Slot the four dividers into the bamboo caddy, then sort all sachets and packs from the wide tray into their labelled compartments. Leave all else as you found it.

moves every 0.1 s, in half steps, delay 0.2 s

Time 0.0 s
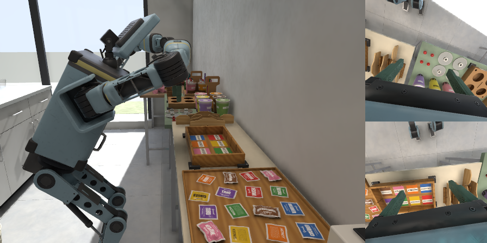C517 R493561542500600499482500598110e490519467 L480553633501600500482500598110e413504673

hold
B501498500
B502494499
B504488498
B507482498
B509477498
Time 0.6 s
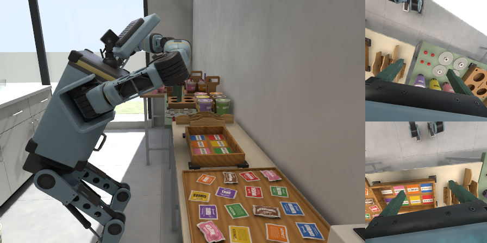C517 R493561541500600499482501598110e490519466 L481553632501600499482501598110e413504672

B511473497
B512469496
B514466495
B514465495
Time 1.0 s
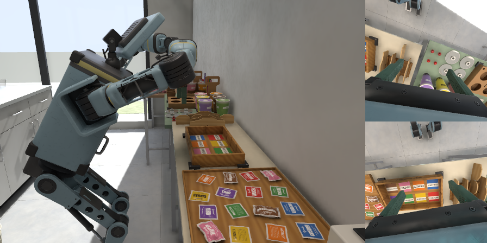C517 R499561531500600499483501599110e495519457 L487553621501600500483501598110e420504663

B514464496
B514464496
B514465496
B513468496
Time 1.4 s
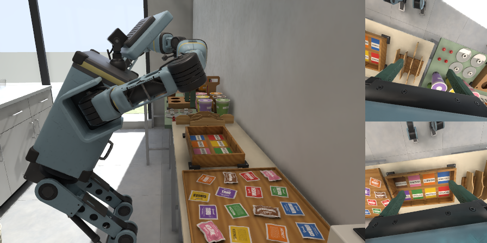C517 R508561515499600500484500599110e503519442 L497553606501600500484500599110e430504649

B511471496
B509475497
B508480497
B506485498
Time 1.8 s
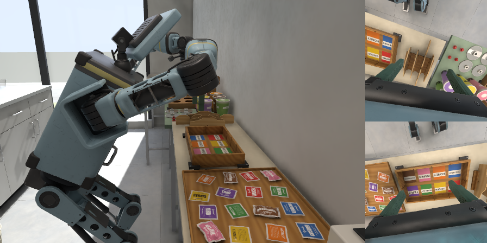C517 R516561501499600500485500599110e509519428 L506553592501600500485500599110e439504636

B504491499
hold
hold
hold
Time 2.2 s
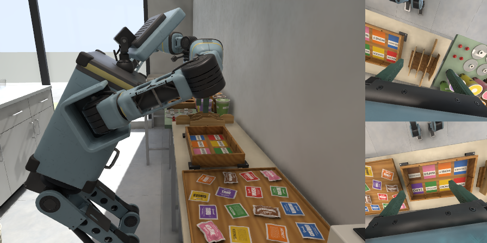C517 R519561495499600500486500599110e513519421 L509553586501600500486500599110e444504629

E490501
E465504
E434507
E412509
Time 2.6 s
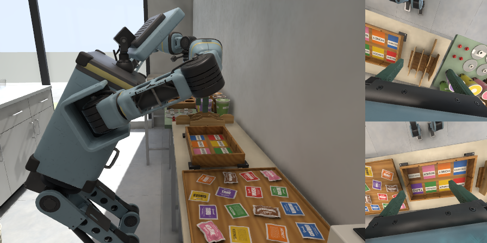C517 R518561496500600500486500599110e513519421 L509553587501600500486500599110e444504629

E411509
E432507
hold
hold
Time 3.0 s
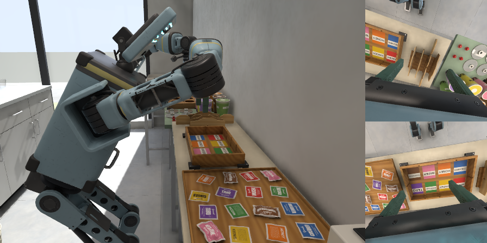C517 R518561496500600500486500599110e513519421 L509553587501600500486500599110e444504629

hold
hold
hold
hold
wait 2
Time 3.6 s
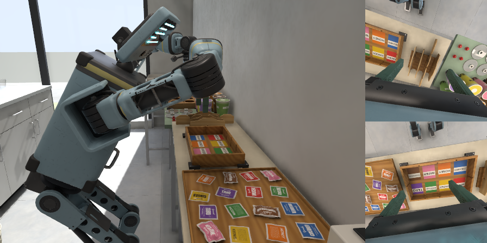C517 R518561496500600500486500599110e513519421 L509553587501600500486500599110e444504629

L498498502
L497498508500498500500
L496496515500496498500
L496494519e483498506
L493492523500496498500e478496504
L491490527500494498500e475500507
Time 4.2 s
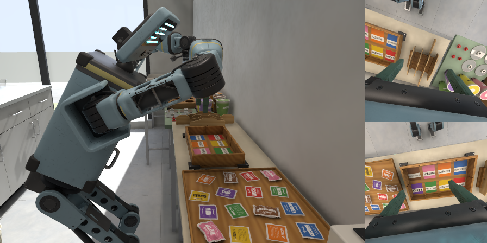C517 R519561496499600500486500599110e513519421 L508552589502600500484501599110e442504630

L488490532500494496500e471504511
L486488536500494496500e467504512
L482490538498492496500e465506512
L480490540496492496500e461510514
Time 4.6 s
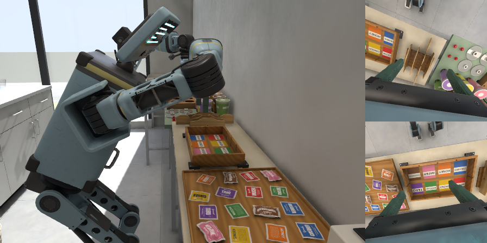C517 R519561496500600500486500599110e513519421 L506550595504600499480502598110e437504632

L479490543496492496500e459512515
L477492545496492496500e459516515
L473494545496492496500e458522517
L473496543493492495500e456524517
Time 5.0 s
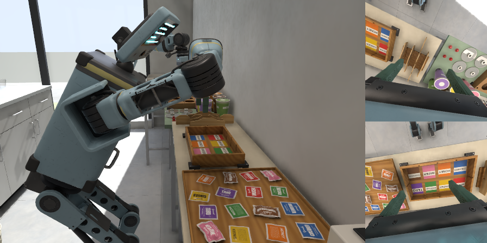C517 R518561496499600500486500599110e513519421 L502548604507600496474505596110e429506635

L473500541491492495500e456528517
L472504539492494497500e458532517
L472508535490496497500e462536516
L473510531487496495500e464542516
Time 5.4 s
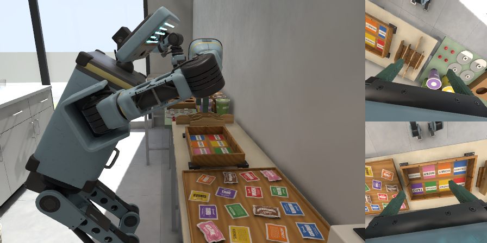C517 R518561496500600500486500599110e513519421 L496547614511599491469512594110e419512638

L475514529487498495500e466546516
L477518525487500495500e472548515
L482520516485504496500e480554516
L487524510485506496500e488556515
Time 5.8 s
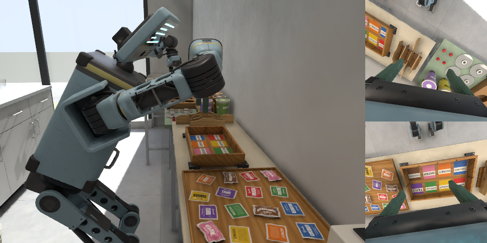C517 R518561496500600500486500599110e513519421 L490550620515597482468521592110e411521642

L493526505485508496500e493554513
L496526498485510496500e501556512
L501524490485514496500e507556511
L506522483485516494500e517554510
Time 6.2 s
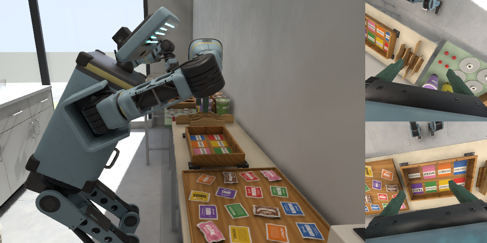C517 R518561496499600500486500599110e513519421 L488555622517594471473533590110e408533645

L512522479487518495500e523550507
L515520472489522495500e533548506
Re500502500 L518518468491522495500e539544504
L524514463494520497500e545540505
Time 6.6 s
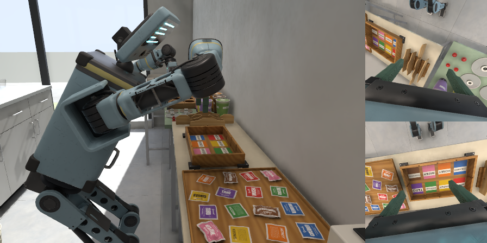C517 R518561496500600500486500599110e513519421 L489559619516590459486543589110e411545647

L528514463496518498500e550532500
L532518466498514500500e552522498
L535522470500508504500e552514496
L535520470503504506500e548504497
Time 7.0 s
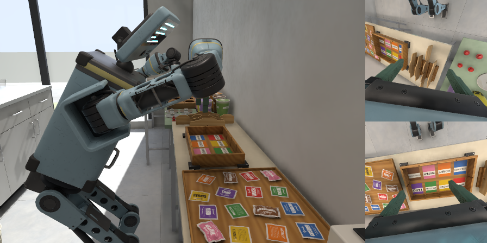C517 R518561496500600500486500599110e513519421 L495563611512588453500547588110e421553648

L535520472507502507500e548498495
L535518472509502507500e549496492
L535516472511502507500e551490490
L533514474513500507500e545486491
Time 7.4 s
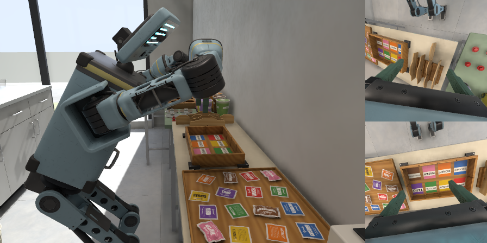C517 R518561496500600499486500599110e513520421 L502567605506589456500544590110e432555647

L530510476515500504500e543482489
L528506479517500504500e543478487
L526504481516500502500e539476488
L524504483516500502500e533470488
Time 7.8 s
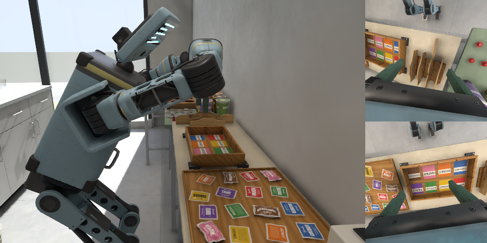C517 R518561496500600499486500599110e513519421 L509570599502593464499536593110e442552645

L521502488516500502500e529470489
L519498490516500502500e527470489
Re500502498 L517500492516498502500e525474487
L518496496516498500500e521474488
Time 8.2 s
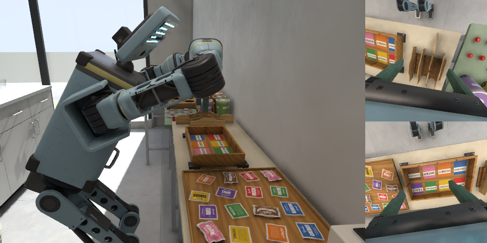C517 R518561496500600500486500599110e513519421 L514571596499597476499524597110e450546642

L514496498516498500500e519474488
L512496499516498498500e517474488
L512496501514498498500e511476491
L510496501512498499500e509476491
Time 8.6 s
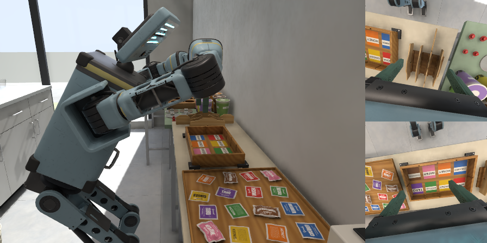C517 R518561496500600499486500599110e513519421 L517570595499599488497512599110e455540639

L508496501510496499500e509478491
L506496501508498499500e505482493
L504496504508498499500
hold
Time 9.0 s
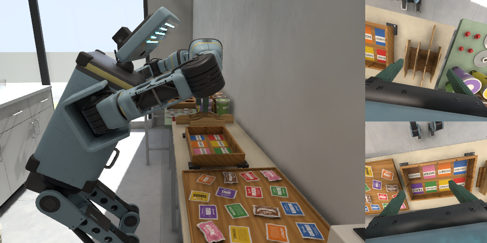C517 R518561496500600500486500599110e513519421 L519570595500600496495504600110e457535637

hold
L502500500502500500500
hold
hold
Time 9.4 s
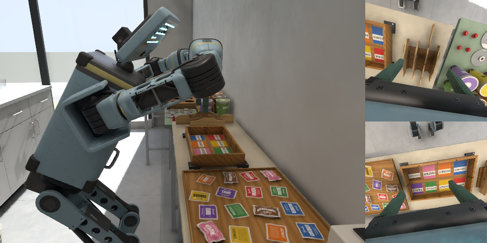C517 R518561496499600500486500599110e513519421 L520569596500600499494501600110e458534637

R500500496500500500460 L500502502500500500460
R502496482500498500460 L508514501500500500460
R504492461500496500460 L516532500500500502460
R507488437500494500469 L522550499500500502460
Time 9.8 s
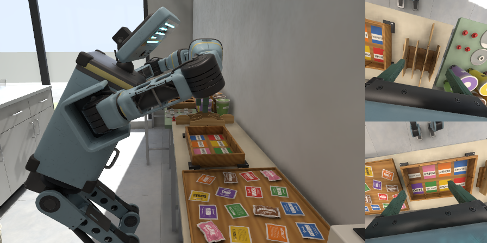C517 R518561495500600499486500599099e513519421 L520570596500600500494500600097e458534636

R509486416500494500500 L522562499500500500460e508516499
R509484406500492500500 L514554500500500500463
R509482404500492500500e463510420 L504536500
R509482402500492500500e459512424 L500520500
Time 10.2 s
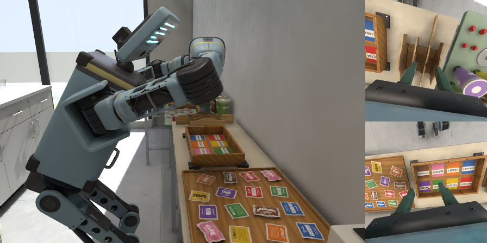C517 R520558480500600500482500598061e510521409 L525581596499600500494500600040e460537636

R507480403498492500500e460516430
R509480402498492500500e458518434
R511482404500492500500e455516439
R510484408500492500500
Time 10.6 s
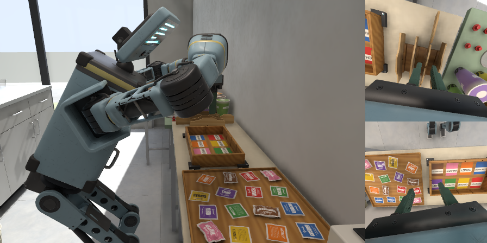C517 R522554459500600500475500597061e501524393 L525584596499600500494500600024e461538636

R507484417500492500500
R507488437498494500500
R505492459
R502498482
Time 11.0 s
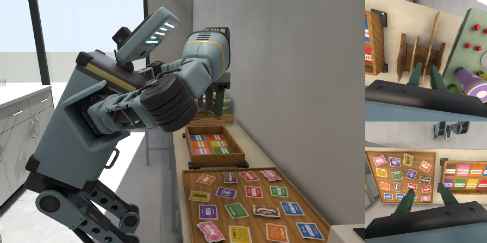C517 R523551441500600501470499595061e492528380 L525584596499600500494500600024e461538636

R499500494
R500500500
hold
hold
hold
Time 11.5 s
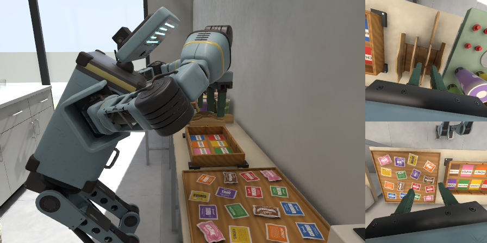C517 R524550437500600500469500595061e490530378 L525584596499600500494500600024e461538636

L512512503
L525524505498500498500
L535544506
L535558506500498498500
L525566503
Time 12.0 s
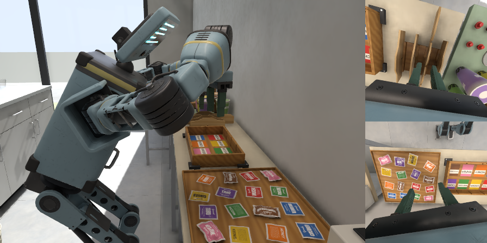C517 R524550437500600500469500595061e490530378 L527586596500600500494500600024e462539635

L510564503500500498500
L502550502e498512502
L500534500
L500516498
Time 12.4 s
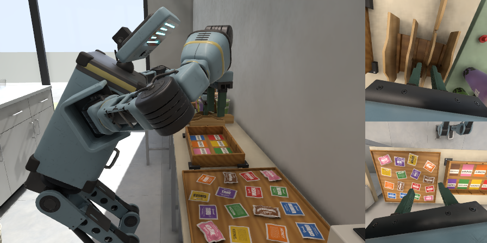C517 R524550437500600500469500595061e490530378 L533600597500600499493501600024e465545634

hold
hold
L500500502500500500476
hold
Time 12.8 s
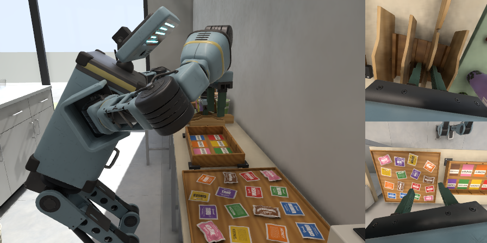C517 R524550437500600500469500595061e490529378 L533604597501600499494501600024e465546634

hold
hold
hold
hold
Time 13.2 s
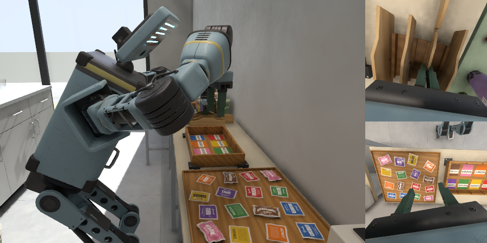C517 R524550437500600500469500595061e490529378 L533604598501600499494501600005e465546634

hold
hold
L500500498
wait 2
L500478498
L500454498
L501426494500502500500
L501412488500506500500
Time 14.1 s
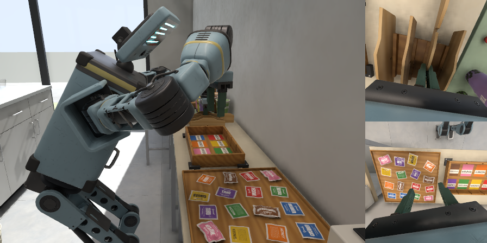C517 R524550437500600500469500595061e490529378 L533601597501600499493501600004e465545634

L498424468500516500500
L498450448500528500500
L498476434500536502500e529480475
L500492428500538502500
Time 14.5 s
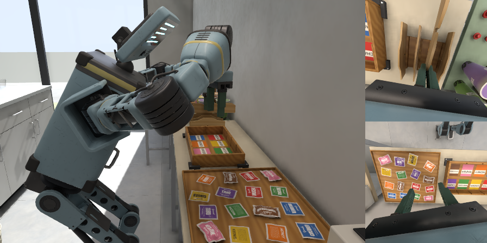C517 R524550437500600500469500595061e490529378 L532586592501600499502501600004e466540633

L500498426500538500500
L498500426500538500500
L498502426500540500500
L498500428500540500500
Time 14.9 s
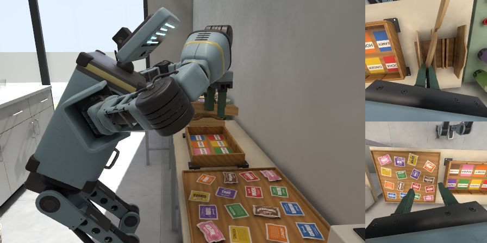C517 R524550437500600500469500595061e490530378 L532583577500600499530500595004e473537627

L500500428498538500500e530492466
L500500426498538500500
L498498426500538500500
L498500426500538500500
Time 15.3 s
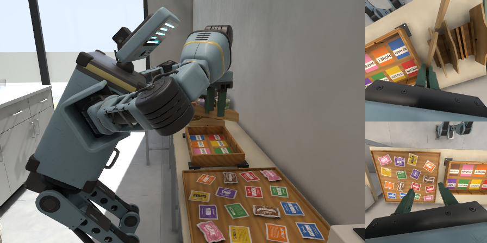C517 R524550437500600500469500595061e490530378 L532584561500600499556501583004e480536620

L498500426500538500500
L498500428500540500500e532492448
L500500428500540500500
L500500426500538500500
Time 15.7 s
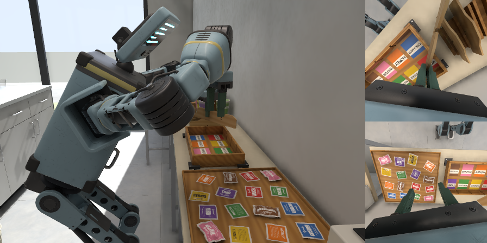C517 R524550437500600500469500595061e490530378 L531584545500600499577500563004e488536610

L498502426500538500500
L498498426500538500500
L498498426500538500500
L498500428500538500500e519494439
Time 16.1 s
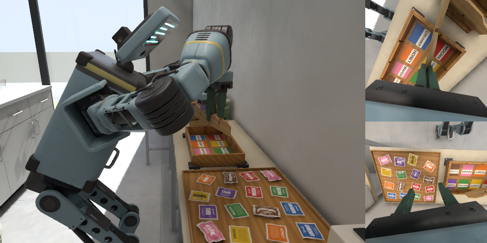C517 R524550437500600500469500595061e490529378 L531584529500600500592500538004e494535598

L498508434500536498500
L500518444500530498500
L500528464500518500500
L500532484498508500500
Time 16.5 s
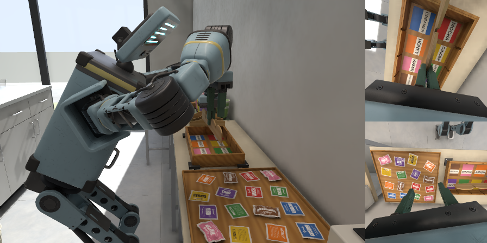C517 R524550437500600500469500595061e490529378 L531585514500600500599500512004e499535585

L500522496
L500506502500500500500
hold
hold
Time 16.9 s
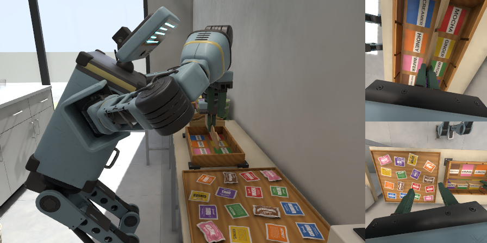C517 R524550437500600500469500595061e490529378 L531590511500600499600500505004e500539581

hold
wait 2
L502510502
L504518502498498500500
L502518502
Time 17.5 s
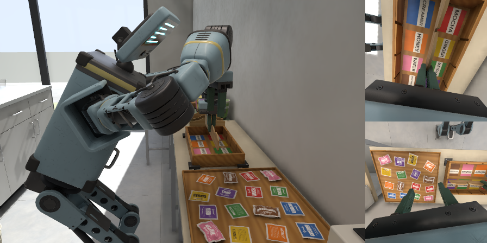C517 R524550437500600500469500595061e490529378 L531590511500600500600500506004e500539581

L502512500
L500506500
L500504500
L498504500
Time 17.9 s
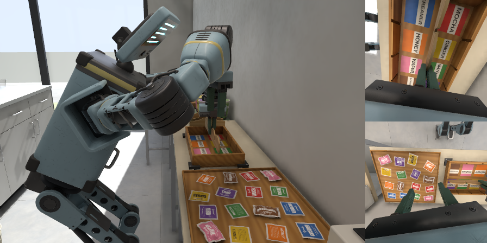C517 R524550437500600500469500595061e490529378 L532593511500600498600500507004e500541582

L496506500
L494506501
L494504501
L496506502
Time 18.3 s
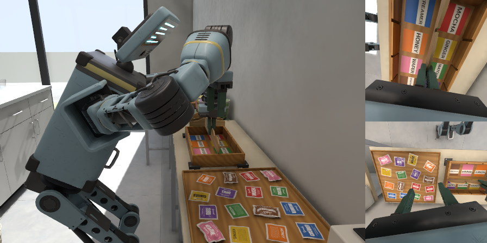C517 R524550437500600500469500595061e490529378 L531594511500600499600500507004e500541582

L500504504
L504504502
L504504500
L502504496
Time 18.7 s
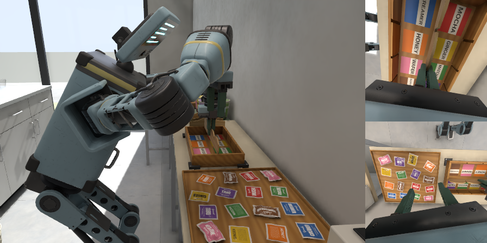C517 R524550437500600500469500595061e490530378 L531594511500600499600500507004e500542583

L501502494
L500502496
L500504498
L500504500
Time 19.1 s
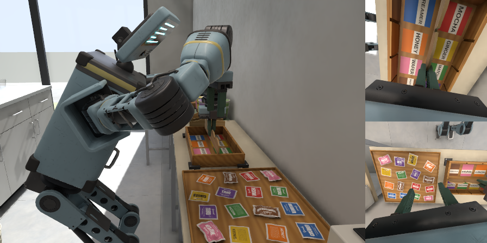C517 R524550437500600500469500595061e490529378 L531595511500600499600500507004e500542582

hold
hold
L500510502
L498520502
L500528500
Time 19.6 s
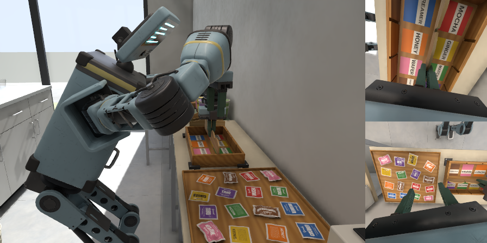C517 R524550437500600500469500595061e490529378 L531596511500600499600500507004e500542582

L500530500e500510502
L500528500e500510502
L500520500e500510502
L500512500e500504500
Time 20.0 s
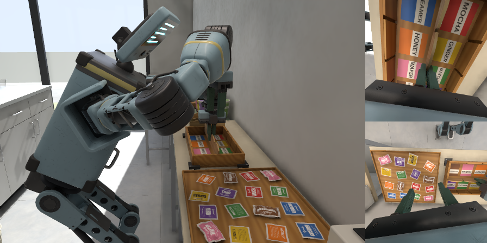C517 R524550437500600500469500595061e490530378 L531601511500600499600500507004e501545582

L500506500500500500519
hold
L500502500
hold
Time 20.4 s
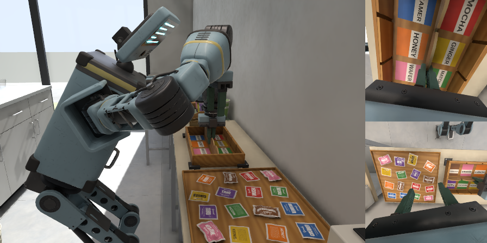C517 R524550437500600500469500595061e490529378 L531604511500600499600500507007e501546582

hold
hold
L500480500
L500458500
L498432504500496500500
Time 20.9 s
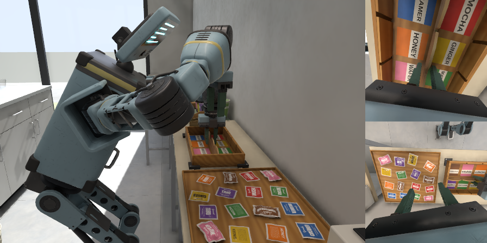C517 R524550437500600500469500595061e490530378 L531604511500600499600500507023e501546582

L499420510500492500500
L499426524500482500500
Re500500500 L497450541500472500500e486466532
L496474551500464500500
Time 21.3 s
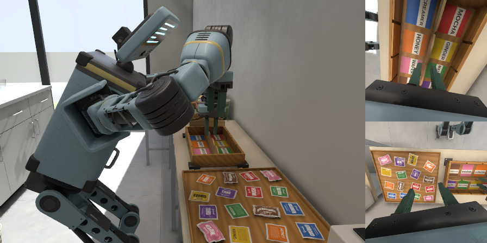C517 R524550437500600500469500595061e490529378 L531592512500600499600500509023e500540583

L496488551500462500500
L496496551500464502500
L496496551500464502500
L496498553500462500500
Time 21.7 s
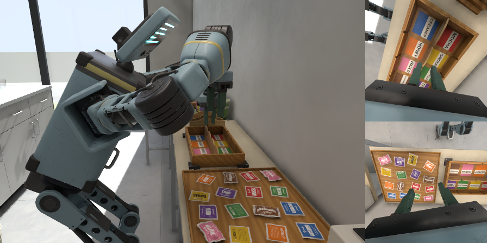C517 R524550437500600500469500595061e490530378 L530584522500600499594500533023e497535591

L496496553502462500500
L496498551502464500500
L494498551500464500500e476492541
L496498553500462500500
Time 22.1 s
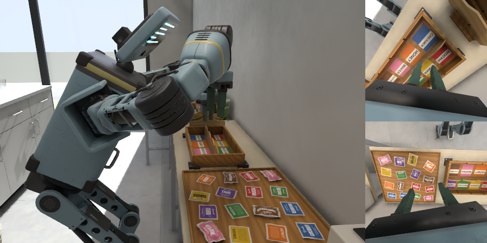C517 R524550437500600500469500595061e490530378 L529584533500600499582500558023e493535601

L496496553500462500500
L496498551500462500500
L496496551500464500500
L496496553502464500500
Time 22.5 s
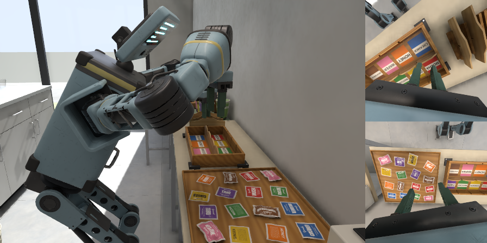C517 R524550437500600500469500595061e490529378 L528583544500600499562500578023e488534609

L494496553502462502500
L494496553500462502500e471494531
L496496551500464500500
L496496551500464500500
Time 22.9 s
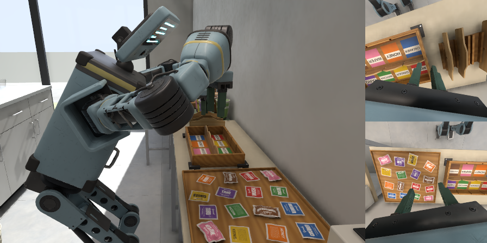C517 R524550437500600500469500595061e490529378 L527582555500600500538500592023e482535617

L496496551502462500500
L496498551502464500500
L497500547500468500500
L498508532500478500500
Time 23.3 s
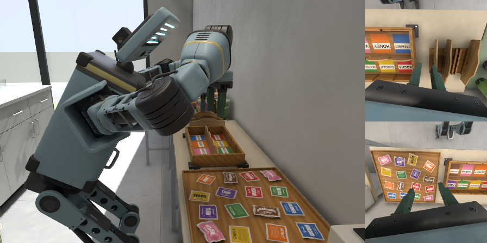C517 R524550437500600500469500595061e490530378 L526581566500600500512500599023e476534624

L498516516500488500500
L499514506500494500500
hold
L500500500
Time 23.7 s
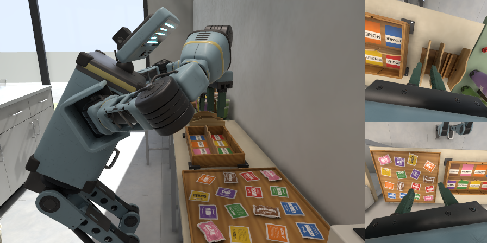C517 R524550437500600500469500595061e490530378 L526583574500600500494500600023e472536628

hold
hold
L500514500
L498532498
L498550498498502500500e497516506
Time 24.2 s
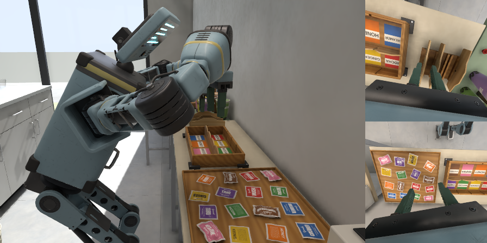C517 R524550437500600500469500595061e490530378 L526584574500600500493500600023e472536628

L498562500
L498564500
L500560500
L500544500500500498500
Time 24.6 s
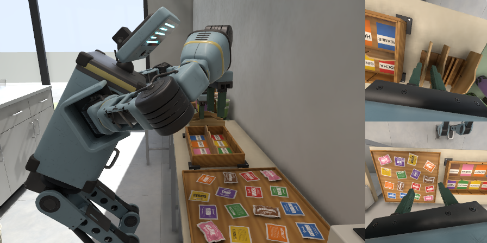C517 R524550437500600500469500595061e490530378 L525595574500600499494501600023e471540629

L500532498
L500516500
hold
L500500500
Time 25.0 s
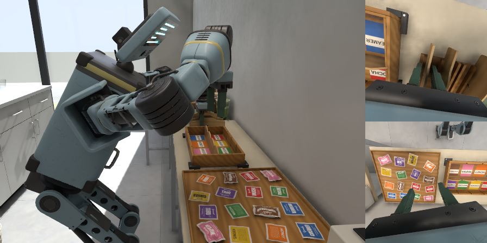C517 R524550437500600500469500595061e490530378 L525604573500600499494501600023e472544629

L500500500500500500476
hold
hold
hold
hold
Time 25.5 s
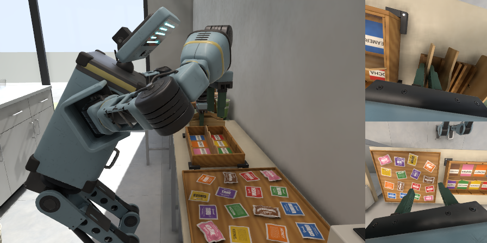C517 R524550437500600500469500595061e490530378 L525604574501600499494501600005e472545629

hold
L500482500
L500458498
L500432496e500464496
L501418488
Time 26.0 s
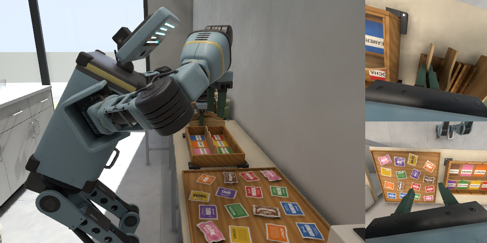C517 R524550437500600500469500595061e490530378 L525603574500600499494501600004e472544629

L500424466
L497448442
L499470418
L499488403e550480442
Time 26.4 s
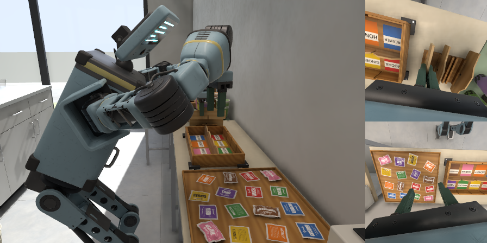C517 R524550437500600500469500595061e489529378 L525588570501600499494501600004e473537627

L498498396e553484434
L496500394e550486430
L498498394e548488426
L498502396e544492425
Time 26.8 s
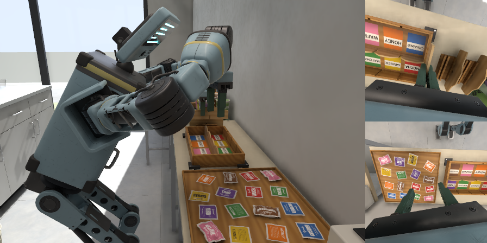C517 R524551437500600500469500595061e490530378 L525584551500600499494501600004e483533615

L498502396e541494419
L496500394e536492413
L496500396e532494410
L498500396e526494408
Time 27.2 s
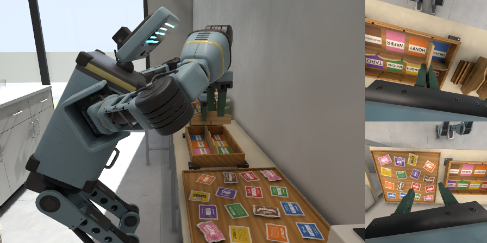C517 R524550437500600500469500595061e490529378 L524584528500600499494501600004e493531598

L498502396
L496502398
L498508412
L498518432
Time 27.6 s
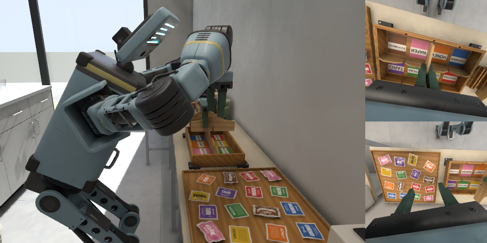C517 R524550437500600500469500595061e490530378 L524584505499600499494501600004e499530578

L500526462
L500530484
L502520498
hold
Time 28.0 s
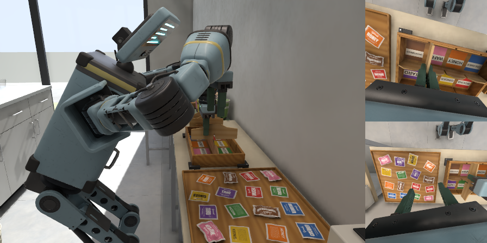C517 R524550437500600500469500595061e490530378 L523587490499600499494501600004e501532564

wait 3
L500500500
hold
hold
L500508500500498500500
L500516502
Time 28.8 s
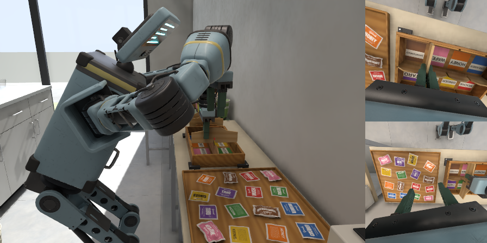C517 R524550437500600500469500595061e490530378 L523590490500600499494501600004e501534564

L502516502e500502502
L502510502
L500506500
L500506498
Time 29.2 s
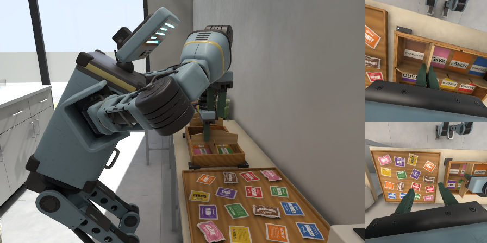C517 R524550437500600500469500595061e490530378 L524592490500600499493501600004e501535564

L500504498
L500504496
L499504494500502500500
L499506492
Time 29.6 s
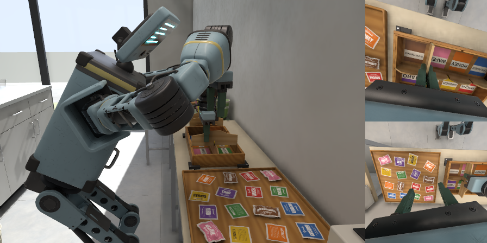C517 R524550437500600500469500595061e490529378 L524593490500600499493501600004e501535564

L500504496
L498504500498500500500
L498504502
L498506504498498500500
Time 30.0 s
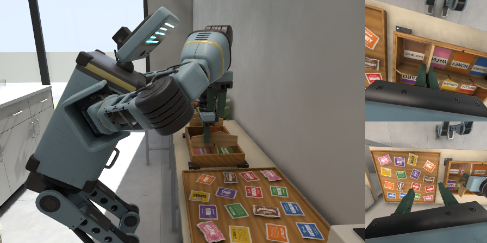C517 R524550437500600500469500595061e490529378 L523594490500600500493500600004e501535563

L500506502
L502506500
hold
hold
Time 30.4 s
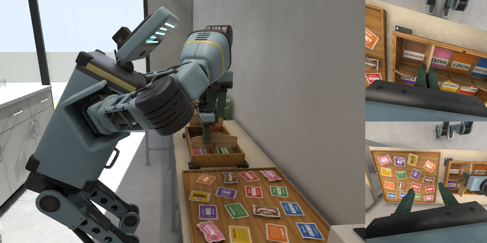C517 R524550437500600500469500595061e490529378 L523595490500600498493502600004e501536564

hold
L500510500
L500522500
L500530500
L500530500
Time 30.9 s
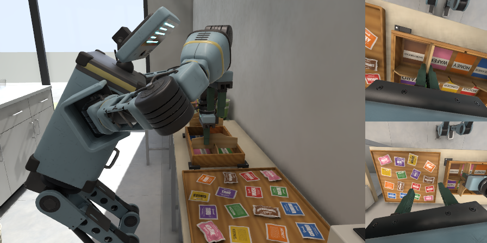C517 R524550437500600500469500595061e490529378 L524597490500600498493502600004e501537564

L500526500
L500520498
L500514500
L500508500500500500520
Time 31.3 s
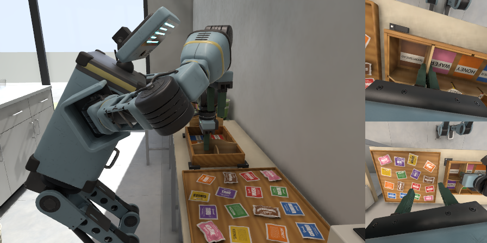C517 R524550437500600500469500595061e490529378 L524603490500600498493501600004e502540564

hold
hold
hold
hold
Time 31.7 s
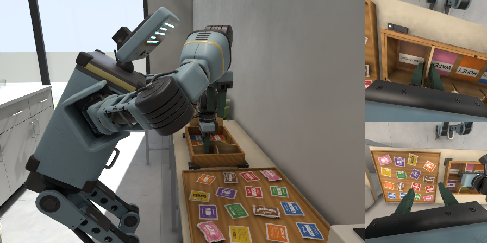C517 R524550437500600500469500595061e490529378 L524604490500600499493501600024e502541564

hold
L500478500
L500454500e496470502
L499430508e493454507
L500420520
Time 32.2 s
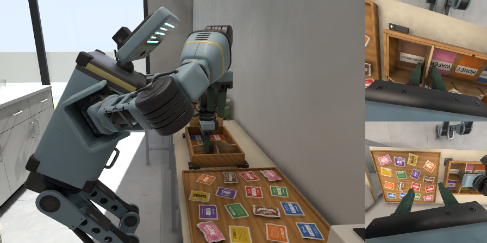C517 R524550437500600500469500595061e490529378 L524601490500600499493501600024e502541564

L500430550
L501452578
L501476600
L500490609e481496597
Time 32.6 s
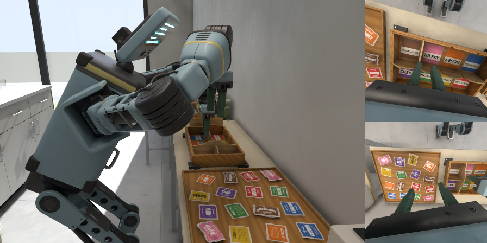C517 R524550437500600500469500595061e490530378 L523586497500600499493501600024e500532569

L501496613502500502500e473494598
L501496613
L501496611
L501496613
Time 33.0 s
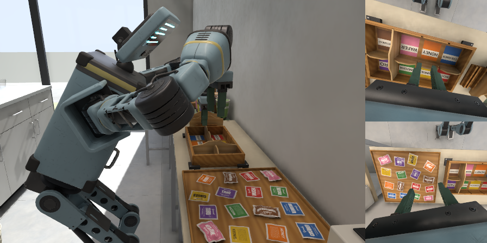C517 R524550437500600500469500595061e490530378 L524584520500600499493501600024e496530590

L501496613e453506584
L501496611e449504578
L501496611e446506573
L501496613e443512569
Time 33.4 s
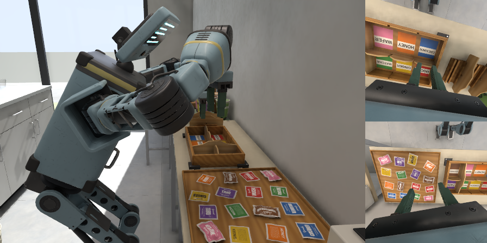C517 R524550437500600500469500595061e490529378 L524583545500600499493501600024e487532609

L501494613502500500500e441508563
L501496611
L499496599
L500500585
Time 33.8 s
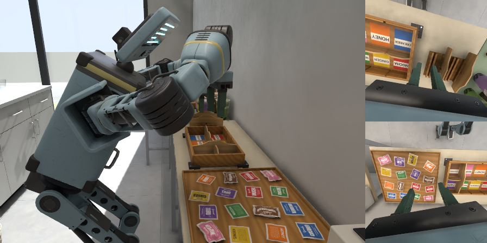C517 R524550437500600500469500595061e490530378 L524582569500600499493501600024e475534625

L500508556
L501516530
L501512510
hold
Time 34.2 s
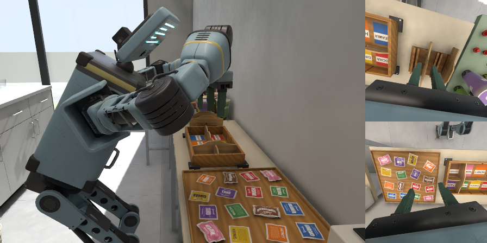C517 R524550437500600500469500595061e490530378 L524583584500600500493500600024e465537633

hold
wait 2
L500514500
L502532500
L502550500498502500500e500514502
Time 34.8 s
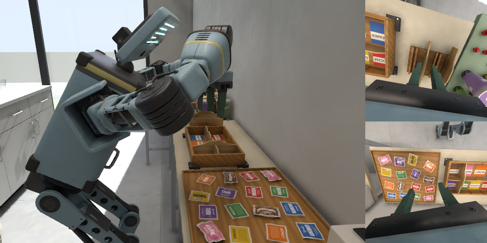C517 R524550437500600500469500595061e490530378 L524584585500600500493500600024e465537633

L502562500
L500564500
L498560500
L500544500
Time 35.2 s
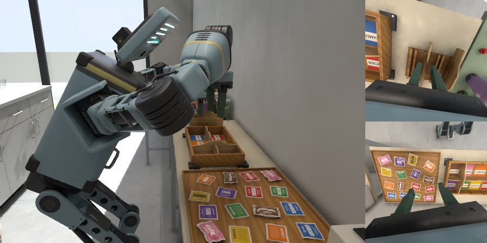C517 R524550437500600500469500595061e490530378 L524594585500600499494501600024e465541634

L500530500
L500514500
hold
L500500500
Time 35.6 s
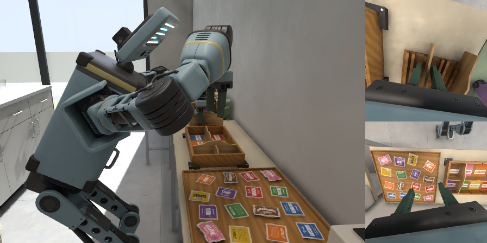C517 R524550437500600500469500595061e490530378 L524604585500600499494501600024e465545634

L500500500500500500476
hold
hold
hold
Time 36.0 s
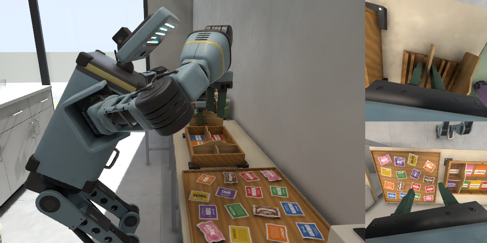C517 R524550437500600500469500595061e490530378 L524604585500600499494501600014e465545634

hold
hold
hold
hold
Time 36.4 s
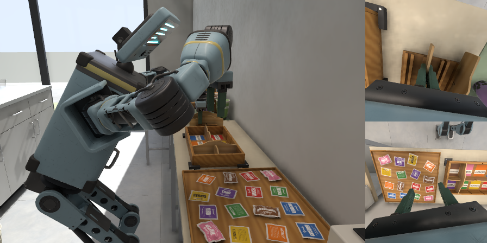C517 R524550437500600500469500595061e490530378 L524604585500600499494501600004e465545634

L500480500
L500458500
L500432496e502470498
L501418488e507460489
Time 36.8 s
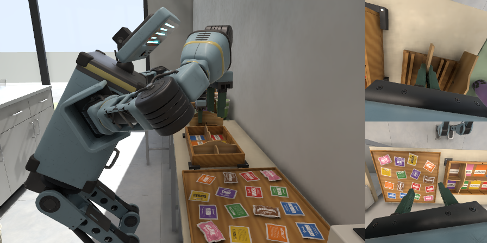C517 R524550437500600500469500595061e490530378 L524601585500600499494501600005e465545634

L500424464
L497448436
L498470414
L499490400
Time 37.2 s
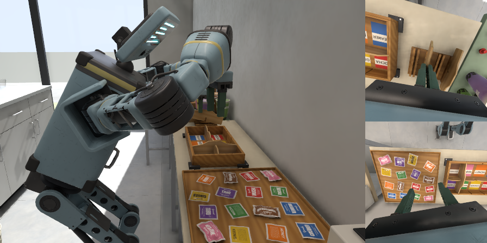C517 R524550437500600500469500595061e490529378 L524586580500600499494501600004e466538632

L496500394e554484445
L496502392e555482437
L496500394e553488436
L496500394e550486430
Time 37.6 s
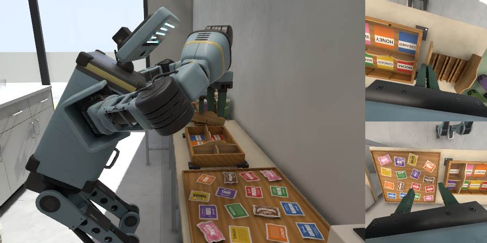C517 R524551437500600500469500595061e490530378 L523584558500600500494500600004e477534622

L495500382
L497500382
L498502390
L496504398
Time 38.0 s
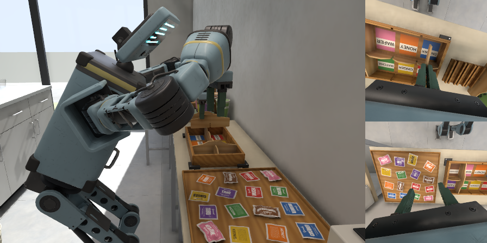C517 R524550437500600500469500595061e490530378 L523584535500600501493499600004e489531606

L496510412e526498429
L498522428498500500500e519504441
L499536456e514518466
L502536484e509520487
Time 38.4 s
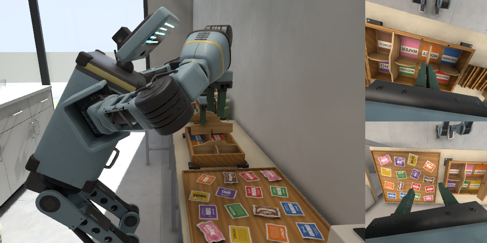C517 R524550437500600500469500595061e490529378 L522584515500600500493500600004e496530589

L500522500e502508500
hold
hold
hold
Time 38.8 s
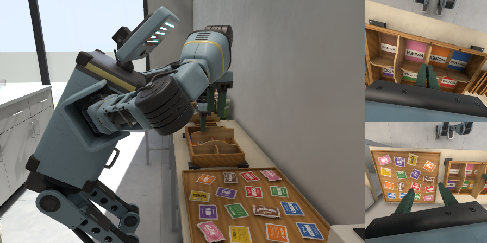C517 R524550437500600500469500595061e490529378 L522590511501600499493501600004e498533584

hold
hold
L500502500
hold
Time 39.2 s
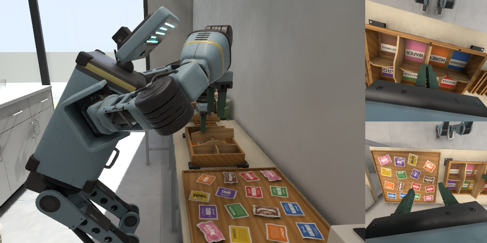C517 R524550437500600500469500595061e490529378 L522590511500600499494501600004e498533584

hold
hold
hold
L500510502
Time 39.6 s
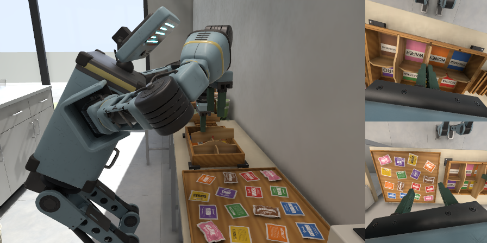C517 R524550437500600500469500595061e490529378 L522590511500600499493501600004e498533584

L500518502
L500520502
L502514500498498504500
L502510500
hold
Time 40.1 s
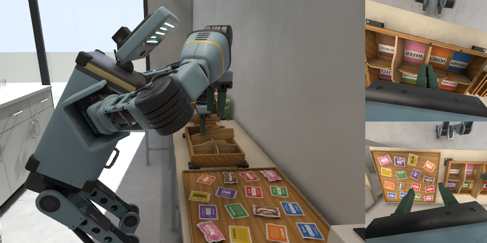C517 R524550437500600500469500595061e490529378 L522592511500600499494501600004e499534584

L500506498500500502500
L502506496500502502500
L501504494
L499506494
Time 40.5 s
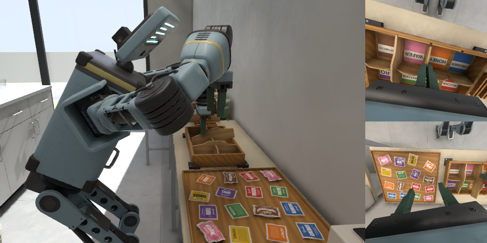C517 R524550437500600500469500595061e490529378 L522593511500600498493502600004e499535584

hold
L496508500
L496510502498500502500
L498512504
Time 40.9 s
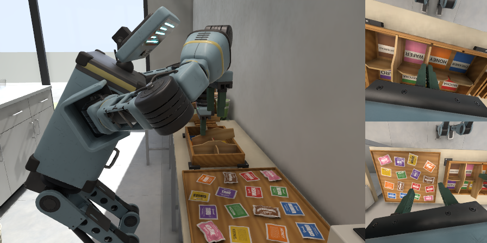C517 R524550437500600500469500595061e490529378 L522594510500600499493501600004e499535583

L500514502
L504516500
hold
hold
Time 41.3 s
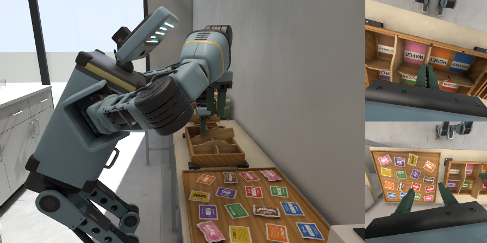C517 R523550437500600500469500595061e490529378 L522594510500600498493502600004e499535585

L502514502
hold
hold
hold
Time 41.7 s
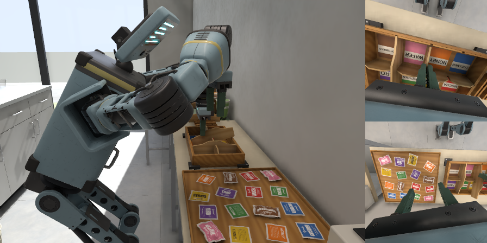C517 R523550437500600500469500595061e490529378 L521594510499600498493502600004e499535584

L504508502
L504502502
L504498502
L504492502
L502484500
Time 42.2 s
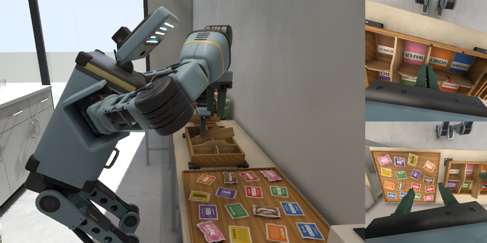C517 R524550437500600500469500595061e490529378 L522594510499600498493502600004e499536584

L500480500
L500484500
L500490500
hold
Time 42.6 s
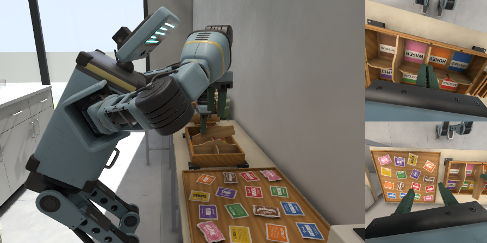C517 R524550437500600500469500595061e490529378 L522591510499600498493502600004e499534584

hold
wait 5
L502508498500500498500
L502514496
L500514498502500498500
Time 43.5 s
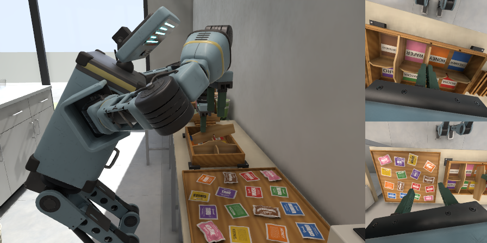C517 R524550437500600500469500595061e490529378 L522590510499600498493502600004e499534584

L500510498
L500508498
L500506500
L500504502498500500500
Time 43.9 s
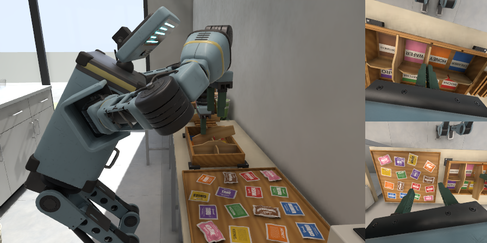C517 R524550437500600500469500595061e490529378 L522593510500600499493501600004e499535584

L499502506498498500500
L499502508
L499502506500498500500
L500504502
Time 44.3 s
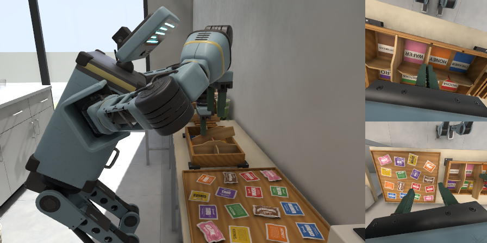C517 R524550437500600500469500595061e490529378 L522594511500600498492502600004e499535585

L500504496502500500500
L499504494502502500500
L501506492
L504508496e500498498
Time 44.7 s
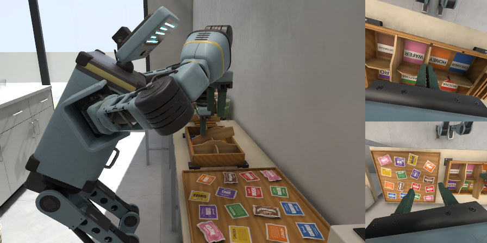C517 R524550437500600500469500595061e490529378 L522594511500600499492501600004e499536585

L504510500
hold
L502512500
hold
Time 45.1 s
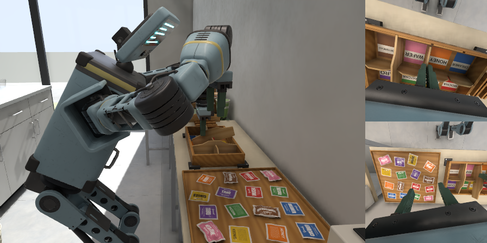C517 R523550437500600500469500595061e490530378 L522594510501600499492501600004e499535584

hold
L502506500
L502500500
L502496500
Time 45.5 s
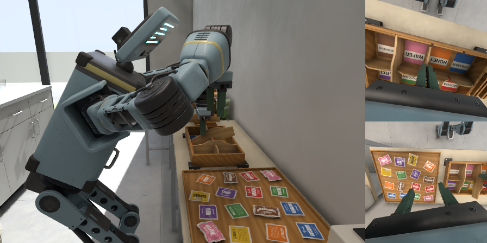C517 R523550437500600500469500595061e490530378 L522594510501600499492501600004e499535584

L502490500
L500482500
L500480500
L500484500
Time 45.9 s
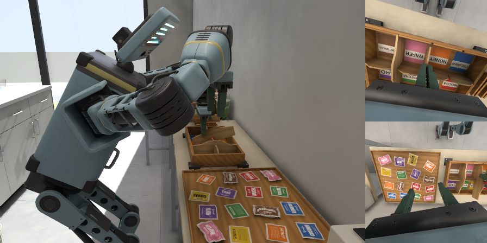C517 R524550437500600500469500595061e490530378 L522593510500600499493501600004e499535584

L500490500
hold
hold
hold
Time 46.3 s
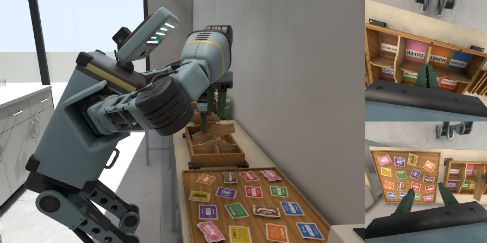C517 R524550437500600500469500595061e490530378 L522590510500600499493501600004e498533584

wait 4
L500508504
L499516506498500500500
L498518504
L500512502
L500508502
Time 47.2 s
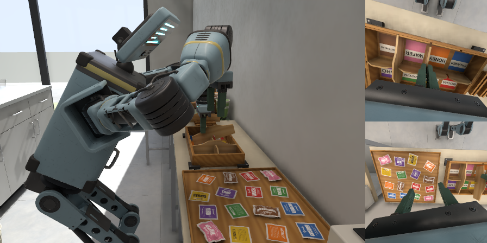C517 R524550437500600500469500595061e490530378 L522592511500600498493502600004e498534585

L500506500
L500504498502502502500
L501502494
L501500490500502500500
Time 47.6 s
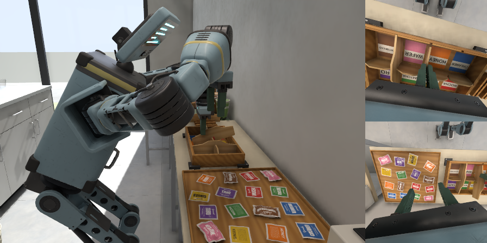C517 R524550437500600500469500595061e490530378 L522594511500600498493502600004e499535585

L501502490
L502502498
L502504504
L501506506498500500500
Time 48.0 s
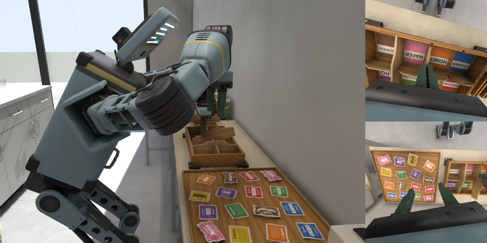C517 R524550437500600500469500595061e490530378 L522594510499600499494501600004e499535583

L501508508500498500500
L498510504
L498512502
L498512500
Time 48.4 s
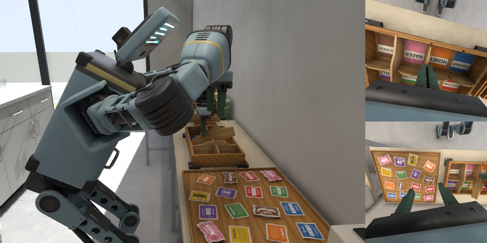C517 R524550437500600500469500595061e490530378 L522594511500600498494502600004e499536585

hold
L500512502
hold
hold
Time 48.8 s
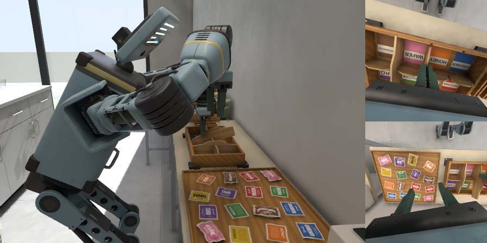C517 R524550437500600500469500595061e490530378 L522594510501600498494502600004e499536585

L500506502
L500500502
L500496502
L500490502e498490500
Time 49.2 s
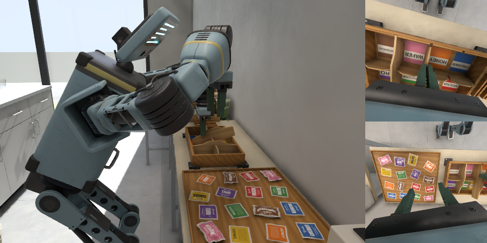C517 R524550437500600500469500595061e490530378 L522594510500600498494502600004e499536585

L500482500e496482500
L500480500
L500486500
L502490500
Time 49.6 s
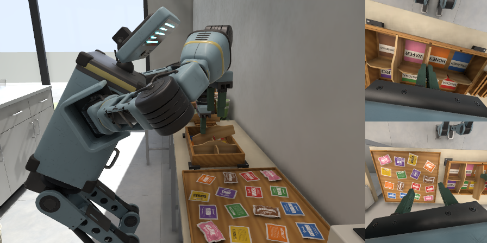C517 R524550437500600500469500595061e490530378 L522592511499600499493501600004e499534584

L500496500
hold
hold
hold
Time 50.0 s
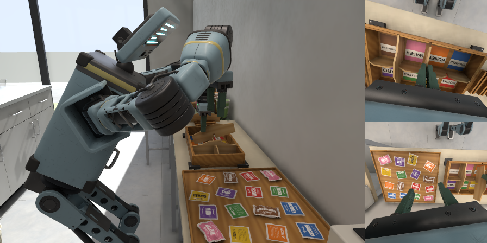C517 R524550437500600500469500595061e490530378 L522590511500600499493501600004e498533584

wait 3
L500488500
L500478500
L500476500499500506500
L498480500498500514500
L496486498498500520500
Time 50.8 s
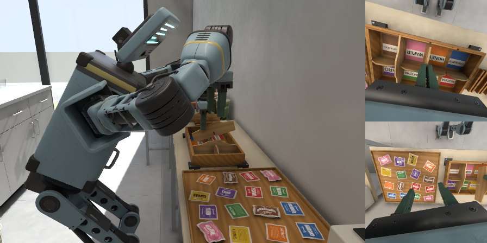C517 R524550437500600500469500595061e490530378 L522587511499600499494501600004e498532584

L496492498499500522500
L496494498499500522500
L498494498499500522500
L498494498498500520500
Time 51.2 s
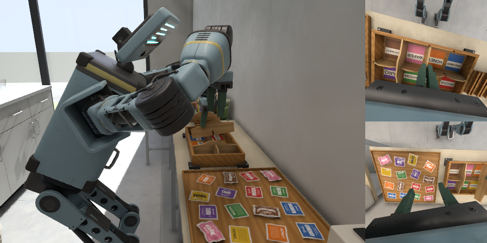C517 R524550437500600500469500595061e490530378 L521584511484599497493502600004e499533583

L498496498500500516500
L498498500501500510500
hold
hold
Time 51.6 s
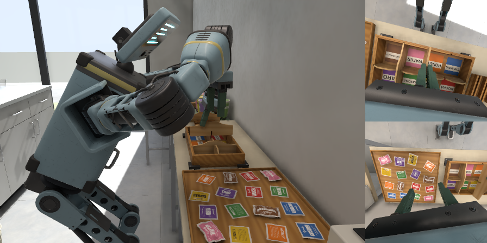C517 R524550437500600500469500595061e490530378 L521583510471596496493502600004e500536580

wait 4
L500508502
L498516502500500498500
L498516502
L500512500
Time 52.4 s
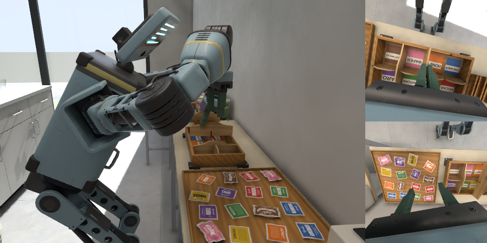C517 R524550437500600500469500595061e490530378 L521584510470595496493502600004e500536579

hold
L500506498
L500504498
L499504494
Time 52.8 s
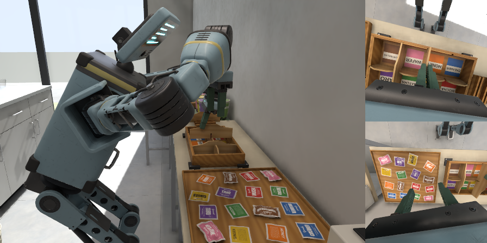C517 R524550437500600500469500595061e490530378 L521586511471596496493502600004e500538580

L499506492
L499506494500502498500
L500504498
L498502500498500500500e499496506
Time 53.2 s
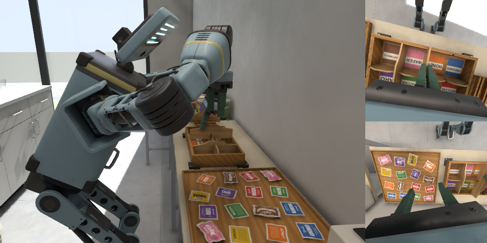C517 R524550437500600500469500595061e490530378 L521587510471596497493501600004e500538579

L498504502e499496508
L500504504498498500500
L502506502
L502504500500500500500
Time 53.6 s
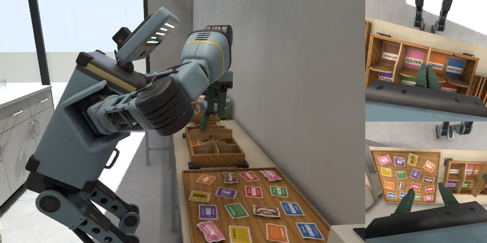C517 R524550437500600500469500595061e490530378 L520588510471596497493502600004e500537580

L502504498
hold
L500500500
hold
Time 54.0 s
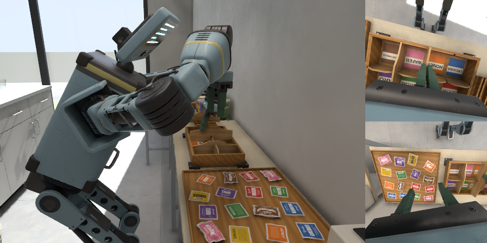C517 R524550437500600500469500595061e490530378 L521589510471596496493502600004e500538580

hold
L500510500
L500522500
L500530500
L500530500
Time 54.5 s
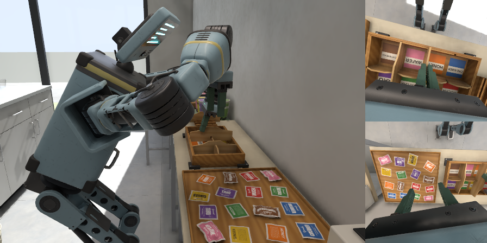C517 R524550437500600500469500595061e490530378 L521590510471596496493502600004e500539580

L500526498
L500520498
L500512498
L500508500500500500520
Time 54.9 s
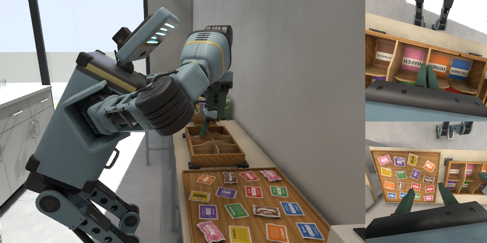C517 R524550437500600500469500595061e490530378 L521596510471596496493502600004e501542580

hold
hold
hold
L500500500
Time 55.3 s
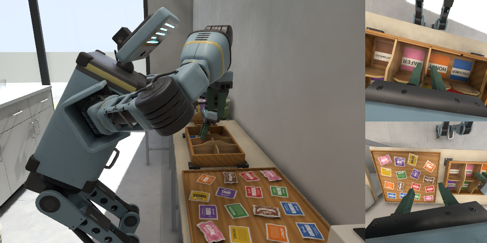C517 R524550437500600500469500595061e490530378 L521598510471596497493502600024e501543580

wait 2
L500480500
L500460504
L501444522500500498500e492466519
L501440546500500496500e484458540
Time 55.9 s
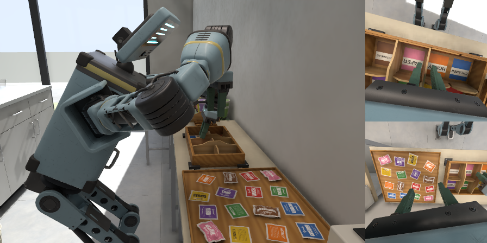C517 R524550437500600500469500595061e490530378 L521595510471596496493502600024e501542580

L502454574501500494500
L503478596501500492500
L502494608501500492500
L503494610501500492500
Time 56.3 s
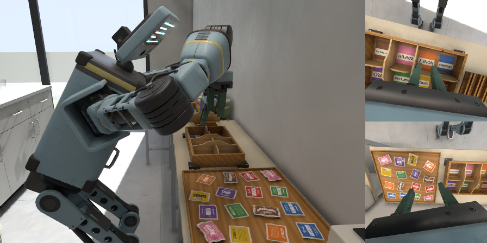C517 R524550437500600500469500595061e490529378 L521584522475597497493501600024e498535588

L502496608501500492500
L502496608501500492500e449498580
L502498608503500492500e446498575
L502496608503500492500e442500571
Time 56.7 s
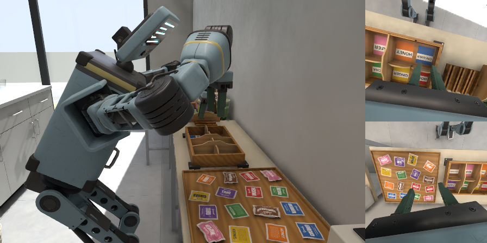C517 R524550437500600500469500595061e490529378 L521584546481598497493502600024e489536608

L504496608501500490500e441504565
L502498608501500490500e439508561
L502496608501500492500e438508555
L502498608503500492500e439510549
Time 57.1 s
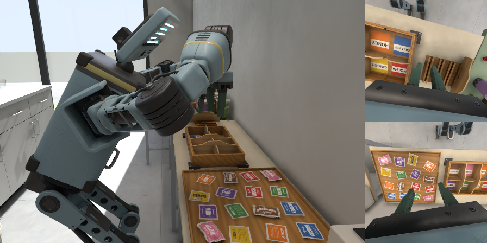C517 R524550437500600500469500595061e490530378 L522583569489599498493501600024e477536623

L504498608503500492500e440508543
L502498606501500492500
L503498596501500492500
L503498580501500492500
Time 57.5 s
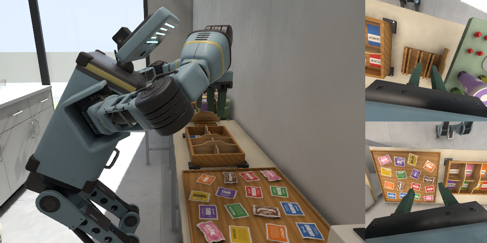C517 R524550437500600500469500595061e490530378 L523582593495600499493501600024e464538634

L502508552
L501516528
L501512510
L500504502
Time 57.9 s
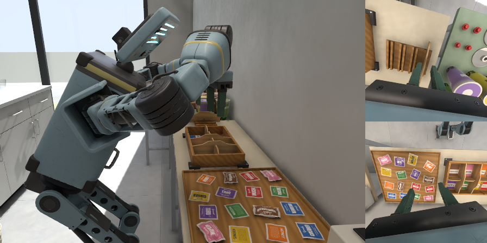C517 R524550437500600500469500595061e490530378 L523583607500600499493501600024e455540639

hold
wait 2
L502514496500500498500
L501530494
L501550492500502500500
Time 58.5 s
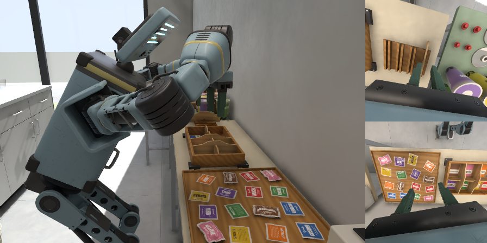C517 R524550437500600500469500595061e490530378 L523584608500600500493500600024e454541640

L501562494e500512502
L502564496e496514502
L500558498498502498500
L500546500
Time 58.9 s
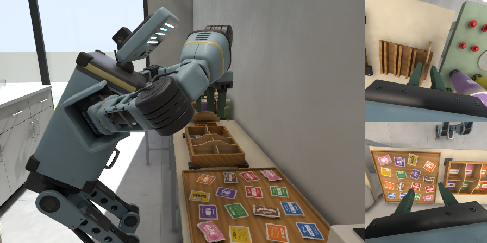C517 R524550437500600500469500595061e490530378 L523594607500600500494500600024e454544640

L500530500
L500514500
hold
hold
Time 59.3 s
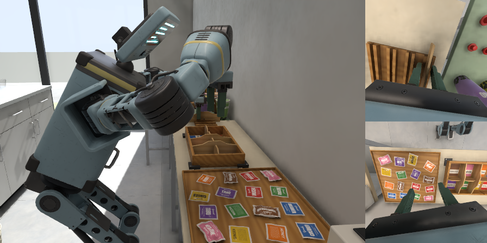C517 R524550437500600500469500595061e490529378 L523604606501600499495501600024e454547640

L500500500500500500476
hold
hold
hold
hold
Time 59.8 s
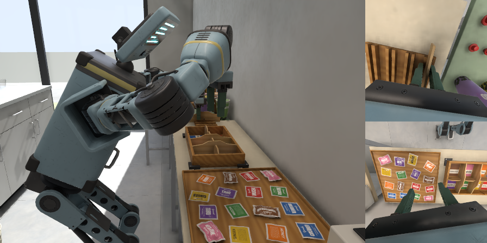C517 R524550437500600500469500595061e490529378 L523604606501600499495501600010e454548640

hold
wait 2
L500480500
L500456500
L500430496
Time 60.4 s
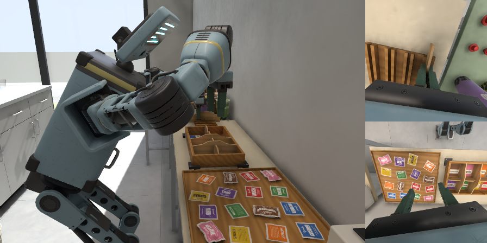C517 R524550437500600500469500595061e490529378 L523604606501600499495501600004e454548640

L499416488
Re500502500 L500424462e519466488
L499446436502498500500
L496472414
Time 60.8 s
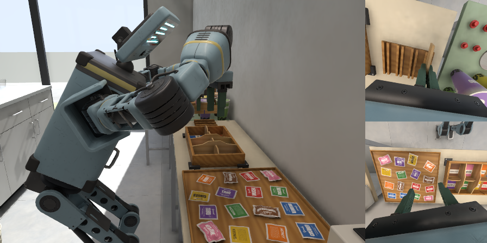C517 R524550437500600500469500595061e490529378 L523589604501600498495502600004e454544640

L496490398
L496500392
L498500392e556486459
L498500392e557482453
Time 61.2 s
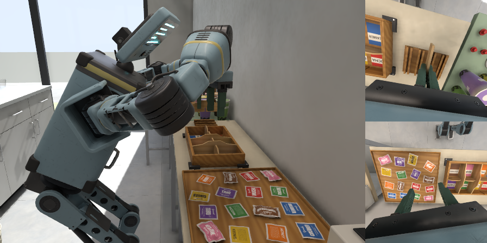C517 R524550437500600500469500595061e490530378 L523584585501600500494500600004e462539635

L495500390e557484449
L495502390498498500500e558488443
L496500392e555488439
L498500392e558488427
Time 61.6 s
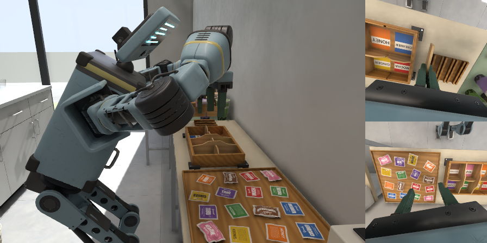C517 R524551437500600500469500595061e490530378 L522584561501600499494501600004e475536625

L498504396500500500500e554492425
L498510410e543494435
L496522430
L497530458
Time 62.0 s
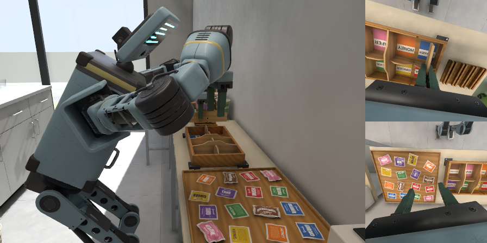C517 R524550437500600500469500595061e490529378 L521584539500600499493501600004e487533610

L500532484
L502520496
L500508500
hold
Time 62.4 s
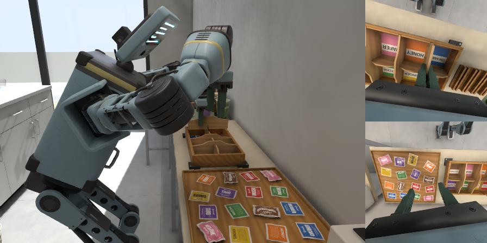C517 R524550437500600500469500595061e490529378 L521590531500600499493501600004e492535603

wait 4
L500506502
L500512504
L500514504
L500510502
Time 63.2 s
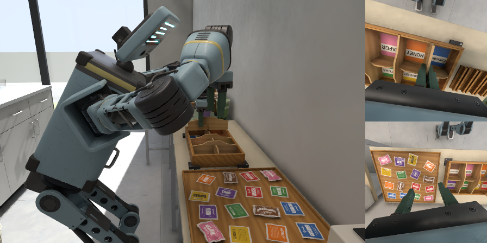C517 R524550437500600500469500595061e490529378 L521591531500600499493501600004e492536603

L500508500
hold
L500504498
L500504496
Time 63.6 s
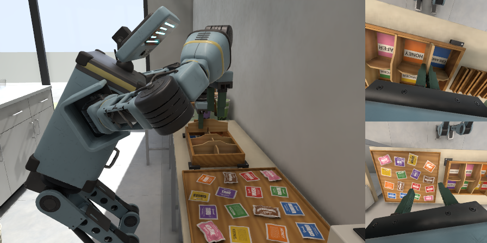C517 R524550437500600500469500595061e490529378 L521593532500600499493501600004e492537603

L499506494500502500500
L499506492
L500506496
L498504500498500500500
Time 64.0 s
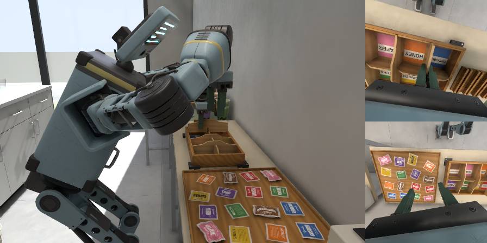C517 R524550437500600500469500595061e490529378 L521594531500600499493501600004e492538603

L498504502
L498504504
L500504502500498500500
L502506500
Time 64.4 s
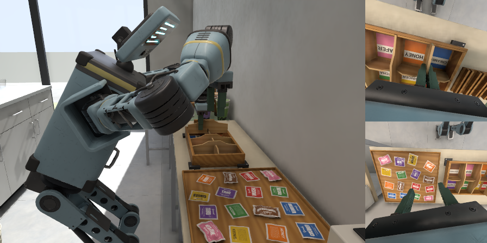C517 R524550437500600500469500595061e490529378 L521595531500600499493501600004e492538603

L502504500500500500500
hold
L500500500
hold
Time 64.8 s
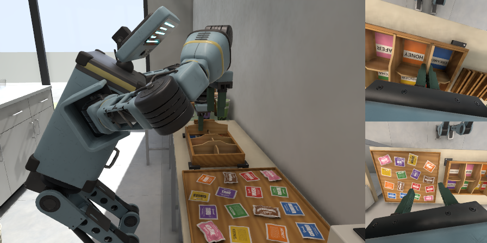C517 R524550437500600500469500595061e490529378 L521596531500600499493501600004e492539603

hold
L500510500
L500522500
L500530500
L500530498
L500526498
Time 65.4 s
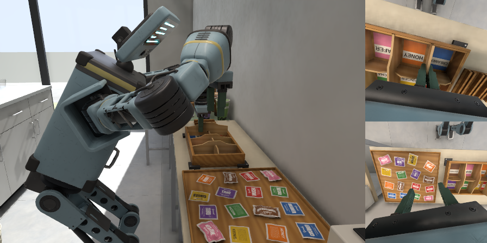C517 R524550437500600500469500595061e490529378 L521598531500600498493502600004e492540603

L500520500
L500512500
L500506500500500500520
hold
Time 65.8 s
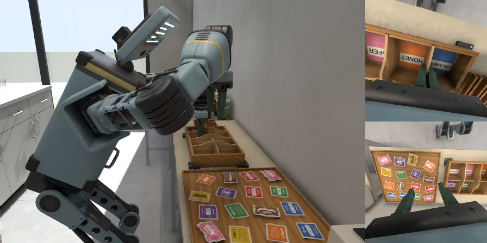C517 R524550437500600500469500595061e490529378 L521604531500600499493501600004e493544603

L500502500
hold
hold
hold
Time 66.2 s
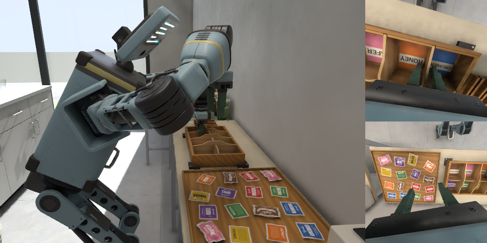C517 R524550437500600500469500595061e490529378 L521605531500600499493501600024e493544603

R500508500500510500500 L500478500e498480500
R498516500500524500500 L500454502
R496522500500534500500 L499428506
R496526502500536500500 L498412516
R498528504500538500500 L493418545
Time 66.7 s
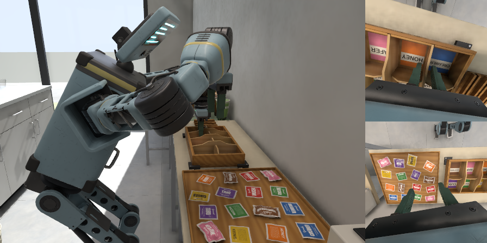C517 R524552437500600500477500597061e489530378 L521600531500600498493502600024e492541603

R498526502500538500500 L488436574
R496526502500538500500 L483458597e446484571
R496526502502538500500e491502493 L482470605502500502500e436490576
R496526502502538500500 L482476609e435498570
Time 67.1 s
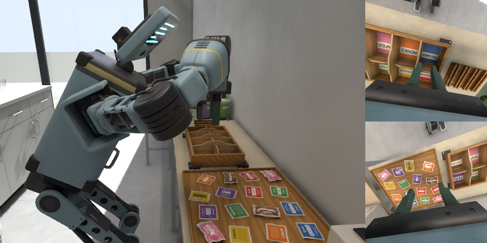C517 R523558438500600500505500600061e489532376 L519583540500600498493502600024e487534611

R498526502500538500500 L482476609e431506568
R498526502500538500500 L482478609e430506560
R498526502500540500500 L482478607e428504555
R496526502500538500500 L484478603
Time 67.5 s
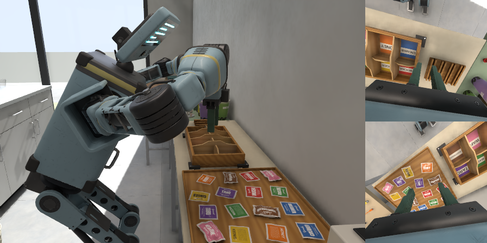C517 R522563438500600500533500594061e487533375 L516577563500600499493501600024e472533626

R496526502500538500500 L485478594
R498526502500538500500 L488484572
R498528502500538500500 L493490547
R498528502500538500500 L499494522
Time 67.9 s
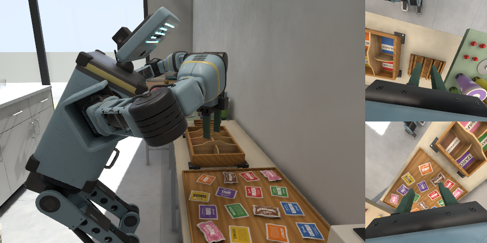C517 R522569439500600500559500581061e487534374 L512573585500600499493501600024e457535637

R496526500502538500500 L499498506
R496526502502538500500 L500500500502500500500
R496526502500538500500
R498526502500538500500e498502498
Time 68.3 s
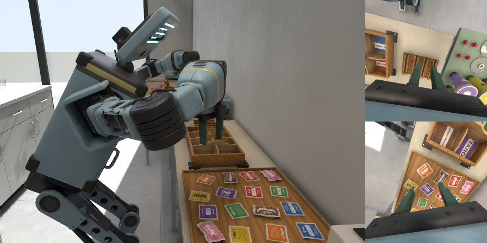C517 R521575439500600500579500561061e486536373 L511571592500600499493501600024e454536639

R498526502500538500500e496498496
R498526502500538500500e500504500
R496526502500538500500e500510498
R496526502500538500500e498506496
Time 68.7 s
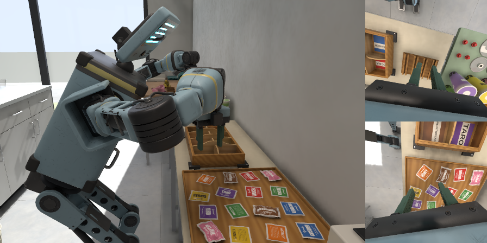C517 R520580440500600500593500536061e486537373 L511571592500600500493500600024e454536639

R498526502500538500500
R498526502500538500500
R496528502502540500500
R496526502502540500500
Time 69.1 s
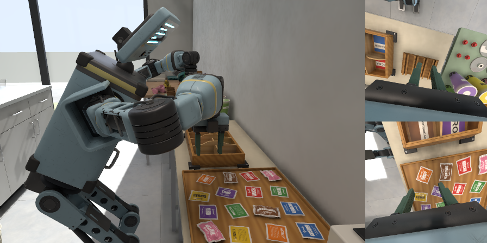C517 R520586440500600500600500508061e486539373 L511571592500600500493500600024e454536639

R498528500500538500500
R498530502500538500500
R500532500500536500500
R500528500500530500500
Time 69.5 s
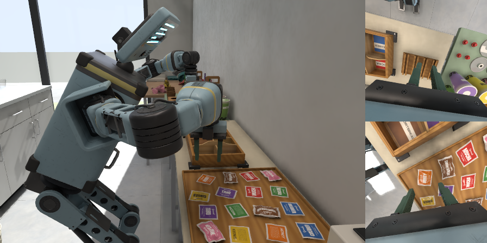C517 R519592441500600500598500479061e486541372 L511571592500600500493500600024e454536639

R500520500500524500500
R500510500500514500500
R500504500
hold
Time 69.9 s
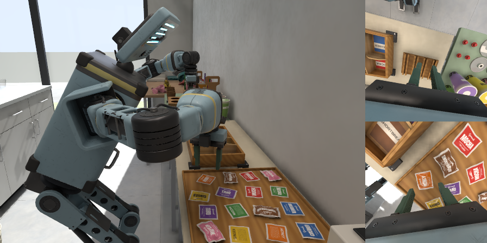C517 R519598441500600500590500457061e486543372 L511571592500600500493500600024e454536639

hold
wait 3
R498520504
R497538506
R497548506e506508501
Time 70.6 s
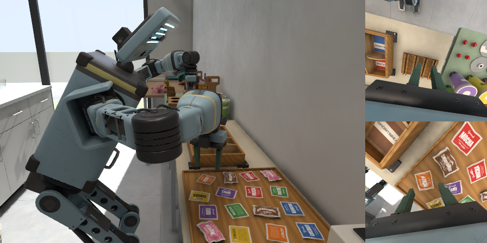C517 R519598441500600500589500455061e486543372 L511571592500600500493500600024e454536639

R498544504
R500532504
R500518502
R500508500
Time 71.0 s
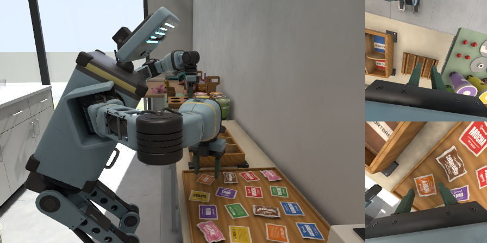C517 R519607442500600500589500455061e487545373 L511571592500600500493500600024e454536639

R500504500502500500487
R500502500502498500500
R500500500500496500500
hold
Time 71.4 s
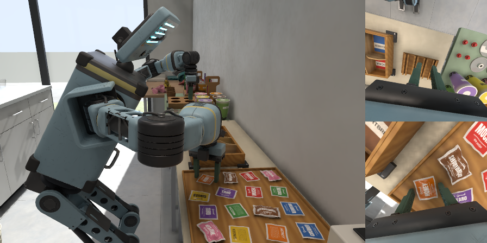C517 R519610442500600500589500455054e487546373 L511571592500600500493500600024e454536639

hold
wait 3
R502500498
hold
hold
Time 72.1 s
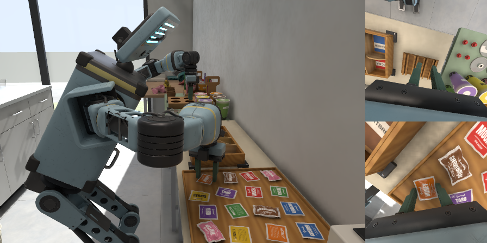C517 R519610442500600500590500457048e487546373 L511571592500600500493500600024e454536639

hold
R500482500
R500460502500498500500
R499432506500494500500
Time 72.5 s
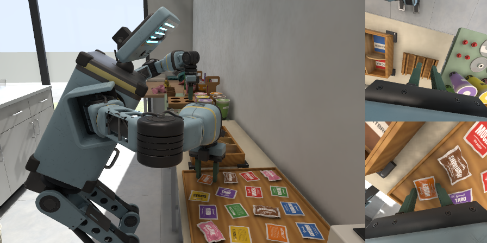C517 R519609442500600500590500457048e487546373 L511571592500600500493500600024e454536639

R500414514500492500500
R498412536500488500500e525456527
R499424561500484500500
R500450585500482500500
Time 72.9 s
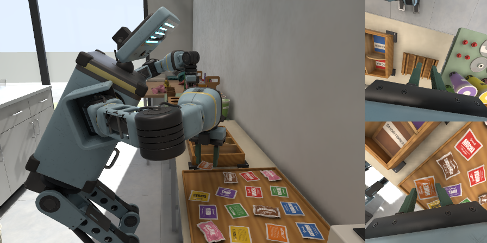C517 R519594444500600501592500461048e488542373 L511571592500600500493500600024e454536639

R499474599500482502500
R498490605500482502500e566472585
R496498607500484500500
R496500607500484500500
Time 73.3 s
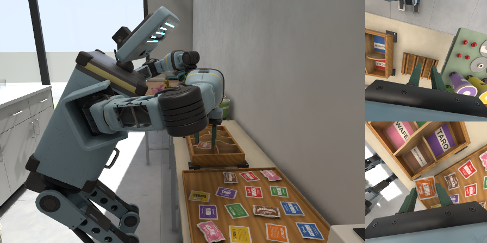C517 R519585463500600500596501473048e499534386 L511571592500600500493500600024e454536639

R498500607500482500500
R500500607502482500500e540486602
R498500607502482500500
R498500607502482498500
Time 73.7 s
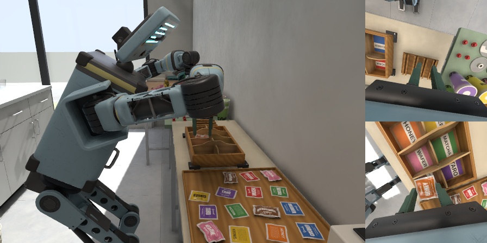C517 R518585485499600500599501486048e512530407 L511571592500600500493500600024e454536639

R498500605500482498500
R497500599500484500500
R498500589502486500500
R500500566502490500500
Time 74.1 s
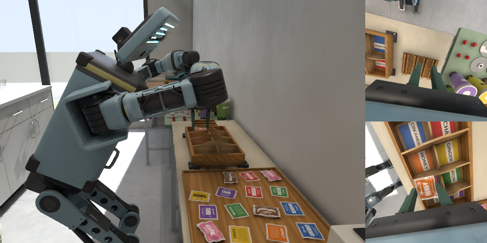C517 R518585508500600499600500499048e518529429 L511571592500600500493500600024e454536639

R501500540502494500500
R500500518502496500500
R501500506
hold
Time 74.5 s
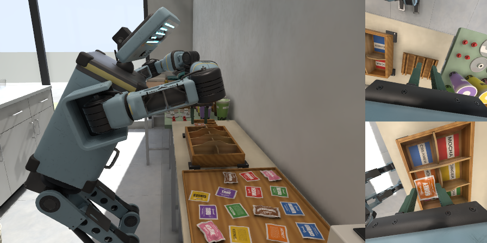C517 R518584521499600500600501506048e518529444 L511571592500600500493500600024e454536639

hold
hold
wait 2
R500520496498500498500
R501542492498502498500e504514498
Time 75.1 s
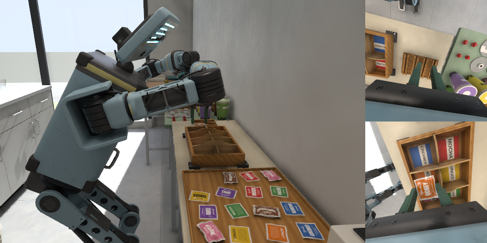C517 R518584521499600501600500506048e518530444 L511571592500600500493500600024e454536639

R501568494e506526501
R502584498
R500586500
R500572500
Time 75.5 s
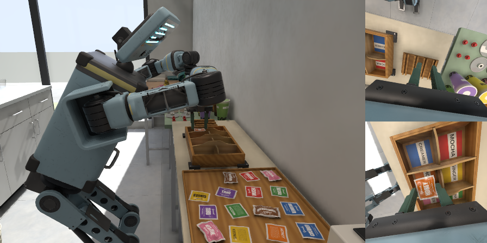C517 R518593520500600500600500505048e519533444 L511571592500600500493500600024e454536639

R500548500
R500524500500500500505
R500508500
hold
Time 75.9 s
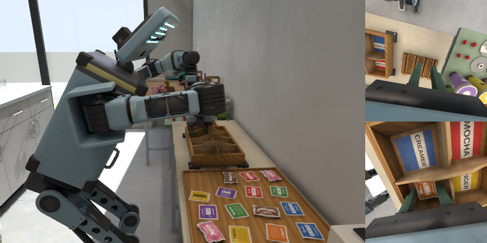C517 R518608520500600500600500505048e521541445 L511571592500600500493500600024e454536639

R500498500
hold
hold
hold
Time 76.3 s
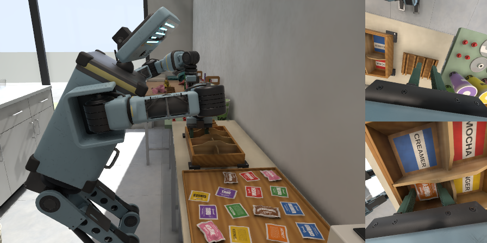C517 R518609520500600499600500505053e521541445 L511571592500600500493500600024e454536639

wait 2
R500480500
R500456500
R501430494
R504418483
R513432456e493462455
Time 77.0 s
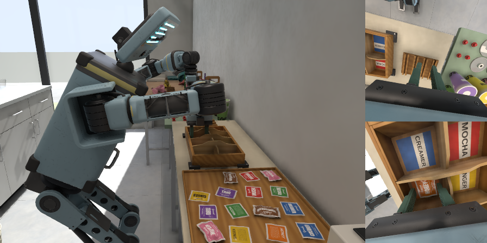C517 R518604520500600500600500505053e520539444 L511571592500600500493500600024e454536639

R522456427500502500500e492472428
R528480406
R530494396500504500503
R532502392
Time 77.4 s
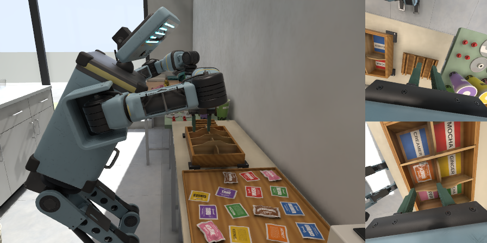C517 R521590511500600500600500505053e519532435 L511571592500600500493500600024e454536639

R532502392498504500500
R532502392e467506403
R532502392498502500500
R530504392500504500500
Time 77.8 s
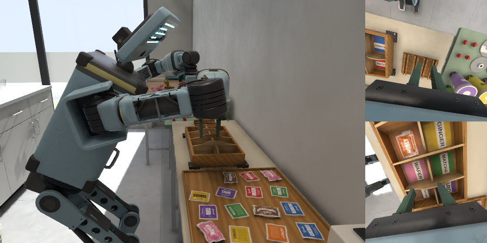C517 R527590488500600500600500502056e515533413 L511571592500600500493500600024e454536639

R530504392
R532502394498502500500
R532502396498504500500e452512435
R528510408e458508448
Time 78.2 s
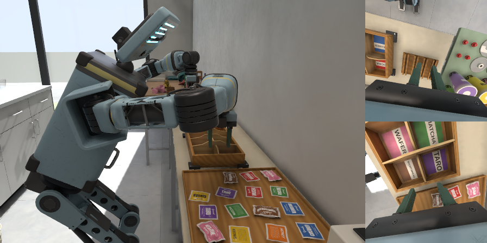C517 R534591465500600500600500500056e506536394 L511571592500600500493500600024e454536639

R522518425
R513528454500502500500 L500500500
R506532479
R501520494498502500500
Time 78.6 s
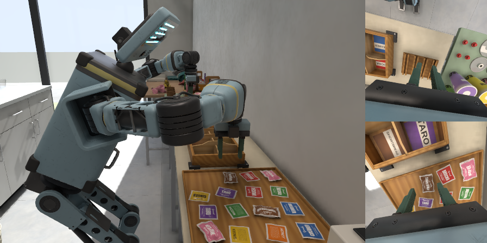C517 R539593445500600500600500498056e497539382 L511571592500600500493500600024e454536639

R500508500
hold
hold
hold
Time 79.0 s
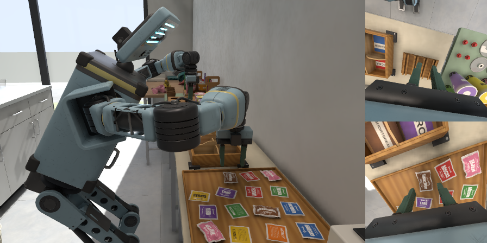C517 R540597443500600499600500497056e496541381 L511571592500600500493500600024e454536639

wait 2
R498522500502504500500
R496544500502508500500
R496552498500510500500
R498548500
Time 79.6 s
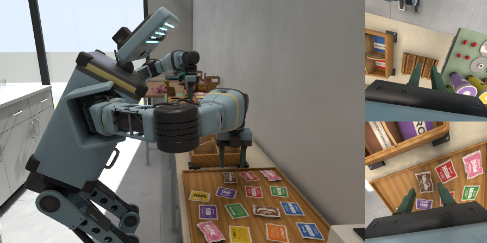C517 R540600443500600500600500495056e496542380 L511571592500600500493500600024e454536639

R498534500500502500500
R498522500
R500510500
R500504500500500500483
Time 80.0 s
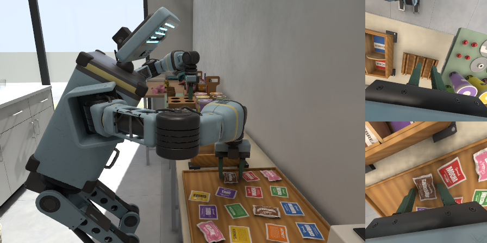C517 R539609443500600500600500491056e496546380 L511571592500600500493500600024e454536639

hold
R500500500500496500500
hold
hold
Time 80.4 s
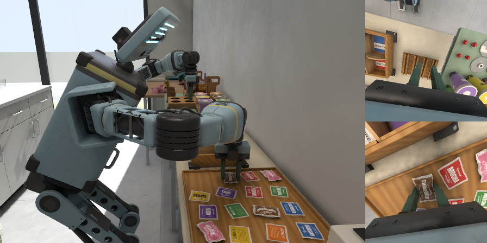C517 R539610443500600500600500491039e496546380 L511571592500600500493500600024e454536639

R500484500
R500462500
R498438504e498472498
R493422511e498464504
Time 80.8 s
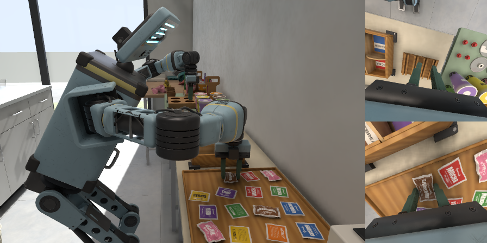C517 R539608443500600500600500493039e496546380 L511571592500600500493500600024e454536639

R485416528500496500500e505466509
R475424545500494500500e512466519
R467444564500494500500
R459468579500492502500
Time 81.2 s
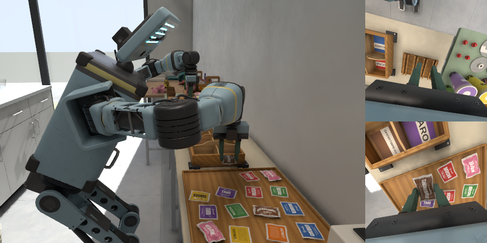C517 R537591447500600500600500495039e496540381 L511571592500600500493500600024e454536639

R454484588500492502500
R454496588500492500500
R457502581500492500500e535480558
R462502573500492500500
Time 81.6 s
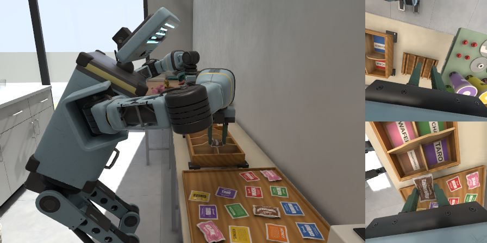C517 R528585464500600500600500500039e503534390 L511571592500600500493500600024e454536639

R472500554502494500500
R480500535
R492500515
R498500504500498500500
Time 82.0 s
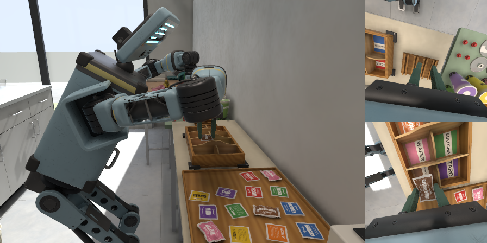C517 R521585477501600500600499505039e509531401 L511571592500600500493500600024e454536639

hold
hold
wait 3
R500518502500500502500
R498540502
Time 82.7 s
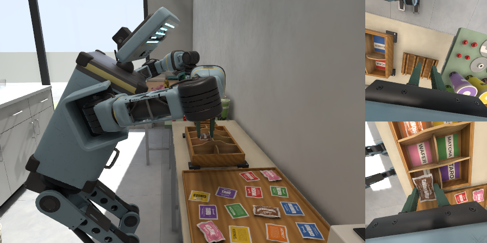C517 R521585478501600500600499506039e510531403 L511571592500600500493500600024e454536639

R498566500
R500582500
R500584500e508536503
R500574500
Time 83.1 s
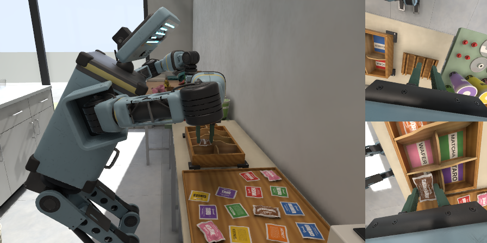C517 R520593479500600500600500506039e511535403 L511571592500600500493500600024e454536639

R500548500
R500524500500500500508
hold
R500500500
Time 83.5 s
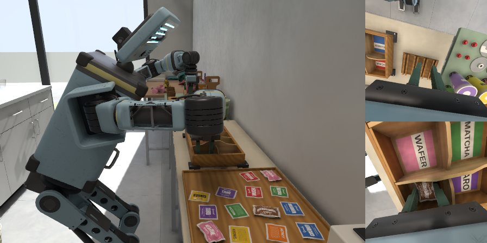C517 R520608479499600500600501506039e512542403 L511571592500600500493500600024e454536639

hold
hold
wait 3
R500482500
R500460500
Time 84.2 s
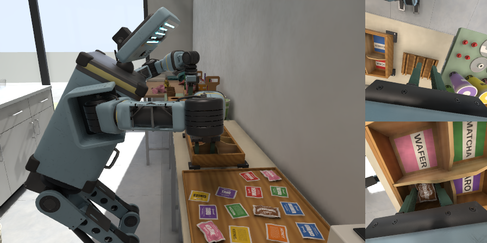C517 R520609479499600500600501506047e513542404 L511571592500600500493500600024e454536639

R504436498
R509424491
R526430477500496500500e484466482
R542450463500494500500
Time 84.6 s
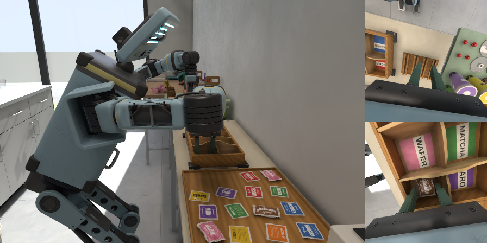C517 R521601478500600500600500506047e512539403 L511571592500600500493500600024e454536639

R560476447500492500500
R573496435500490500514
R579506431500488500500
R577508431500488500500
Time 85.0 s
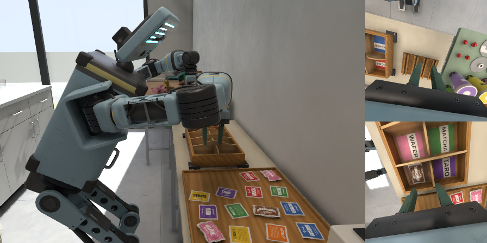C517 R529590471500600500600500510047e508535397 L511571592500600500493500600024e454536639

R577508431498490498500e488504481
R575508433498490498500
R564514444500490498500
R547526456500492500500
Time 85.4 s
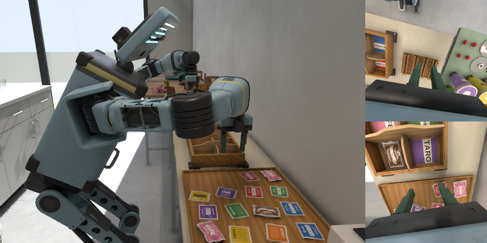C517 R545592456499600500598501518061e505538392 L511571592500600500493500600024e454536639

R529530475500494500500
R513528488500496498500
R502518498
hold
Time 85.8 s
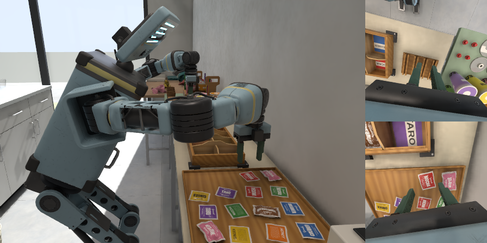C517 R556596447499600501597501524061e504541391 L511571592500600500493500600024e454536639

R500500500498500500500
hold
hold
hold
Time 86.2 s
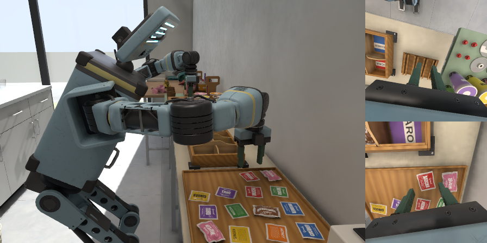C517 R556598446500600500597500525061e504542390 L511571592500600500493500600024e454536639

hold
R500522502
R500542502502498500500
R500550502
R500544500
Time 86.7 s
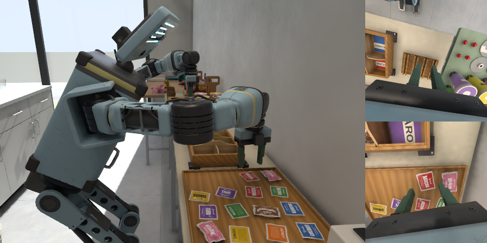C517 R556600446500600500597500525061e505542391 L511571592500600500493500600024e454536639

R500534500
R500520500
R500510500
R500504500500500500487
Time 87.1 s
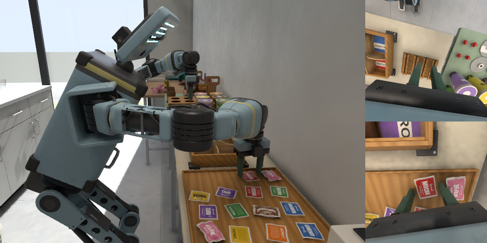C517 R556609447499600501597500526061e505546391 L511571592500600500493500600024e454536639

R500502500500502500500
R502502500500504500500
hold
R500502500500502500500
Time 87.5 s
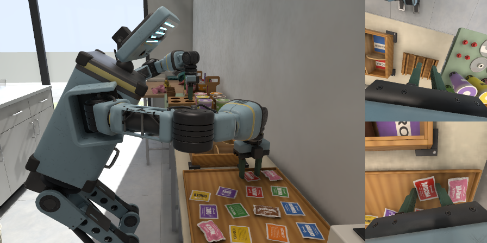C517 R556610447500600501597500525048e505547391 L511571592500600500493500600024e454536639

hold
hold
R500480500
R500456502
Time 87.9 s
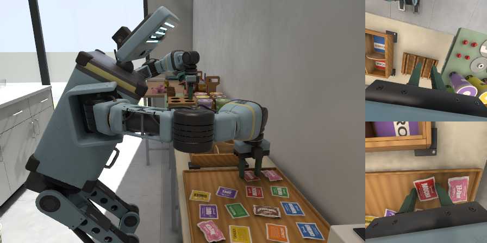C517 R556610447499600500597500524048e505547391 L511571592500600500493500600024e454536639

R499426506e500464504
R496410517500502500500
R493412543500504500500
R488426570500504500500
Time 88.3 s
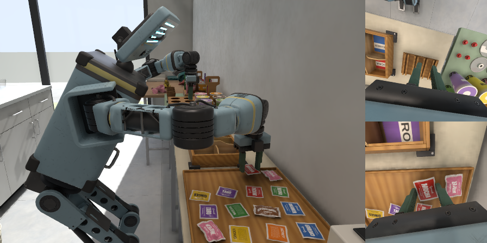C517 R556602447500600501597500524048e505543391 L511571592500600500493500600024e454536639

R484454592498506500500
R482476605500506500500e534478569
R480494609500506500500e532484573
R480498609500506500500e531488579
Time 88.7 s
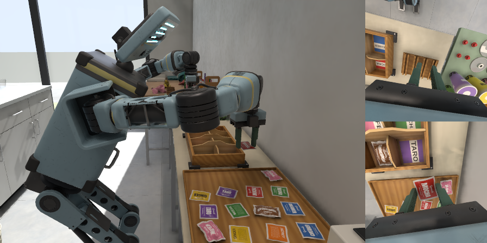C517 R554586461500600500598500520048e509536399 L511571592500600500493500600024e454536639

R478500611500506500500e527492581
R480500611502504500500e524490588
R480500609502504500500
R480500609500506500500
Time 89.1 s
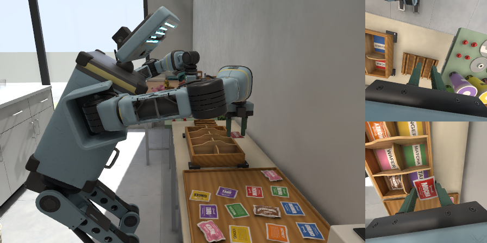C517 R550585484500600500599500516048e516533416 L511571592500600500493500600024e454536639

R478500611500506500500
R480500611502506500500
R480500609502506500500
R480500609500506500500
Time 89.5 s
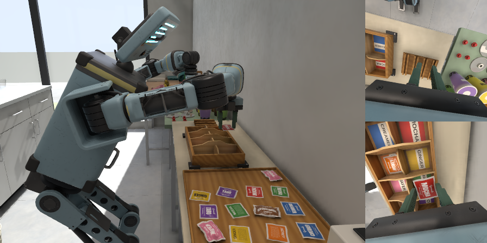C517 R546585508500600500599500512048e519532436 L511571592500600500493500600024e454536639

R480500603500504500500
R483500595502504498500
R488500570502504498500
R493500545
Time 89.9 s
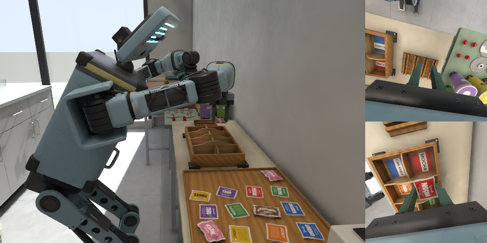C517 R542585531499600500600501508048e517533459 L511571592500600500493500600024e454536639

R498500520
R499500506
hold
hold
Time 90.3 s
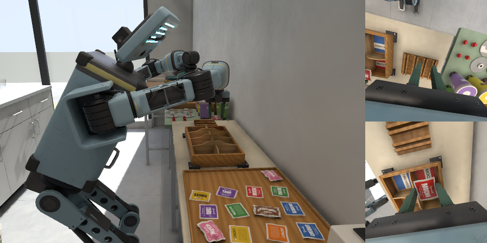C517 R540585542500600500600500506048e514534470 L511571592500600500493500600024e454536639

hold
hold
hold
R502518502
R504540502
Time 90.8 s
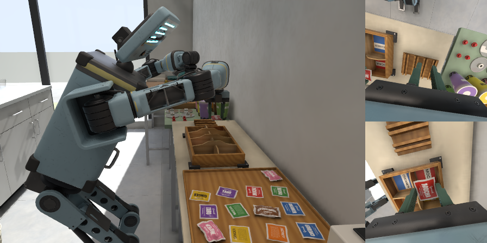C517 R540585542500600500600500506048e514534470 L511571592500600500493500600024e454536639

R502566502
R500582500
R500584500
R500572500e504534504
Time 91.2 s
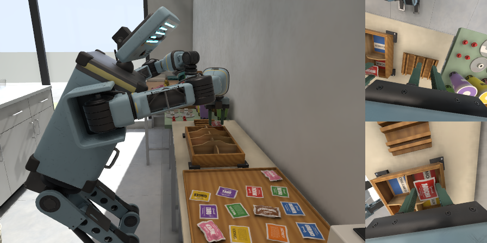C517 R540595542500600500600500506048e515538470 L511571592500600500493500600024e454536639

R500548500e500516502
R498524500500500500505e500508502
R500506500
hold
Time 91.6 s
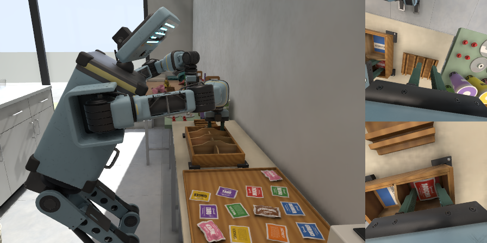C517 R540608542500600500600500506048e515545470 L511571592500600500493500600024e454536639

R502494500
hold
hold
hold
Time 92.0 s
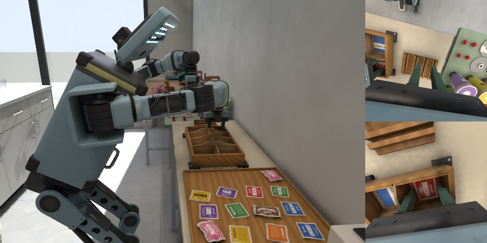C517 R540609542500600500600500506053e516545470 L511571592500600500493500600024e454536639

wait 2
R500482500
R500458498
R499432494
R498420484498498500500
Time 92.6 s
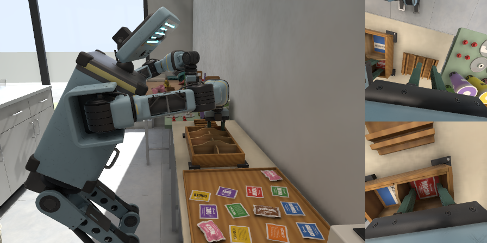C517 R540606542500600500600500506053e515544470 L511571592500600500493500600024e454536639

R497430460498490500500
R496454434500484500500
R496478410500478502500
R494494396500476502508
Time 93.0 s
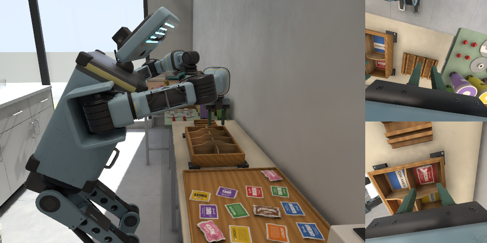C517 R540591536500600500599500511053e516536465 L511571592500600500493500600024e454536639

R494502392500474502500
R493504390498474500500
R493504390498474500500e494496392
R493504390498472502500
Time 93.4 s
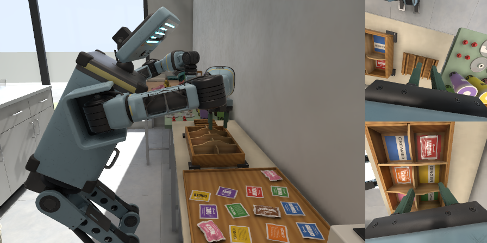C517 R539590514500600501596500528061e520534443 L511571592500600500493500600024e454536639

R491502390498472502500
R493502390500474500500
R493504390500474500500
R493504390498474502500
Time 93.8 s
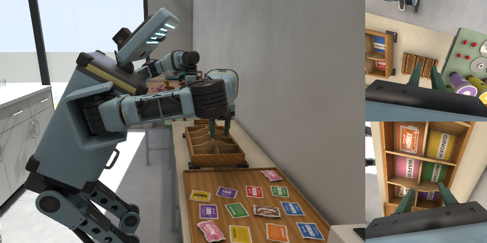C517 R537590491500600500588500547061e517534420 L511571592500600500493500600024e454536639

R493504390498474502500e455508408
R494502392498474500500e450506413
R493502390500474500500e442512412
R493504390500474500500e438518418
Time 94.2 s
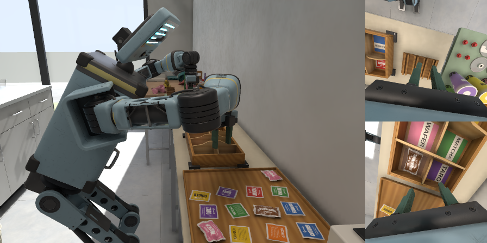C517 R535591467500600500577500563061e509537399 L511571592500600500493500600024e454536639

R493504390498474500500e435518425
R494502392498474500500e432516431
R492502392498474500500e428512438
R494504396498474500500
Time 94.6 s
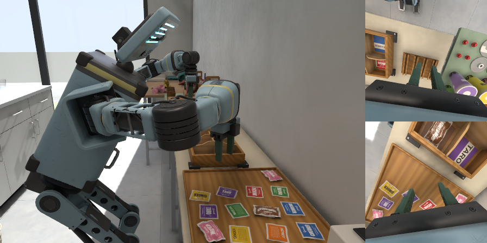C517 R534591444500600500564500577061e496540381 L511571592500600500493500600024e454536639

R494512416500474500500
R497524438500474502500
R498528466498478500500
R499526488498484500500
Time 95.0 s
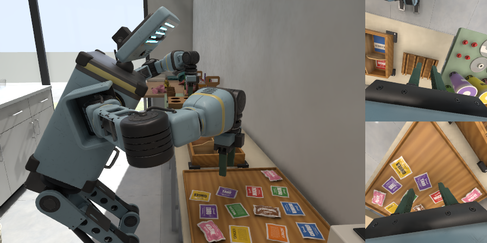C517 R532593424500600501547499588061e481544369 L511571592500600500493500600024e454536639

R500516500500490500500
hold
hold
hold
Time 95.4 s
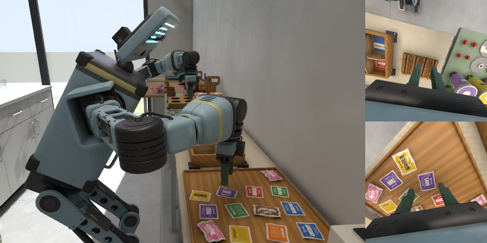C517 R532598421499600500538500593061e478546367 L511571592500600500493500600024e454536639

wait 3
R500520502
R502542504500502500500
R502552504
R502548502498502498500
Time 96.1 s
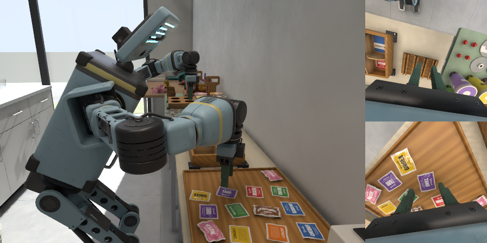C517 R532601422499600500538500593061e478546367 L511571592500600500493500600024e454536639

R500534502
R500518500
R500508500
R500504500502500500486
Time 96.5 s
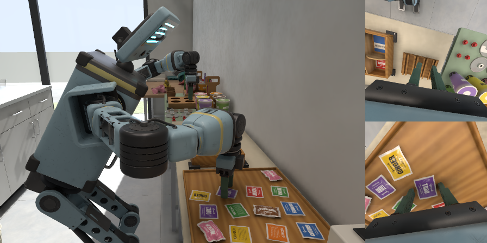C517 R532609422500600499539501592061e479549368 L511571592500600500493500600024e454536639

R500502500502502500500
R500500500500504500500
hold
R500500500500502500500
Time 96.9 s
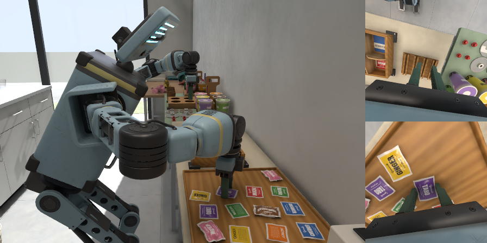C517 R532610422500600500540500592047e479549367 L511571592500600500493500600024e454536639

hold
hold
hold
hold
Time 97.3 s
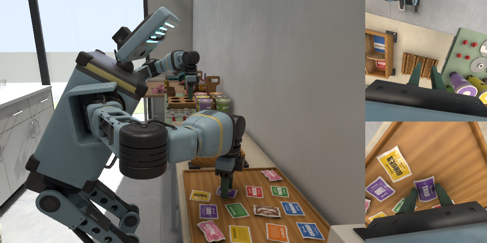C517 R532610422500600500541500591047e479549367 L511571592500600500493500600024e454536639

R500482500500502500500
R500460502500506500500
R500434504500514500500
R501418510500520500500e509472507 Le500502500
R505414528500526500500
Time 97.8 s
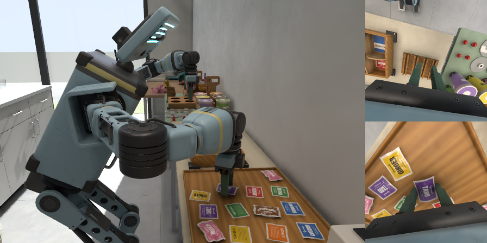C517 R532606422500600500543500590047e479548367 L511571592500600500493500600024e454536639

R509426545500532502500
R511448559500536502500
R514470567500536500500
R514488573500536500500
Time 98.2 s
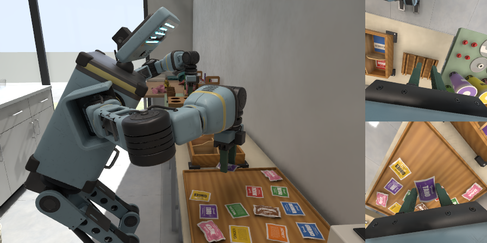C517 R533589428500600500559500581047e483542370 L511571592500600500493500600024e454536639

R515498577500536500500e552482548
R515502579500536500500e548480549
R515500579502536500500
R515500579502536500500
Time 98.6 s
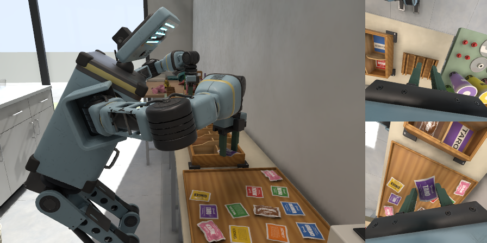C517 R536585443500600499579501562047e495538380 L511571592500600500493500600024e454536639

R515500579500536500500
R515500579500536500500
R515500577502536498500
R515500575502536498500e531486561
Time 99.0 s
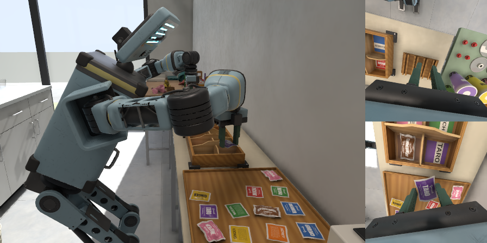C517 R540585460499600499592501538047e505535392 L511571592500600500493500600024e454536639

R514500569500532500500
R510500551500524500500
R506502534500516500500
R502500516
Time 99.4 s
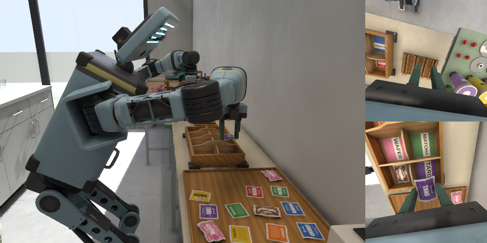C517 R543585475500600499599500513047e512533406 L511571592500600500493500600024e454536639

hold
R500500500
hold
hold
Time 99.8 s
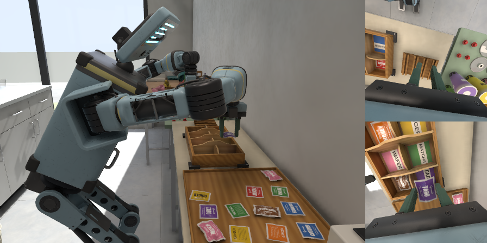C517 R544585480500600499600500506047e514533410 L511571592500600500493500600024e454536639

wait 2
R500518500502500500500
R498540500
R500568500
R500582500
R500584500e506536501
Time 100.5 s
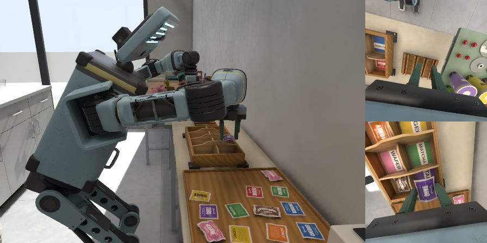C517 R544589480500600500600500506047e514535410 L511571592500600500493500600024e454536639

R500572500e504530502
R500546500e502518500
R500522500502500500506
R500508500
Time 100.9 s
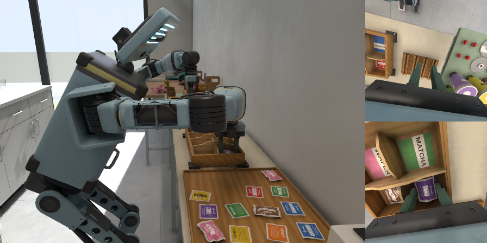C517 R544606480500600500600500506047e515543410 L511571592500600500493500600024e454536639

hold
hold
hold
hold
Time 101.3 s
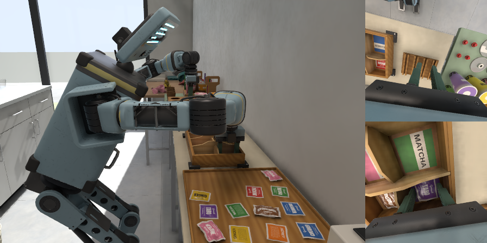C517 R544609480500600501600500506053e515544410 L511571592500600500493500600024e454536639

hold
R500482500
R500460500
R500438496500502498500
R501426488
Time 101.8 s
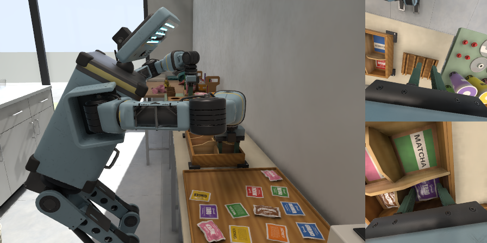C517 R544608480500600501600500506053e515543410 L511571592500600500493500600024e454536639

R507430469500504500500
R510448447500506502500
R513474424500508502500
R516492408500510500508e464500436
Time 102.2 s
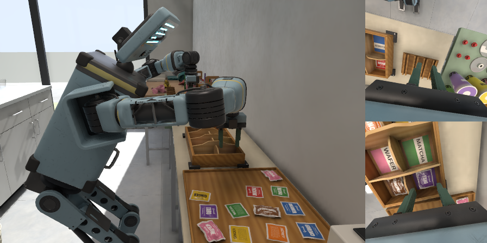C517 R544594477501600501600499504053e513537407 L511571592500600500493500600024e454536639

R519504399498510500500e460504434
R519506399498510500500e461508440
R519506399500512500500e462510446
R519502401500512500500
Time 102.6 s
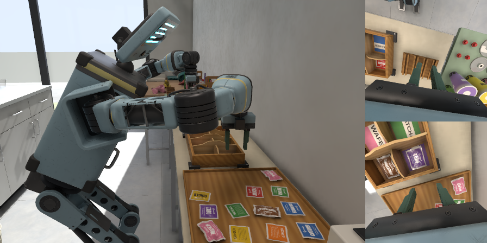C517 R547590458500600501600500498053e506537394 L511571592500600500493500600024e454536639

R517506401498510500500
R517506405498510500500
R515514418500510500500
R511524438500510500500
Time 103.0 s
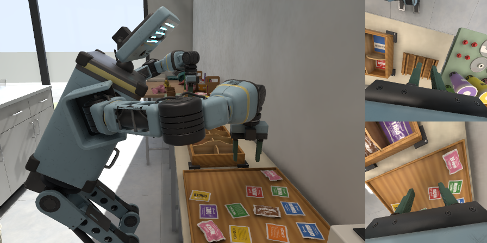C517 R551592437500600500599500490061e498539383 L511571592500600500493500600024e454536639

R506530465500508500500
R505528487
R502518496
R500506498498502500500
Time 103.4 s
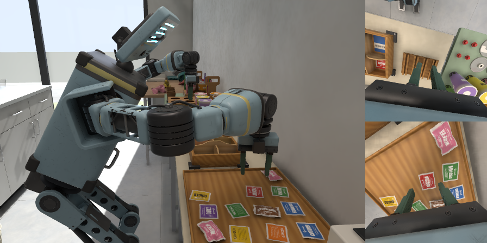C517 R554596424500600501598500483061e493543377 L511571592500600500493500600024e454536639

hold
hold
hold
hold
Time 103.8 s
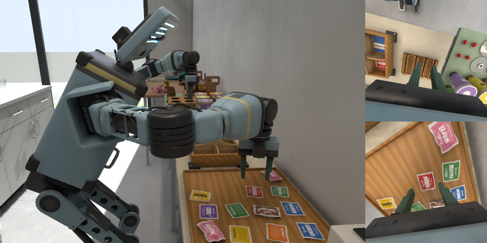C517 R554598423500600500598500481061e493543377 L511571592500600500493500600024e454536639

hold
R500522500
R502542500e502506500
R502552500
R502544500
R500534500
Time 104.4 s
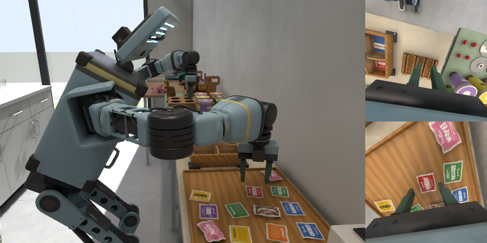C517 R554603423500600500598500482061e493544377 L511571592500600500493500600024e454536639

R500520500
R500510500
R500504500500500500486
R500502500500498500500
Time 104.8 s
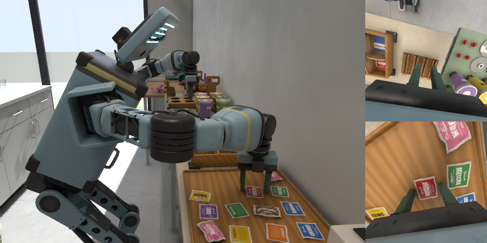C517 R554610423500600500598500481061e493546378 L511571592500600500493500600024e454536639

R502502500500496500500
hold
hold
hold
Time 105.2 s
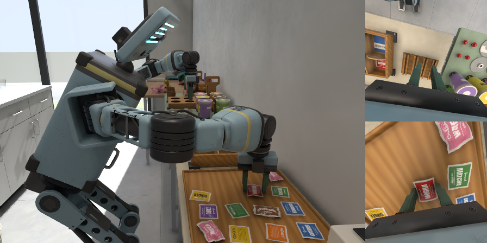C517 R554610423500600500599500483047e493546378 L511571592500600500493500600024e454536639

hold
R500482500
R498458500
R499426506502498498500
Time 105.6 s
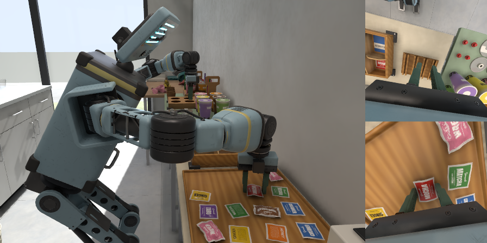C517 R554610423500600500599500483047e494547378 L511571592500600500493500600024e454536639

R498408518
R495410543500496500500
R492426569498494502500e528464533
R488452590498494500500e535466542
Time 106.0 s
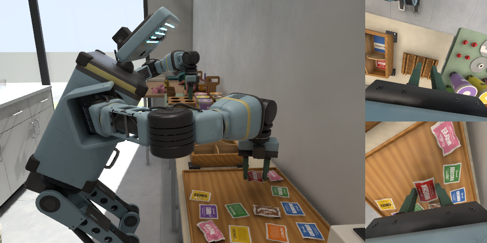C517 R554597425501600501599499484047e493543378 L511571592500600500493500600024e454536639

R488476604500494500500e540474550
R486492610502494502500
R486498610500494500500
R484502610500494500500
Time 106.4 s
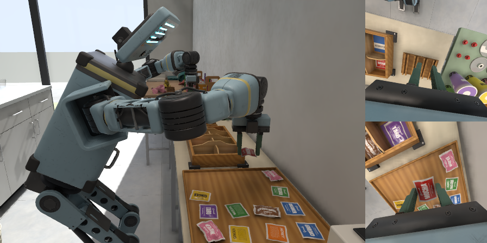C517 R552585443500600500599500488047e500536386 L511571592500600500493500600024e454536639

R485500612502494500500
R486500610502494500500e539486580
R486500610500494500500
R486500610500494500500
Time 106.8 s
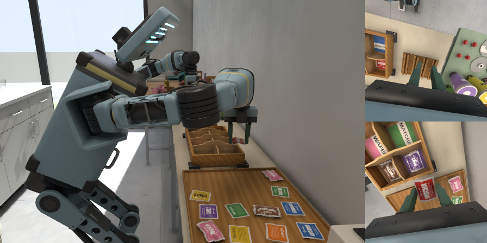C517 R549585466500600500600500493047e510534401 L511571592500600500493500600024e454536639

R487500612
R486500610502496500500
R484500608502494500500
R484500610500494500500e510494602
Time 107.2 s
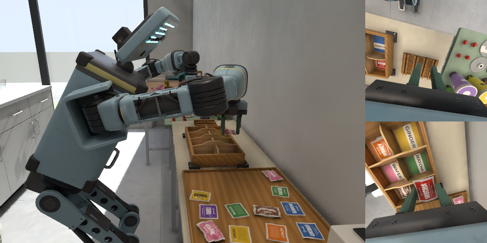C517 R546585490500600500600500497047e517532420 L511571592500600500493500600024e454536639

R486500610500494500500e502490602
R486500610500494498500e496496605
R486500608502494498500
R486500604502494500500
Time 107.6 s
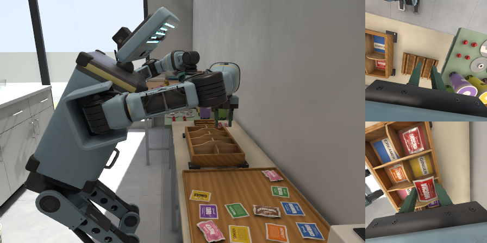C517 R543585514499600500600501501047e519531441 L511571592500600500493500600024e454536639

R489498594500494500500
R490500572
R493500547502498498500
R499500522
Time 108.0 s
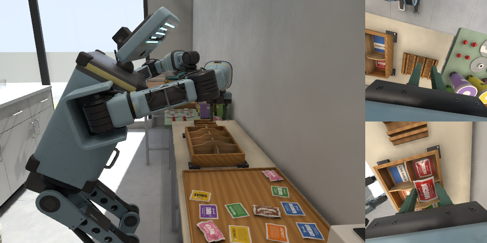C517 R541585536499600500600501505047e516532464 L511571592500600500493500600024e454536639

hold
hold
hold
hold
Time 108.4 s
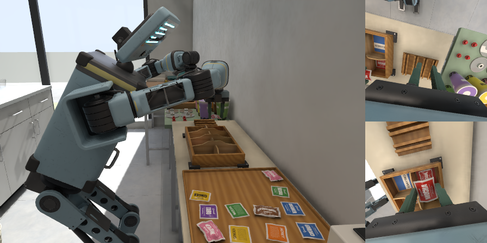C517 R540585542500600500600500506047e514533470 L511571592500600500493500600024e454536639

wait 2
R502518498
R504538498498500502500
R504564500
R502578502
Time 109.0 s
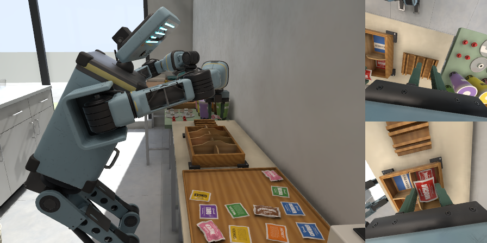C517 R540586542500600501600500506047e514534470 L511571592500600500493500600024e454536639

R500582500
R500568498
R500546498
R500522500500500500506
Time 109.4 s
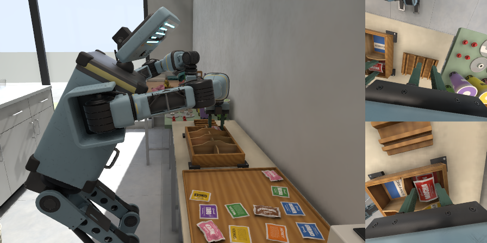C517 R540601542499600500600501506047e515542470 L511571592500600500493500600024e454536639

hold
hold
hold
hold
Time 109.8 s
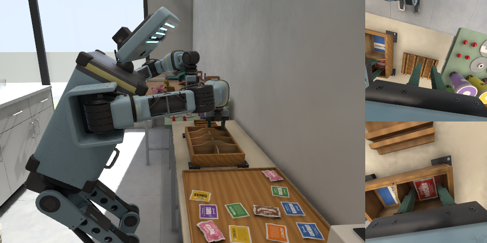C517 R540608542499600500600501506053e515545470 L511571592500600500493500600024e454536639

hold
R500480500
R500458500
R499434492
R496424480
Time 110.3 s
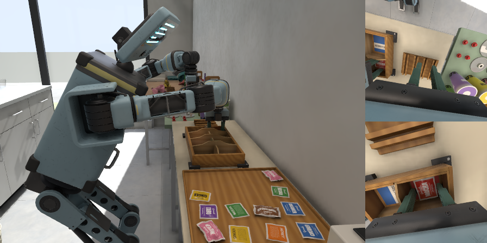C517 R540606542499600500600501506053e515545470 L511571592500600500493500600024e454536639

R493434455
R490458429500502500508
R488482409e517472403
R484494399500502500500e514484394
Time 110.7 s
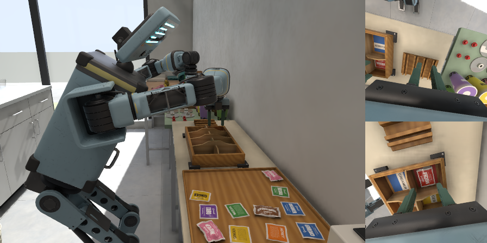C517 R539592537500600500600500506053e516537464 L511571592500600500493500600024e454536639

R482500393e507490388
R482504393500502502500
R482504393500504502500
R484502393
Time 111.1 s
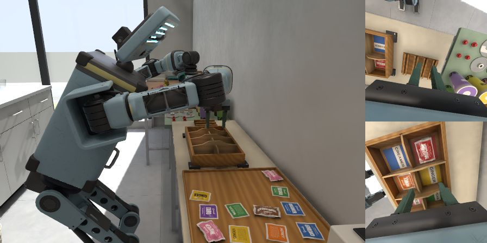C517 R536589516501600500600499505061e519532442 L511571592500600500493500600024e454536639

R484502393498502502500
R484504393498502502500
R482504393e465500401
R482502393498502500500
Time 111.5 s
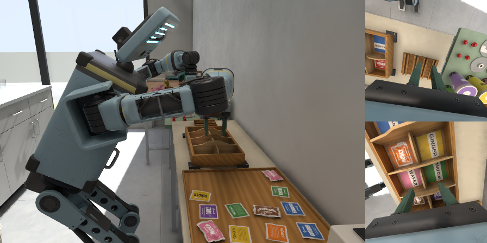C517 R532590494500600500600500503061e517533419 L511571592500600500493500600024e454536639

R484500393
R484502393500502500500
R484502393500504502500
R484502393
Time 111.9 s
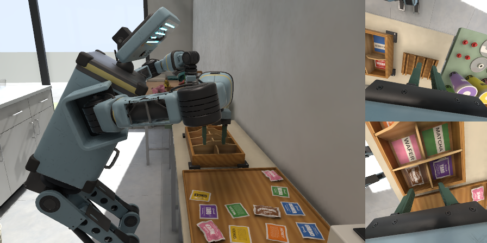C517 R528590471500600500600500501061e508534397 L511571592500600500493500600024e454536639

R482502393498502500500e427514424
R482502393498502500500e419516425
R484502393e416524431
R484502393498502500500e415528439
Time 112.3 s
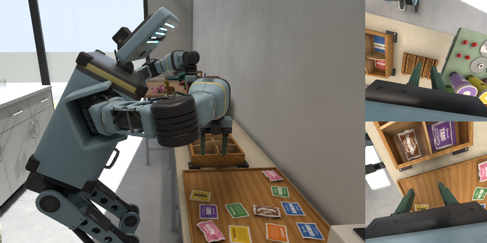C517 R524591448500600500600500499061e493538378 L511571592500600500493500600024e454536639

R484502393e414526449
R482502393498502500500
R482502395500504500500
R484502397
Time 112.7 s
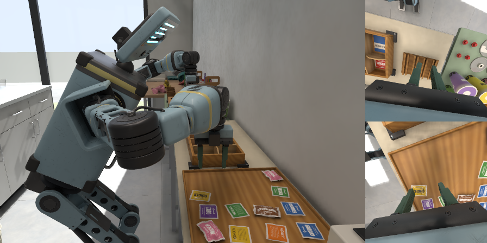C517 R521591425500600500600500498061e474544365 L511571592500600500493500600024e454536639

R486510409
R490520429498502500500
R493528458
R498530482498502500500
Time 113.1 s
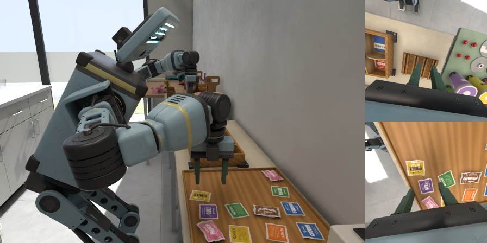C517 R517592404500600501600500496061e457550359 L511571592500600500493500600024e454536639

R500520496
R500508500500502500500
hold
hold
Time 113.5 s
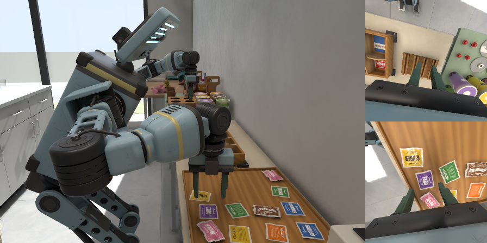C517 R516598398500600500600500495061e452552358 L511571592500600500493500600024e454536639

hold
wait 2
R498520502
R499542506
R498550504
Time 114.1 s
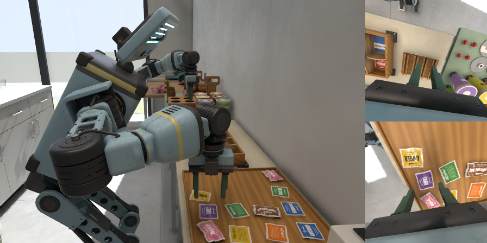C517 R516598398500600500600500494061e452552358 L511571592500600500493500600024e454536639

R498546502
R498534502
R498522500
R500510500
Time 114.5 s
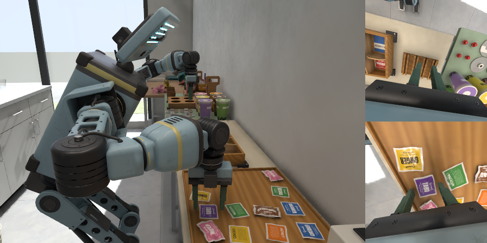C517 R516608399500600500600500494061e452552358 L511571592500600500493500600024e454536639

R500504500500498500486
hold
R500500500500496500500
hold
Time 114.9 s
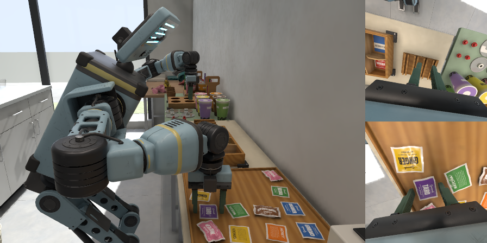C517 R516610399500600500600500495054e452552358 L511571592500600500493500600024e454536639

hold
hold
hold
hold
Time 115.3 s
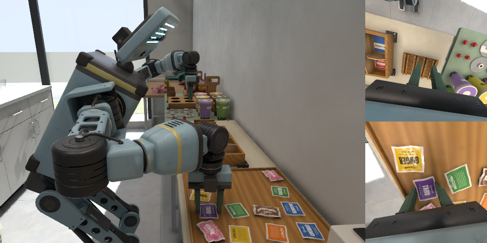C517 R516610399500600500600500497047e452552358 L511571592500600500493500600024e454536639

R500478500
R500454502
R503428508
R508412519
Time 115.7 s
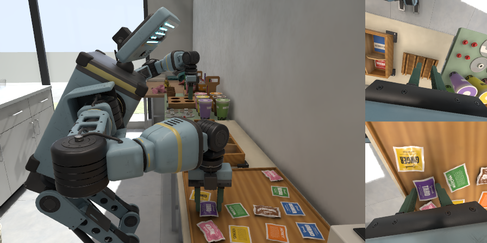C517 R516607399500600500600500497047e452552358 L511571592500600500493500600024e454536639

R515412545
R524428570500498502500
R530456589500496502500e586462528 Le500500498
R536480601500496500500
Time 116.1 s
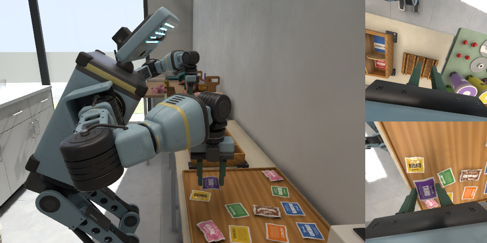C517 R518589406500600500600500497047e457550359 L511571592500600500493500600024e454536639

R536492605500496500500
R535500609
R534500607502496500500
R536502607e582472565
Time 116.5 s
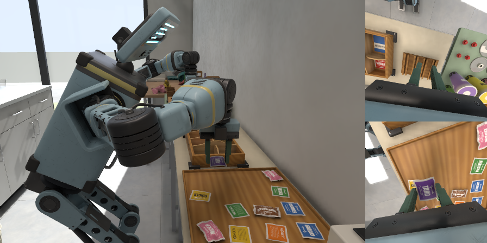C517 R525585427499600499600501500047e477542366 L511571592500600500493500600024e454536639

R536500607502496500500e579472574
R536500607500496500500e576478580
R534502607500496500500e570484585
R536500607502496498500e562486587
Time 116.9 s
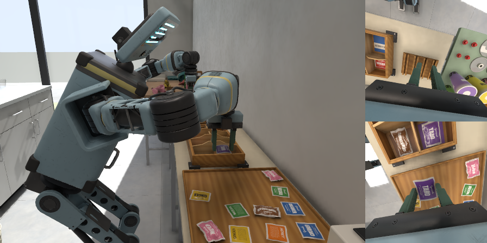C517 R533585450499600500600501503047e495536381 L511571592500600500493500600024e454536639

R534500601502496498500e552490585
R531500591e544490584
R524500570500498500500e529492563
R515500545e519498544
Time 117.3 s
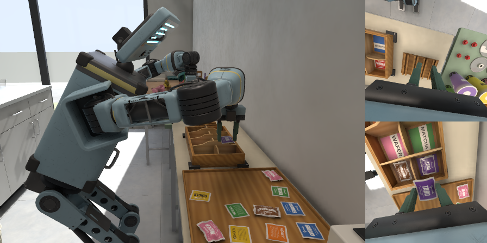C517 R541585472499600500600501505047e509533400 L511572592500600500493500600024e454536639

R506500519
R502500504
hold
R500500500
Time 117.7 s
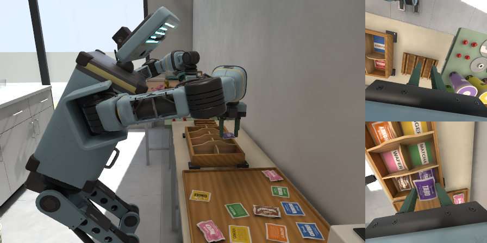C517 R544585480499600500600501506047e514532410 L511572592500600500493500600024e454536639

hold
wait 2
R500518500
R500538500502500498500
R500562498
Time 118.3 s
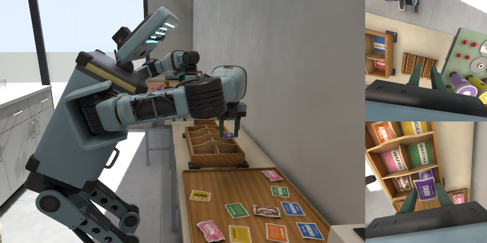C517 R544586480499600500600501506047e514532410 L511571592500600500493500600024e454536639

R500578500
R500580500
R500568500
R500544500
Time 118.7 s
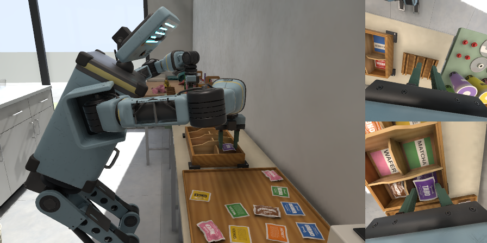C517 R544600480500600500600500506047e515538409 L511571592500600500493500600024e454536639

R500522500500498500506
hold
hold
hold
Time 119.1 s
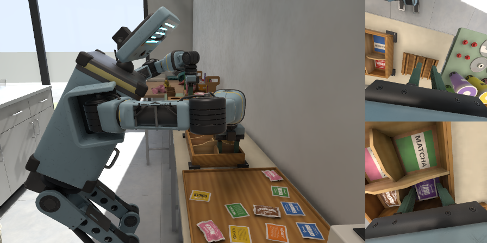C517 R544608480500600500600500507053e515543410 L511571592500600500493500600024e454536639

hold
R500480500
R500458498e498472500
R497434494500498500500
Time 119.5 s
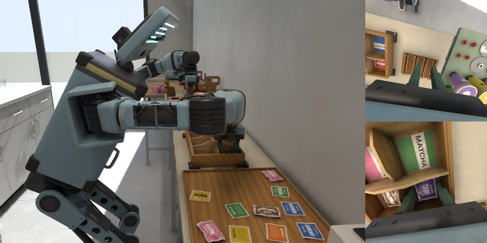C517 R544608480500600500600500507053e515543410 L511571592500600500493500600024e454536639

R492424487500494500500
R484434470500484500500
R474458451498474500508
R469482437500466500500
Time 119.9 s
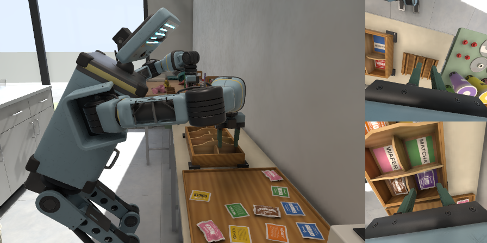C517 R543593478500600501599500510053e514537408 L511571592500600500493500600024e454536639

R466496433500464500500
R466504431498464500500
R466504431498464500500
R466504431500462502500e453508439
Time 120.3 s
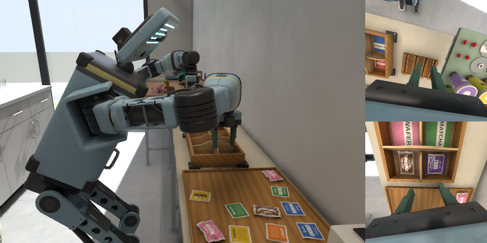C517 R536590465501600501594499534061e507536396 L511571592500600500493500600024e454536639

R464502432500462502500e449506441
R464502432498464500500
R466504431498464500500
R466504433500464500500
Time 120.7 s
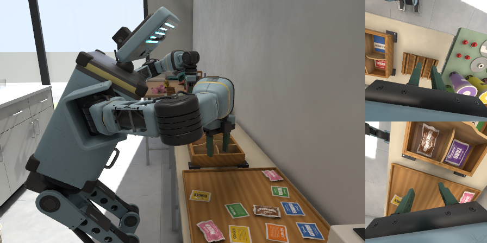C517 R528591450500600501581499559061e497538382 L511571592500600500493500600024e454536639

R466504431500464500500
R464504432498462500500
R464502432498462502500
R466502431498464502500
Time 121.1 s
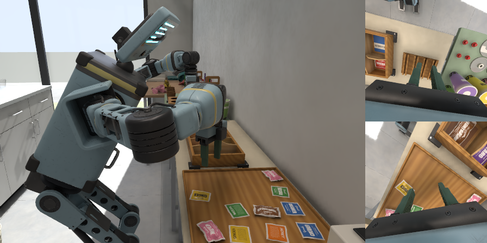C517 R521591436501600501562499579061e484542371 L511571592500600500493500600024e454536639

R468506433500464500500
R474516447500464500500
R482524462498464500500
R490528481498472500500
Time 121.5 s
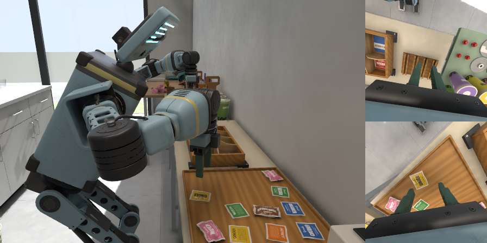C517 R513592421500600501538499592061e468547362 L511571592500600500493500600024e454536639

R495526494500480500500
R500516500500490500500
hold
hold
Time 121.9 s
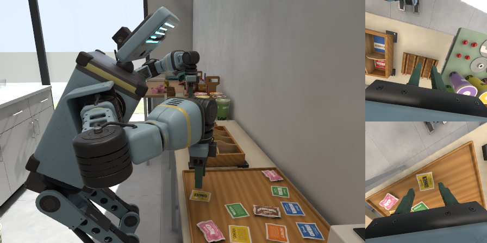C517 R511598418500600500520499598061e462549360 L511571592500600500493500600024e454536639

hold
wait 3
R500520498500504500500
R502540498500506500500
R500550498500506500500
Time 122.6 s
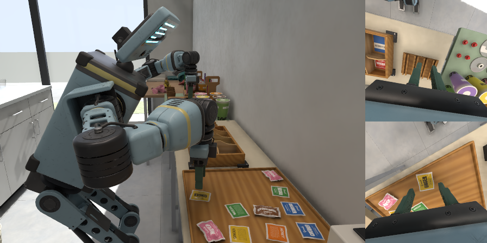C517 R511598418500600500520500598061e462549360 L511571592500600500493500600024e454536639

R500546498
R500534498500502500500
R500520500
R500510500
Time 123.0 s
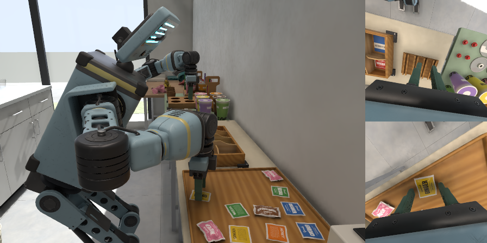C517 R512608418500600500524500597061e461551360 L511571592500600500493500600024e454536639

R500504500500500500486
R500500500500502500500
R500500500500504500500
hold
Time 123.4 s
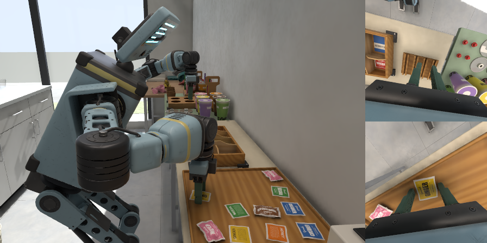C517 R511610417500600500524500597052e461551360 L511571592500600500493500600024e454536639

hold
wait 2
R500480500500504500500
R500456500500510500500
R503428506500516500500
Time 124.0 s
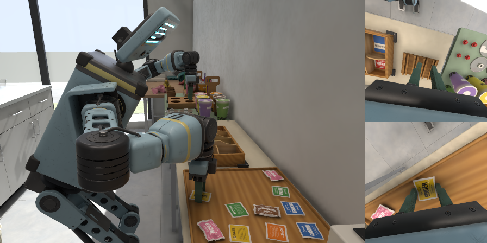C517 R511610417500600500526500597047e461551360 L511571592500600500493500600024e454536639

R504412516500522500500
R511412541500528500500e548470517 Le500500498
R518426566500534500500
R526452588500536502500
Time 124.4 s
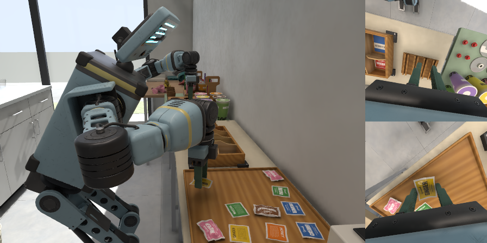C517 R512596419500600500537500593047e463549360 L511571592500600500493500600024e454536639

R530478601500534502500
R531494609500532500500e598462567
R531500609500532500500
R531500609502532500500
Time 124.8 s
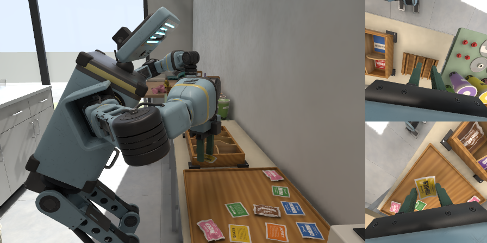C517 R517585436500600500559500581047e482541369 L511571592500600500493500600024e454536639

R531502609502532500500
R530500607502532500500e569478591
R530500607502532498500e561480596
R531500609500534498500e554478599
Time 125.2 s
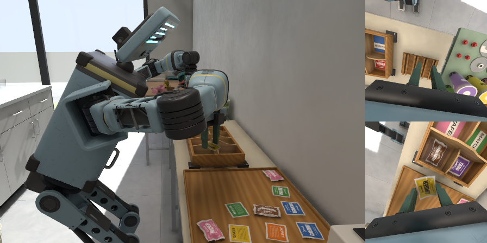C517 R524585459499600499576501565047e501535387 L511571592500600500493500600024e454536639

R531500609502532500500
R530500607502532500500
R530500607502532498500
R530502607500532498500
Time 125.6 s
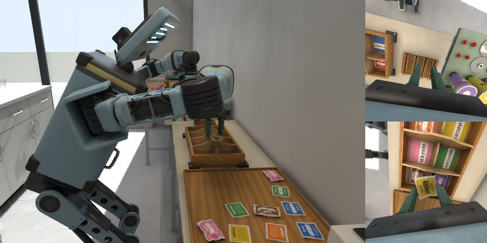C517 R530585483499600499590501544047e513531409 L511571592500600500493500600024e454536639

R530502605500532500500
R529500599502530500500
R526500590502526498500e500494591
R519500564502518498500
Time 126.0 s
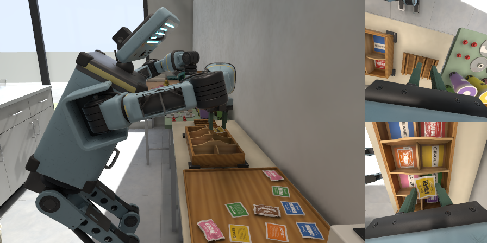C517 R537585506499600499598501522047e518530432 L511571592500600500493500600024e454536639

R515500541502512498500
R508500519
R503500506500502500500
hold
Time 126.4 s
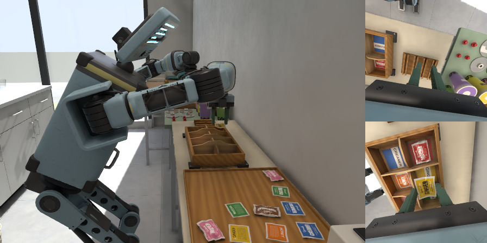C517 R541585520500600500600500507047e518530448 L511571592500600500493500600024e454536639

hold
hold
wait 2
R500518500
R500540500
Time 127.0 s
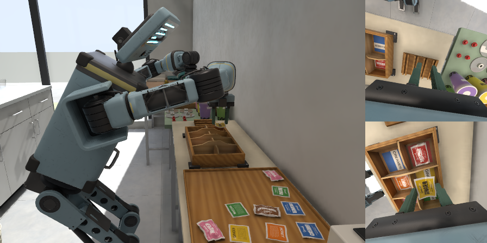C517 R541585521500600500600500506047e518530449 L511571592500600500493500600024e454536639

R500566498
R502582500
R500584500
R500572500
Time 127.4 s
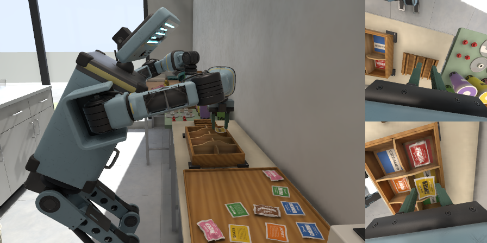C517 R541593521500600500600500506047e519534448 L511571592500600500493500600024e454536639

R500546500
R500524500502500498506
hold
R500500500500500500500
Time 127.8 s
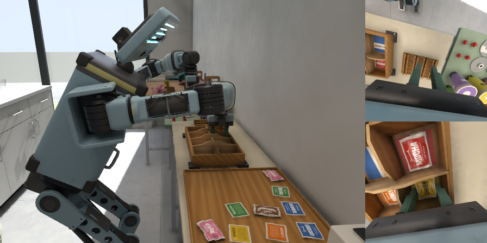C517 R542608521500600500600500506047e520542449 L511571592500600500493500600024e454536639

hold
hold
hold
hold
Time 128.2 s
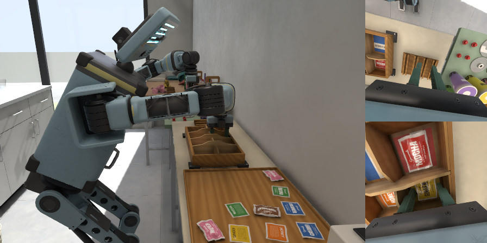C517 R541609521500600500600500506053e520542449 L511571592500600500493500600024e454536639

hold
R500478500
R500454498
R501430494
R506420483
R515430456500504500500
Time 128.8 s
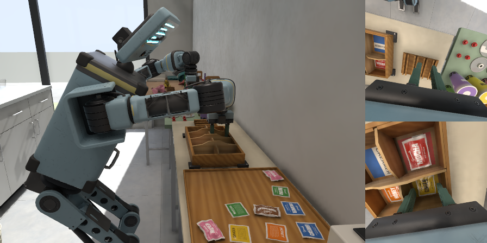C517 R541603521500600500600500506053e520540448 L511571592500600500493500600024e454536639

R524456431500506500500e497474442
R532480410500508500500e495482424
R535496397500508502508
R536502393500508502500
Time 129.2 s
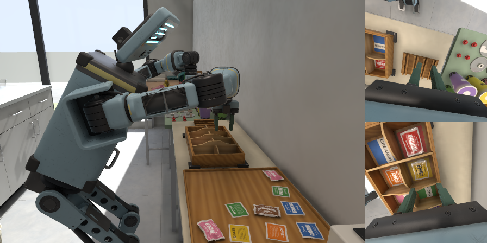C517 R545590510501600500600499503053e519533440 L511571592500600500493500600024e454536639

R536504393498508500500
R536504393498510500500
R536504395500510500500
R536502395500508500500
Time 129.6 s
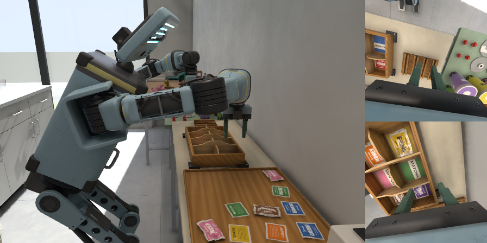C517 R553590487500600500600500497061e517533422 L511571592500600500493500600024e454536639

R536502393500508500500e477502438
R536502393498508500500
R536502395498508500500
R534506395500510500500
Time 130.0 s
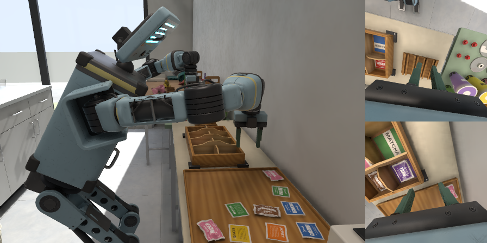C517 R560591465500600501600500490061e513535407 L511571592500600500493500600024e454536639

R536504393500510500500
R536502393500508498500
R535504397498508498500
R530510410498508500500e490504483
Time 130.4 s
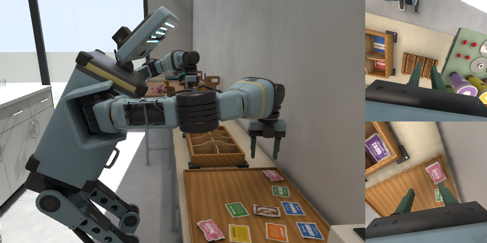C517 R568592442500600501599500484061e508537396 L511571592500600500493500600024e454536639

R524520429500508500500
R515526458500508500500
R508530481500506500500
R504520496
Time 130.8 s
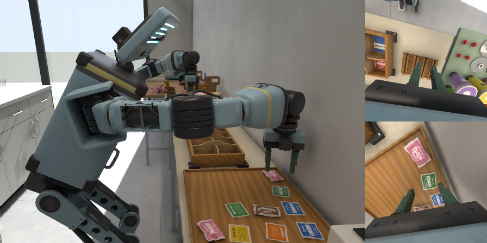C517 R574595424500600501597500478061e505539391 L511571592500600500493500600024e454536639

hold
hold
hold
hold
hold
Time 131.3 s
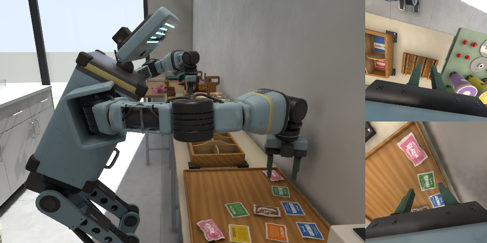C517 R574598423500600500597500476061e505541391 L511571592500600500493500600024e454536639

hold
R502522500498504500500
R504542500498506500500
R504552500
R502546500500502500500
R500534500
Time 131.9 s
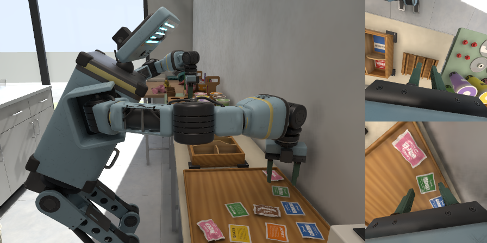C517 R575604423500600500596500473061e505543392 L511571592500600500493500600024e454536639

R500520500
R500508500
R500504500500500500486
R500502500500498500500
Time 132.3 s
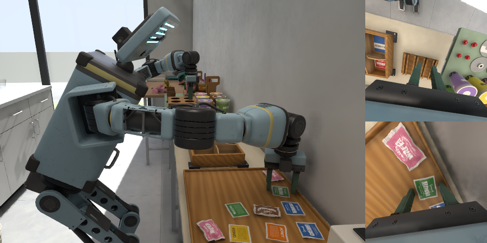C517 R575610423500600500596500473061e506546392 L511571592500600500493500600024e454536639

R500500500500496500500
hold
R500500500
hold
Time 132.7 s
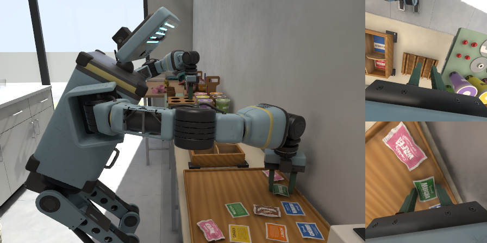C517 R575610423500600500597500474047e506546392 L511571592500600500493500600024e454536639

hold
hold
hold
R500480500
R500456502500498500500
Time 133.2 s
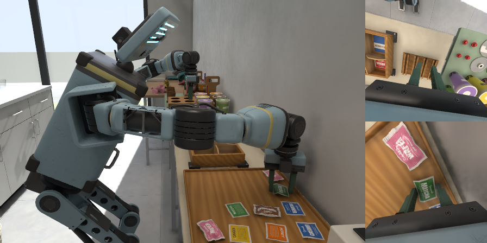C517 R575610423500600500597500474047e506546392 L511571592500600500493500600024e454536639

R497428508500496498500
R492412517500496500500e496458502 Le500500500
R482412540500494500500
R473426563500490500500
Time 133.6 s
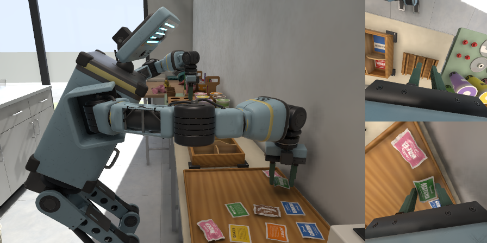C517 R575602424500600499597500476047e505543392 L511571592500600500493500600024e454536639

R465454584500488502500
R461478597500490502500
R457494603500490500500
R457498603500490500500e516488532
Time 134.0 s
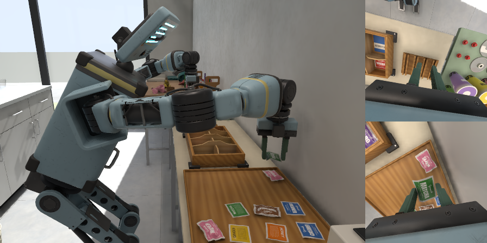C517 R570586436500600500598500482047e506535394 L511571592500600500493500600024e454536639

R457500602500488500500e519484540
R457500602500488502500e521490546
R457502603502490502500e522492550
R455502604502490500500e522492556
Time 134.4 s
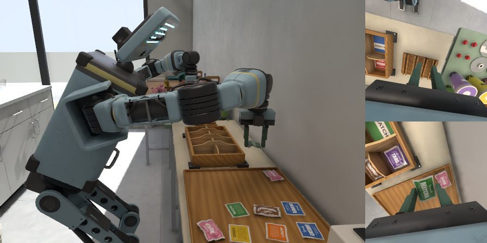C517 R560585458500600499600499490047e510533401 L511571592500600500493500600024e454536639

R455500602500490500500e521490562
R457500602500490500500e520490566
R461502597500490500500
R464502587502490502500
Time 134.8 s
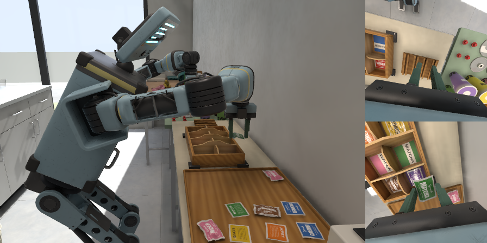C517 R551586480500600499600500498047e514531413 L511571592500600500493500600024e454536639

R471502566502492502500
R483498542
R492498521500498500500
R497500506
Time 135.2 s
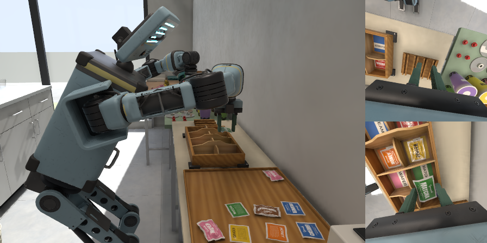C517 R544586498500600500600500505047e518530427 L511571592500600500493500600024e454536639

hold
hold
hold
hold
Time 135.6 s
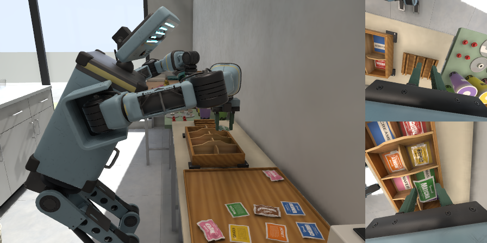C517 R543586501500600500600500505047e518530429 L511571592500600500493500600024e454536639

hold
R500518498
R500540496
R500566496
R500580500
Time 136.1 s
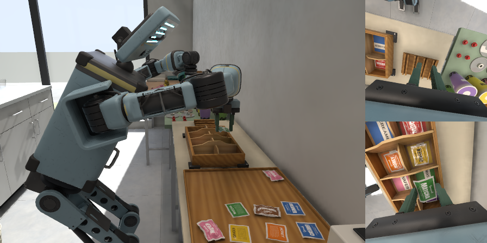C517 R543588501500600500600500505047e518530429 L511571592500600500493500600024e454536639

R500582500e506534501
R500572500
R500546500
R500524500502500500506
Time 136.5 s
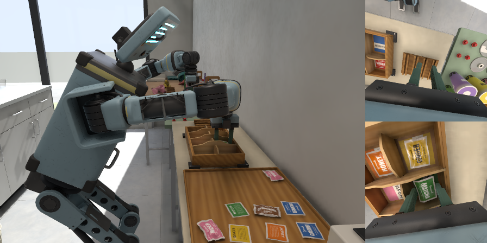C517 R543604500500600499600500505047e520538429 L511571592500600500493500600024e454536639

hold
hold
hold
hold
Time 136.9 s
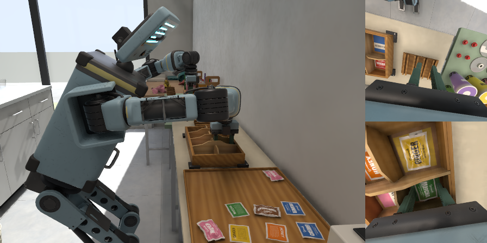C517 R543609500500600500600500505053e520541428 L511571592500600500493500600024e454536639

hold
R500480500
R500458500
R500434496500498500500
R501420488500494500500
R504428465500488500500
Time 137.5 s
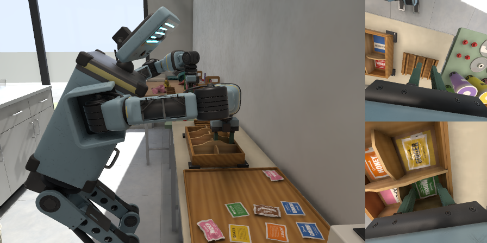C517 R543605500500600500600500505053e520539428 L511571592500600500493500600024e454536639

R507450441498482500500
R513478416498474500500
R515494402500468500503e474500416
R514502396500466500500e470504415
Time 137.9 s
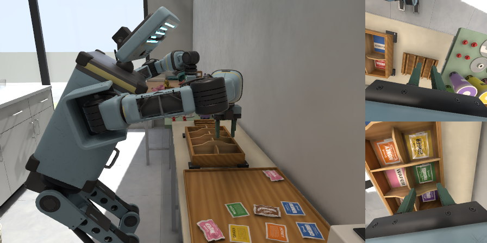C517 R543591493500600500599500514053e517533421 L511571592500600500493500600024e454536639

R514502394500466500500e466510417
R514502394498466500500e463514420
R514504394498466500500e462514428
R514502394498464500500e458510432
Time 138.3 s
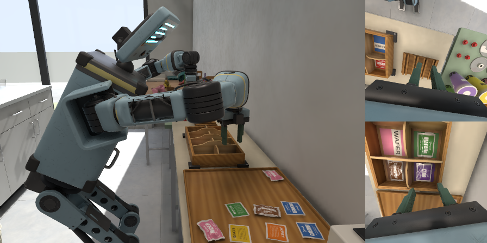C517 R546590472500600501593499537056e511534403 L511571592500600500493500600024e454536639

R514504394498464500500
R514502394500466500500
R514502394500466500500
R514504394498466500500
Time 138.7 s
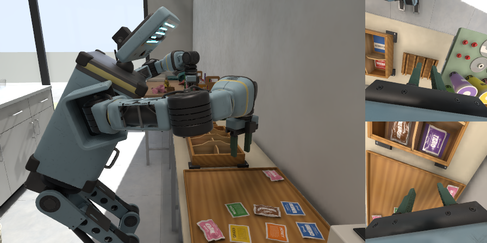C517 R549591449500600500580500560056e502537388 L511572592500600500493500600024e454536639

R514502396498466500500
R514502394498464500500
R514502394500464500500e462508468
R512502396498466500500e467504474
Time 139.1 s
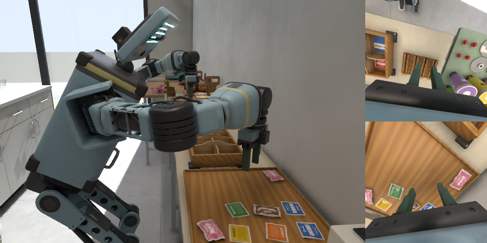C517 R552591426500600500562500578056e493541378 L511571592500600500493500600024e454536639

R513504402498466498500e471502479
R509516422498466500500
R506526447500468500500
R505528475500474500500
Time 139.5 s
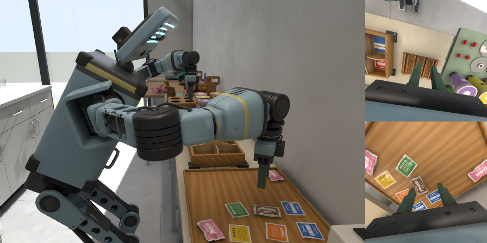C517 R555592404500600500540500592056e486542372 L511571592500600500493500600024e454536639

R501524492498482500500
R500514500498490500500
hold
hold
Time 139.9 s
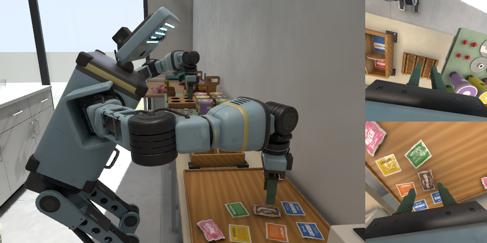C517 R555597397500600500522500598056e484544371 L511571592500600500493500600024e454536639

hold
hold
R500520502500502498500
R500540504500504498500
R500550502500504500500
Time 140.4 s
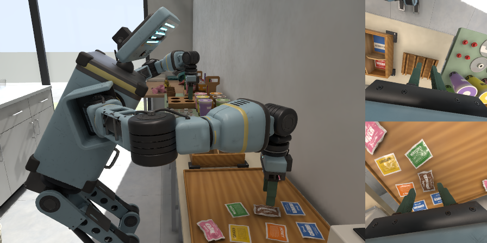C517 R556598397500600500520500598056e484544371 L511571592500600500493500600024e454536639

R502546502500504500500
R500532502
R500518500
R500508500
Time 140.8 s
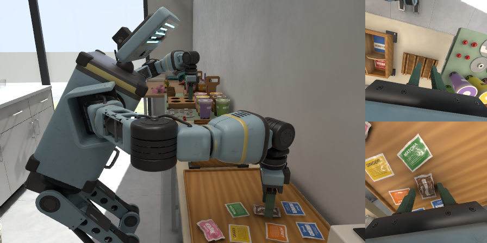C517 R556608398500600500523500597056e484547371 L511571592500600500493500600024e454536639

R500504500500500500482
R500502500500502500500
R500500500500504500500
hold
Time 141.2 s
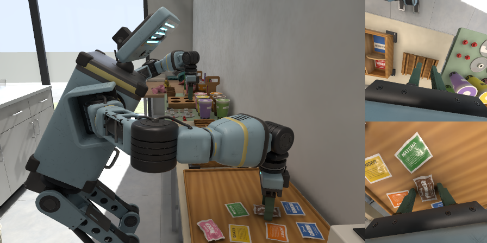C517 R556610398500600500523500597048e484548371 L511571592500600500493500600024e454536639

hold
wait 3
R500482500502504500500
R498460500502508500500
R496432504500516500500
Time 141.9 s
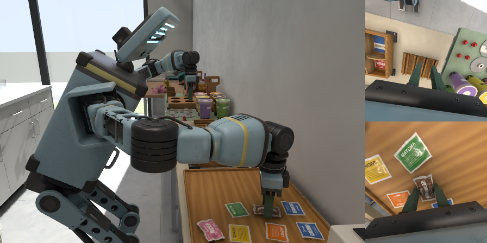C517 R556610398500600500525500597038e484548371 L511571592500600500493500600024e454536639

R495414513500522500500
R488414534500528500500e503470506
R478426553500534500500
R468452570500538500500
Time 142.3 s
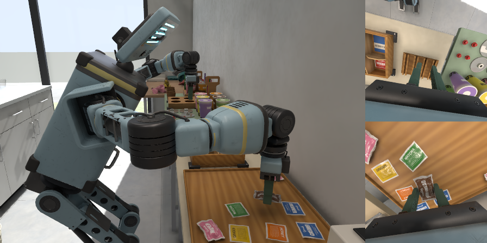C517 R555597399501600500535500594038e484545370 L511571592500600500493500600024e454536639

R463476585500538502500
R460492593502538502500
R459498597502538500500
R457500598502538500500e525486521
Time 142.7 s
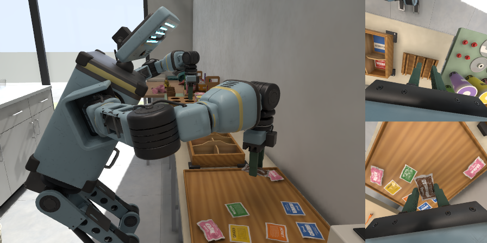C517 R549586413501600500559500581038e485541372 L511571592500600500493500600024e454536639

R459500597502538502500e529480527
R459500597502538502500e534482532
R459502597502538502500e539482540
R459500597502538500500
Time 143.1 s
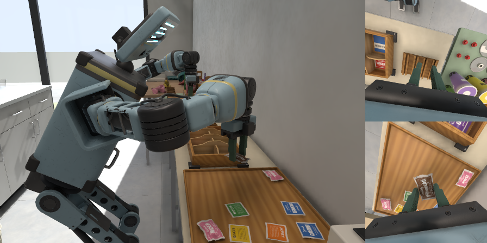C517 R540585434501600500579500561038e490538376 L511571592500600500493500600024e454536639

R459500597500538500500
R457500598500538500500
R459500597502538502500e541474562
R460502589502534502500
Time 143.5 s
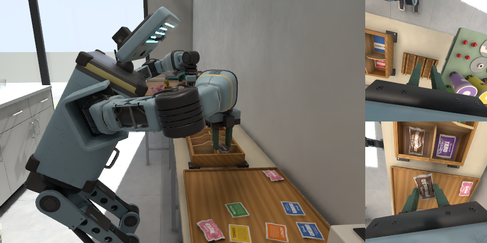C517 R531585454501600500593499537038e499534385 L511571592500600500493500600024e454536639

R465500579502530500500
R475500559502522500500
R484500538500516500500
R494500517
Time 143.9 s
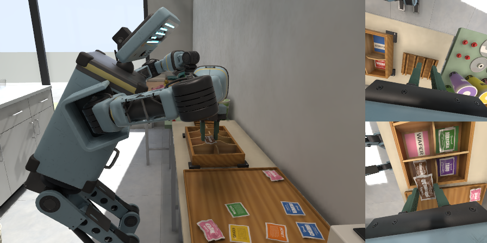C517 R523585474501600500599499513038e507529399 L511571592500600500493500600024e454536639

R498500504
hold
hold
hold
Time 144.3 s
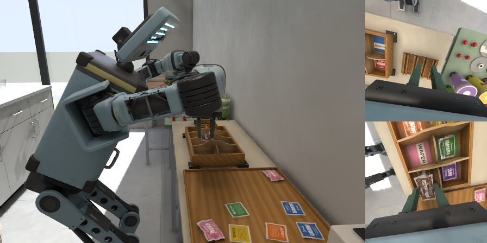C517 R521585479501600499600499506038e509528403 L511571592500600500493500600024e454536639

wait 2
R498516500502500502500
R496536500
R498558500
R500572500
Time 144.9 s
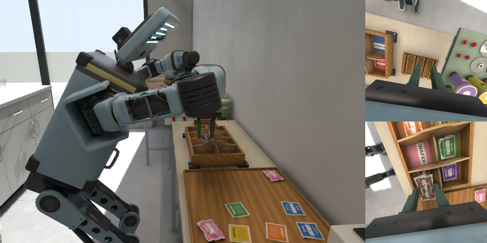C517 R521587479500600500600500506038e509529403 L511571592500600500493500600024e454536639

R500574500e508528503
R500562500
R500540500
R498520500500500500509
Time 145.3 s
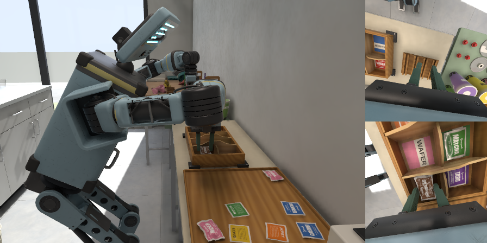C517 R521601479500600500600500506038e511536403 L511571592500600500493500600024e454536639

hold
R500500500
hold
hold
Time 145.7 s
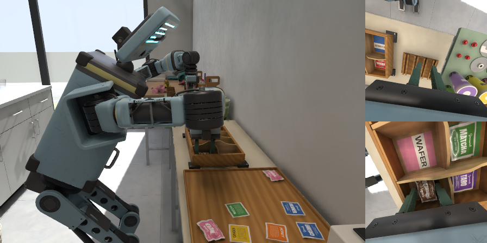C517 R520606479500600500600500506047e512538404 L511571592500600500493500600024e454536639

hold
hold
R500480500
R500458498
R503436490
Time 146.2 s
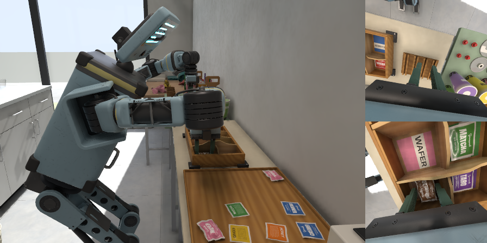C517 R520606479500600500600500506047e512538404 L511571592500600500493500600024e454536639

R505428473500498500500
R510442447500496500500
R515468420500496500514e456496435
R519490401500496500500e447510426
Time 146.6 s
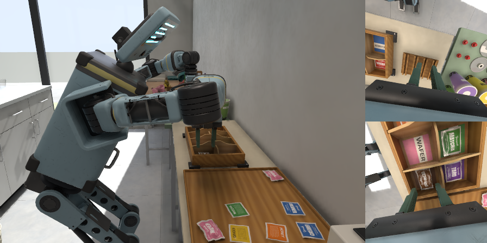C517 R521592475500600501600500507047e509533400 L511571592500600500493500600024e454536639

R520500395498496500500e441514422
R520504393498496500500
R520504393500494500500
R520506391500494500500
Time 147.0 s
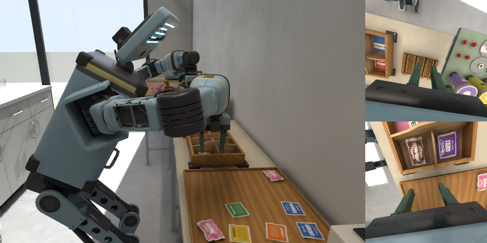C517 R525590454500600501600500510061e498534385 L511571592500600500493500600024e454536639

R522504391498496500500
R522504393498496500500
R520504393498494500500
R520504393
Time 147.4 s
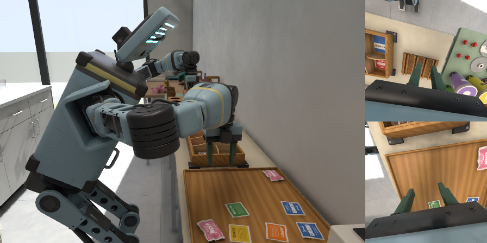C517 R529591431500600501599500514061e484540371 L511571592500600500493500600024e454536639

R520506395498496500500
R516512410500494500500
R512520428
R509528457498496498500
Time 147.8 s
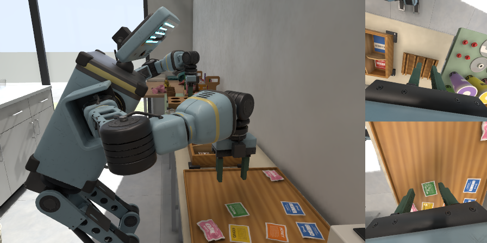C517 R533592408499600501598501517061e473545364 L511571592500600500493500600024e454536639

R504530481
R502520496
R500508500500500500500
hold
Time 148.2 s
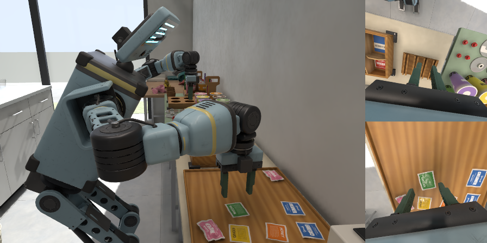C517 R535598400500600500598500520061e469547362 L511571592500600500493500600024e454536639

hold
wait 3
R502520502
R504540504e504498502 Le498500500
R504548502
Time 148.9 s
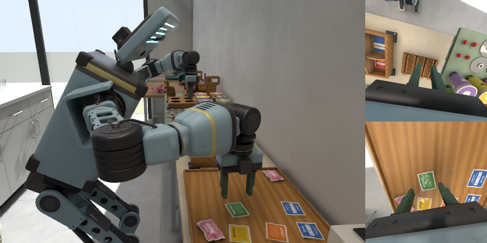C517 R535599400500600500598500520061e469548362 L511571592500600500493500600024e454536639

R504542502
R500534502
R500520500
R500508500
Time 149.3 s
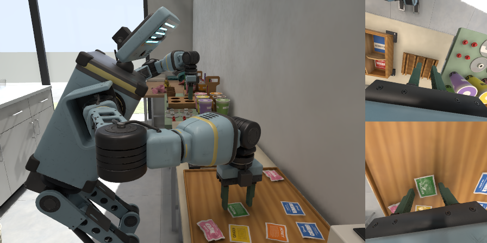C517 R536608401500600500598500520061e470548363 L511571592500600500493500600024e454536639

R500504500500502500486
hold
R500500500500504500500
hold
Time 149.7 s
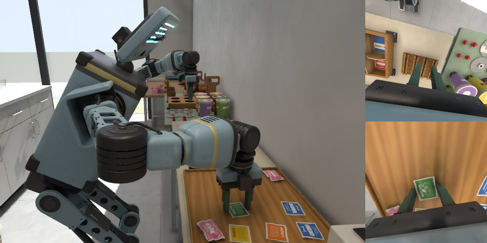C517 R536610401500600500598500519047e470549363 L511571592500600500493500600024e454536639

hold
R500478500
R500454502
R501426508
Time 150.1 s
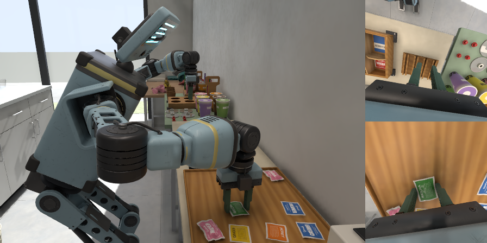C517 R535610401500600500598500517047e470549363 L511571592500600500493500600024e454536639

R502410520
R504410550500502500500
R505428578e547466527
R505456598500504502500e556462534
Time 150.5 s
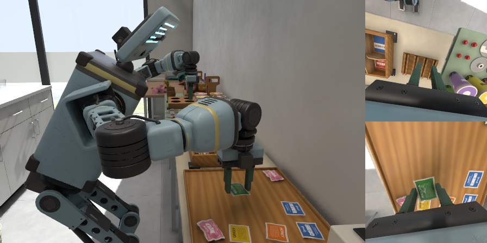C517 R536593404500600500598500517047e471546363 L511571592500600500493500600024e454536639

R506480608
R507496614500504500500
R507500614500504500500
R507500614500504500500
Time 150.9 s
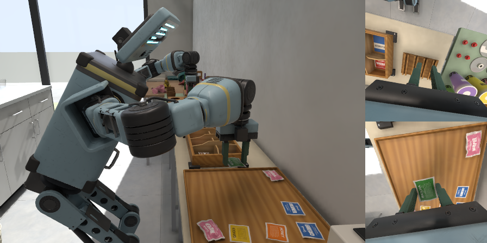C517 R537585425500600500599500515047e482539370 L511571592500600500493500600024e454536639

R507500614502504500500e564476565
R507500616502504500500e563476573
R507500614e559480578
R507502614500504500500e556484584
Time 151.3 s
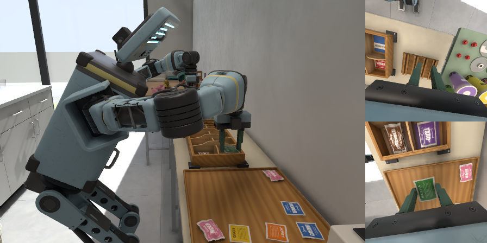C517 R539585450500600500599500512047e497534383 L511571592500600500493500600024e454536639

R507500614e550484589
R507500614500504500500
R507498614502504500500
R506502608
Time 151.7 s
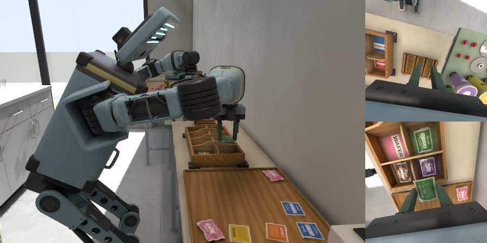C517 R541585474499600499600501509047e509530402 L511571592500600500493500600024e454536639

R505500598502502498500
R504500574
R503500548500502500500
R501500522
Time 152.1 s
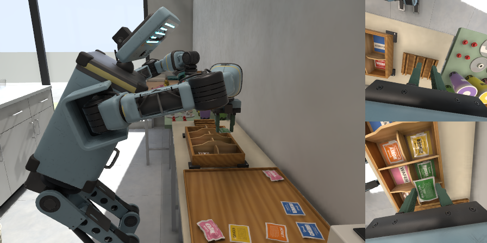C517 R542585496500600500600500507047e517530422 L511571592500600500493500600024e454536639

R501500508
R500500500
hold
hold
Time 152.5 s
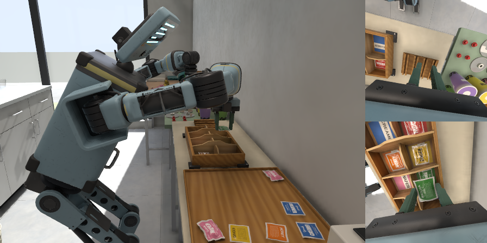C517 R542585501499600500600501506047e518530429 L511571592500600500493500600024e454536639

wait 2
R500518500e500500500
R502538500502502498500
R502562500
R500578498500500500500
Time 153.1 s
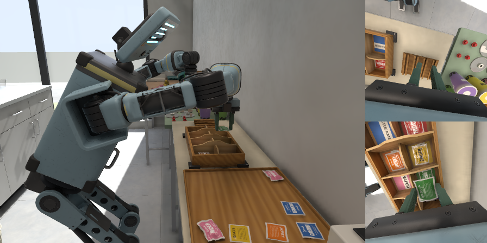C517 R542587501500600500600500506047e518530428 L511571592500600500493500600024e454536639

R500580500
R500568500
R500546500
R500524500500500500506
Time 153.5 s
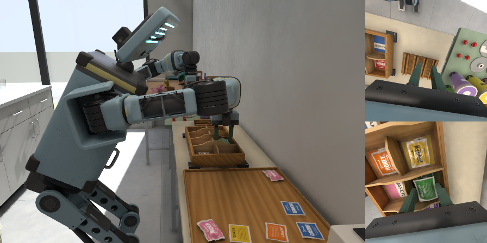C517 R542602500500600500600500506047e519537428 L511571592500600500493500600024e454536639

hold
R500500500
hold
R500498500
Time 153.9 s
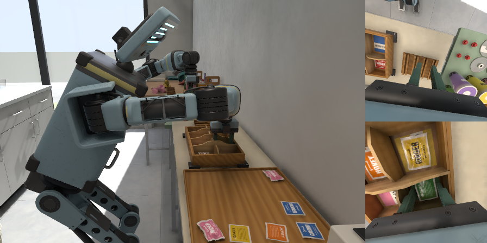C517 R542608501500600500600500506053e520541429 L511571592500600500493500600024e454536639

hold
hold
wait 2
R500480500
R500456498
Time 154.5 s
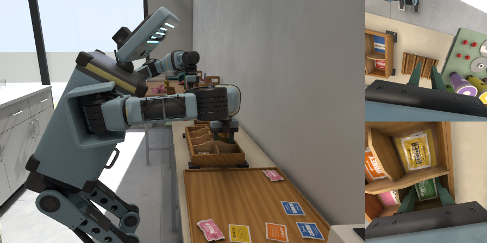C517 R542608501500600500600500506053e520540429 L511571592500600500493500600024e454536639

R503432492
R506424481500502500500e490460483
R515436454e485466459
R524460427500504500508e483482442
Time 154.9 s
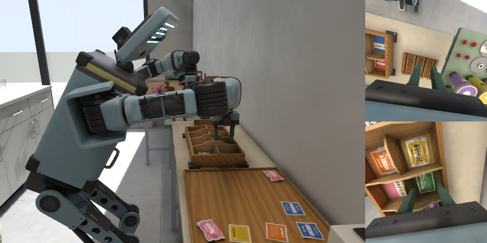C517 R543597499500600500600500506053e519536427 L511571592500600500493500600024e454536639

R532486406e480496428
R535494399500504500500
R535502397500506500500
R534504395500506500500
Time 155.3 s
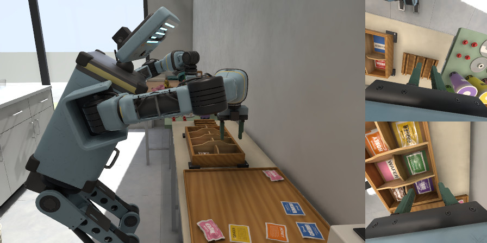C517 R548590483500600501600500503061e516532416 L511571592500600500493500600024e454536639

R536504395498504500500
R536504395498504500500
R534504395500506500500
R534502395500506500500e473506455
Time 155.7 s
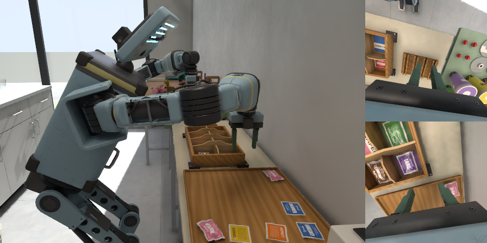C517 R556591461500600500600500500061e510534401 L511571592500600500493500600024e454536639

R536502395498504500500e474500463
R537502397498504500500
R534504395500506500500
R534502395
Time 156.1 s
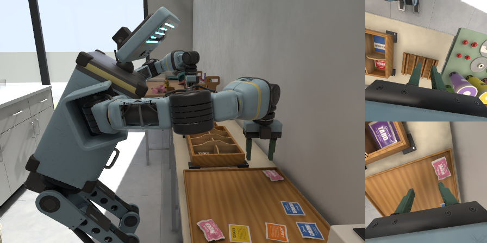C517 R563591439500600500600500496061e504536391 L511571592500600500493500600024e454536639

R534502395498504498500
R535504399498506500500
R530512412500506500500
R524520431500504500500
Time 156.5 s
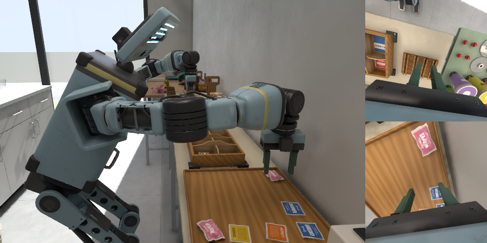C517 R570592416500600500600500492061e500539386 L511571592500600500493500600024e454536639

R513528458498504498500
R506530483
R502520496
R502508500500502500500
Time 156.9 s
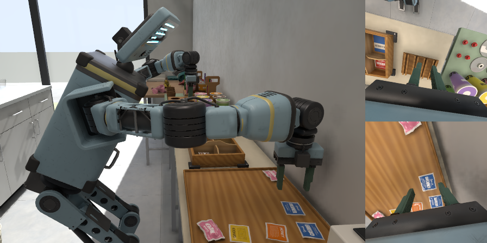C517 R574597404500600500599500489061e500541385 L511571592500600500493500600024e454536639

hold
hold
hold
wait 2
R500520496500498500500e500498498
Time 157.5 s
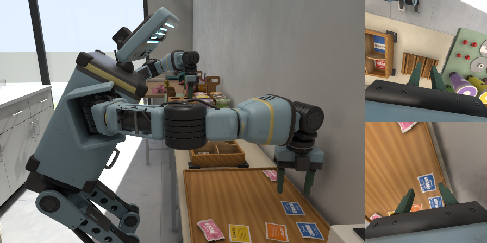C517 R575598403500600500599500488061e500542385 L511571592500600500493500600024e454536639

R501540492500496500500e504508502
R503548492500496500500
R502546496500496500500
R500534498
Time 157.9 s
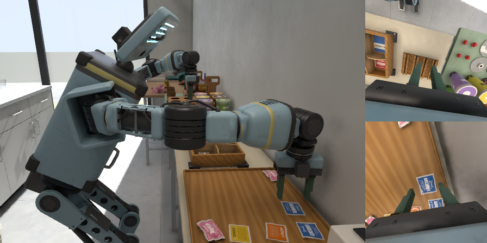C517 R575604402500600500599500490061e500543385 L511571592500600500493500600024e454536639

R500518500
R500508500
R500504500500500500486
R500502500500498500500
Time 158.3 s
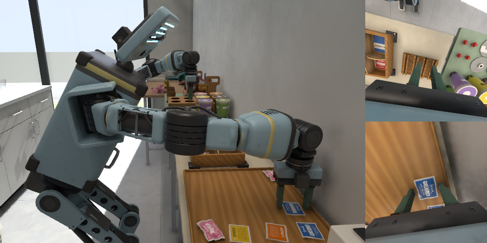C517 R575610402500600500600500491061e501546385 L511571592500600500493500600024e454536639

R500500500500496500500
hold
hold
R500480500
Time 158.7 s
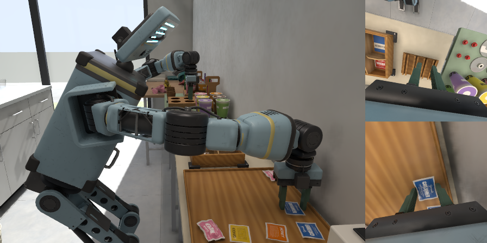C517 R575610402500600500600500493047e501546385 L511571592500600500493500600024e454536639

R500458500
R499430506
R494414515
R484412536500498500500
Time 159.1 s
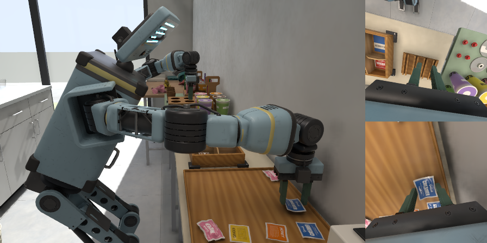C517 R575604402500600500600500493047e501545385 L511571592500600500493500600024e454536639

R475424559
R467450578500498500500e496470502
R462474593500498500500
R457492600500498502500
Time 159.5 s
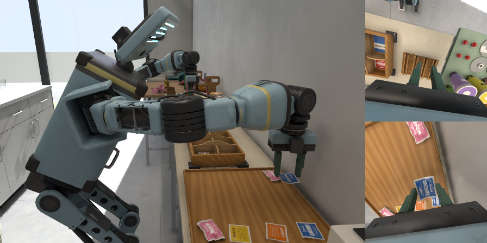C517 R571587411500600500600500494047e499538385 L511571592500600500493500600024e454536639

R457498600500496502500
R457500600
R459500599502498500500
R459500599502498500500e520486530
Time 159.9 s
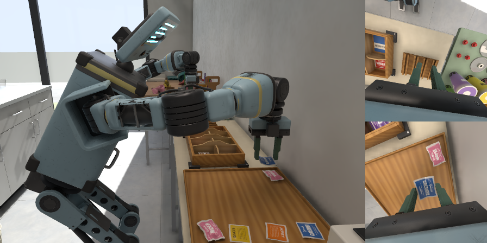C517 R562585432500600499600500496047e500535387 L511571592500600500493500600024e454536639

R457502600500496502500e522486536
R457500600e527486545
R457500602502498500500e528490547
R457500600502498500500e526486551
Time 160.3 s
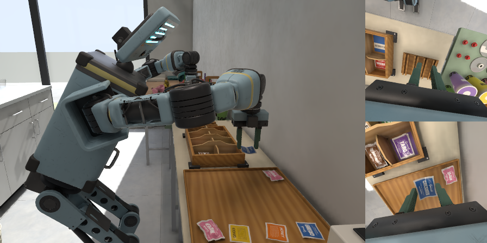C517 R553585454500600499600500498047e505533393 L511571592500600500493500600024e454536639

R457502598500496500500
R457500600500496500500
R457500602
R457500600502498502500
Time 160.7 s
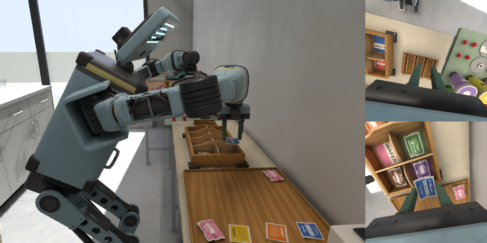C517 R544585475500600499600500500047e511530405 L511571592500600500493500600024e454536639

R457500598502496502500e519486576
R457500600
R457500602500498500500
R457502600500498500500
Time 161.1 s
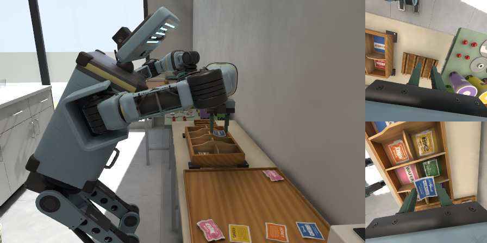C517 R535585496500600500600500502047e516528420 L511571592500600500493500600024e454536639

R459500597502496500500
R457500598
R457500600500498500500e491492596
R460500593500498500500
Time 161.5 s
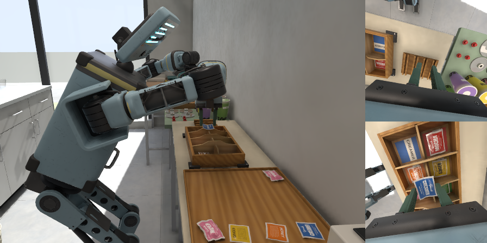C517 R526585518499600500600501504047e518527439 L511571592500600500493500600024e454536639

R463498585
R473500563502498500500
R482500540
R492500519
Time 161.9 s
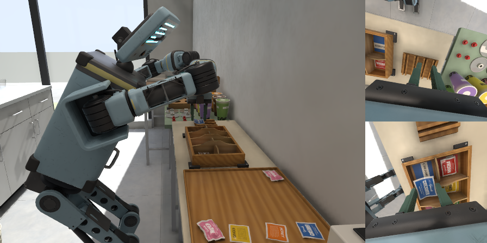C517 R518585537499600500600501505047e515526459 L511571592500600500493500600024e454536639

hold
hold
hold
hold
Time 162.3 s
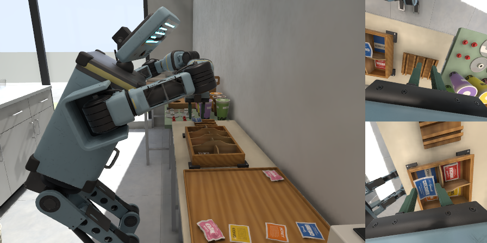C517 R516585541499600500600501506047e514526464 L511571592500600500493500600024e454536639

hold
hold
R502520500
R506542499500498498500
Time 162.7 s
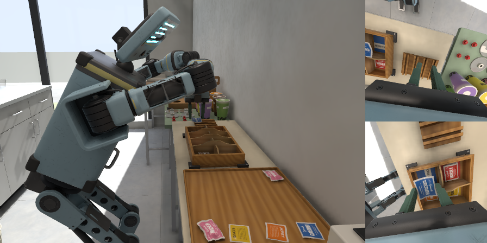C517 R516585541500600500600500506047e514526464 L511571592500600500493500600024e454536639

R504566500
R502582500
R500584500
R500572500
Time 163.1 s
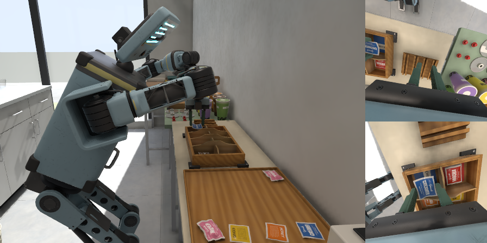C517 R517595541500600500600500506047e515530464 L511571592500600500493500600024e454536639

R500546500
R500524500500500500506
hold
hold
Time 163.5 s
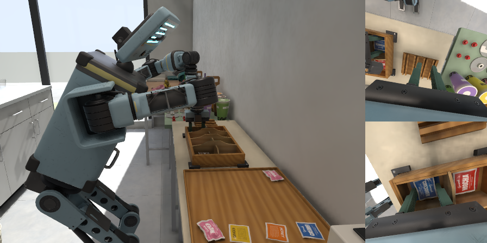C517 R517608541500600500600500507048e516539465 L511571592500600500493500600024e454536639

hold
hold
R500478500
R500454498
R501428492500502500500
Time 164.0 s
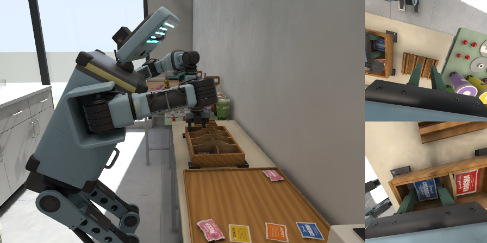C517 R517609541500600500600500507053e516539466 L511571592500600500493500600024e454536639

R506416479e496448478
R513430454500502500500
R520456425500504500508
R525480403500506502500
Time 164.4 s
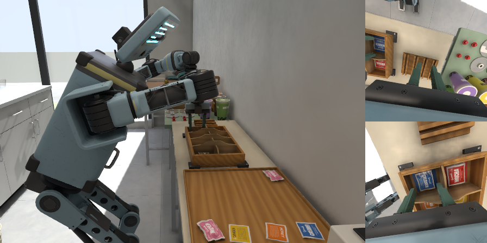C517 R518595539500600500600500506053e516531463 L511571592500600500493500600024e454536639

R526496394498506502500
R528502390498506500500
R528502390498506500500
R527502388500506500500e488498395
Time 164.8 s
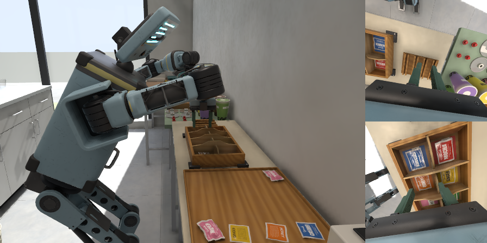C517 R522590520500600500600500502061e518528444 L511571592500600500493500600024e454536639

R527502388500506500500
R528500390500506500500
R528502390498506500500
R527502388498506500500
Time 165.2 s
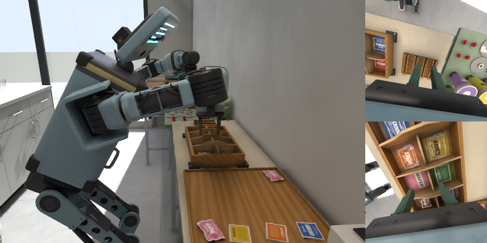C517 R528590496501600500600499498061e516528420 L511571592500600500493500600024e454536639

R527502388498506500500e460510412
R528502390498506500500e456512418
R528500390500506500500e453516423
R527500388500506500500e449518425
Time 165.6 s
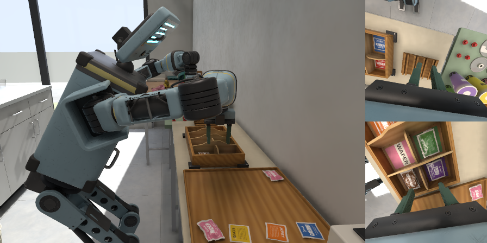C517 R534590472500600500600499493061e508531400 L511571592500600500493500600024e454536639

R529500388498506500500e450516435
R530502390498506500500e451516443
R528502390500508500500e452518449
R528502390500508500500e452518453
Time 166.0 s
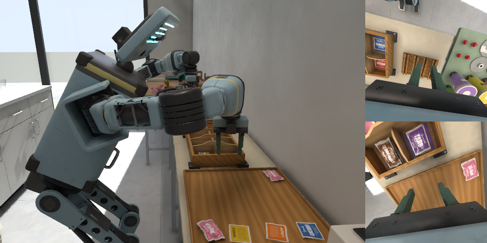C517 R539591448500600500599500489061e498534384 L511571592500600500493500600024e454536639

R527502388498506500500e457512463
R527502388498506500500
R528500390498506500500
R528500390498506500500
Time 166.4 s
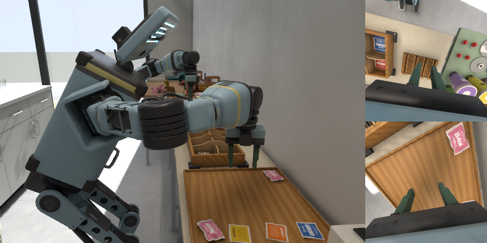C517 R545591425500600500599500484061e488538374 L511571592500600500493500600024e454536639

R526502390500506500500
R526502390500506498500
R528502392498506498500
R523510405498506500500
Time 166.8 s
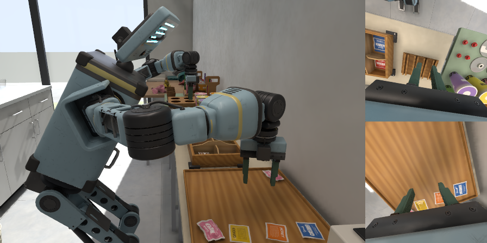C517 R551591401500600500598501479061e482541369 L511571592500600500493500600024e454536639

R520518425498508500500e502502502
R513526454498508498500e504500502
R506528481500506498500
R502522496
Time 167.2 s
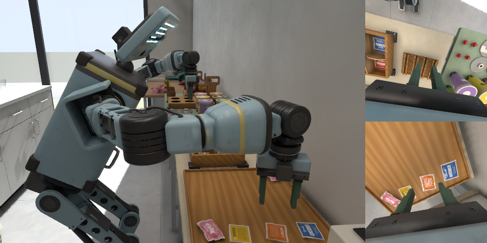C517 R556594381500600500597500475061e481542369 L511571592500600500493500600024e454536639

hold
hold
hold
hold
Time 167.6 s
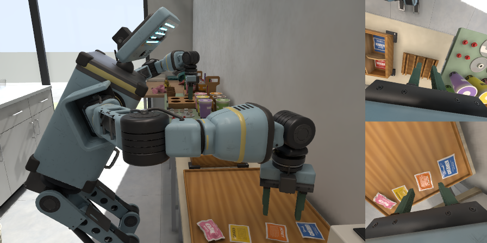C517 R557598378500600500596500472061e481543369 L511571592500600500493500600024e454536639

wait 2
R496522500
R492542503500498502500
R492552503
R496548502
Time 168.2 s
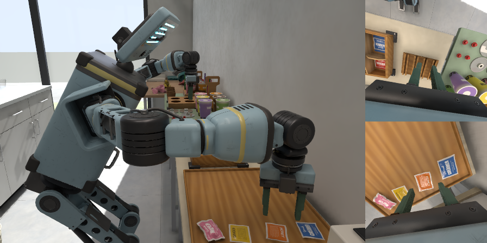C517 R556599378500600500596500472061e480544368 L511571592500600500493500600024e454536639

R498536500
R500520500
R500510500
R500504500500500500486
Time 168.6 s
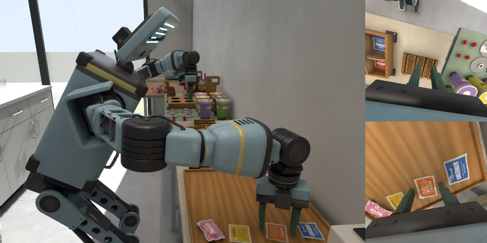C517 R555609379499600500596501473061e480546368 L511571592500600500493500600024e454536639

R500502500500498500500
R500500500500496500500
R500500500500496500500
hold
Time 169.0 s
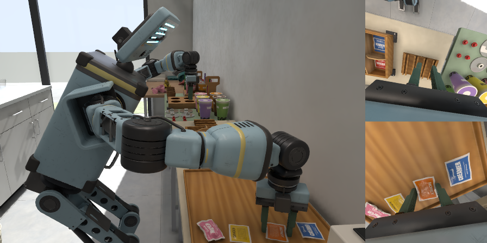C517 R555610379499600500596501473047e480547368 L511571592500600500493500600024e454536639

hold
R500478500
R500454500500498500500
R499426506
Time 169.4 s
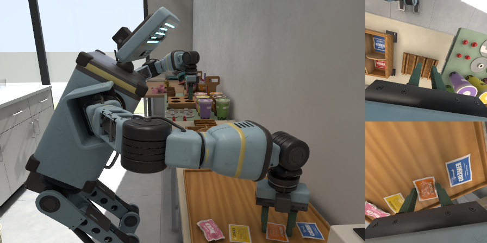C517 R555610379499600500597501475047e480547368 L511571592500600500493500600024e454536639

R496410519500496500500
R489410544500494500500e496470502
R482426571500494500500
R476454591500494500500
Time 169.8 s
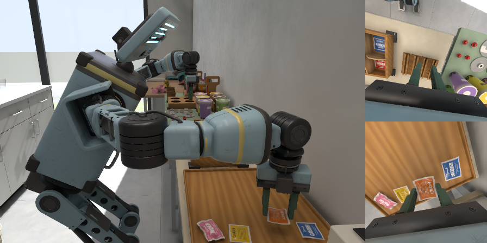C517 R555596380500600500597500477047e480544368 L511571592500600500493500600024e454536639

R474480604500494502500
R472494608500494502500
R472500608500494502500
R470502610502494500500e527482521
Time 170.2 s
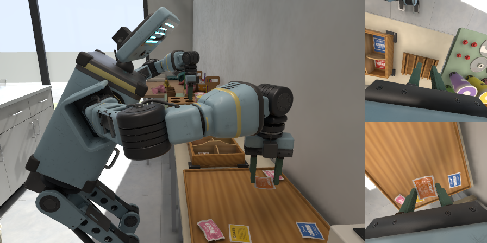C517 R550585399500600500598500481047e481540369 L511571592500600500493500600024e454536639

R470502610502494500500
R470500610500494500500
R472500610500492502500
R472500610502492502500
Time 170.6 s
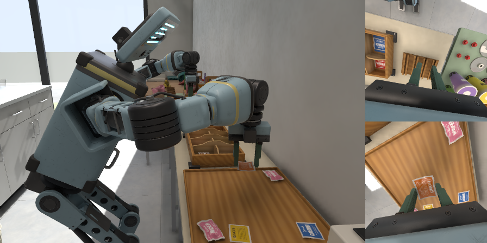C517 R544585422500600500599500486047e486537373 L511571592500600500493500600024e454536639

R470500610502494500500e544476547
R470502608502494500500
R470500608500494500500
R470500610500494500500
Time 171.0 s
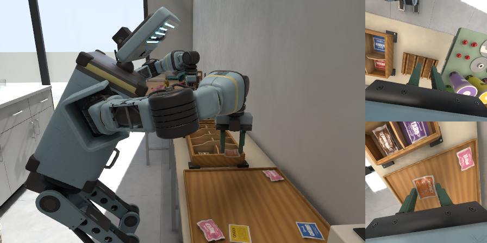C517 R538585445500600499600500491047e496533382 L511571592500600500493500600024e454536639

R470500610502494502500e547480577
R472500610502494502500e544480582
R472500608502494500500e540484586
R470500610502494500500e536488590
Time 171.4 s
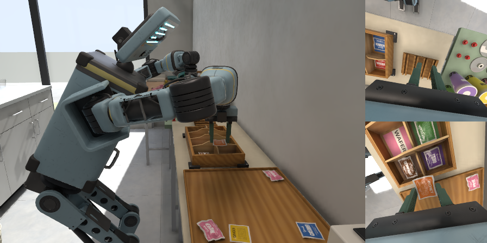C517 R532585469499600499600501495047e506529397 L511571592500600500493500600024e454536639

R470500608500494500500e531488593
R470500608500494500500e525490598
R472502608502494500500e517488599
R474502604502494500500e511492597
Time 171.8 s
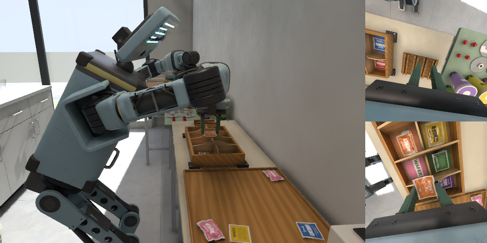C517 R526585492499600499600501500047e514525417 L511571592500600500493500600024e454536639

R474500594500494500500
R480500571500496500500
R487500546
R494500521502498500500
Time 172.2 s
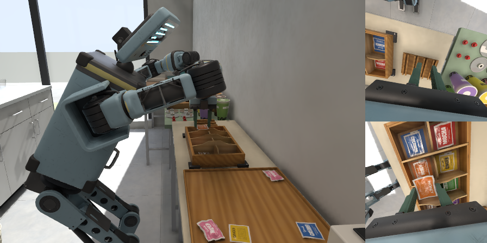C517 R520585514499600499600501504047e517524438 L511572592500600500493500600024e454536639

hold
hold
R500500500
hold
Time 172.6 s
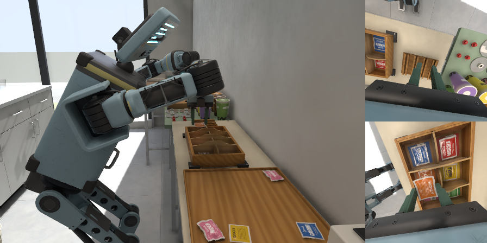C517 R518585520499600500600501505047e517524444 L511571592500600500493500600024e454536639

hold
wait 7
R500518500
R500538500500500498500
R500562498
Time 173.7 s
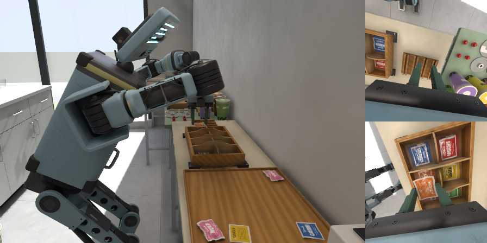C517 R518585520499600500600501505047e517524444 L511571592500600500493500600024e454536639

R500576500
R500580500
R500568500
R500544500
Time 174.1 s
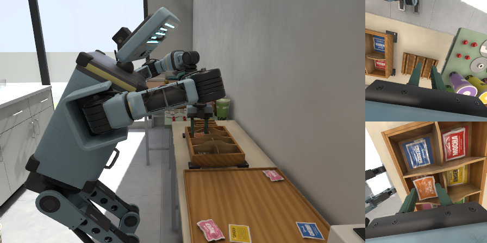C517 R518599520500600500600500505047e519530445 L511571592500600500493500600024e454536639

R500522500500500500506
R500506500
hold
hold
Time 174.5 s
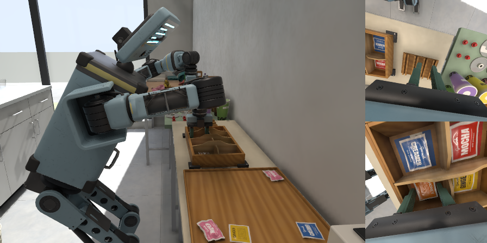C517 R518608520500600500600500505053e520536446 L511571592500600500493500600024e454536639

R500498500
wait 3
R500480500e496480500
R500456498e494468497
R503432492
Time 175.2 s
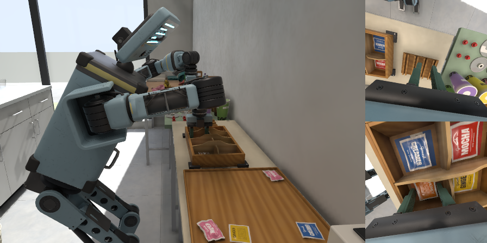C517 R518608520500600500600500505053e520536446 L511571592500600500493500600024e454536639

R508424479
R521436455500502500500
R530460428500502500508
R538482409500502500500
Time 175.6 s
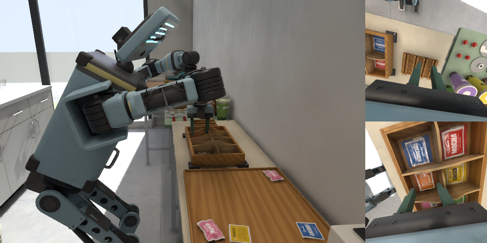C517 R519595518500600500600500505053e518528442 L511571592500600500493500600024e454536639

R543496400500504500500
R545502398e483508407
R543502398498504500500e478506412
R543502398e474508416
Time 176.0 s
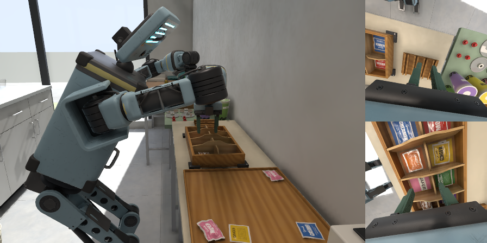C517 R527589500501600500600499503061e516527424 L511571592500600500493500600024e454536639

R545502398500504500500e470512417
R545502396e469516425
R543504397498504500500e466514429
R543502398e467514439
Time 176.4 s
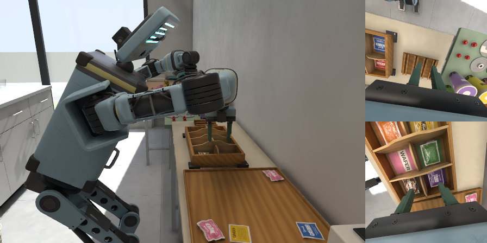C517 R536590478500600500600500501061e511529406 L511571592500600500493500600024e454536639

R545500400500502500500e465512444
R545500398500504500500
R543502397
R543502397498504500500
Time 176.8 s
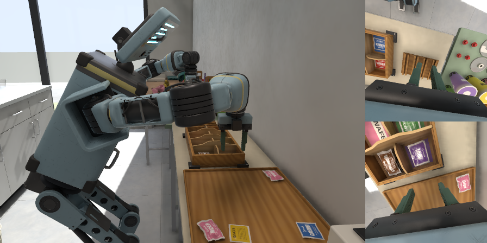C517 R545590456500600500600500499061e504532392 L511571592500600500493500600024e454536639

R545502396
R543502398498504498500
R543502398e477506476
R543502397500504500500e486502485
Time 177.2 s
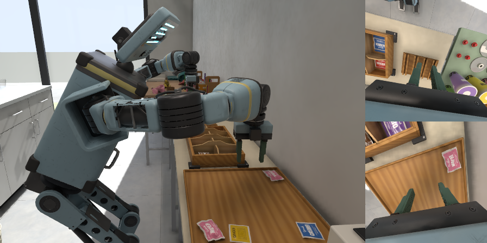C517 R554591434500600500600500496061e497536383 L511571592500600500493500600024e454536639

R543502398500504500500
R543502398
R543502398498502500500
R543502398498504500500
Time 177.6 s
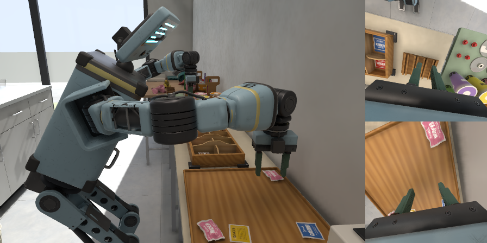C517 R563591412500600501600500493061e494538380 L511571592500600500493500600024e454536639

R543504402498504498500
R539508415498504498500
R530516432
R520528460500504498500
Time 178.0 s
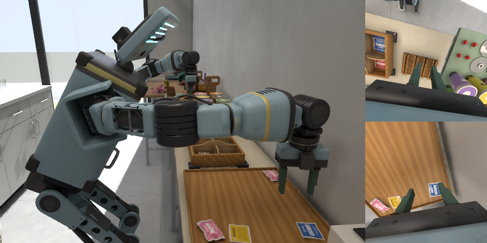C517 R572592390499600500600501491061e496539381 L511571592500600500493500600024e454536639

R510532483
R504520496
hold
hold
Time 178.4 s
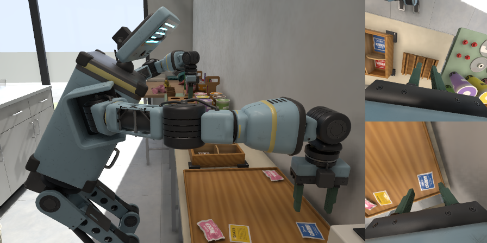C517 R577597381500600500599500489061e500542385 L511571592500600500493500600024e454536639

R500500500
hold
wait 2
R500522500500502502500
R500542498500504502500
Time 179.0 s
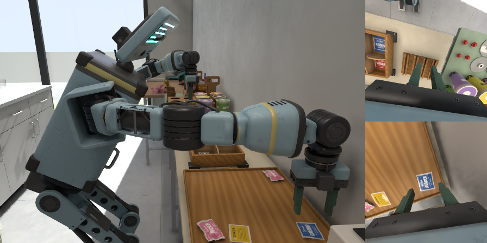C517 R577598380500600500599500489061e500543384 L511571592500600500493500600024e454536639

R498552496
R498548498500502500500e500514498
R498536500e504504502
R502520502e504504504
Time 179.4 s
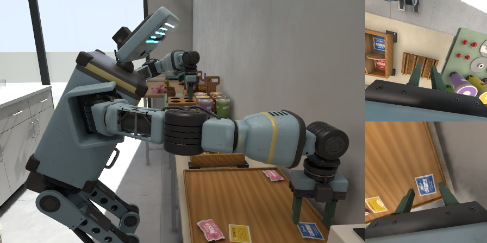C517 R576606380499600500599501487061e500546385 L511571592500600500493500600024e454536639

R502508500
R500504500500500500486
R498502500500498500500
R500500500500496500500
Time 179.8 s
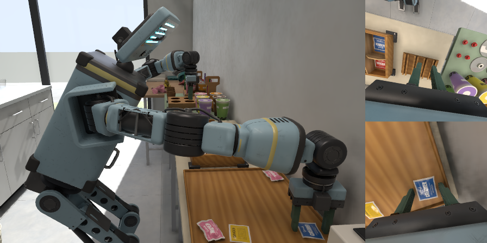C517 R576610380499600500599501486060e501547385 L511571592500600500493500600024e454536639

hold
hold
hold
R500480500
R500454500
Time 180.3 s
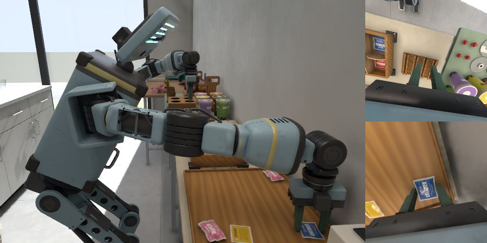C517 R576610380499600500599501488047e501547385 L511571592500600500493500600024e454536639

R497424506
R492410517500498500500
R485410542
R476426569500498500500
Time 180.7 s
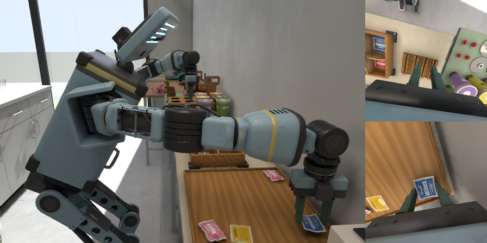C517 R576602381499600500599501488047e500543384 L511571592500600500493500600024e454536639

R468454590500496500500
R463478601
R462494605500498502500e494488497
R462500607500496502500e500486504
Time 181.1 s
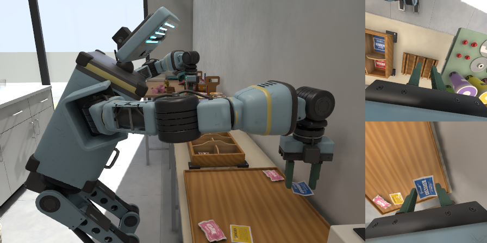C517 R571586394500600500600500490047e496537382 L511571592500600500493500600024e454536639

R460502609
R460504609502496502500
R460502609
R460502607502498500500
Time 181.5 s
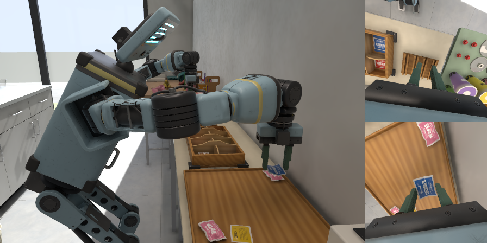C517 R563585416500600499600500493047e495535382 L511571592500600500493500600024e454536639

R460502607500496500500e524486532
R462500607e527478539
R462498607502496502500
R460500607
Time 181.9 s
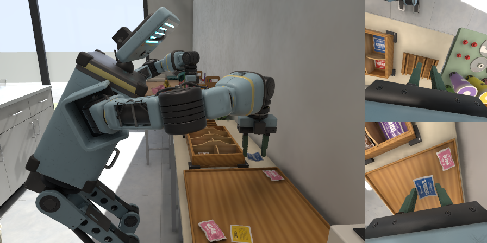C517 R555585439500600499600500495047e500533387 L511571592500600500493500600024e454536639

R460502605500498500500
R460500607500496500500
R460500607e532484569
R462500607502496500500e529480573
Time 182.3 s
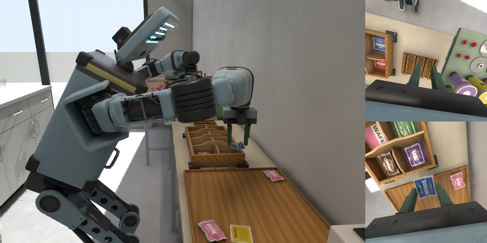C517 R546585462500600499600500497047e507530397 L511571592500600500493500600024e454536639

R462500607
R460500607
R460502605500496502500
R462500605
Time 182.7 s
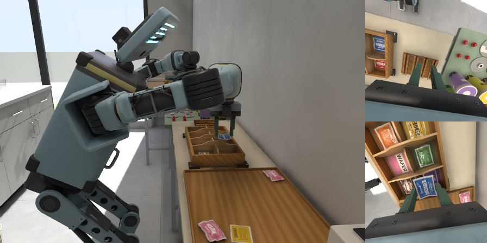C517 R538585485500600500600500500047e513526413 L511571592500600500493500600024e454536639

R462500607502496500500e510492591
R460500607e503486596
R460500605500498500500
R460500605500496500500
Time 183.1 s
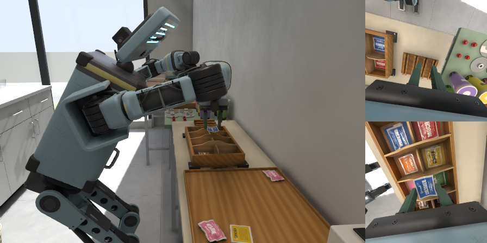C517 R530585508499600500600501502047e517525433 L511571592500600500493500600024e454536639

R461502601
R466500590502498500500
R473500567502498500500
R483500544
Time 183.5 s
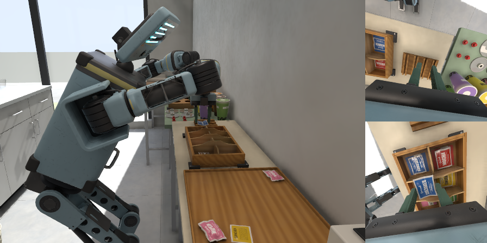C517 R522585530499600499600501504047e516525455 L511571592500600500493500600024e454536639

R492500521
hold
hold
R500500500
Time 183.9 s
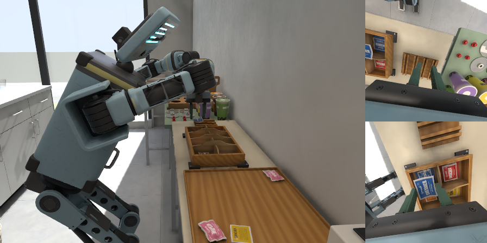C517 R518585541499600500600501505047e513526465 L511571592500600500493500600024e454536639

hold
hold
hold
R500518498500498500500
R498538498
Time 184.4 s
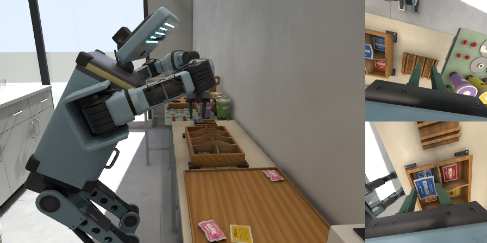C517 R518585541499600500600501505047e513526465 L511571592500600500493500600024e454536639

R498562498
R500576500500500498500
R500578500
R500568500e504528504
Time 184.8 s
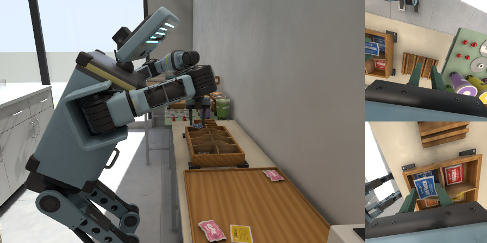C517 R517595541499600500600501506047e515529465 L511571592500600500493500600024e454536639

R500546500
R500522500500500500506
hold
R500500500
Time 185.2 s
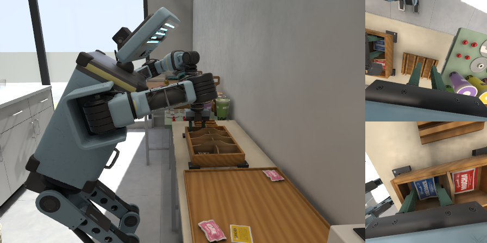C517 R517607541500600500600500506047e516536466 L511571592500600500493500600024e454536639

R500498500
hold
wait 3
R500478500
R500456498
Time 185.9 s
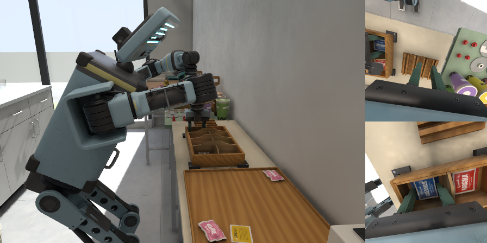C517 R517608541500600500600500506053e516536466 L511571592500600500493500600024e454536639

R501432490
R501424478
R506436449500502500500
R507460421500502500508
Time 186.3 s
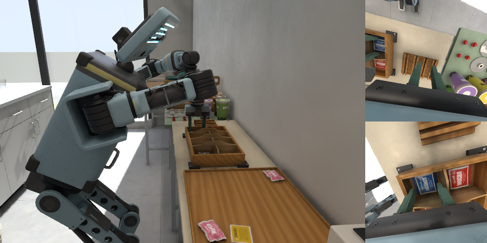C517 R517599540500600500600500506053e515532465 L511571592500600500493500600024e454536639

R511482400500502500500
R512496394500504502500e506486397
R512504390
R511502388498504500500
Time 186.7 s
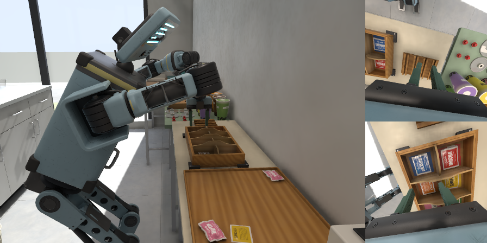C517 R519589525501600500600499505061e517526449 L511571592500600500493500600024e454536639

R511502388498504500500
R513502388498504500500
R511502388e472504395
R511502388500504500500e464506395
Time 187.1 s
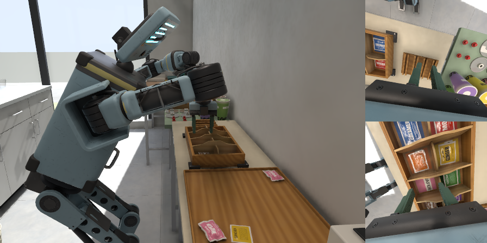C517 R521590501500600500600500502061e516525425 L511571592500600500493500600024e454536639

R511500388e458514398
R512500390498504500500e453514403
R512502390e447518407
R511502388498504500500e442524412
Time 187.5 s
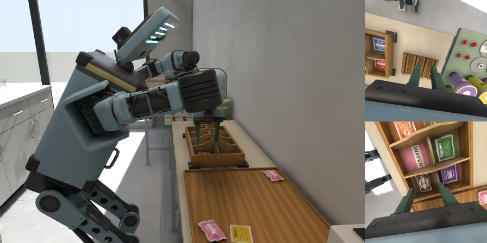C517 R523590477500600501600500499061e508527402 L511571592500600500493500600024e454536639

R511502388e436526417
R511502388500504500500e431526423
R512500390500504500500
R511502388498504500500
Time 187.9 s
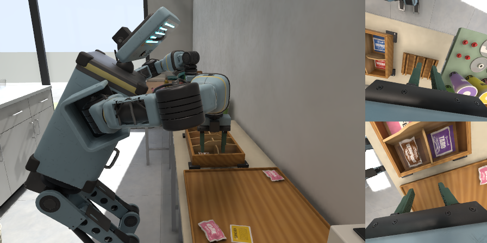C517 R525591453500600500600500497061e496532383 L511572592500600500493500600024e454536639

R513502388498504500500
R513502388
R511500388498504500500
R509502388
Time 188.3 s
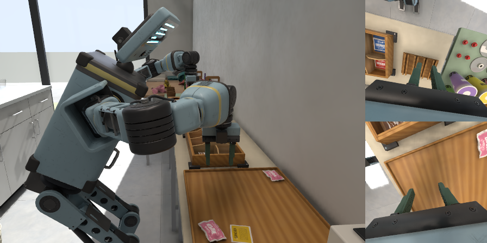C517 R528591429500600500600500494061e481539369 L511571592500600500493500600024e454536639

R512502390498504500500
R512502390
R511502388500504500500
R510502392500504500500
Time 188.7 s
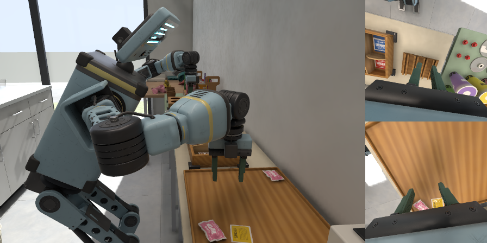C517 R530591406500600500600500492061e468545362 L511571592500600500493500600024e454536639

R509508406498504498500
R509518424498504500500
R507528453498504500500
R504530479
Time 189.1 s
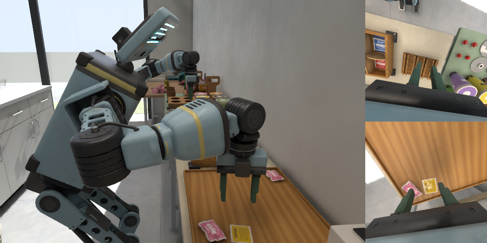C517 R532592383500600500599500489061e460549360 L511571592500600500493500600024e454536639

R499520494
R500508500500502498500
hold
hold
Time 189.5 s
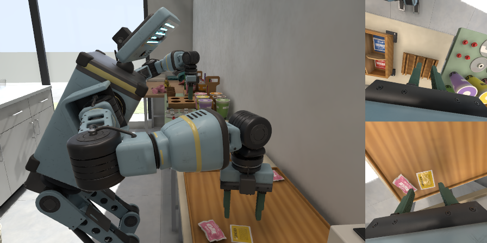C517 R533597377500600500599500487061e459550359 L511571592500600500493500600024e454536639

hold
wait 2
R500520502500500502500
R500542504
R502552504
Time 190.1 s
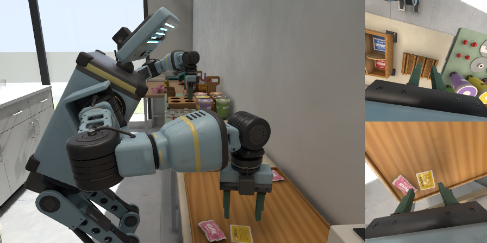C517 R533598377500600500599500486061e459550359 L511571592500600500493500600024e454536639

R502548504
R500534502
R500520500
R500508500
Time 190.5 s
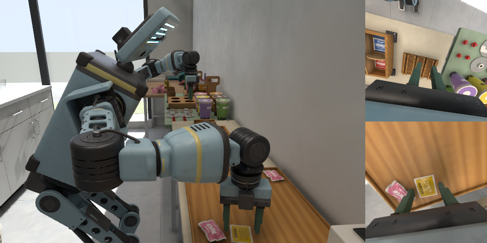C517 R533608378499600500599501486061e459551359 L511571592500600500493500600024e454536639

R500504500500498500486
R500500500500496500500
R500500500500496500500
hold
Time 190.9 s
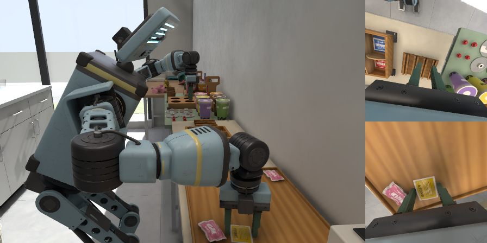C517 R533610378500600500599500487047e459551359 L511571592500600500493500600024e454536639

hold
R500480500
R500456500
R501428508500498500500
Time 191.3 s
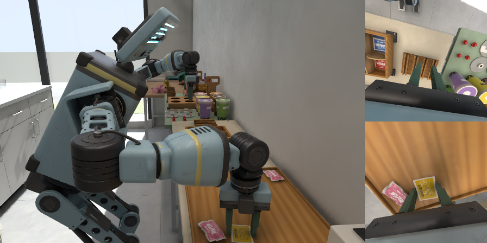C517 R533610378499600500599501489047e459551359 L511571592500600500493500600024e454536639

R500412520
R503412546500498500500
R504428570500498500500
R504454592500496500500
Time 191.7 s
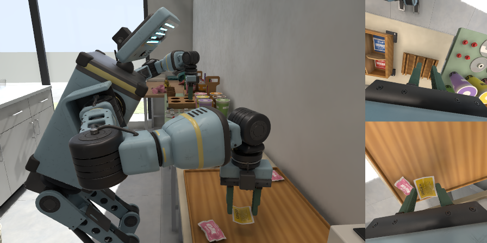C517 R533594380500600500599500489047e460549359 L511571592500600500493500600024e454536639

R506478604500496502500e547476521
R507494610500496502500e553474524
R507498612500496500500e558478528
R505502612502496500500e558482532
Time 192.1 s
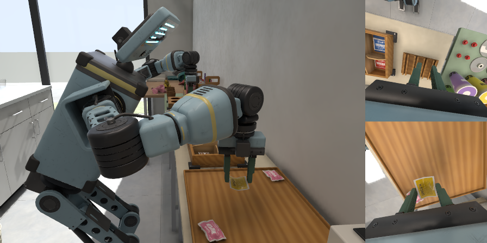C517 R535585400499600500600501492047e468545362 L511571592500600500493500600024e454536639

R505500612502496500500e561476537
R505500610e563476543
R507500612500496500500e566474551
R507502612502496500500
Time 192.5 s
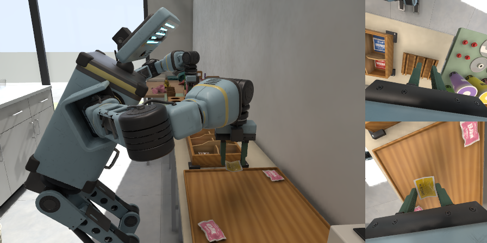C517 R536585424500600499600500495047e481540369 L511571592500600500493500600024e454536639

R505500610502496500500
R505500610
R505500612500496500500
R507502612e558478584
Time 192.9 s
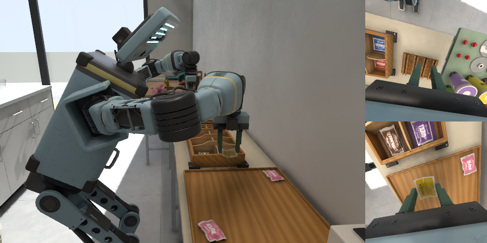C517 R537585448500600500600500498047e495536381 L511571592500600500493500600024e454536639

R507500612502496500500
R505498610502496500500
R505500610502496500500
R505502610500496500500
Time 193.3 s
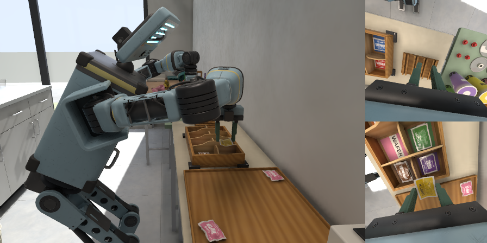C517 R539585472499600500600501500047e508532399 L511571592500600500493500600024e454536639

R505502610500496500500e530492601
R505500610502496500500e522490602
R507498610502496498500
R506500604
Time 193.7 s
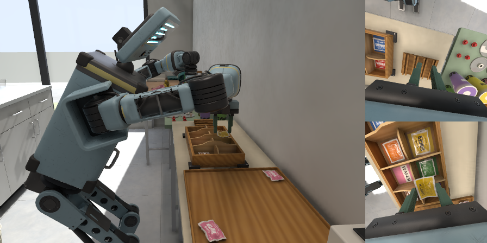C517 R540586496499600499600501503047e517531420 L511572592500600500493500600024e454536639

R505500596500496500500
R504500572
R501500546
R502500520502500498500
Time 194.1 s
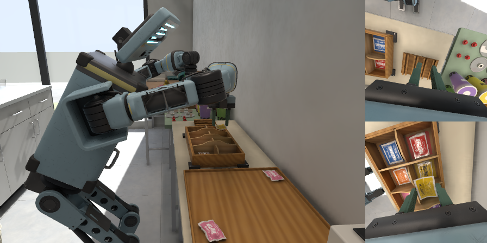C517 R541585517499600499600501506047e519531442 L511571592500600500493500600024e454536639

hold
hold
hold
hold
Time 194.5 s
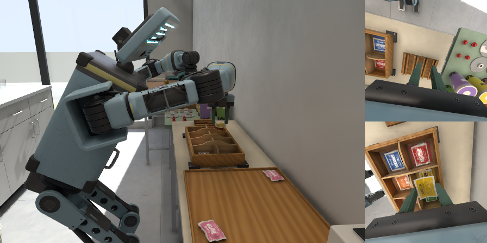C517 R541585521499600500600501506047e518531449 L511571592500600500493500600024e454536639

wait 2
R500518500
R500538500
R500564500
R502578500
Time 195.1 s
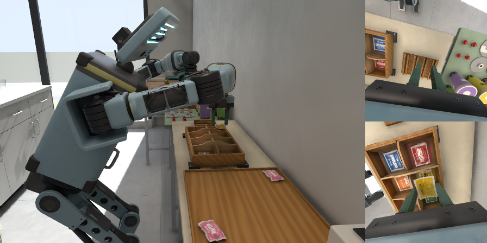C517 R541588521499600500600501506047e519532448 L511571592500600500493500600024e454536639

R500580500
R500566500
R498544500
R500522500500500500506
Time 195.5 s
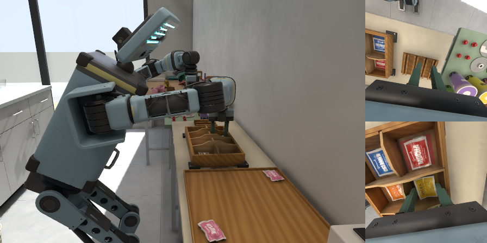C517 R541604521499600500600501506047e520540448 L511571592500600500493500600024e454536639

R500506500
hold
hold
hold
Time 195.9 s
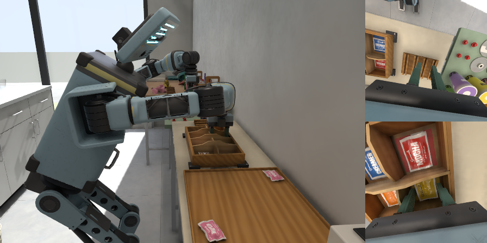C517 R541608521499600500600501506053e521543449 L511571592500600500493500600024e454536639

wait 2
R500478500
R502456500
R505432491e495458493 Le500500500
R508424479
R521436455500498500500
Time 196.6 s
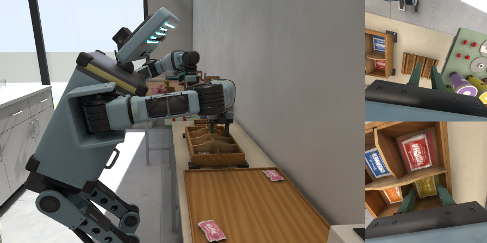C517 R541603521500600500600500506053e520541448 L511571592500600500493500600024e454536639

R532462430500498500503
R542484409500498500500
R545498402500496500500
R547504400
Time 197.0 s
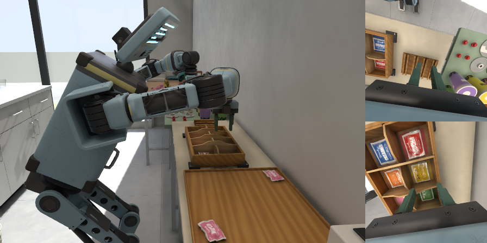C517 R546590512500600500600500507056e519534440 L511571592500600500493500600024e454536639

R547506400498496500500
R549504398
R549504398500498500500e485502437
R547504398500498500500
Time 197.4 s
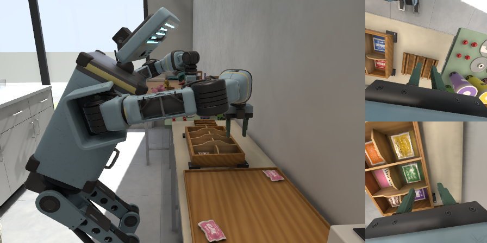C517 R555590491500600500600500509056e518535424 L511571592500600500493500600024e454536639

R547502400500496500500
R547504400498496500500
R547504402
R541512415500498500500
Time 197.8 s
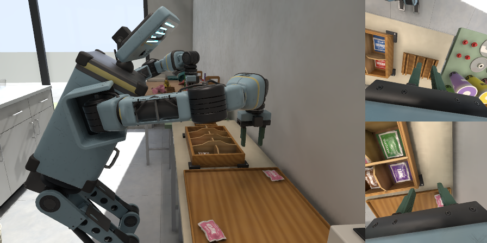C517 R565591469499600500599501512056e515537411 L511571592500600500493500600024e454536639

R530520432500496500500
R520528460
R508530483
R502522496
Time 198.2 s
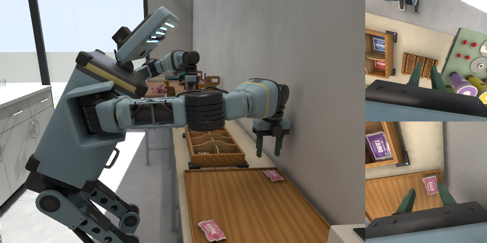C517 R574594451499600501599501514056e513539405 L511571592500600500493500600024e454536639

hold
R500500500
hold
hold
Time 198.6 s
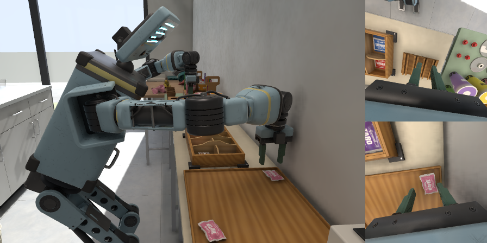C517 R575598448499600500599501514056e513542404 L511571592500600500493500600024e454536639

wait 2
R506510495500500498460
R509522491500500498460
R509536491500502500460
R507542493500502500473
R506536495
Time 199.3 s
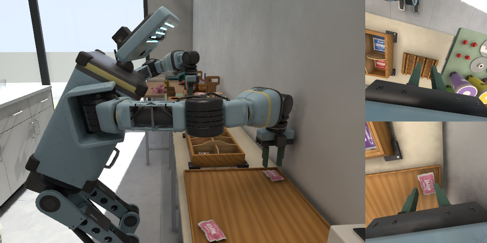C517 R576601447500600500599500514033e513543404 L511571592500600500493500600024e454536639

R502524498
R494512501
R488504499
R488502499e495492491
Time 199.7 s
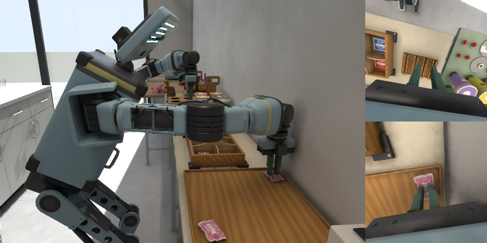C517 R577608447500600500599500513014e513546404 L511571592500600500493500600024e454536639

R490498499
R494488501
R498476500500500500540
R502464500500500500540
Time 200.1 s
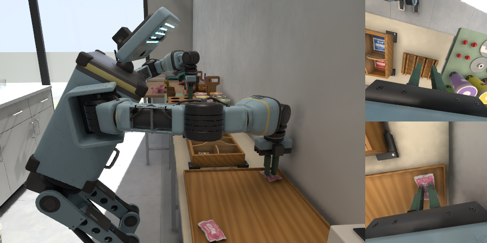C517 R574608446500600500599500513014e512545402 L511571592500600500493500600024e454536639

R502458500500500500535
R502464502
R502476500
R502488500
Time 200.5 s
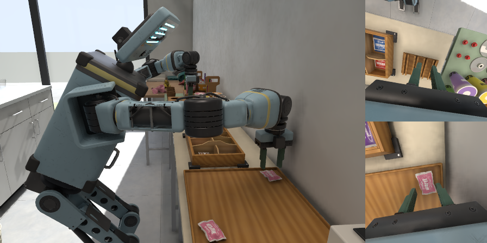C517 R575600446501600500599499513055e512542402 L511571592500600500493500600024e454536639

hold
hold
hold
hold
hold
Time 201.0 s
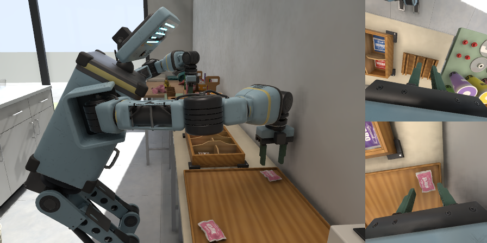C517 R575598446500600500599500513055e512541403 L511571592500600500493500600024e454536639

hold
R500520502500502502500
R500542502
R500550502500502500500
R500544502500502500500
R500532500
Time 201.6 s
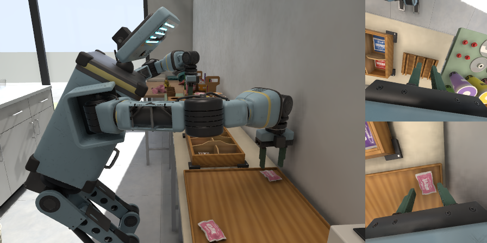C517 R575602447499600500599501513055e512543403 L511571592500600500493500600024e454536639

R500520500
R500510500
R500504500500500500483
R500502500500502500500
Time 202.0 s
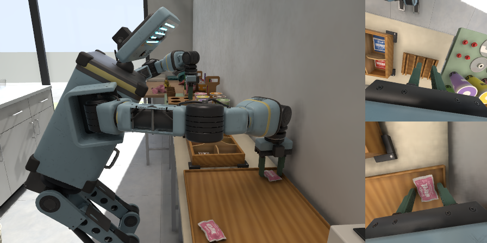C517 R575609447499600500599501512055e513546403 L511571592500600500493500600024e454536639

R500500500500504500500
R500500500500504500500
hold
hold
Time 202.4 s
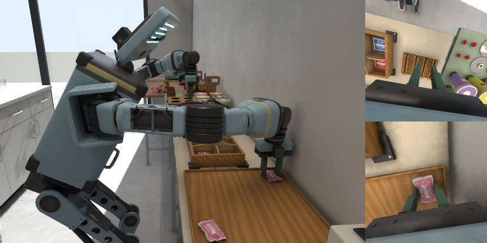C517 R575610447499600500599501510039e513547403 L511571592500600500493500600024e454536639

R500482500
R500460500
R496434504
R489418509500498500500e496458498
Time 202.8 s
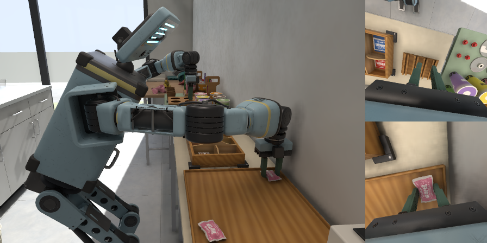C517 R575609447499600500600501509039e513546403 L511571592500600500493500600024e454536639

R475414525
R458426539
R442450555500502500500
R431470564
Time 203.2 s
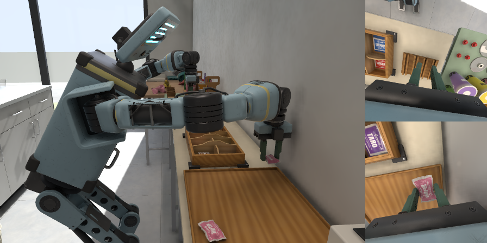C517 R572593449500600500599500510039e512538403 L511571592500600500493500600024e454536639

R425488569500502502500
R426496571e504486514
R426502571500502502500e504486516
R424502571e506486521
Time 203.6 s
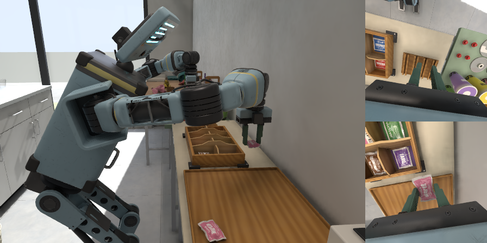C517 R558585462500600500600500509039e511534403 L511571592500600500493500600024e454536639

R424500571
R424500573500502500500
R426500571
R428500571502502502500
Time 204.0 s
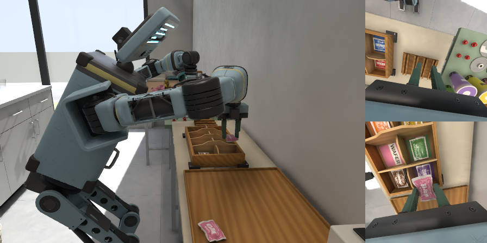C517 R542585478500600500600500508039e512531408 L511571592500600500493500600024e454536639

R431500566502502502500
R436500558e509486547
R453500544e504482538
R469500530e503490526
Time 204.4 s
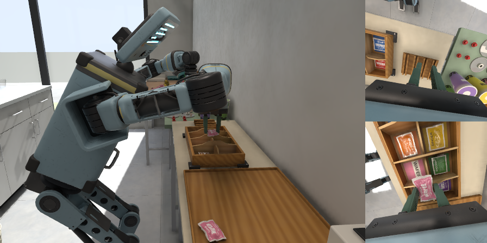C517 R527585493500600500600500506039e515529417 L511571592500600500493500600024e454536639

R485500514
hold
hold
R500500498500502500500
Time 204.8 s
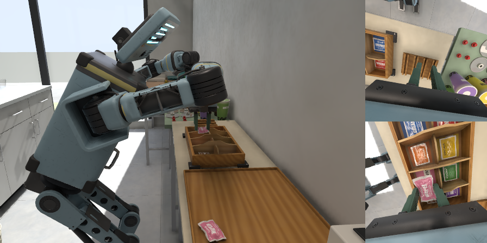C517 R519585500500600500600500506039e516527423 L511571592500600500493500600024e454536639

hold
R500500500
hold
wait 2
R500518500
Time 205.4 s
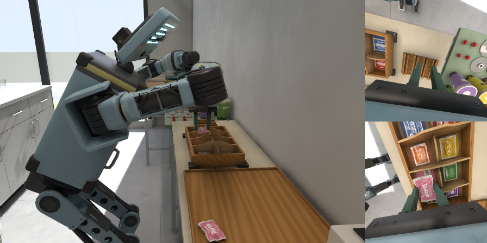C517 R519585499500600500600500505038e516527423 L511571592500600500493500600024e454536639

R500540500500498500500
R500566500
R500582500
R500584500
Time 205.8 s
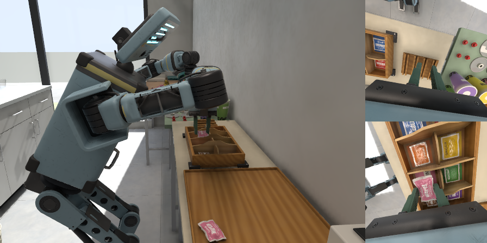C517 R519591499500600500600500506038e517529423 L511571592500600500493500600024e454536639

R500572498
R500548498
R500524500500500500508
hold
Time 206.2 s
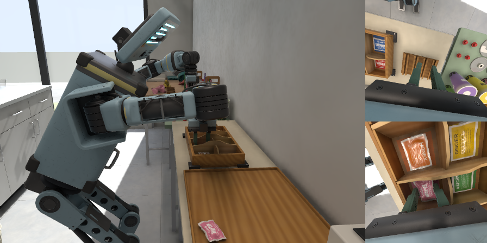C517 R519607499499600500600501506038e519538424 L511571592500600500493500600024e454536639

hold
hold
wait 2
R500480500e498484498
R500458498e494470497
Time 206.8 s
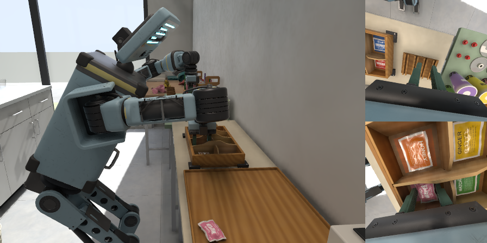C517 R519609499500600500600500506046e519540424 L511571592500600500493500600024e454536639

R499434494
R498422486
R500426464500498500500
R499452436500496500500
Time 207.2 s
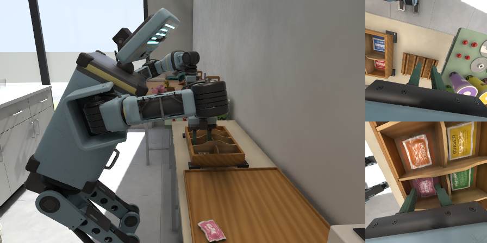C517 R519601499500600500600500506046e518535423 L511572592500600500493500600024e454537639

R498476412500494500500
R498494398500494500509e461502404
R498502394500494502500
R498502394498492502500
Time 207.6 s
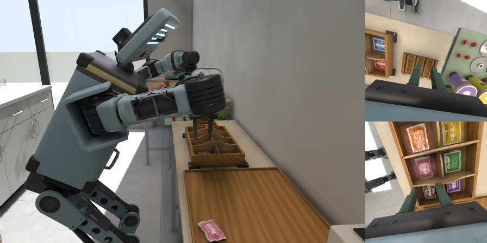C517 R519590486500600500600500509046e513531410 L511571592500600500493500600024e454536639

R498504394498492500500
R498502394500494500500
R496502394500494500500e426522418
R498502392498494500500e421518424
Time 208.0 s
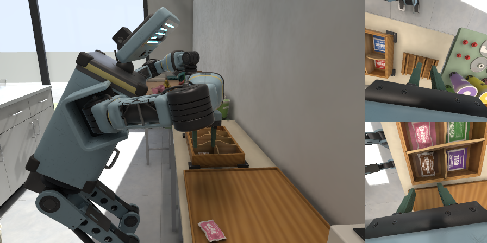C517 R519590464500600500599500514055e502534389 L511572592500600500493500600024e454536639

R498502392498492500500
R498502394498492500500
R498502394498494500500
R498502394498494500500
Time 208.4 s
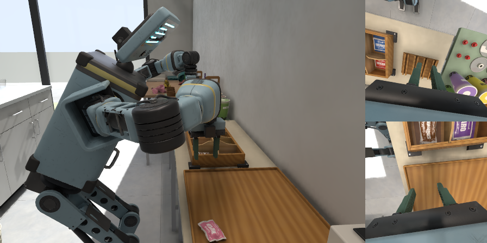C517 R518590441500600500598500519055e484539372 L511571592500600500493500600024e454536639

R498502392500494500500
R498502394500494500500
R498502394498494500500
R498502394498492500500
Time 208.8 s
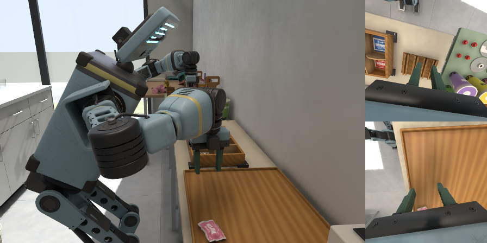C517 R517591418500600501597500524055e466546361 L511571592500600500493500600024e454536639

R498502392498492500500
R496504396498494500500e447522492
R496512412498494500500e459520497
R498520432498492500500e470516499
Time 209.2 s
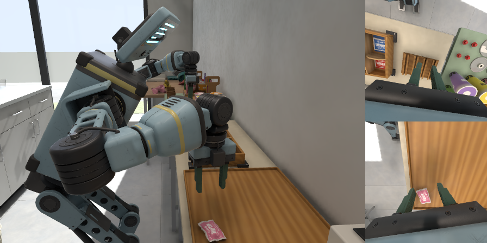C517 R516591395499600500596500529055e451551357 L511571592500600500493500600024e454536639

R501526460
R502530484500496500500
R500520496500496500500
hold
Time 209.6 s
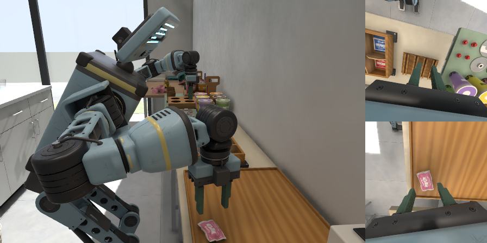C517 R516595380499600500594501534055e445554357 L511571592500600500493500600024e454536639

R500500500
hold
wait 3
R498520500500502498500
R498540502
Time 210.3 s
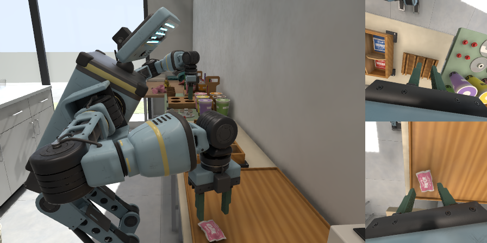C517 R516598379499600500594501535055e444555357 L511571592500600500493500600024e454536639

R496550500500502500500
R498546500
R500534500
R500518500
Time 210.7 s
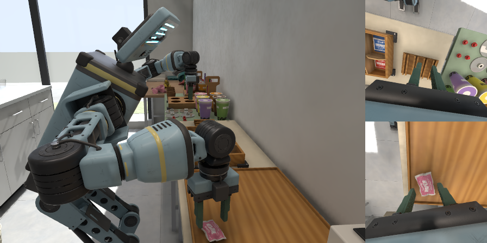C517 R515605379500600500594500534055e443555357 L511571592500600500493500600024e454536639

R500508500
R500504500500500500483
R500502500500502500500
R500500500500504500500
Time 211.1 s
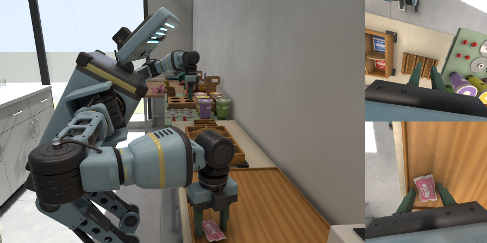C517 R515610379500600500594500534055e442555357 L511571592500600500493500600024e454536639

hold
hold
hold
hold
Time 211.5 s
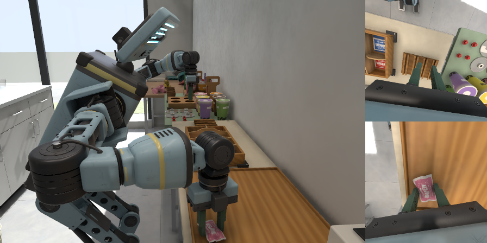C517 R515610379500600500595500532039e442555357 L511571592500600500493500600024e454536639

hold
R500480500500502500500
R500456502
R501428508500502500500e508502501
R500412520500504500500
R501414546500506500500
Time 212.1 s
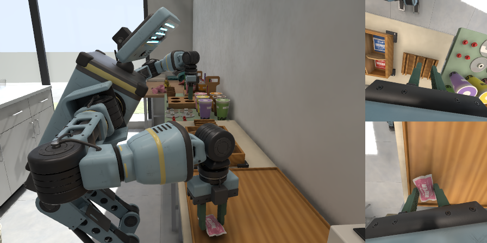C517 R515603380500600500595500531039e443555357 L511571592500600500493500600024e454536639

R502430572500506500500
R503456594500506500500
R504480604500506500500
R505494610500506502500
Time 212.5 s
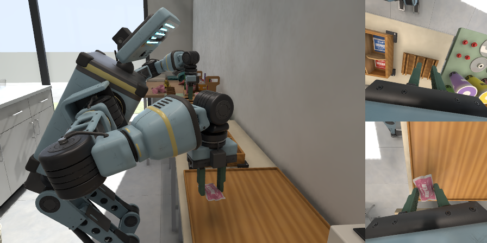C517 R516587391501600500596499527039e449553357 L511571592500600500493500600024e454536639

R503498612502506502500
R503500612502506500500e573468526
R503502610502508500500e579464535
R505502610502508500500e583464543
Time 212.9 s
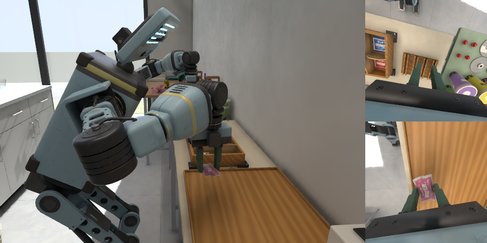C517 R516585415500600499597500523039e463547360 L511571592500600500493500600024e454536639

R503502610500506500500e586466551
R503498612502506500500e588464562
R503500612502506500500e584464569
R505500610502506500500
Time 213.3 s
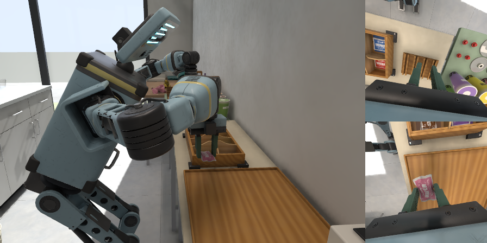C517 R517585438500600499598500518039e481540369 L511571592500600500493500600024e454536639

R505502610502506500500
R503502610502506500500
R503500610502506500500e563476593
R503498610500506500500e556472602
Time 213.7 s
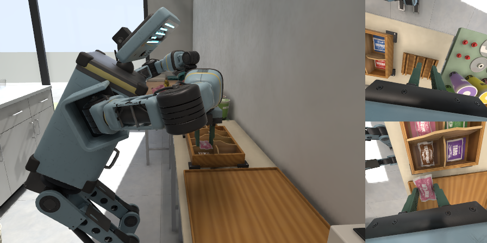C517 R518586462500600499599500513039e499533385 L511571592500600500493500600024e454536639

R503500610500506500500e550482603
R504502604502506500500e539490598
R503500594502506500500e528488589
R502500570
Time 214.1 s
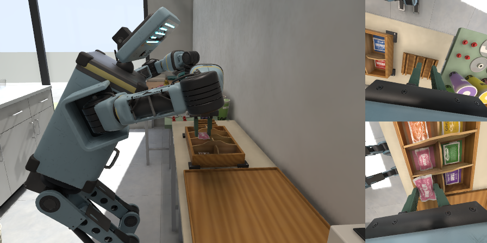C517 R519586486500600499600500509039e511528407 L511571592500600500493500600024e454536639

R501498546502502500500
R501500522502502500500
hold
hold
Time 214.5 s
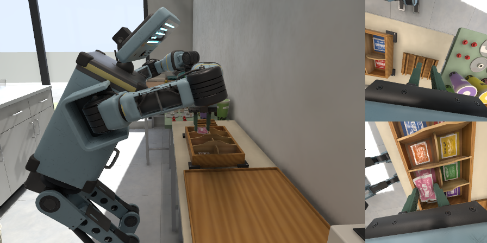C517 R519585499500600500600500506039e516527423 L511571592500600500493500600024e454536639

hold
hold
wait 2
R500516500
R502536498
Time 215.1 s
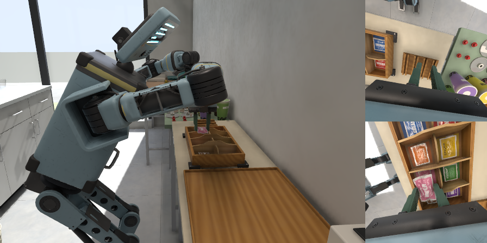C517 R519585499500600500600500506039e516527423 L511571592500600500493500600024e454536639

R502558498
R502572500
R500574500
R498564500
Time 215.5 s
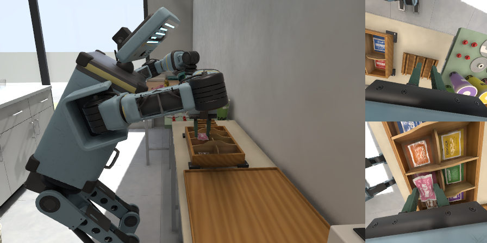C517 R520595499500600500600500505039e517530423 L511571592500600500493500600024e454536639

R498540500
R500520500500500500508
hold
hold
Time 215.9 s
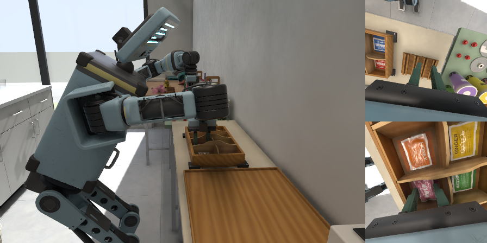C517 R519606499500600500600500506039e519538424 L511571592500600500493500600024e454536639

hold
hold
hold
R500480500e496480500
R500458500
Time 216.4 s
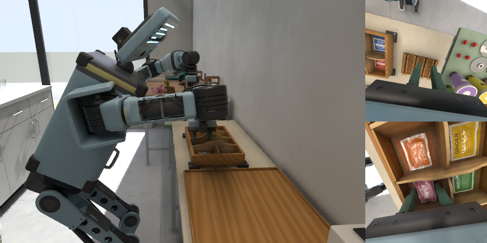C517 R519606499500600500600500506047e519538424 L511571592500600500493500600024e454536639

R500432496
R499416492
R497410474
R495412456500500500533
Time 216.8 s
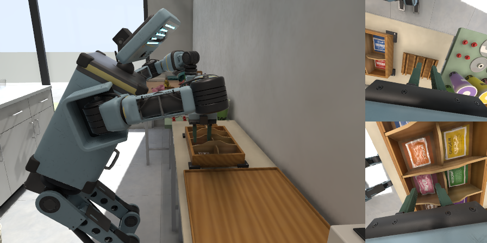C517 R520596499500600500600500506047e518533423 L511571592500600500493500600024e454536639

R494424434
R493438418e463472426
R492450410
R492456408
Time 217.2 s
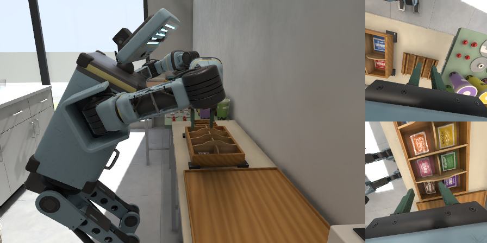C517 R518578488500600500600500506069e513525414 L511571592500600500493500600024e454536639

R492462410
R495462420498500500500
R495472440
R498482462
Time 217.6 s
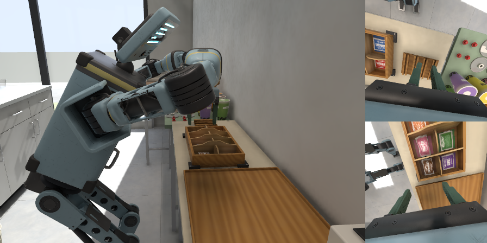C517 R517569469500600501600500506080e503524396 L511572592500600500493500600024e454536639

R498492482
hold
hold
hold
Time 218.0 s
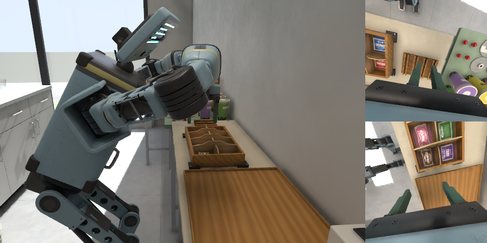C517 R516565462500600500600500506080e498525389 L511571592500600500493500600024e454536639

hold
hold
hold
hold
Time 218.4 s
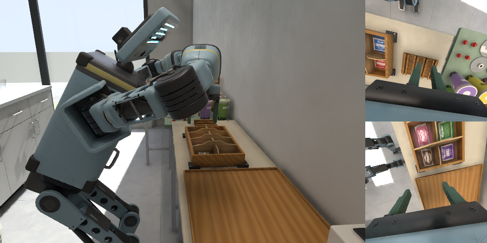C517 R516565462500600500600500506080e498524389 L511571592500600500493500600024e454536639

hold
hold
hold
hold
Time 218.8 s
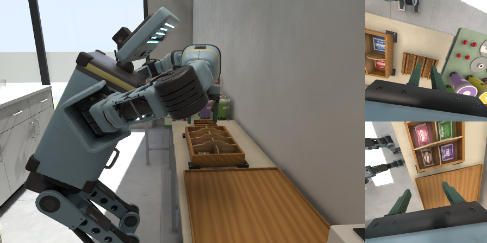C517 R516565462500600500600500506080e498524389 L511571592500600500493500600024e454536639

done
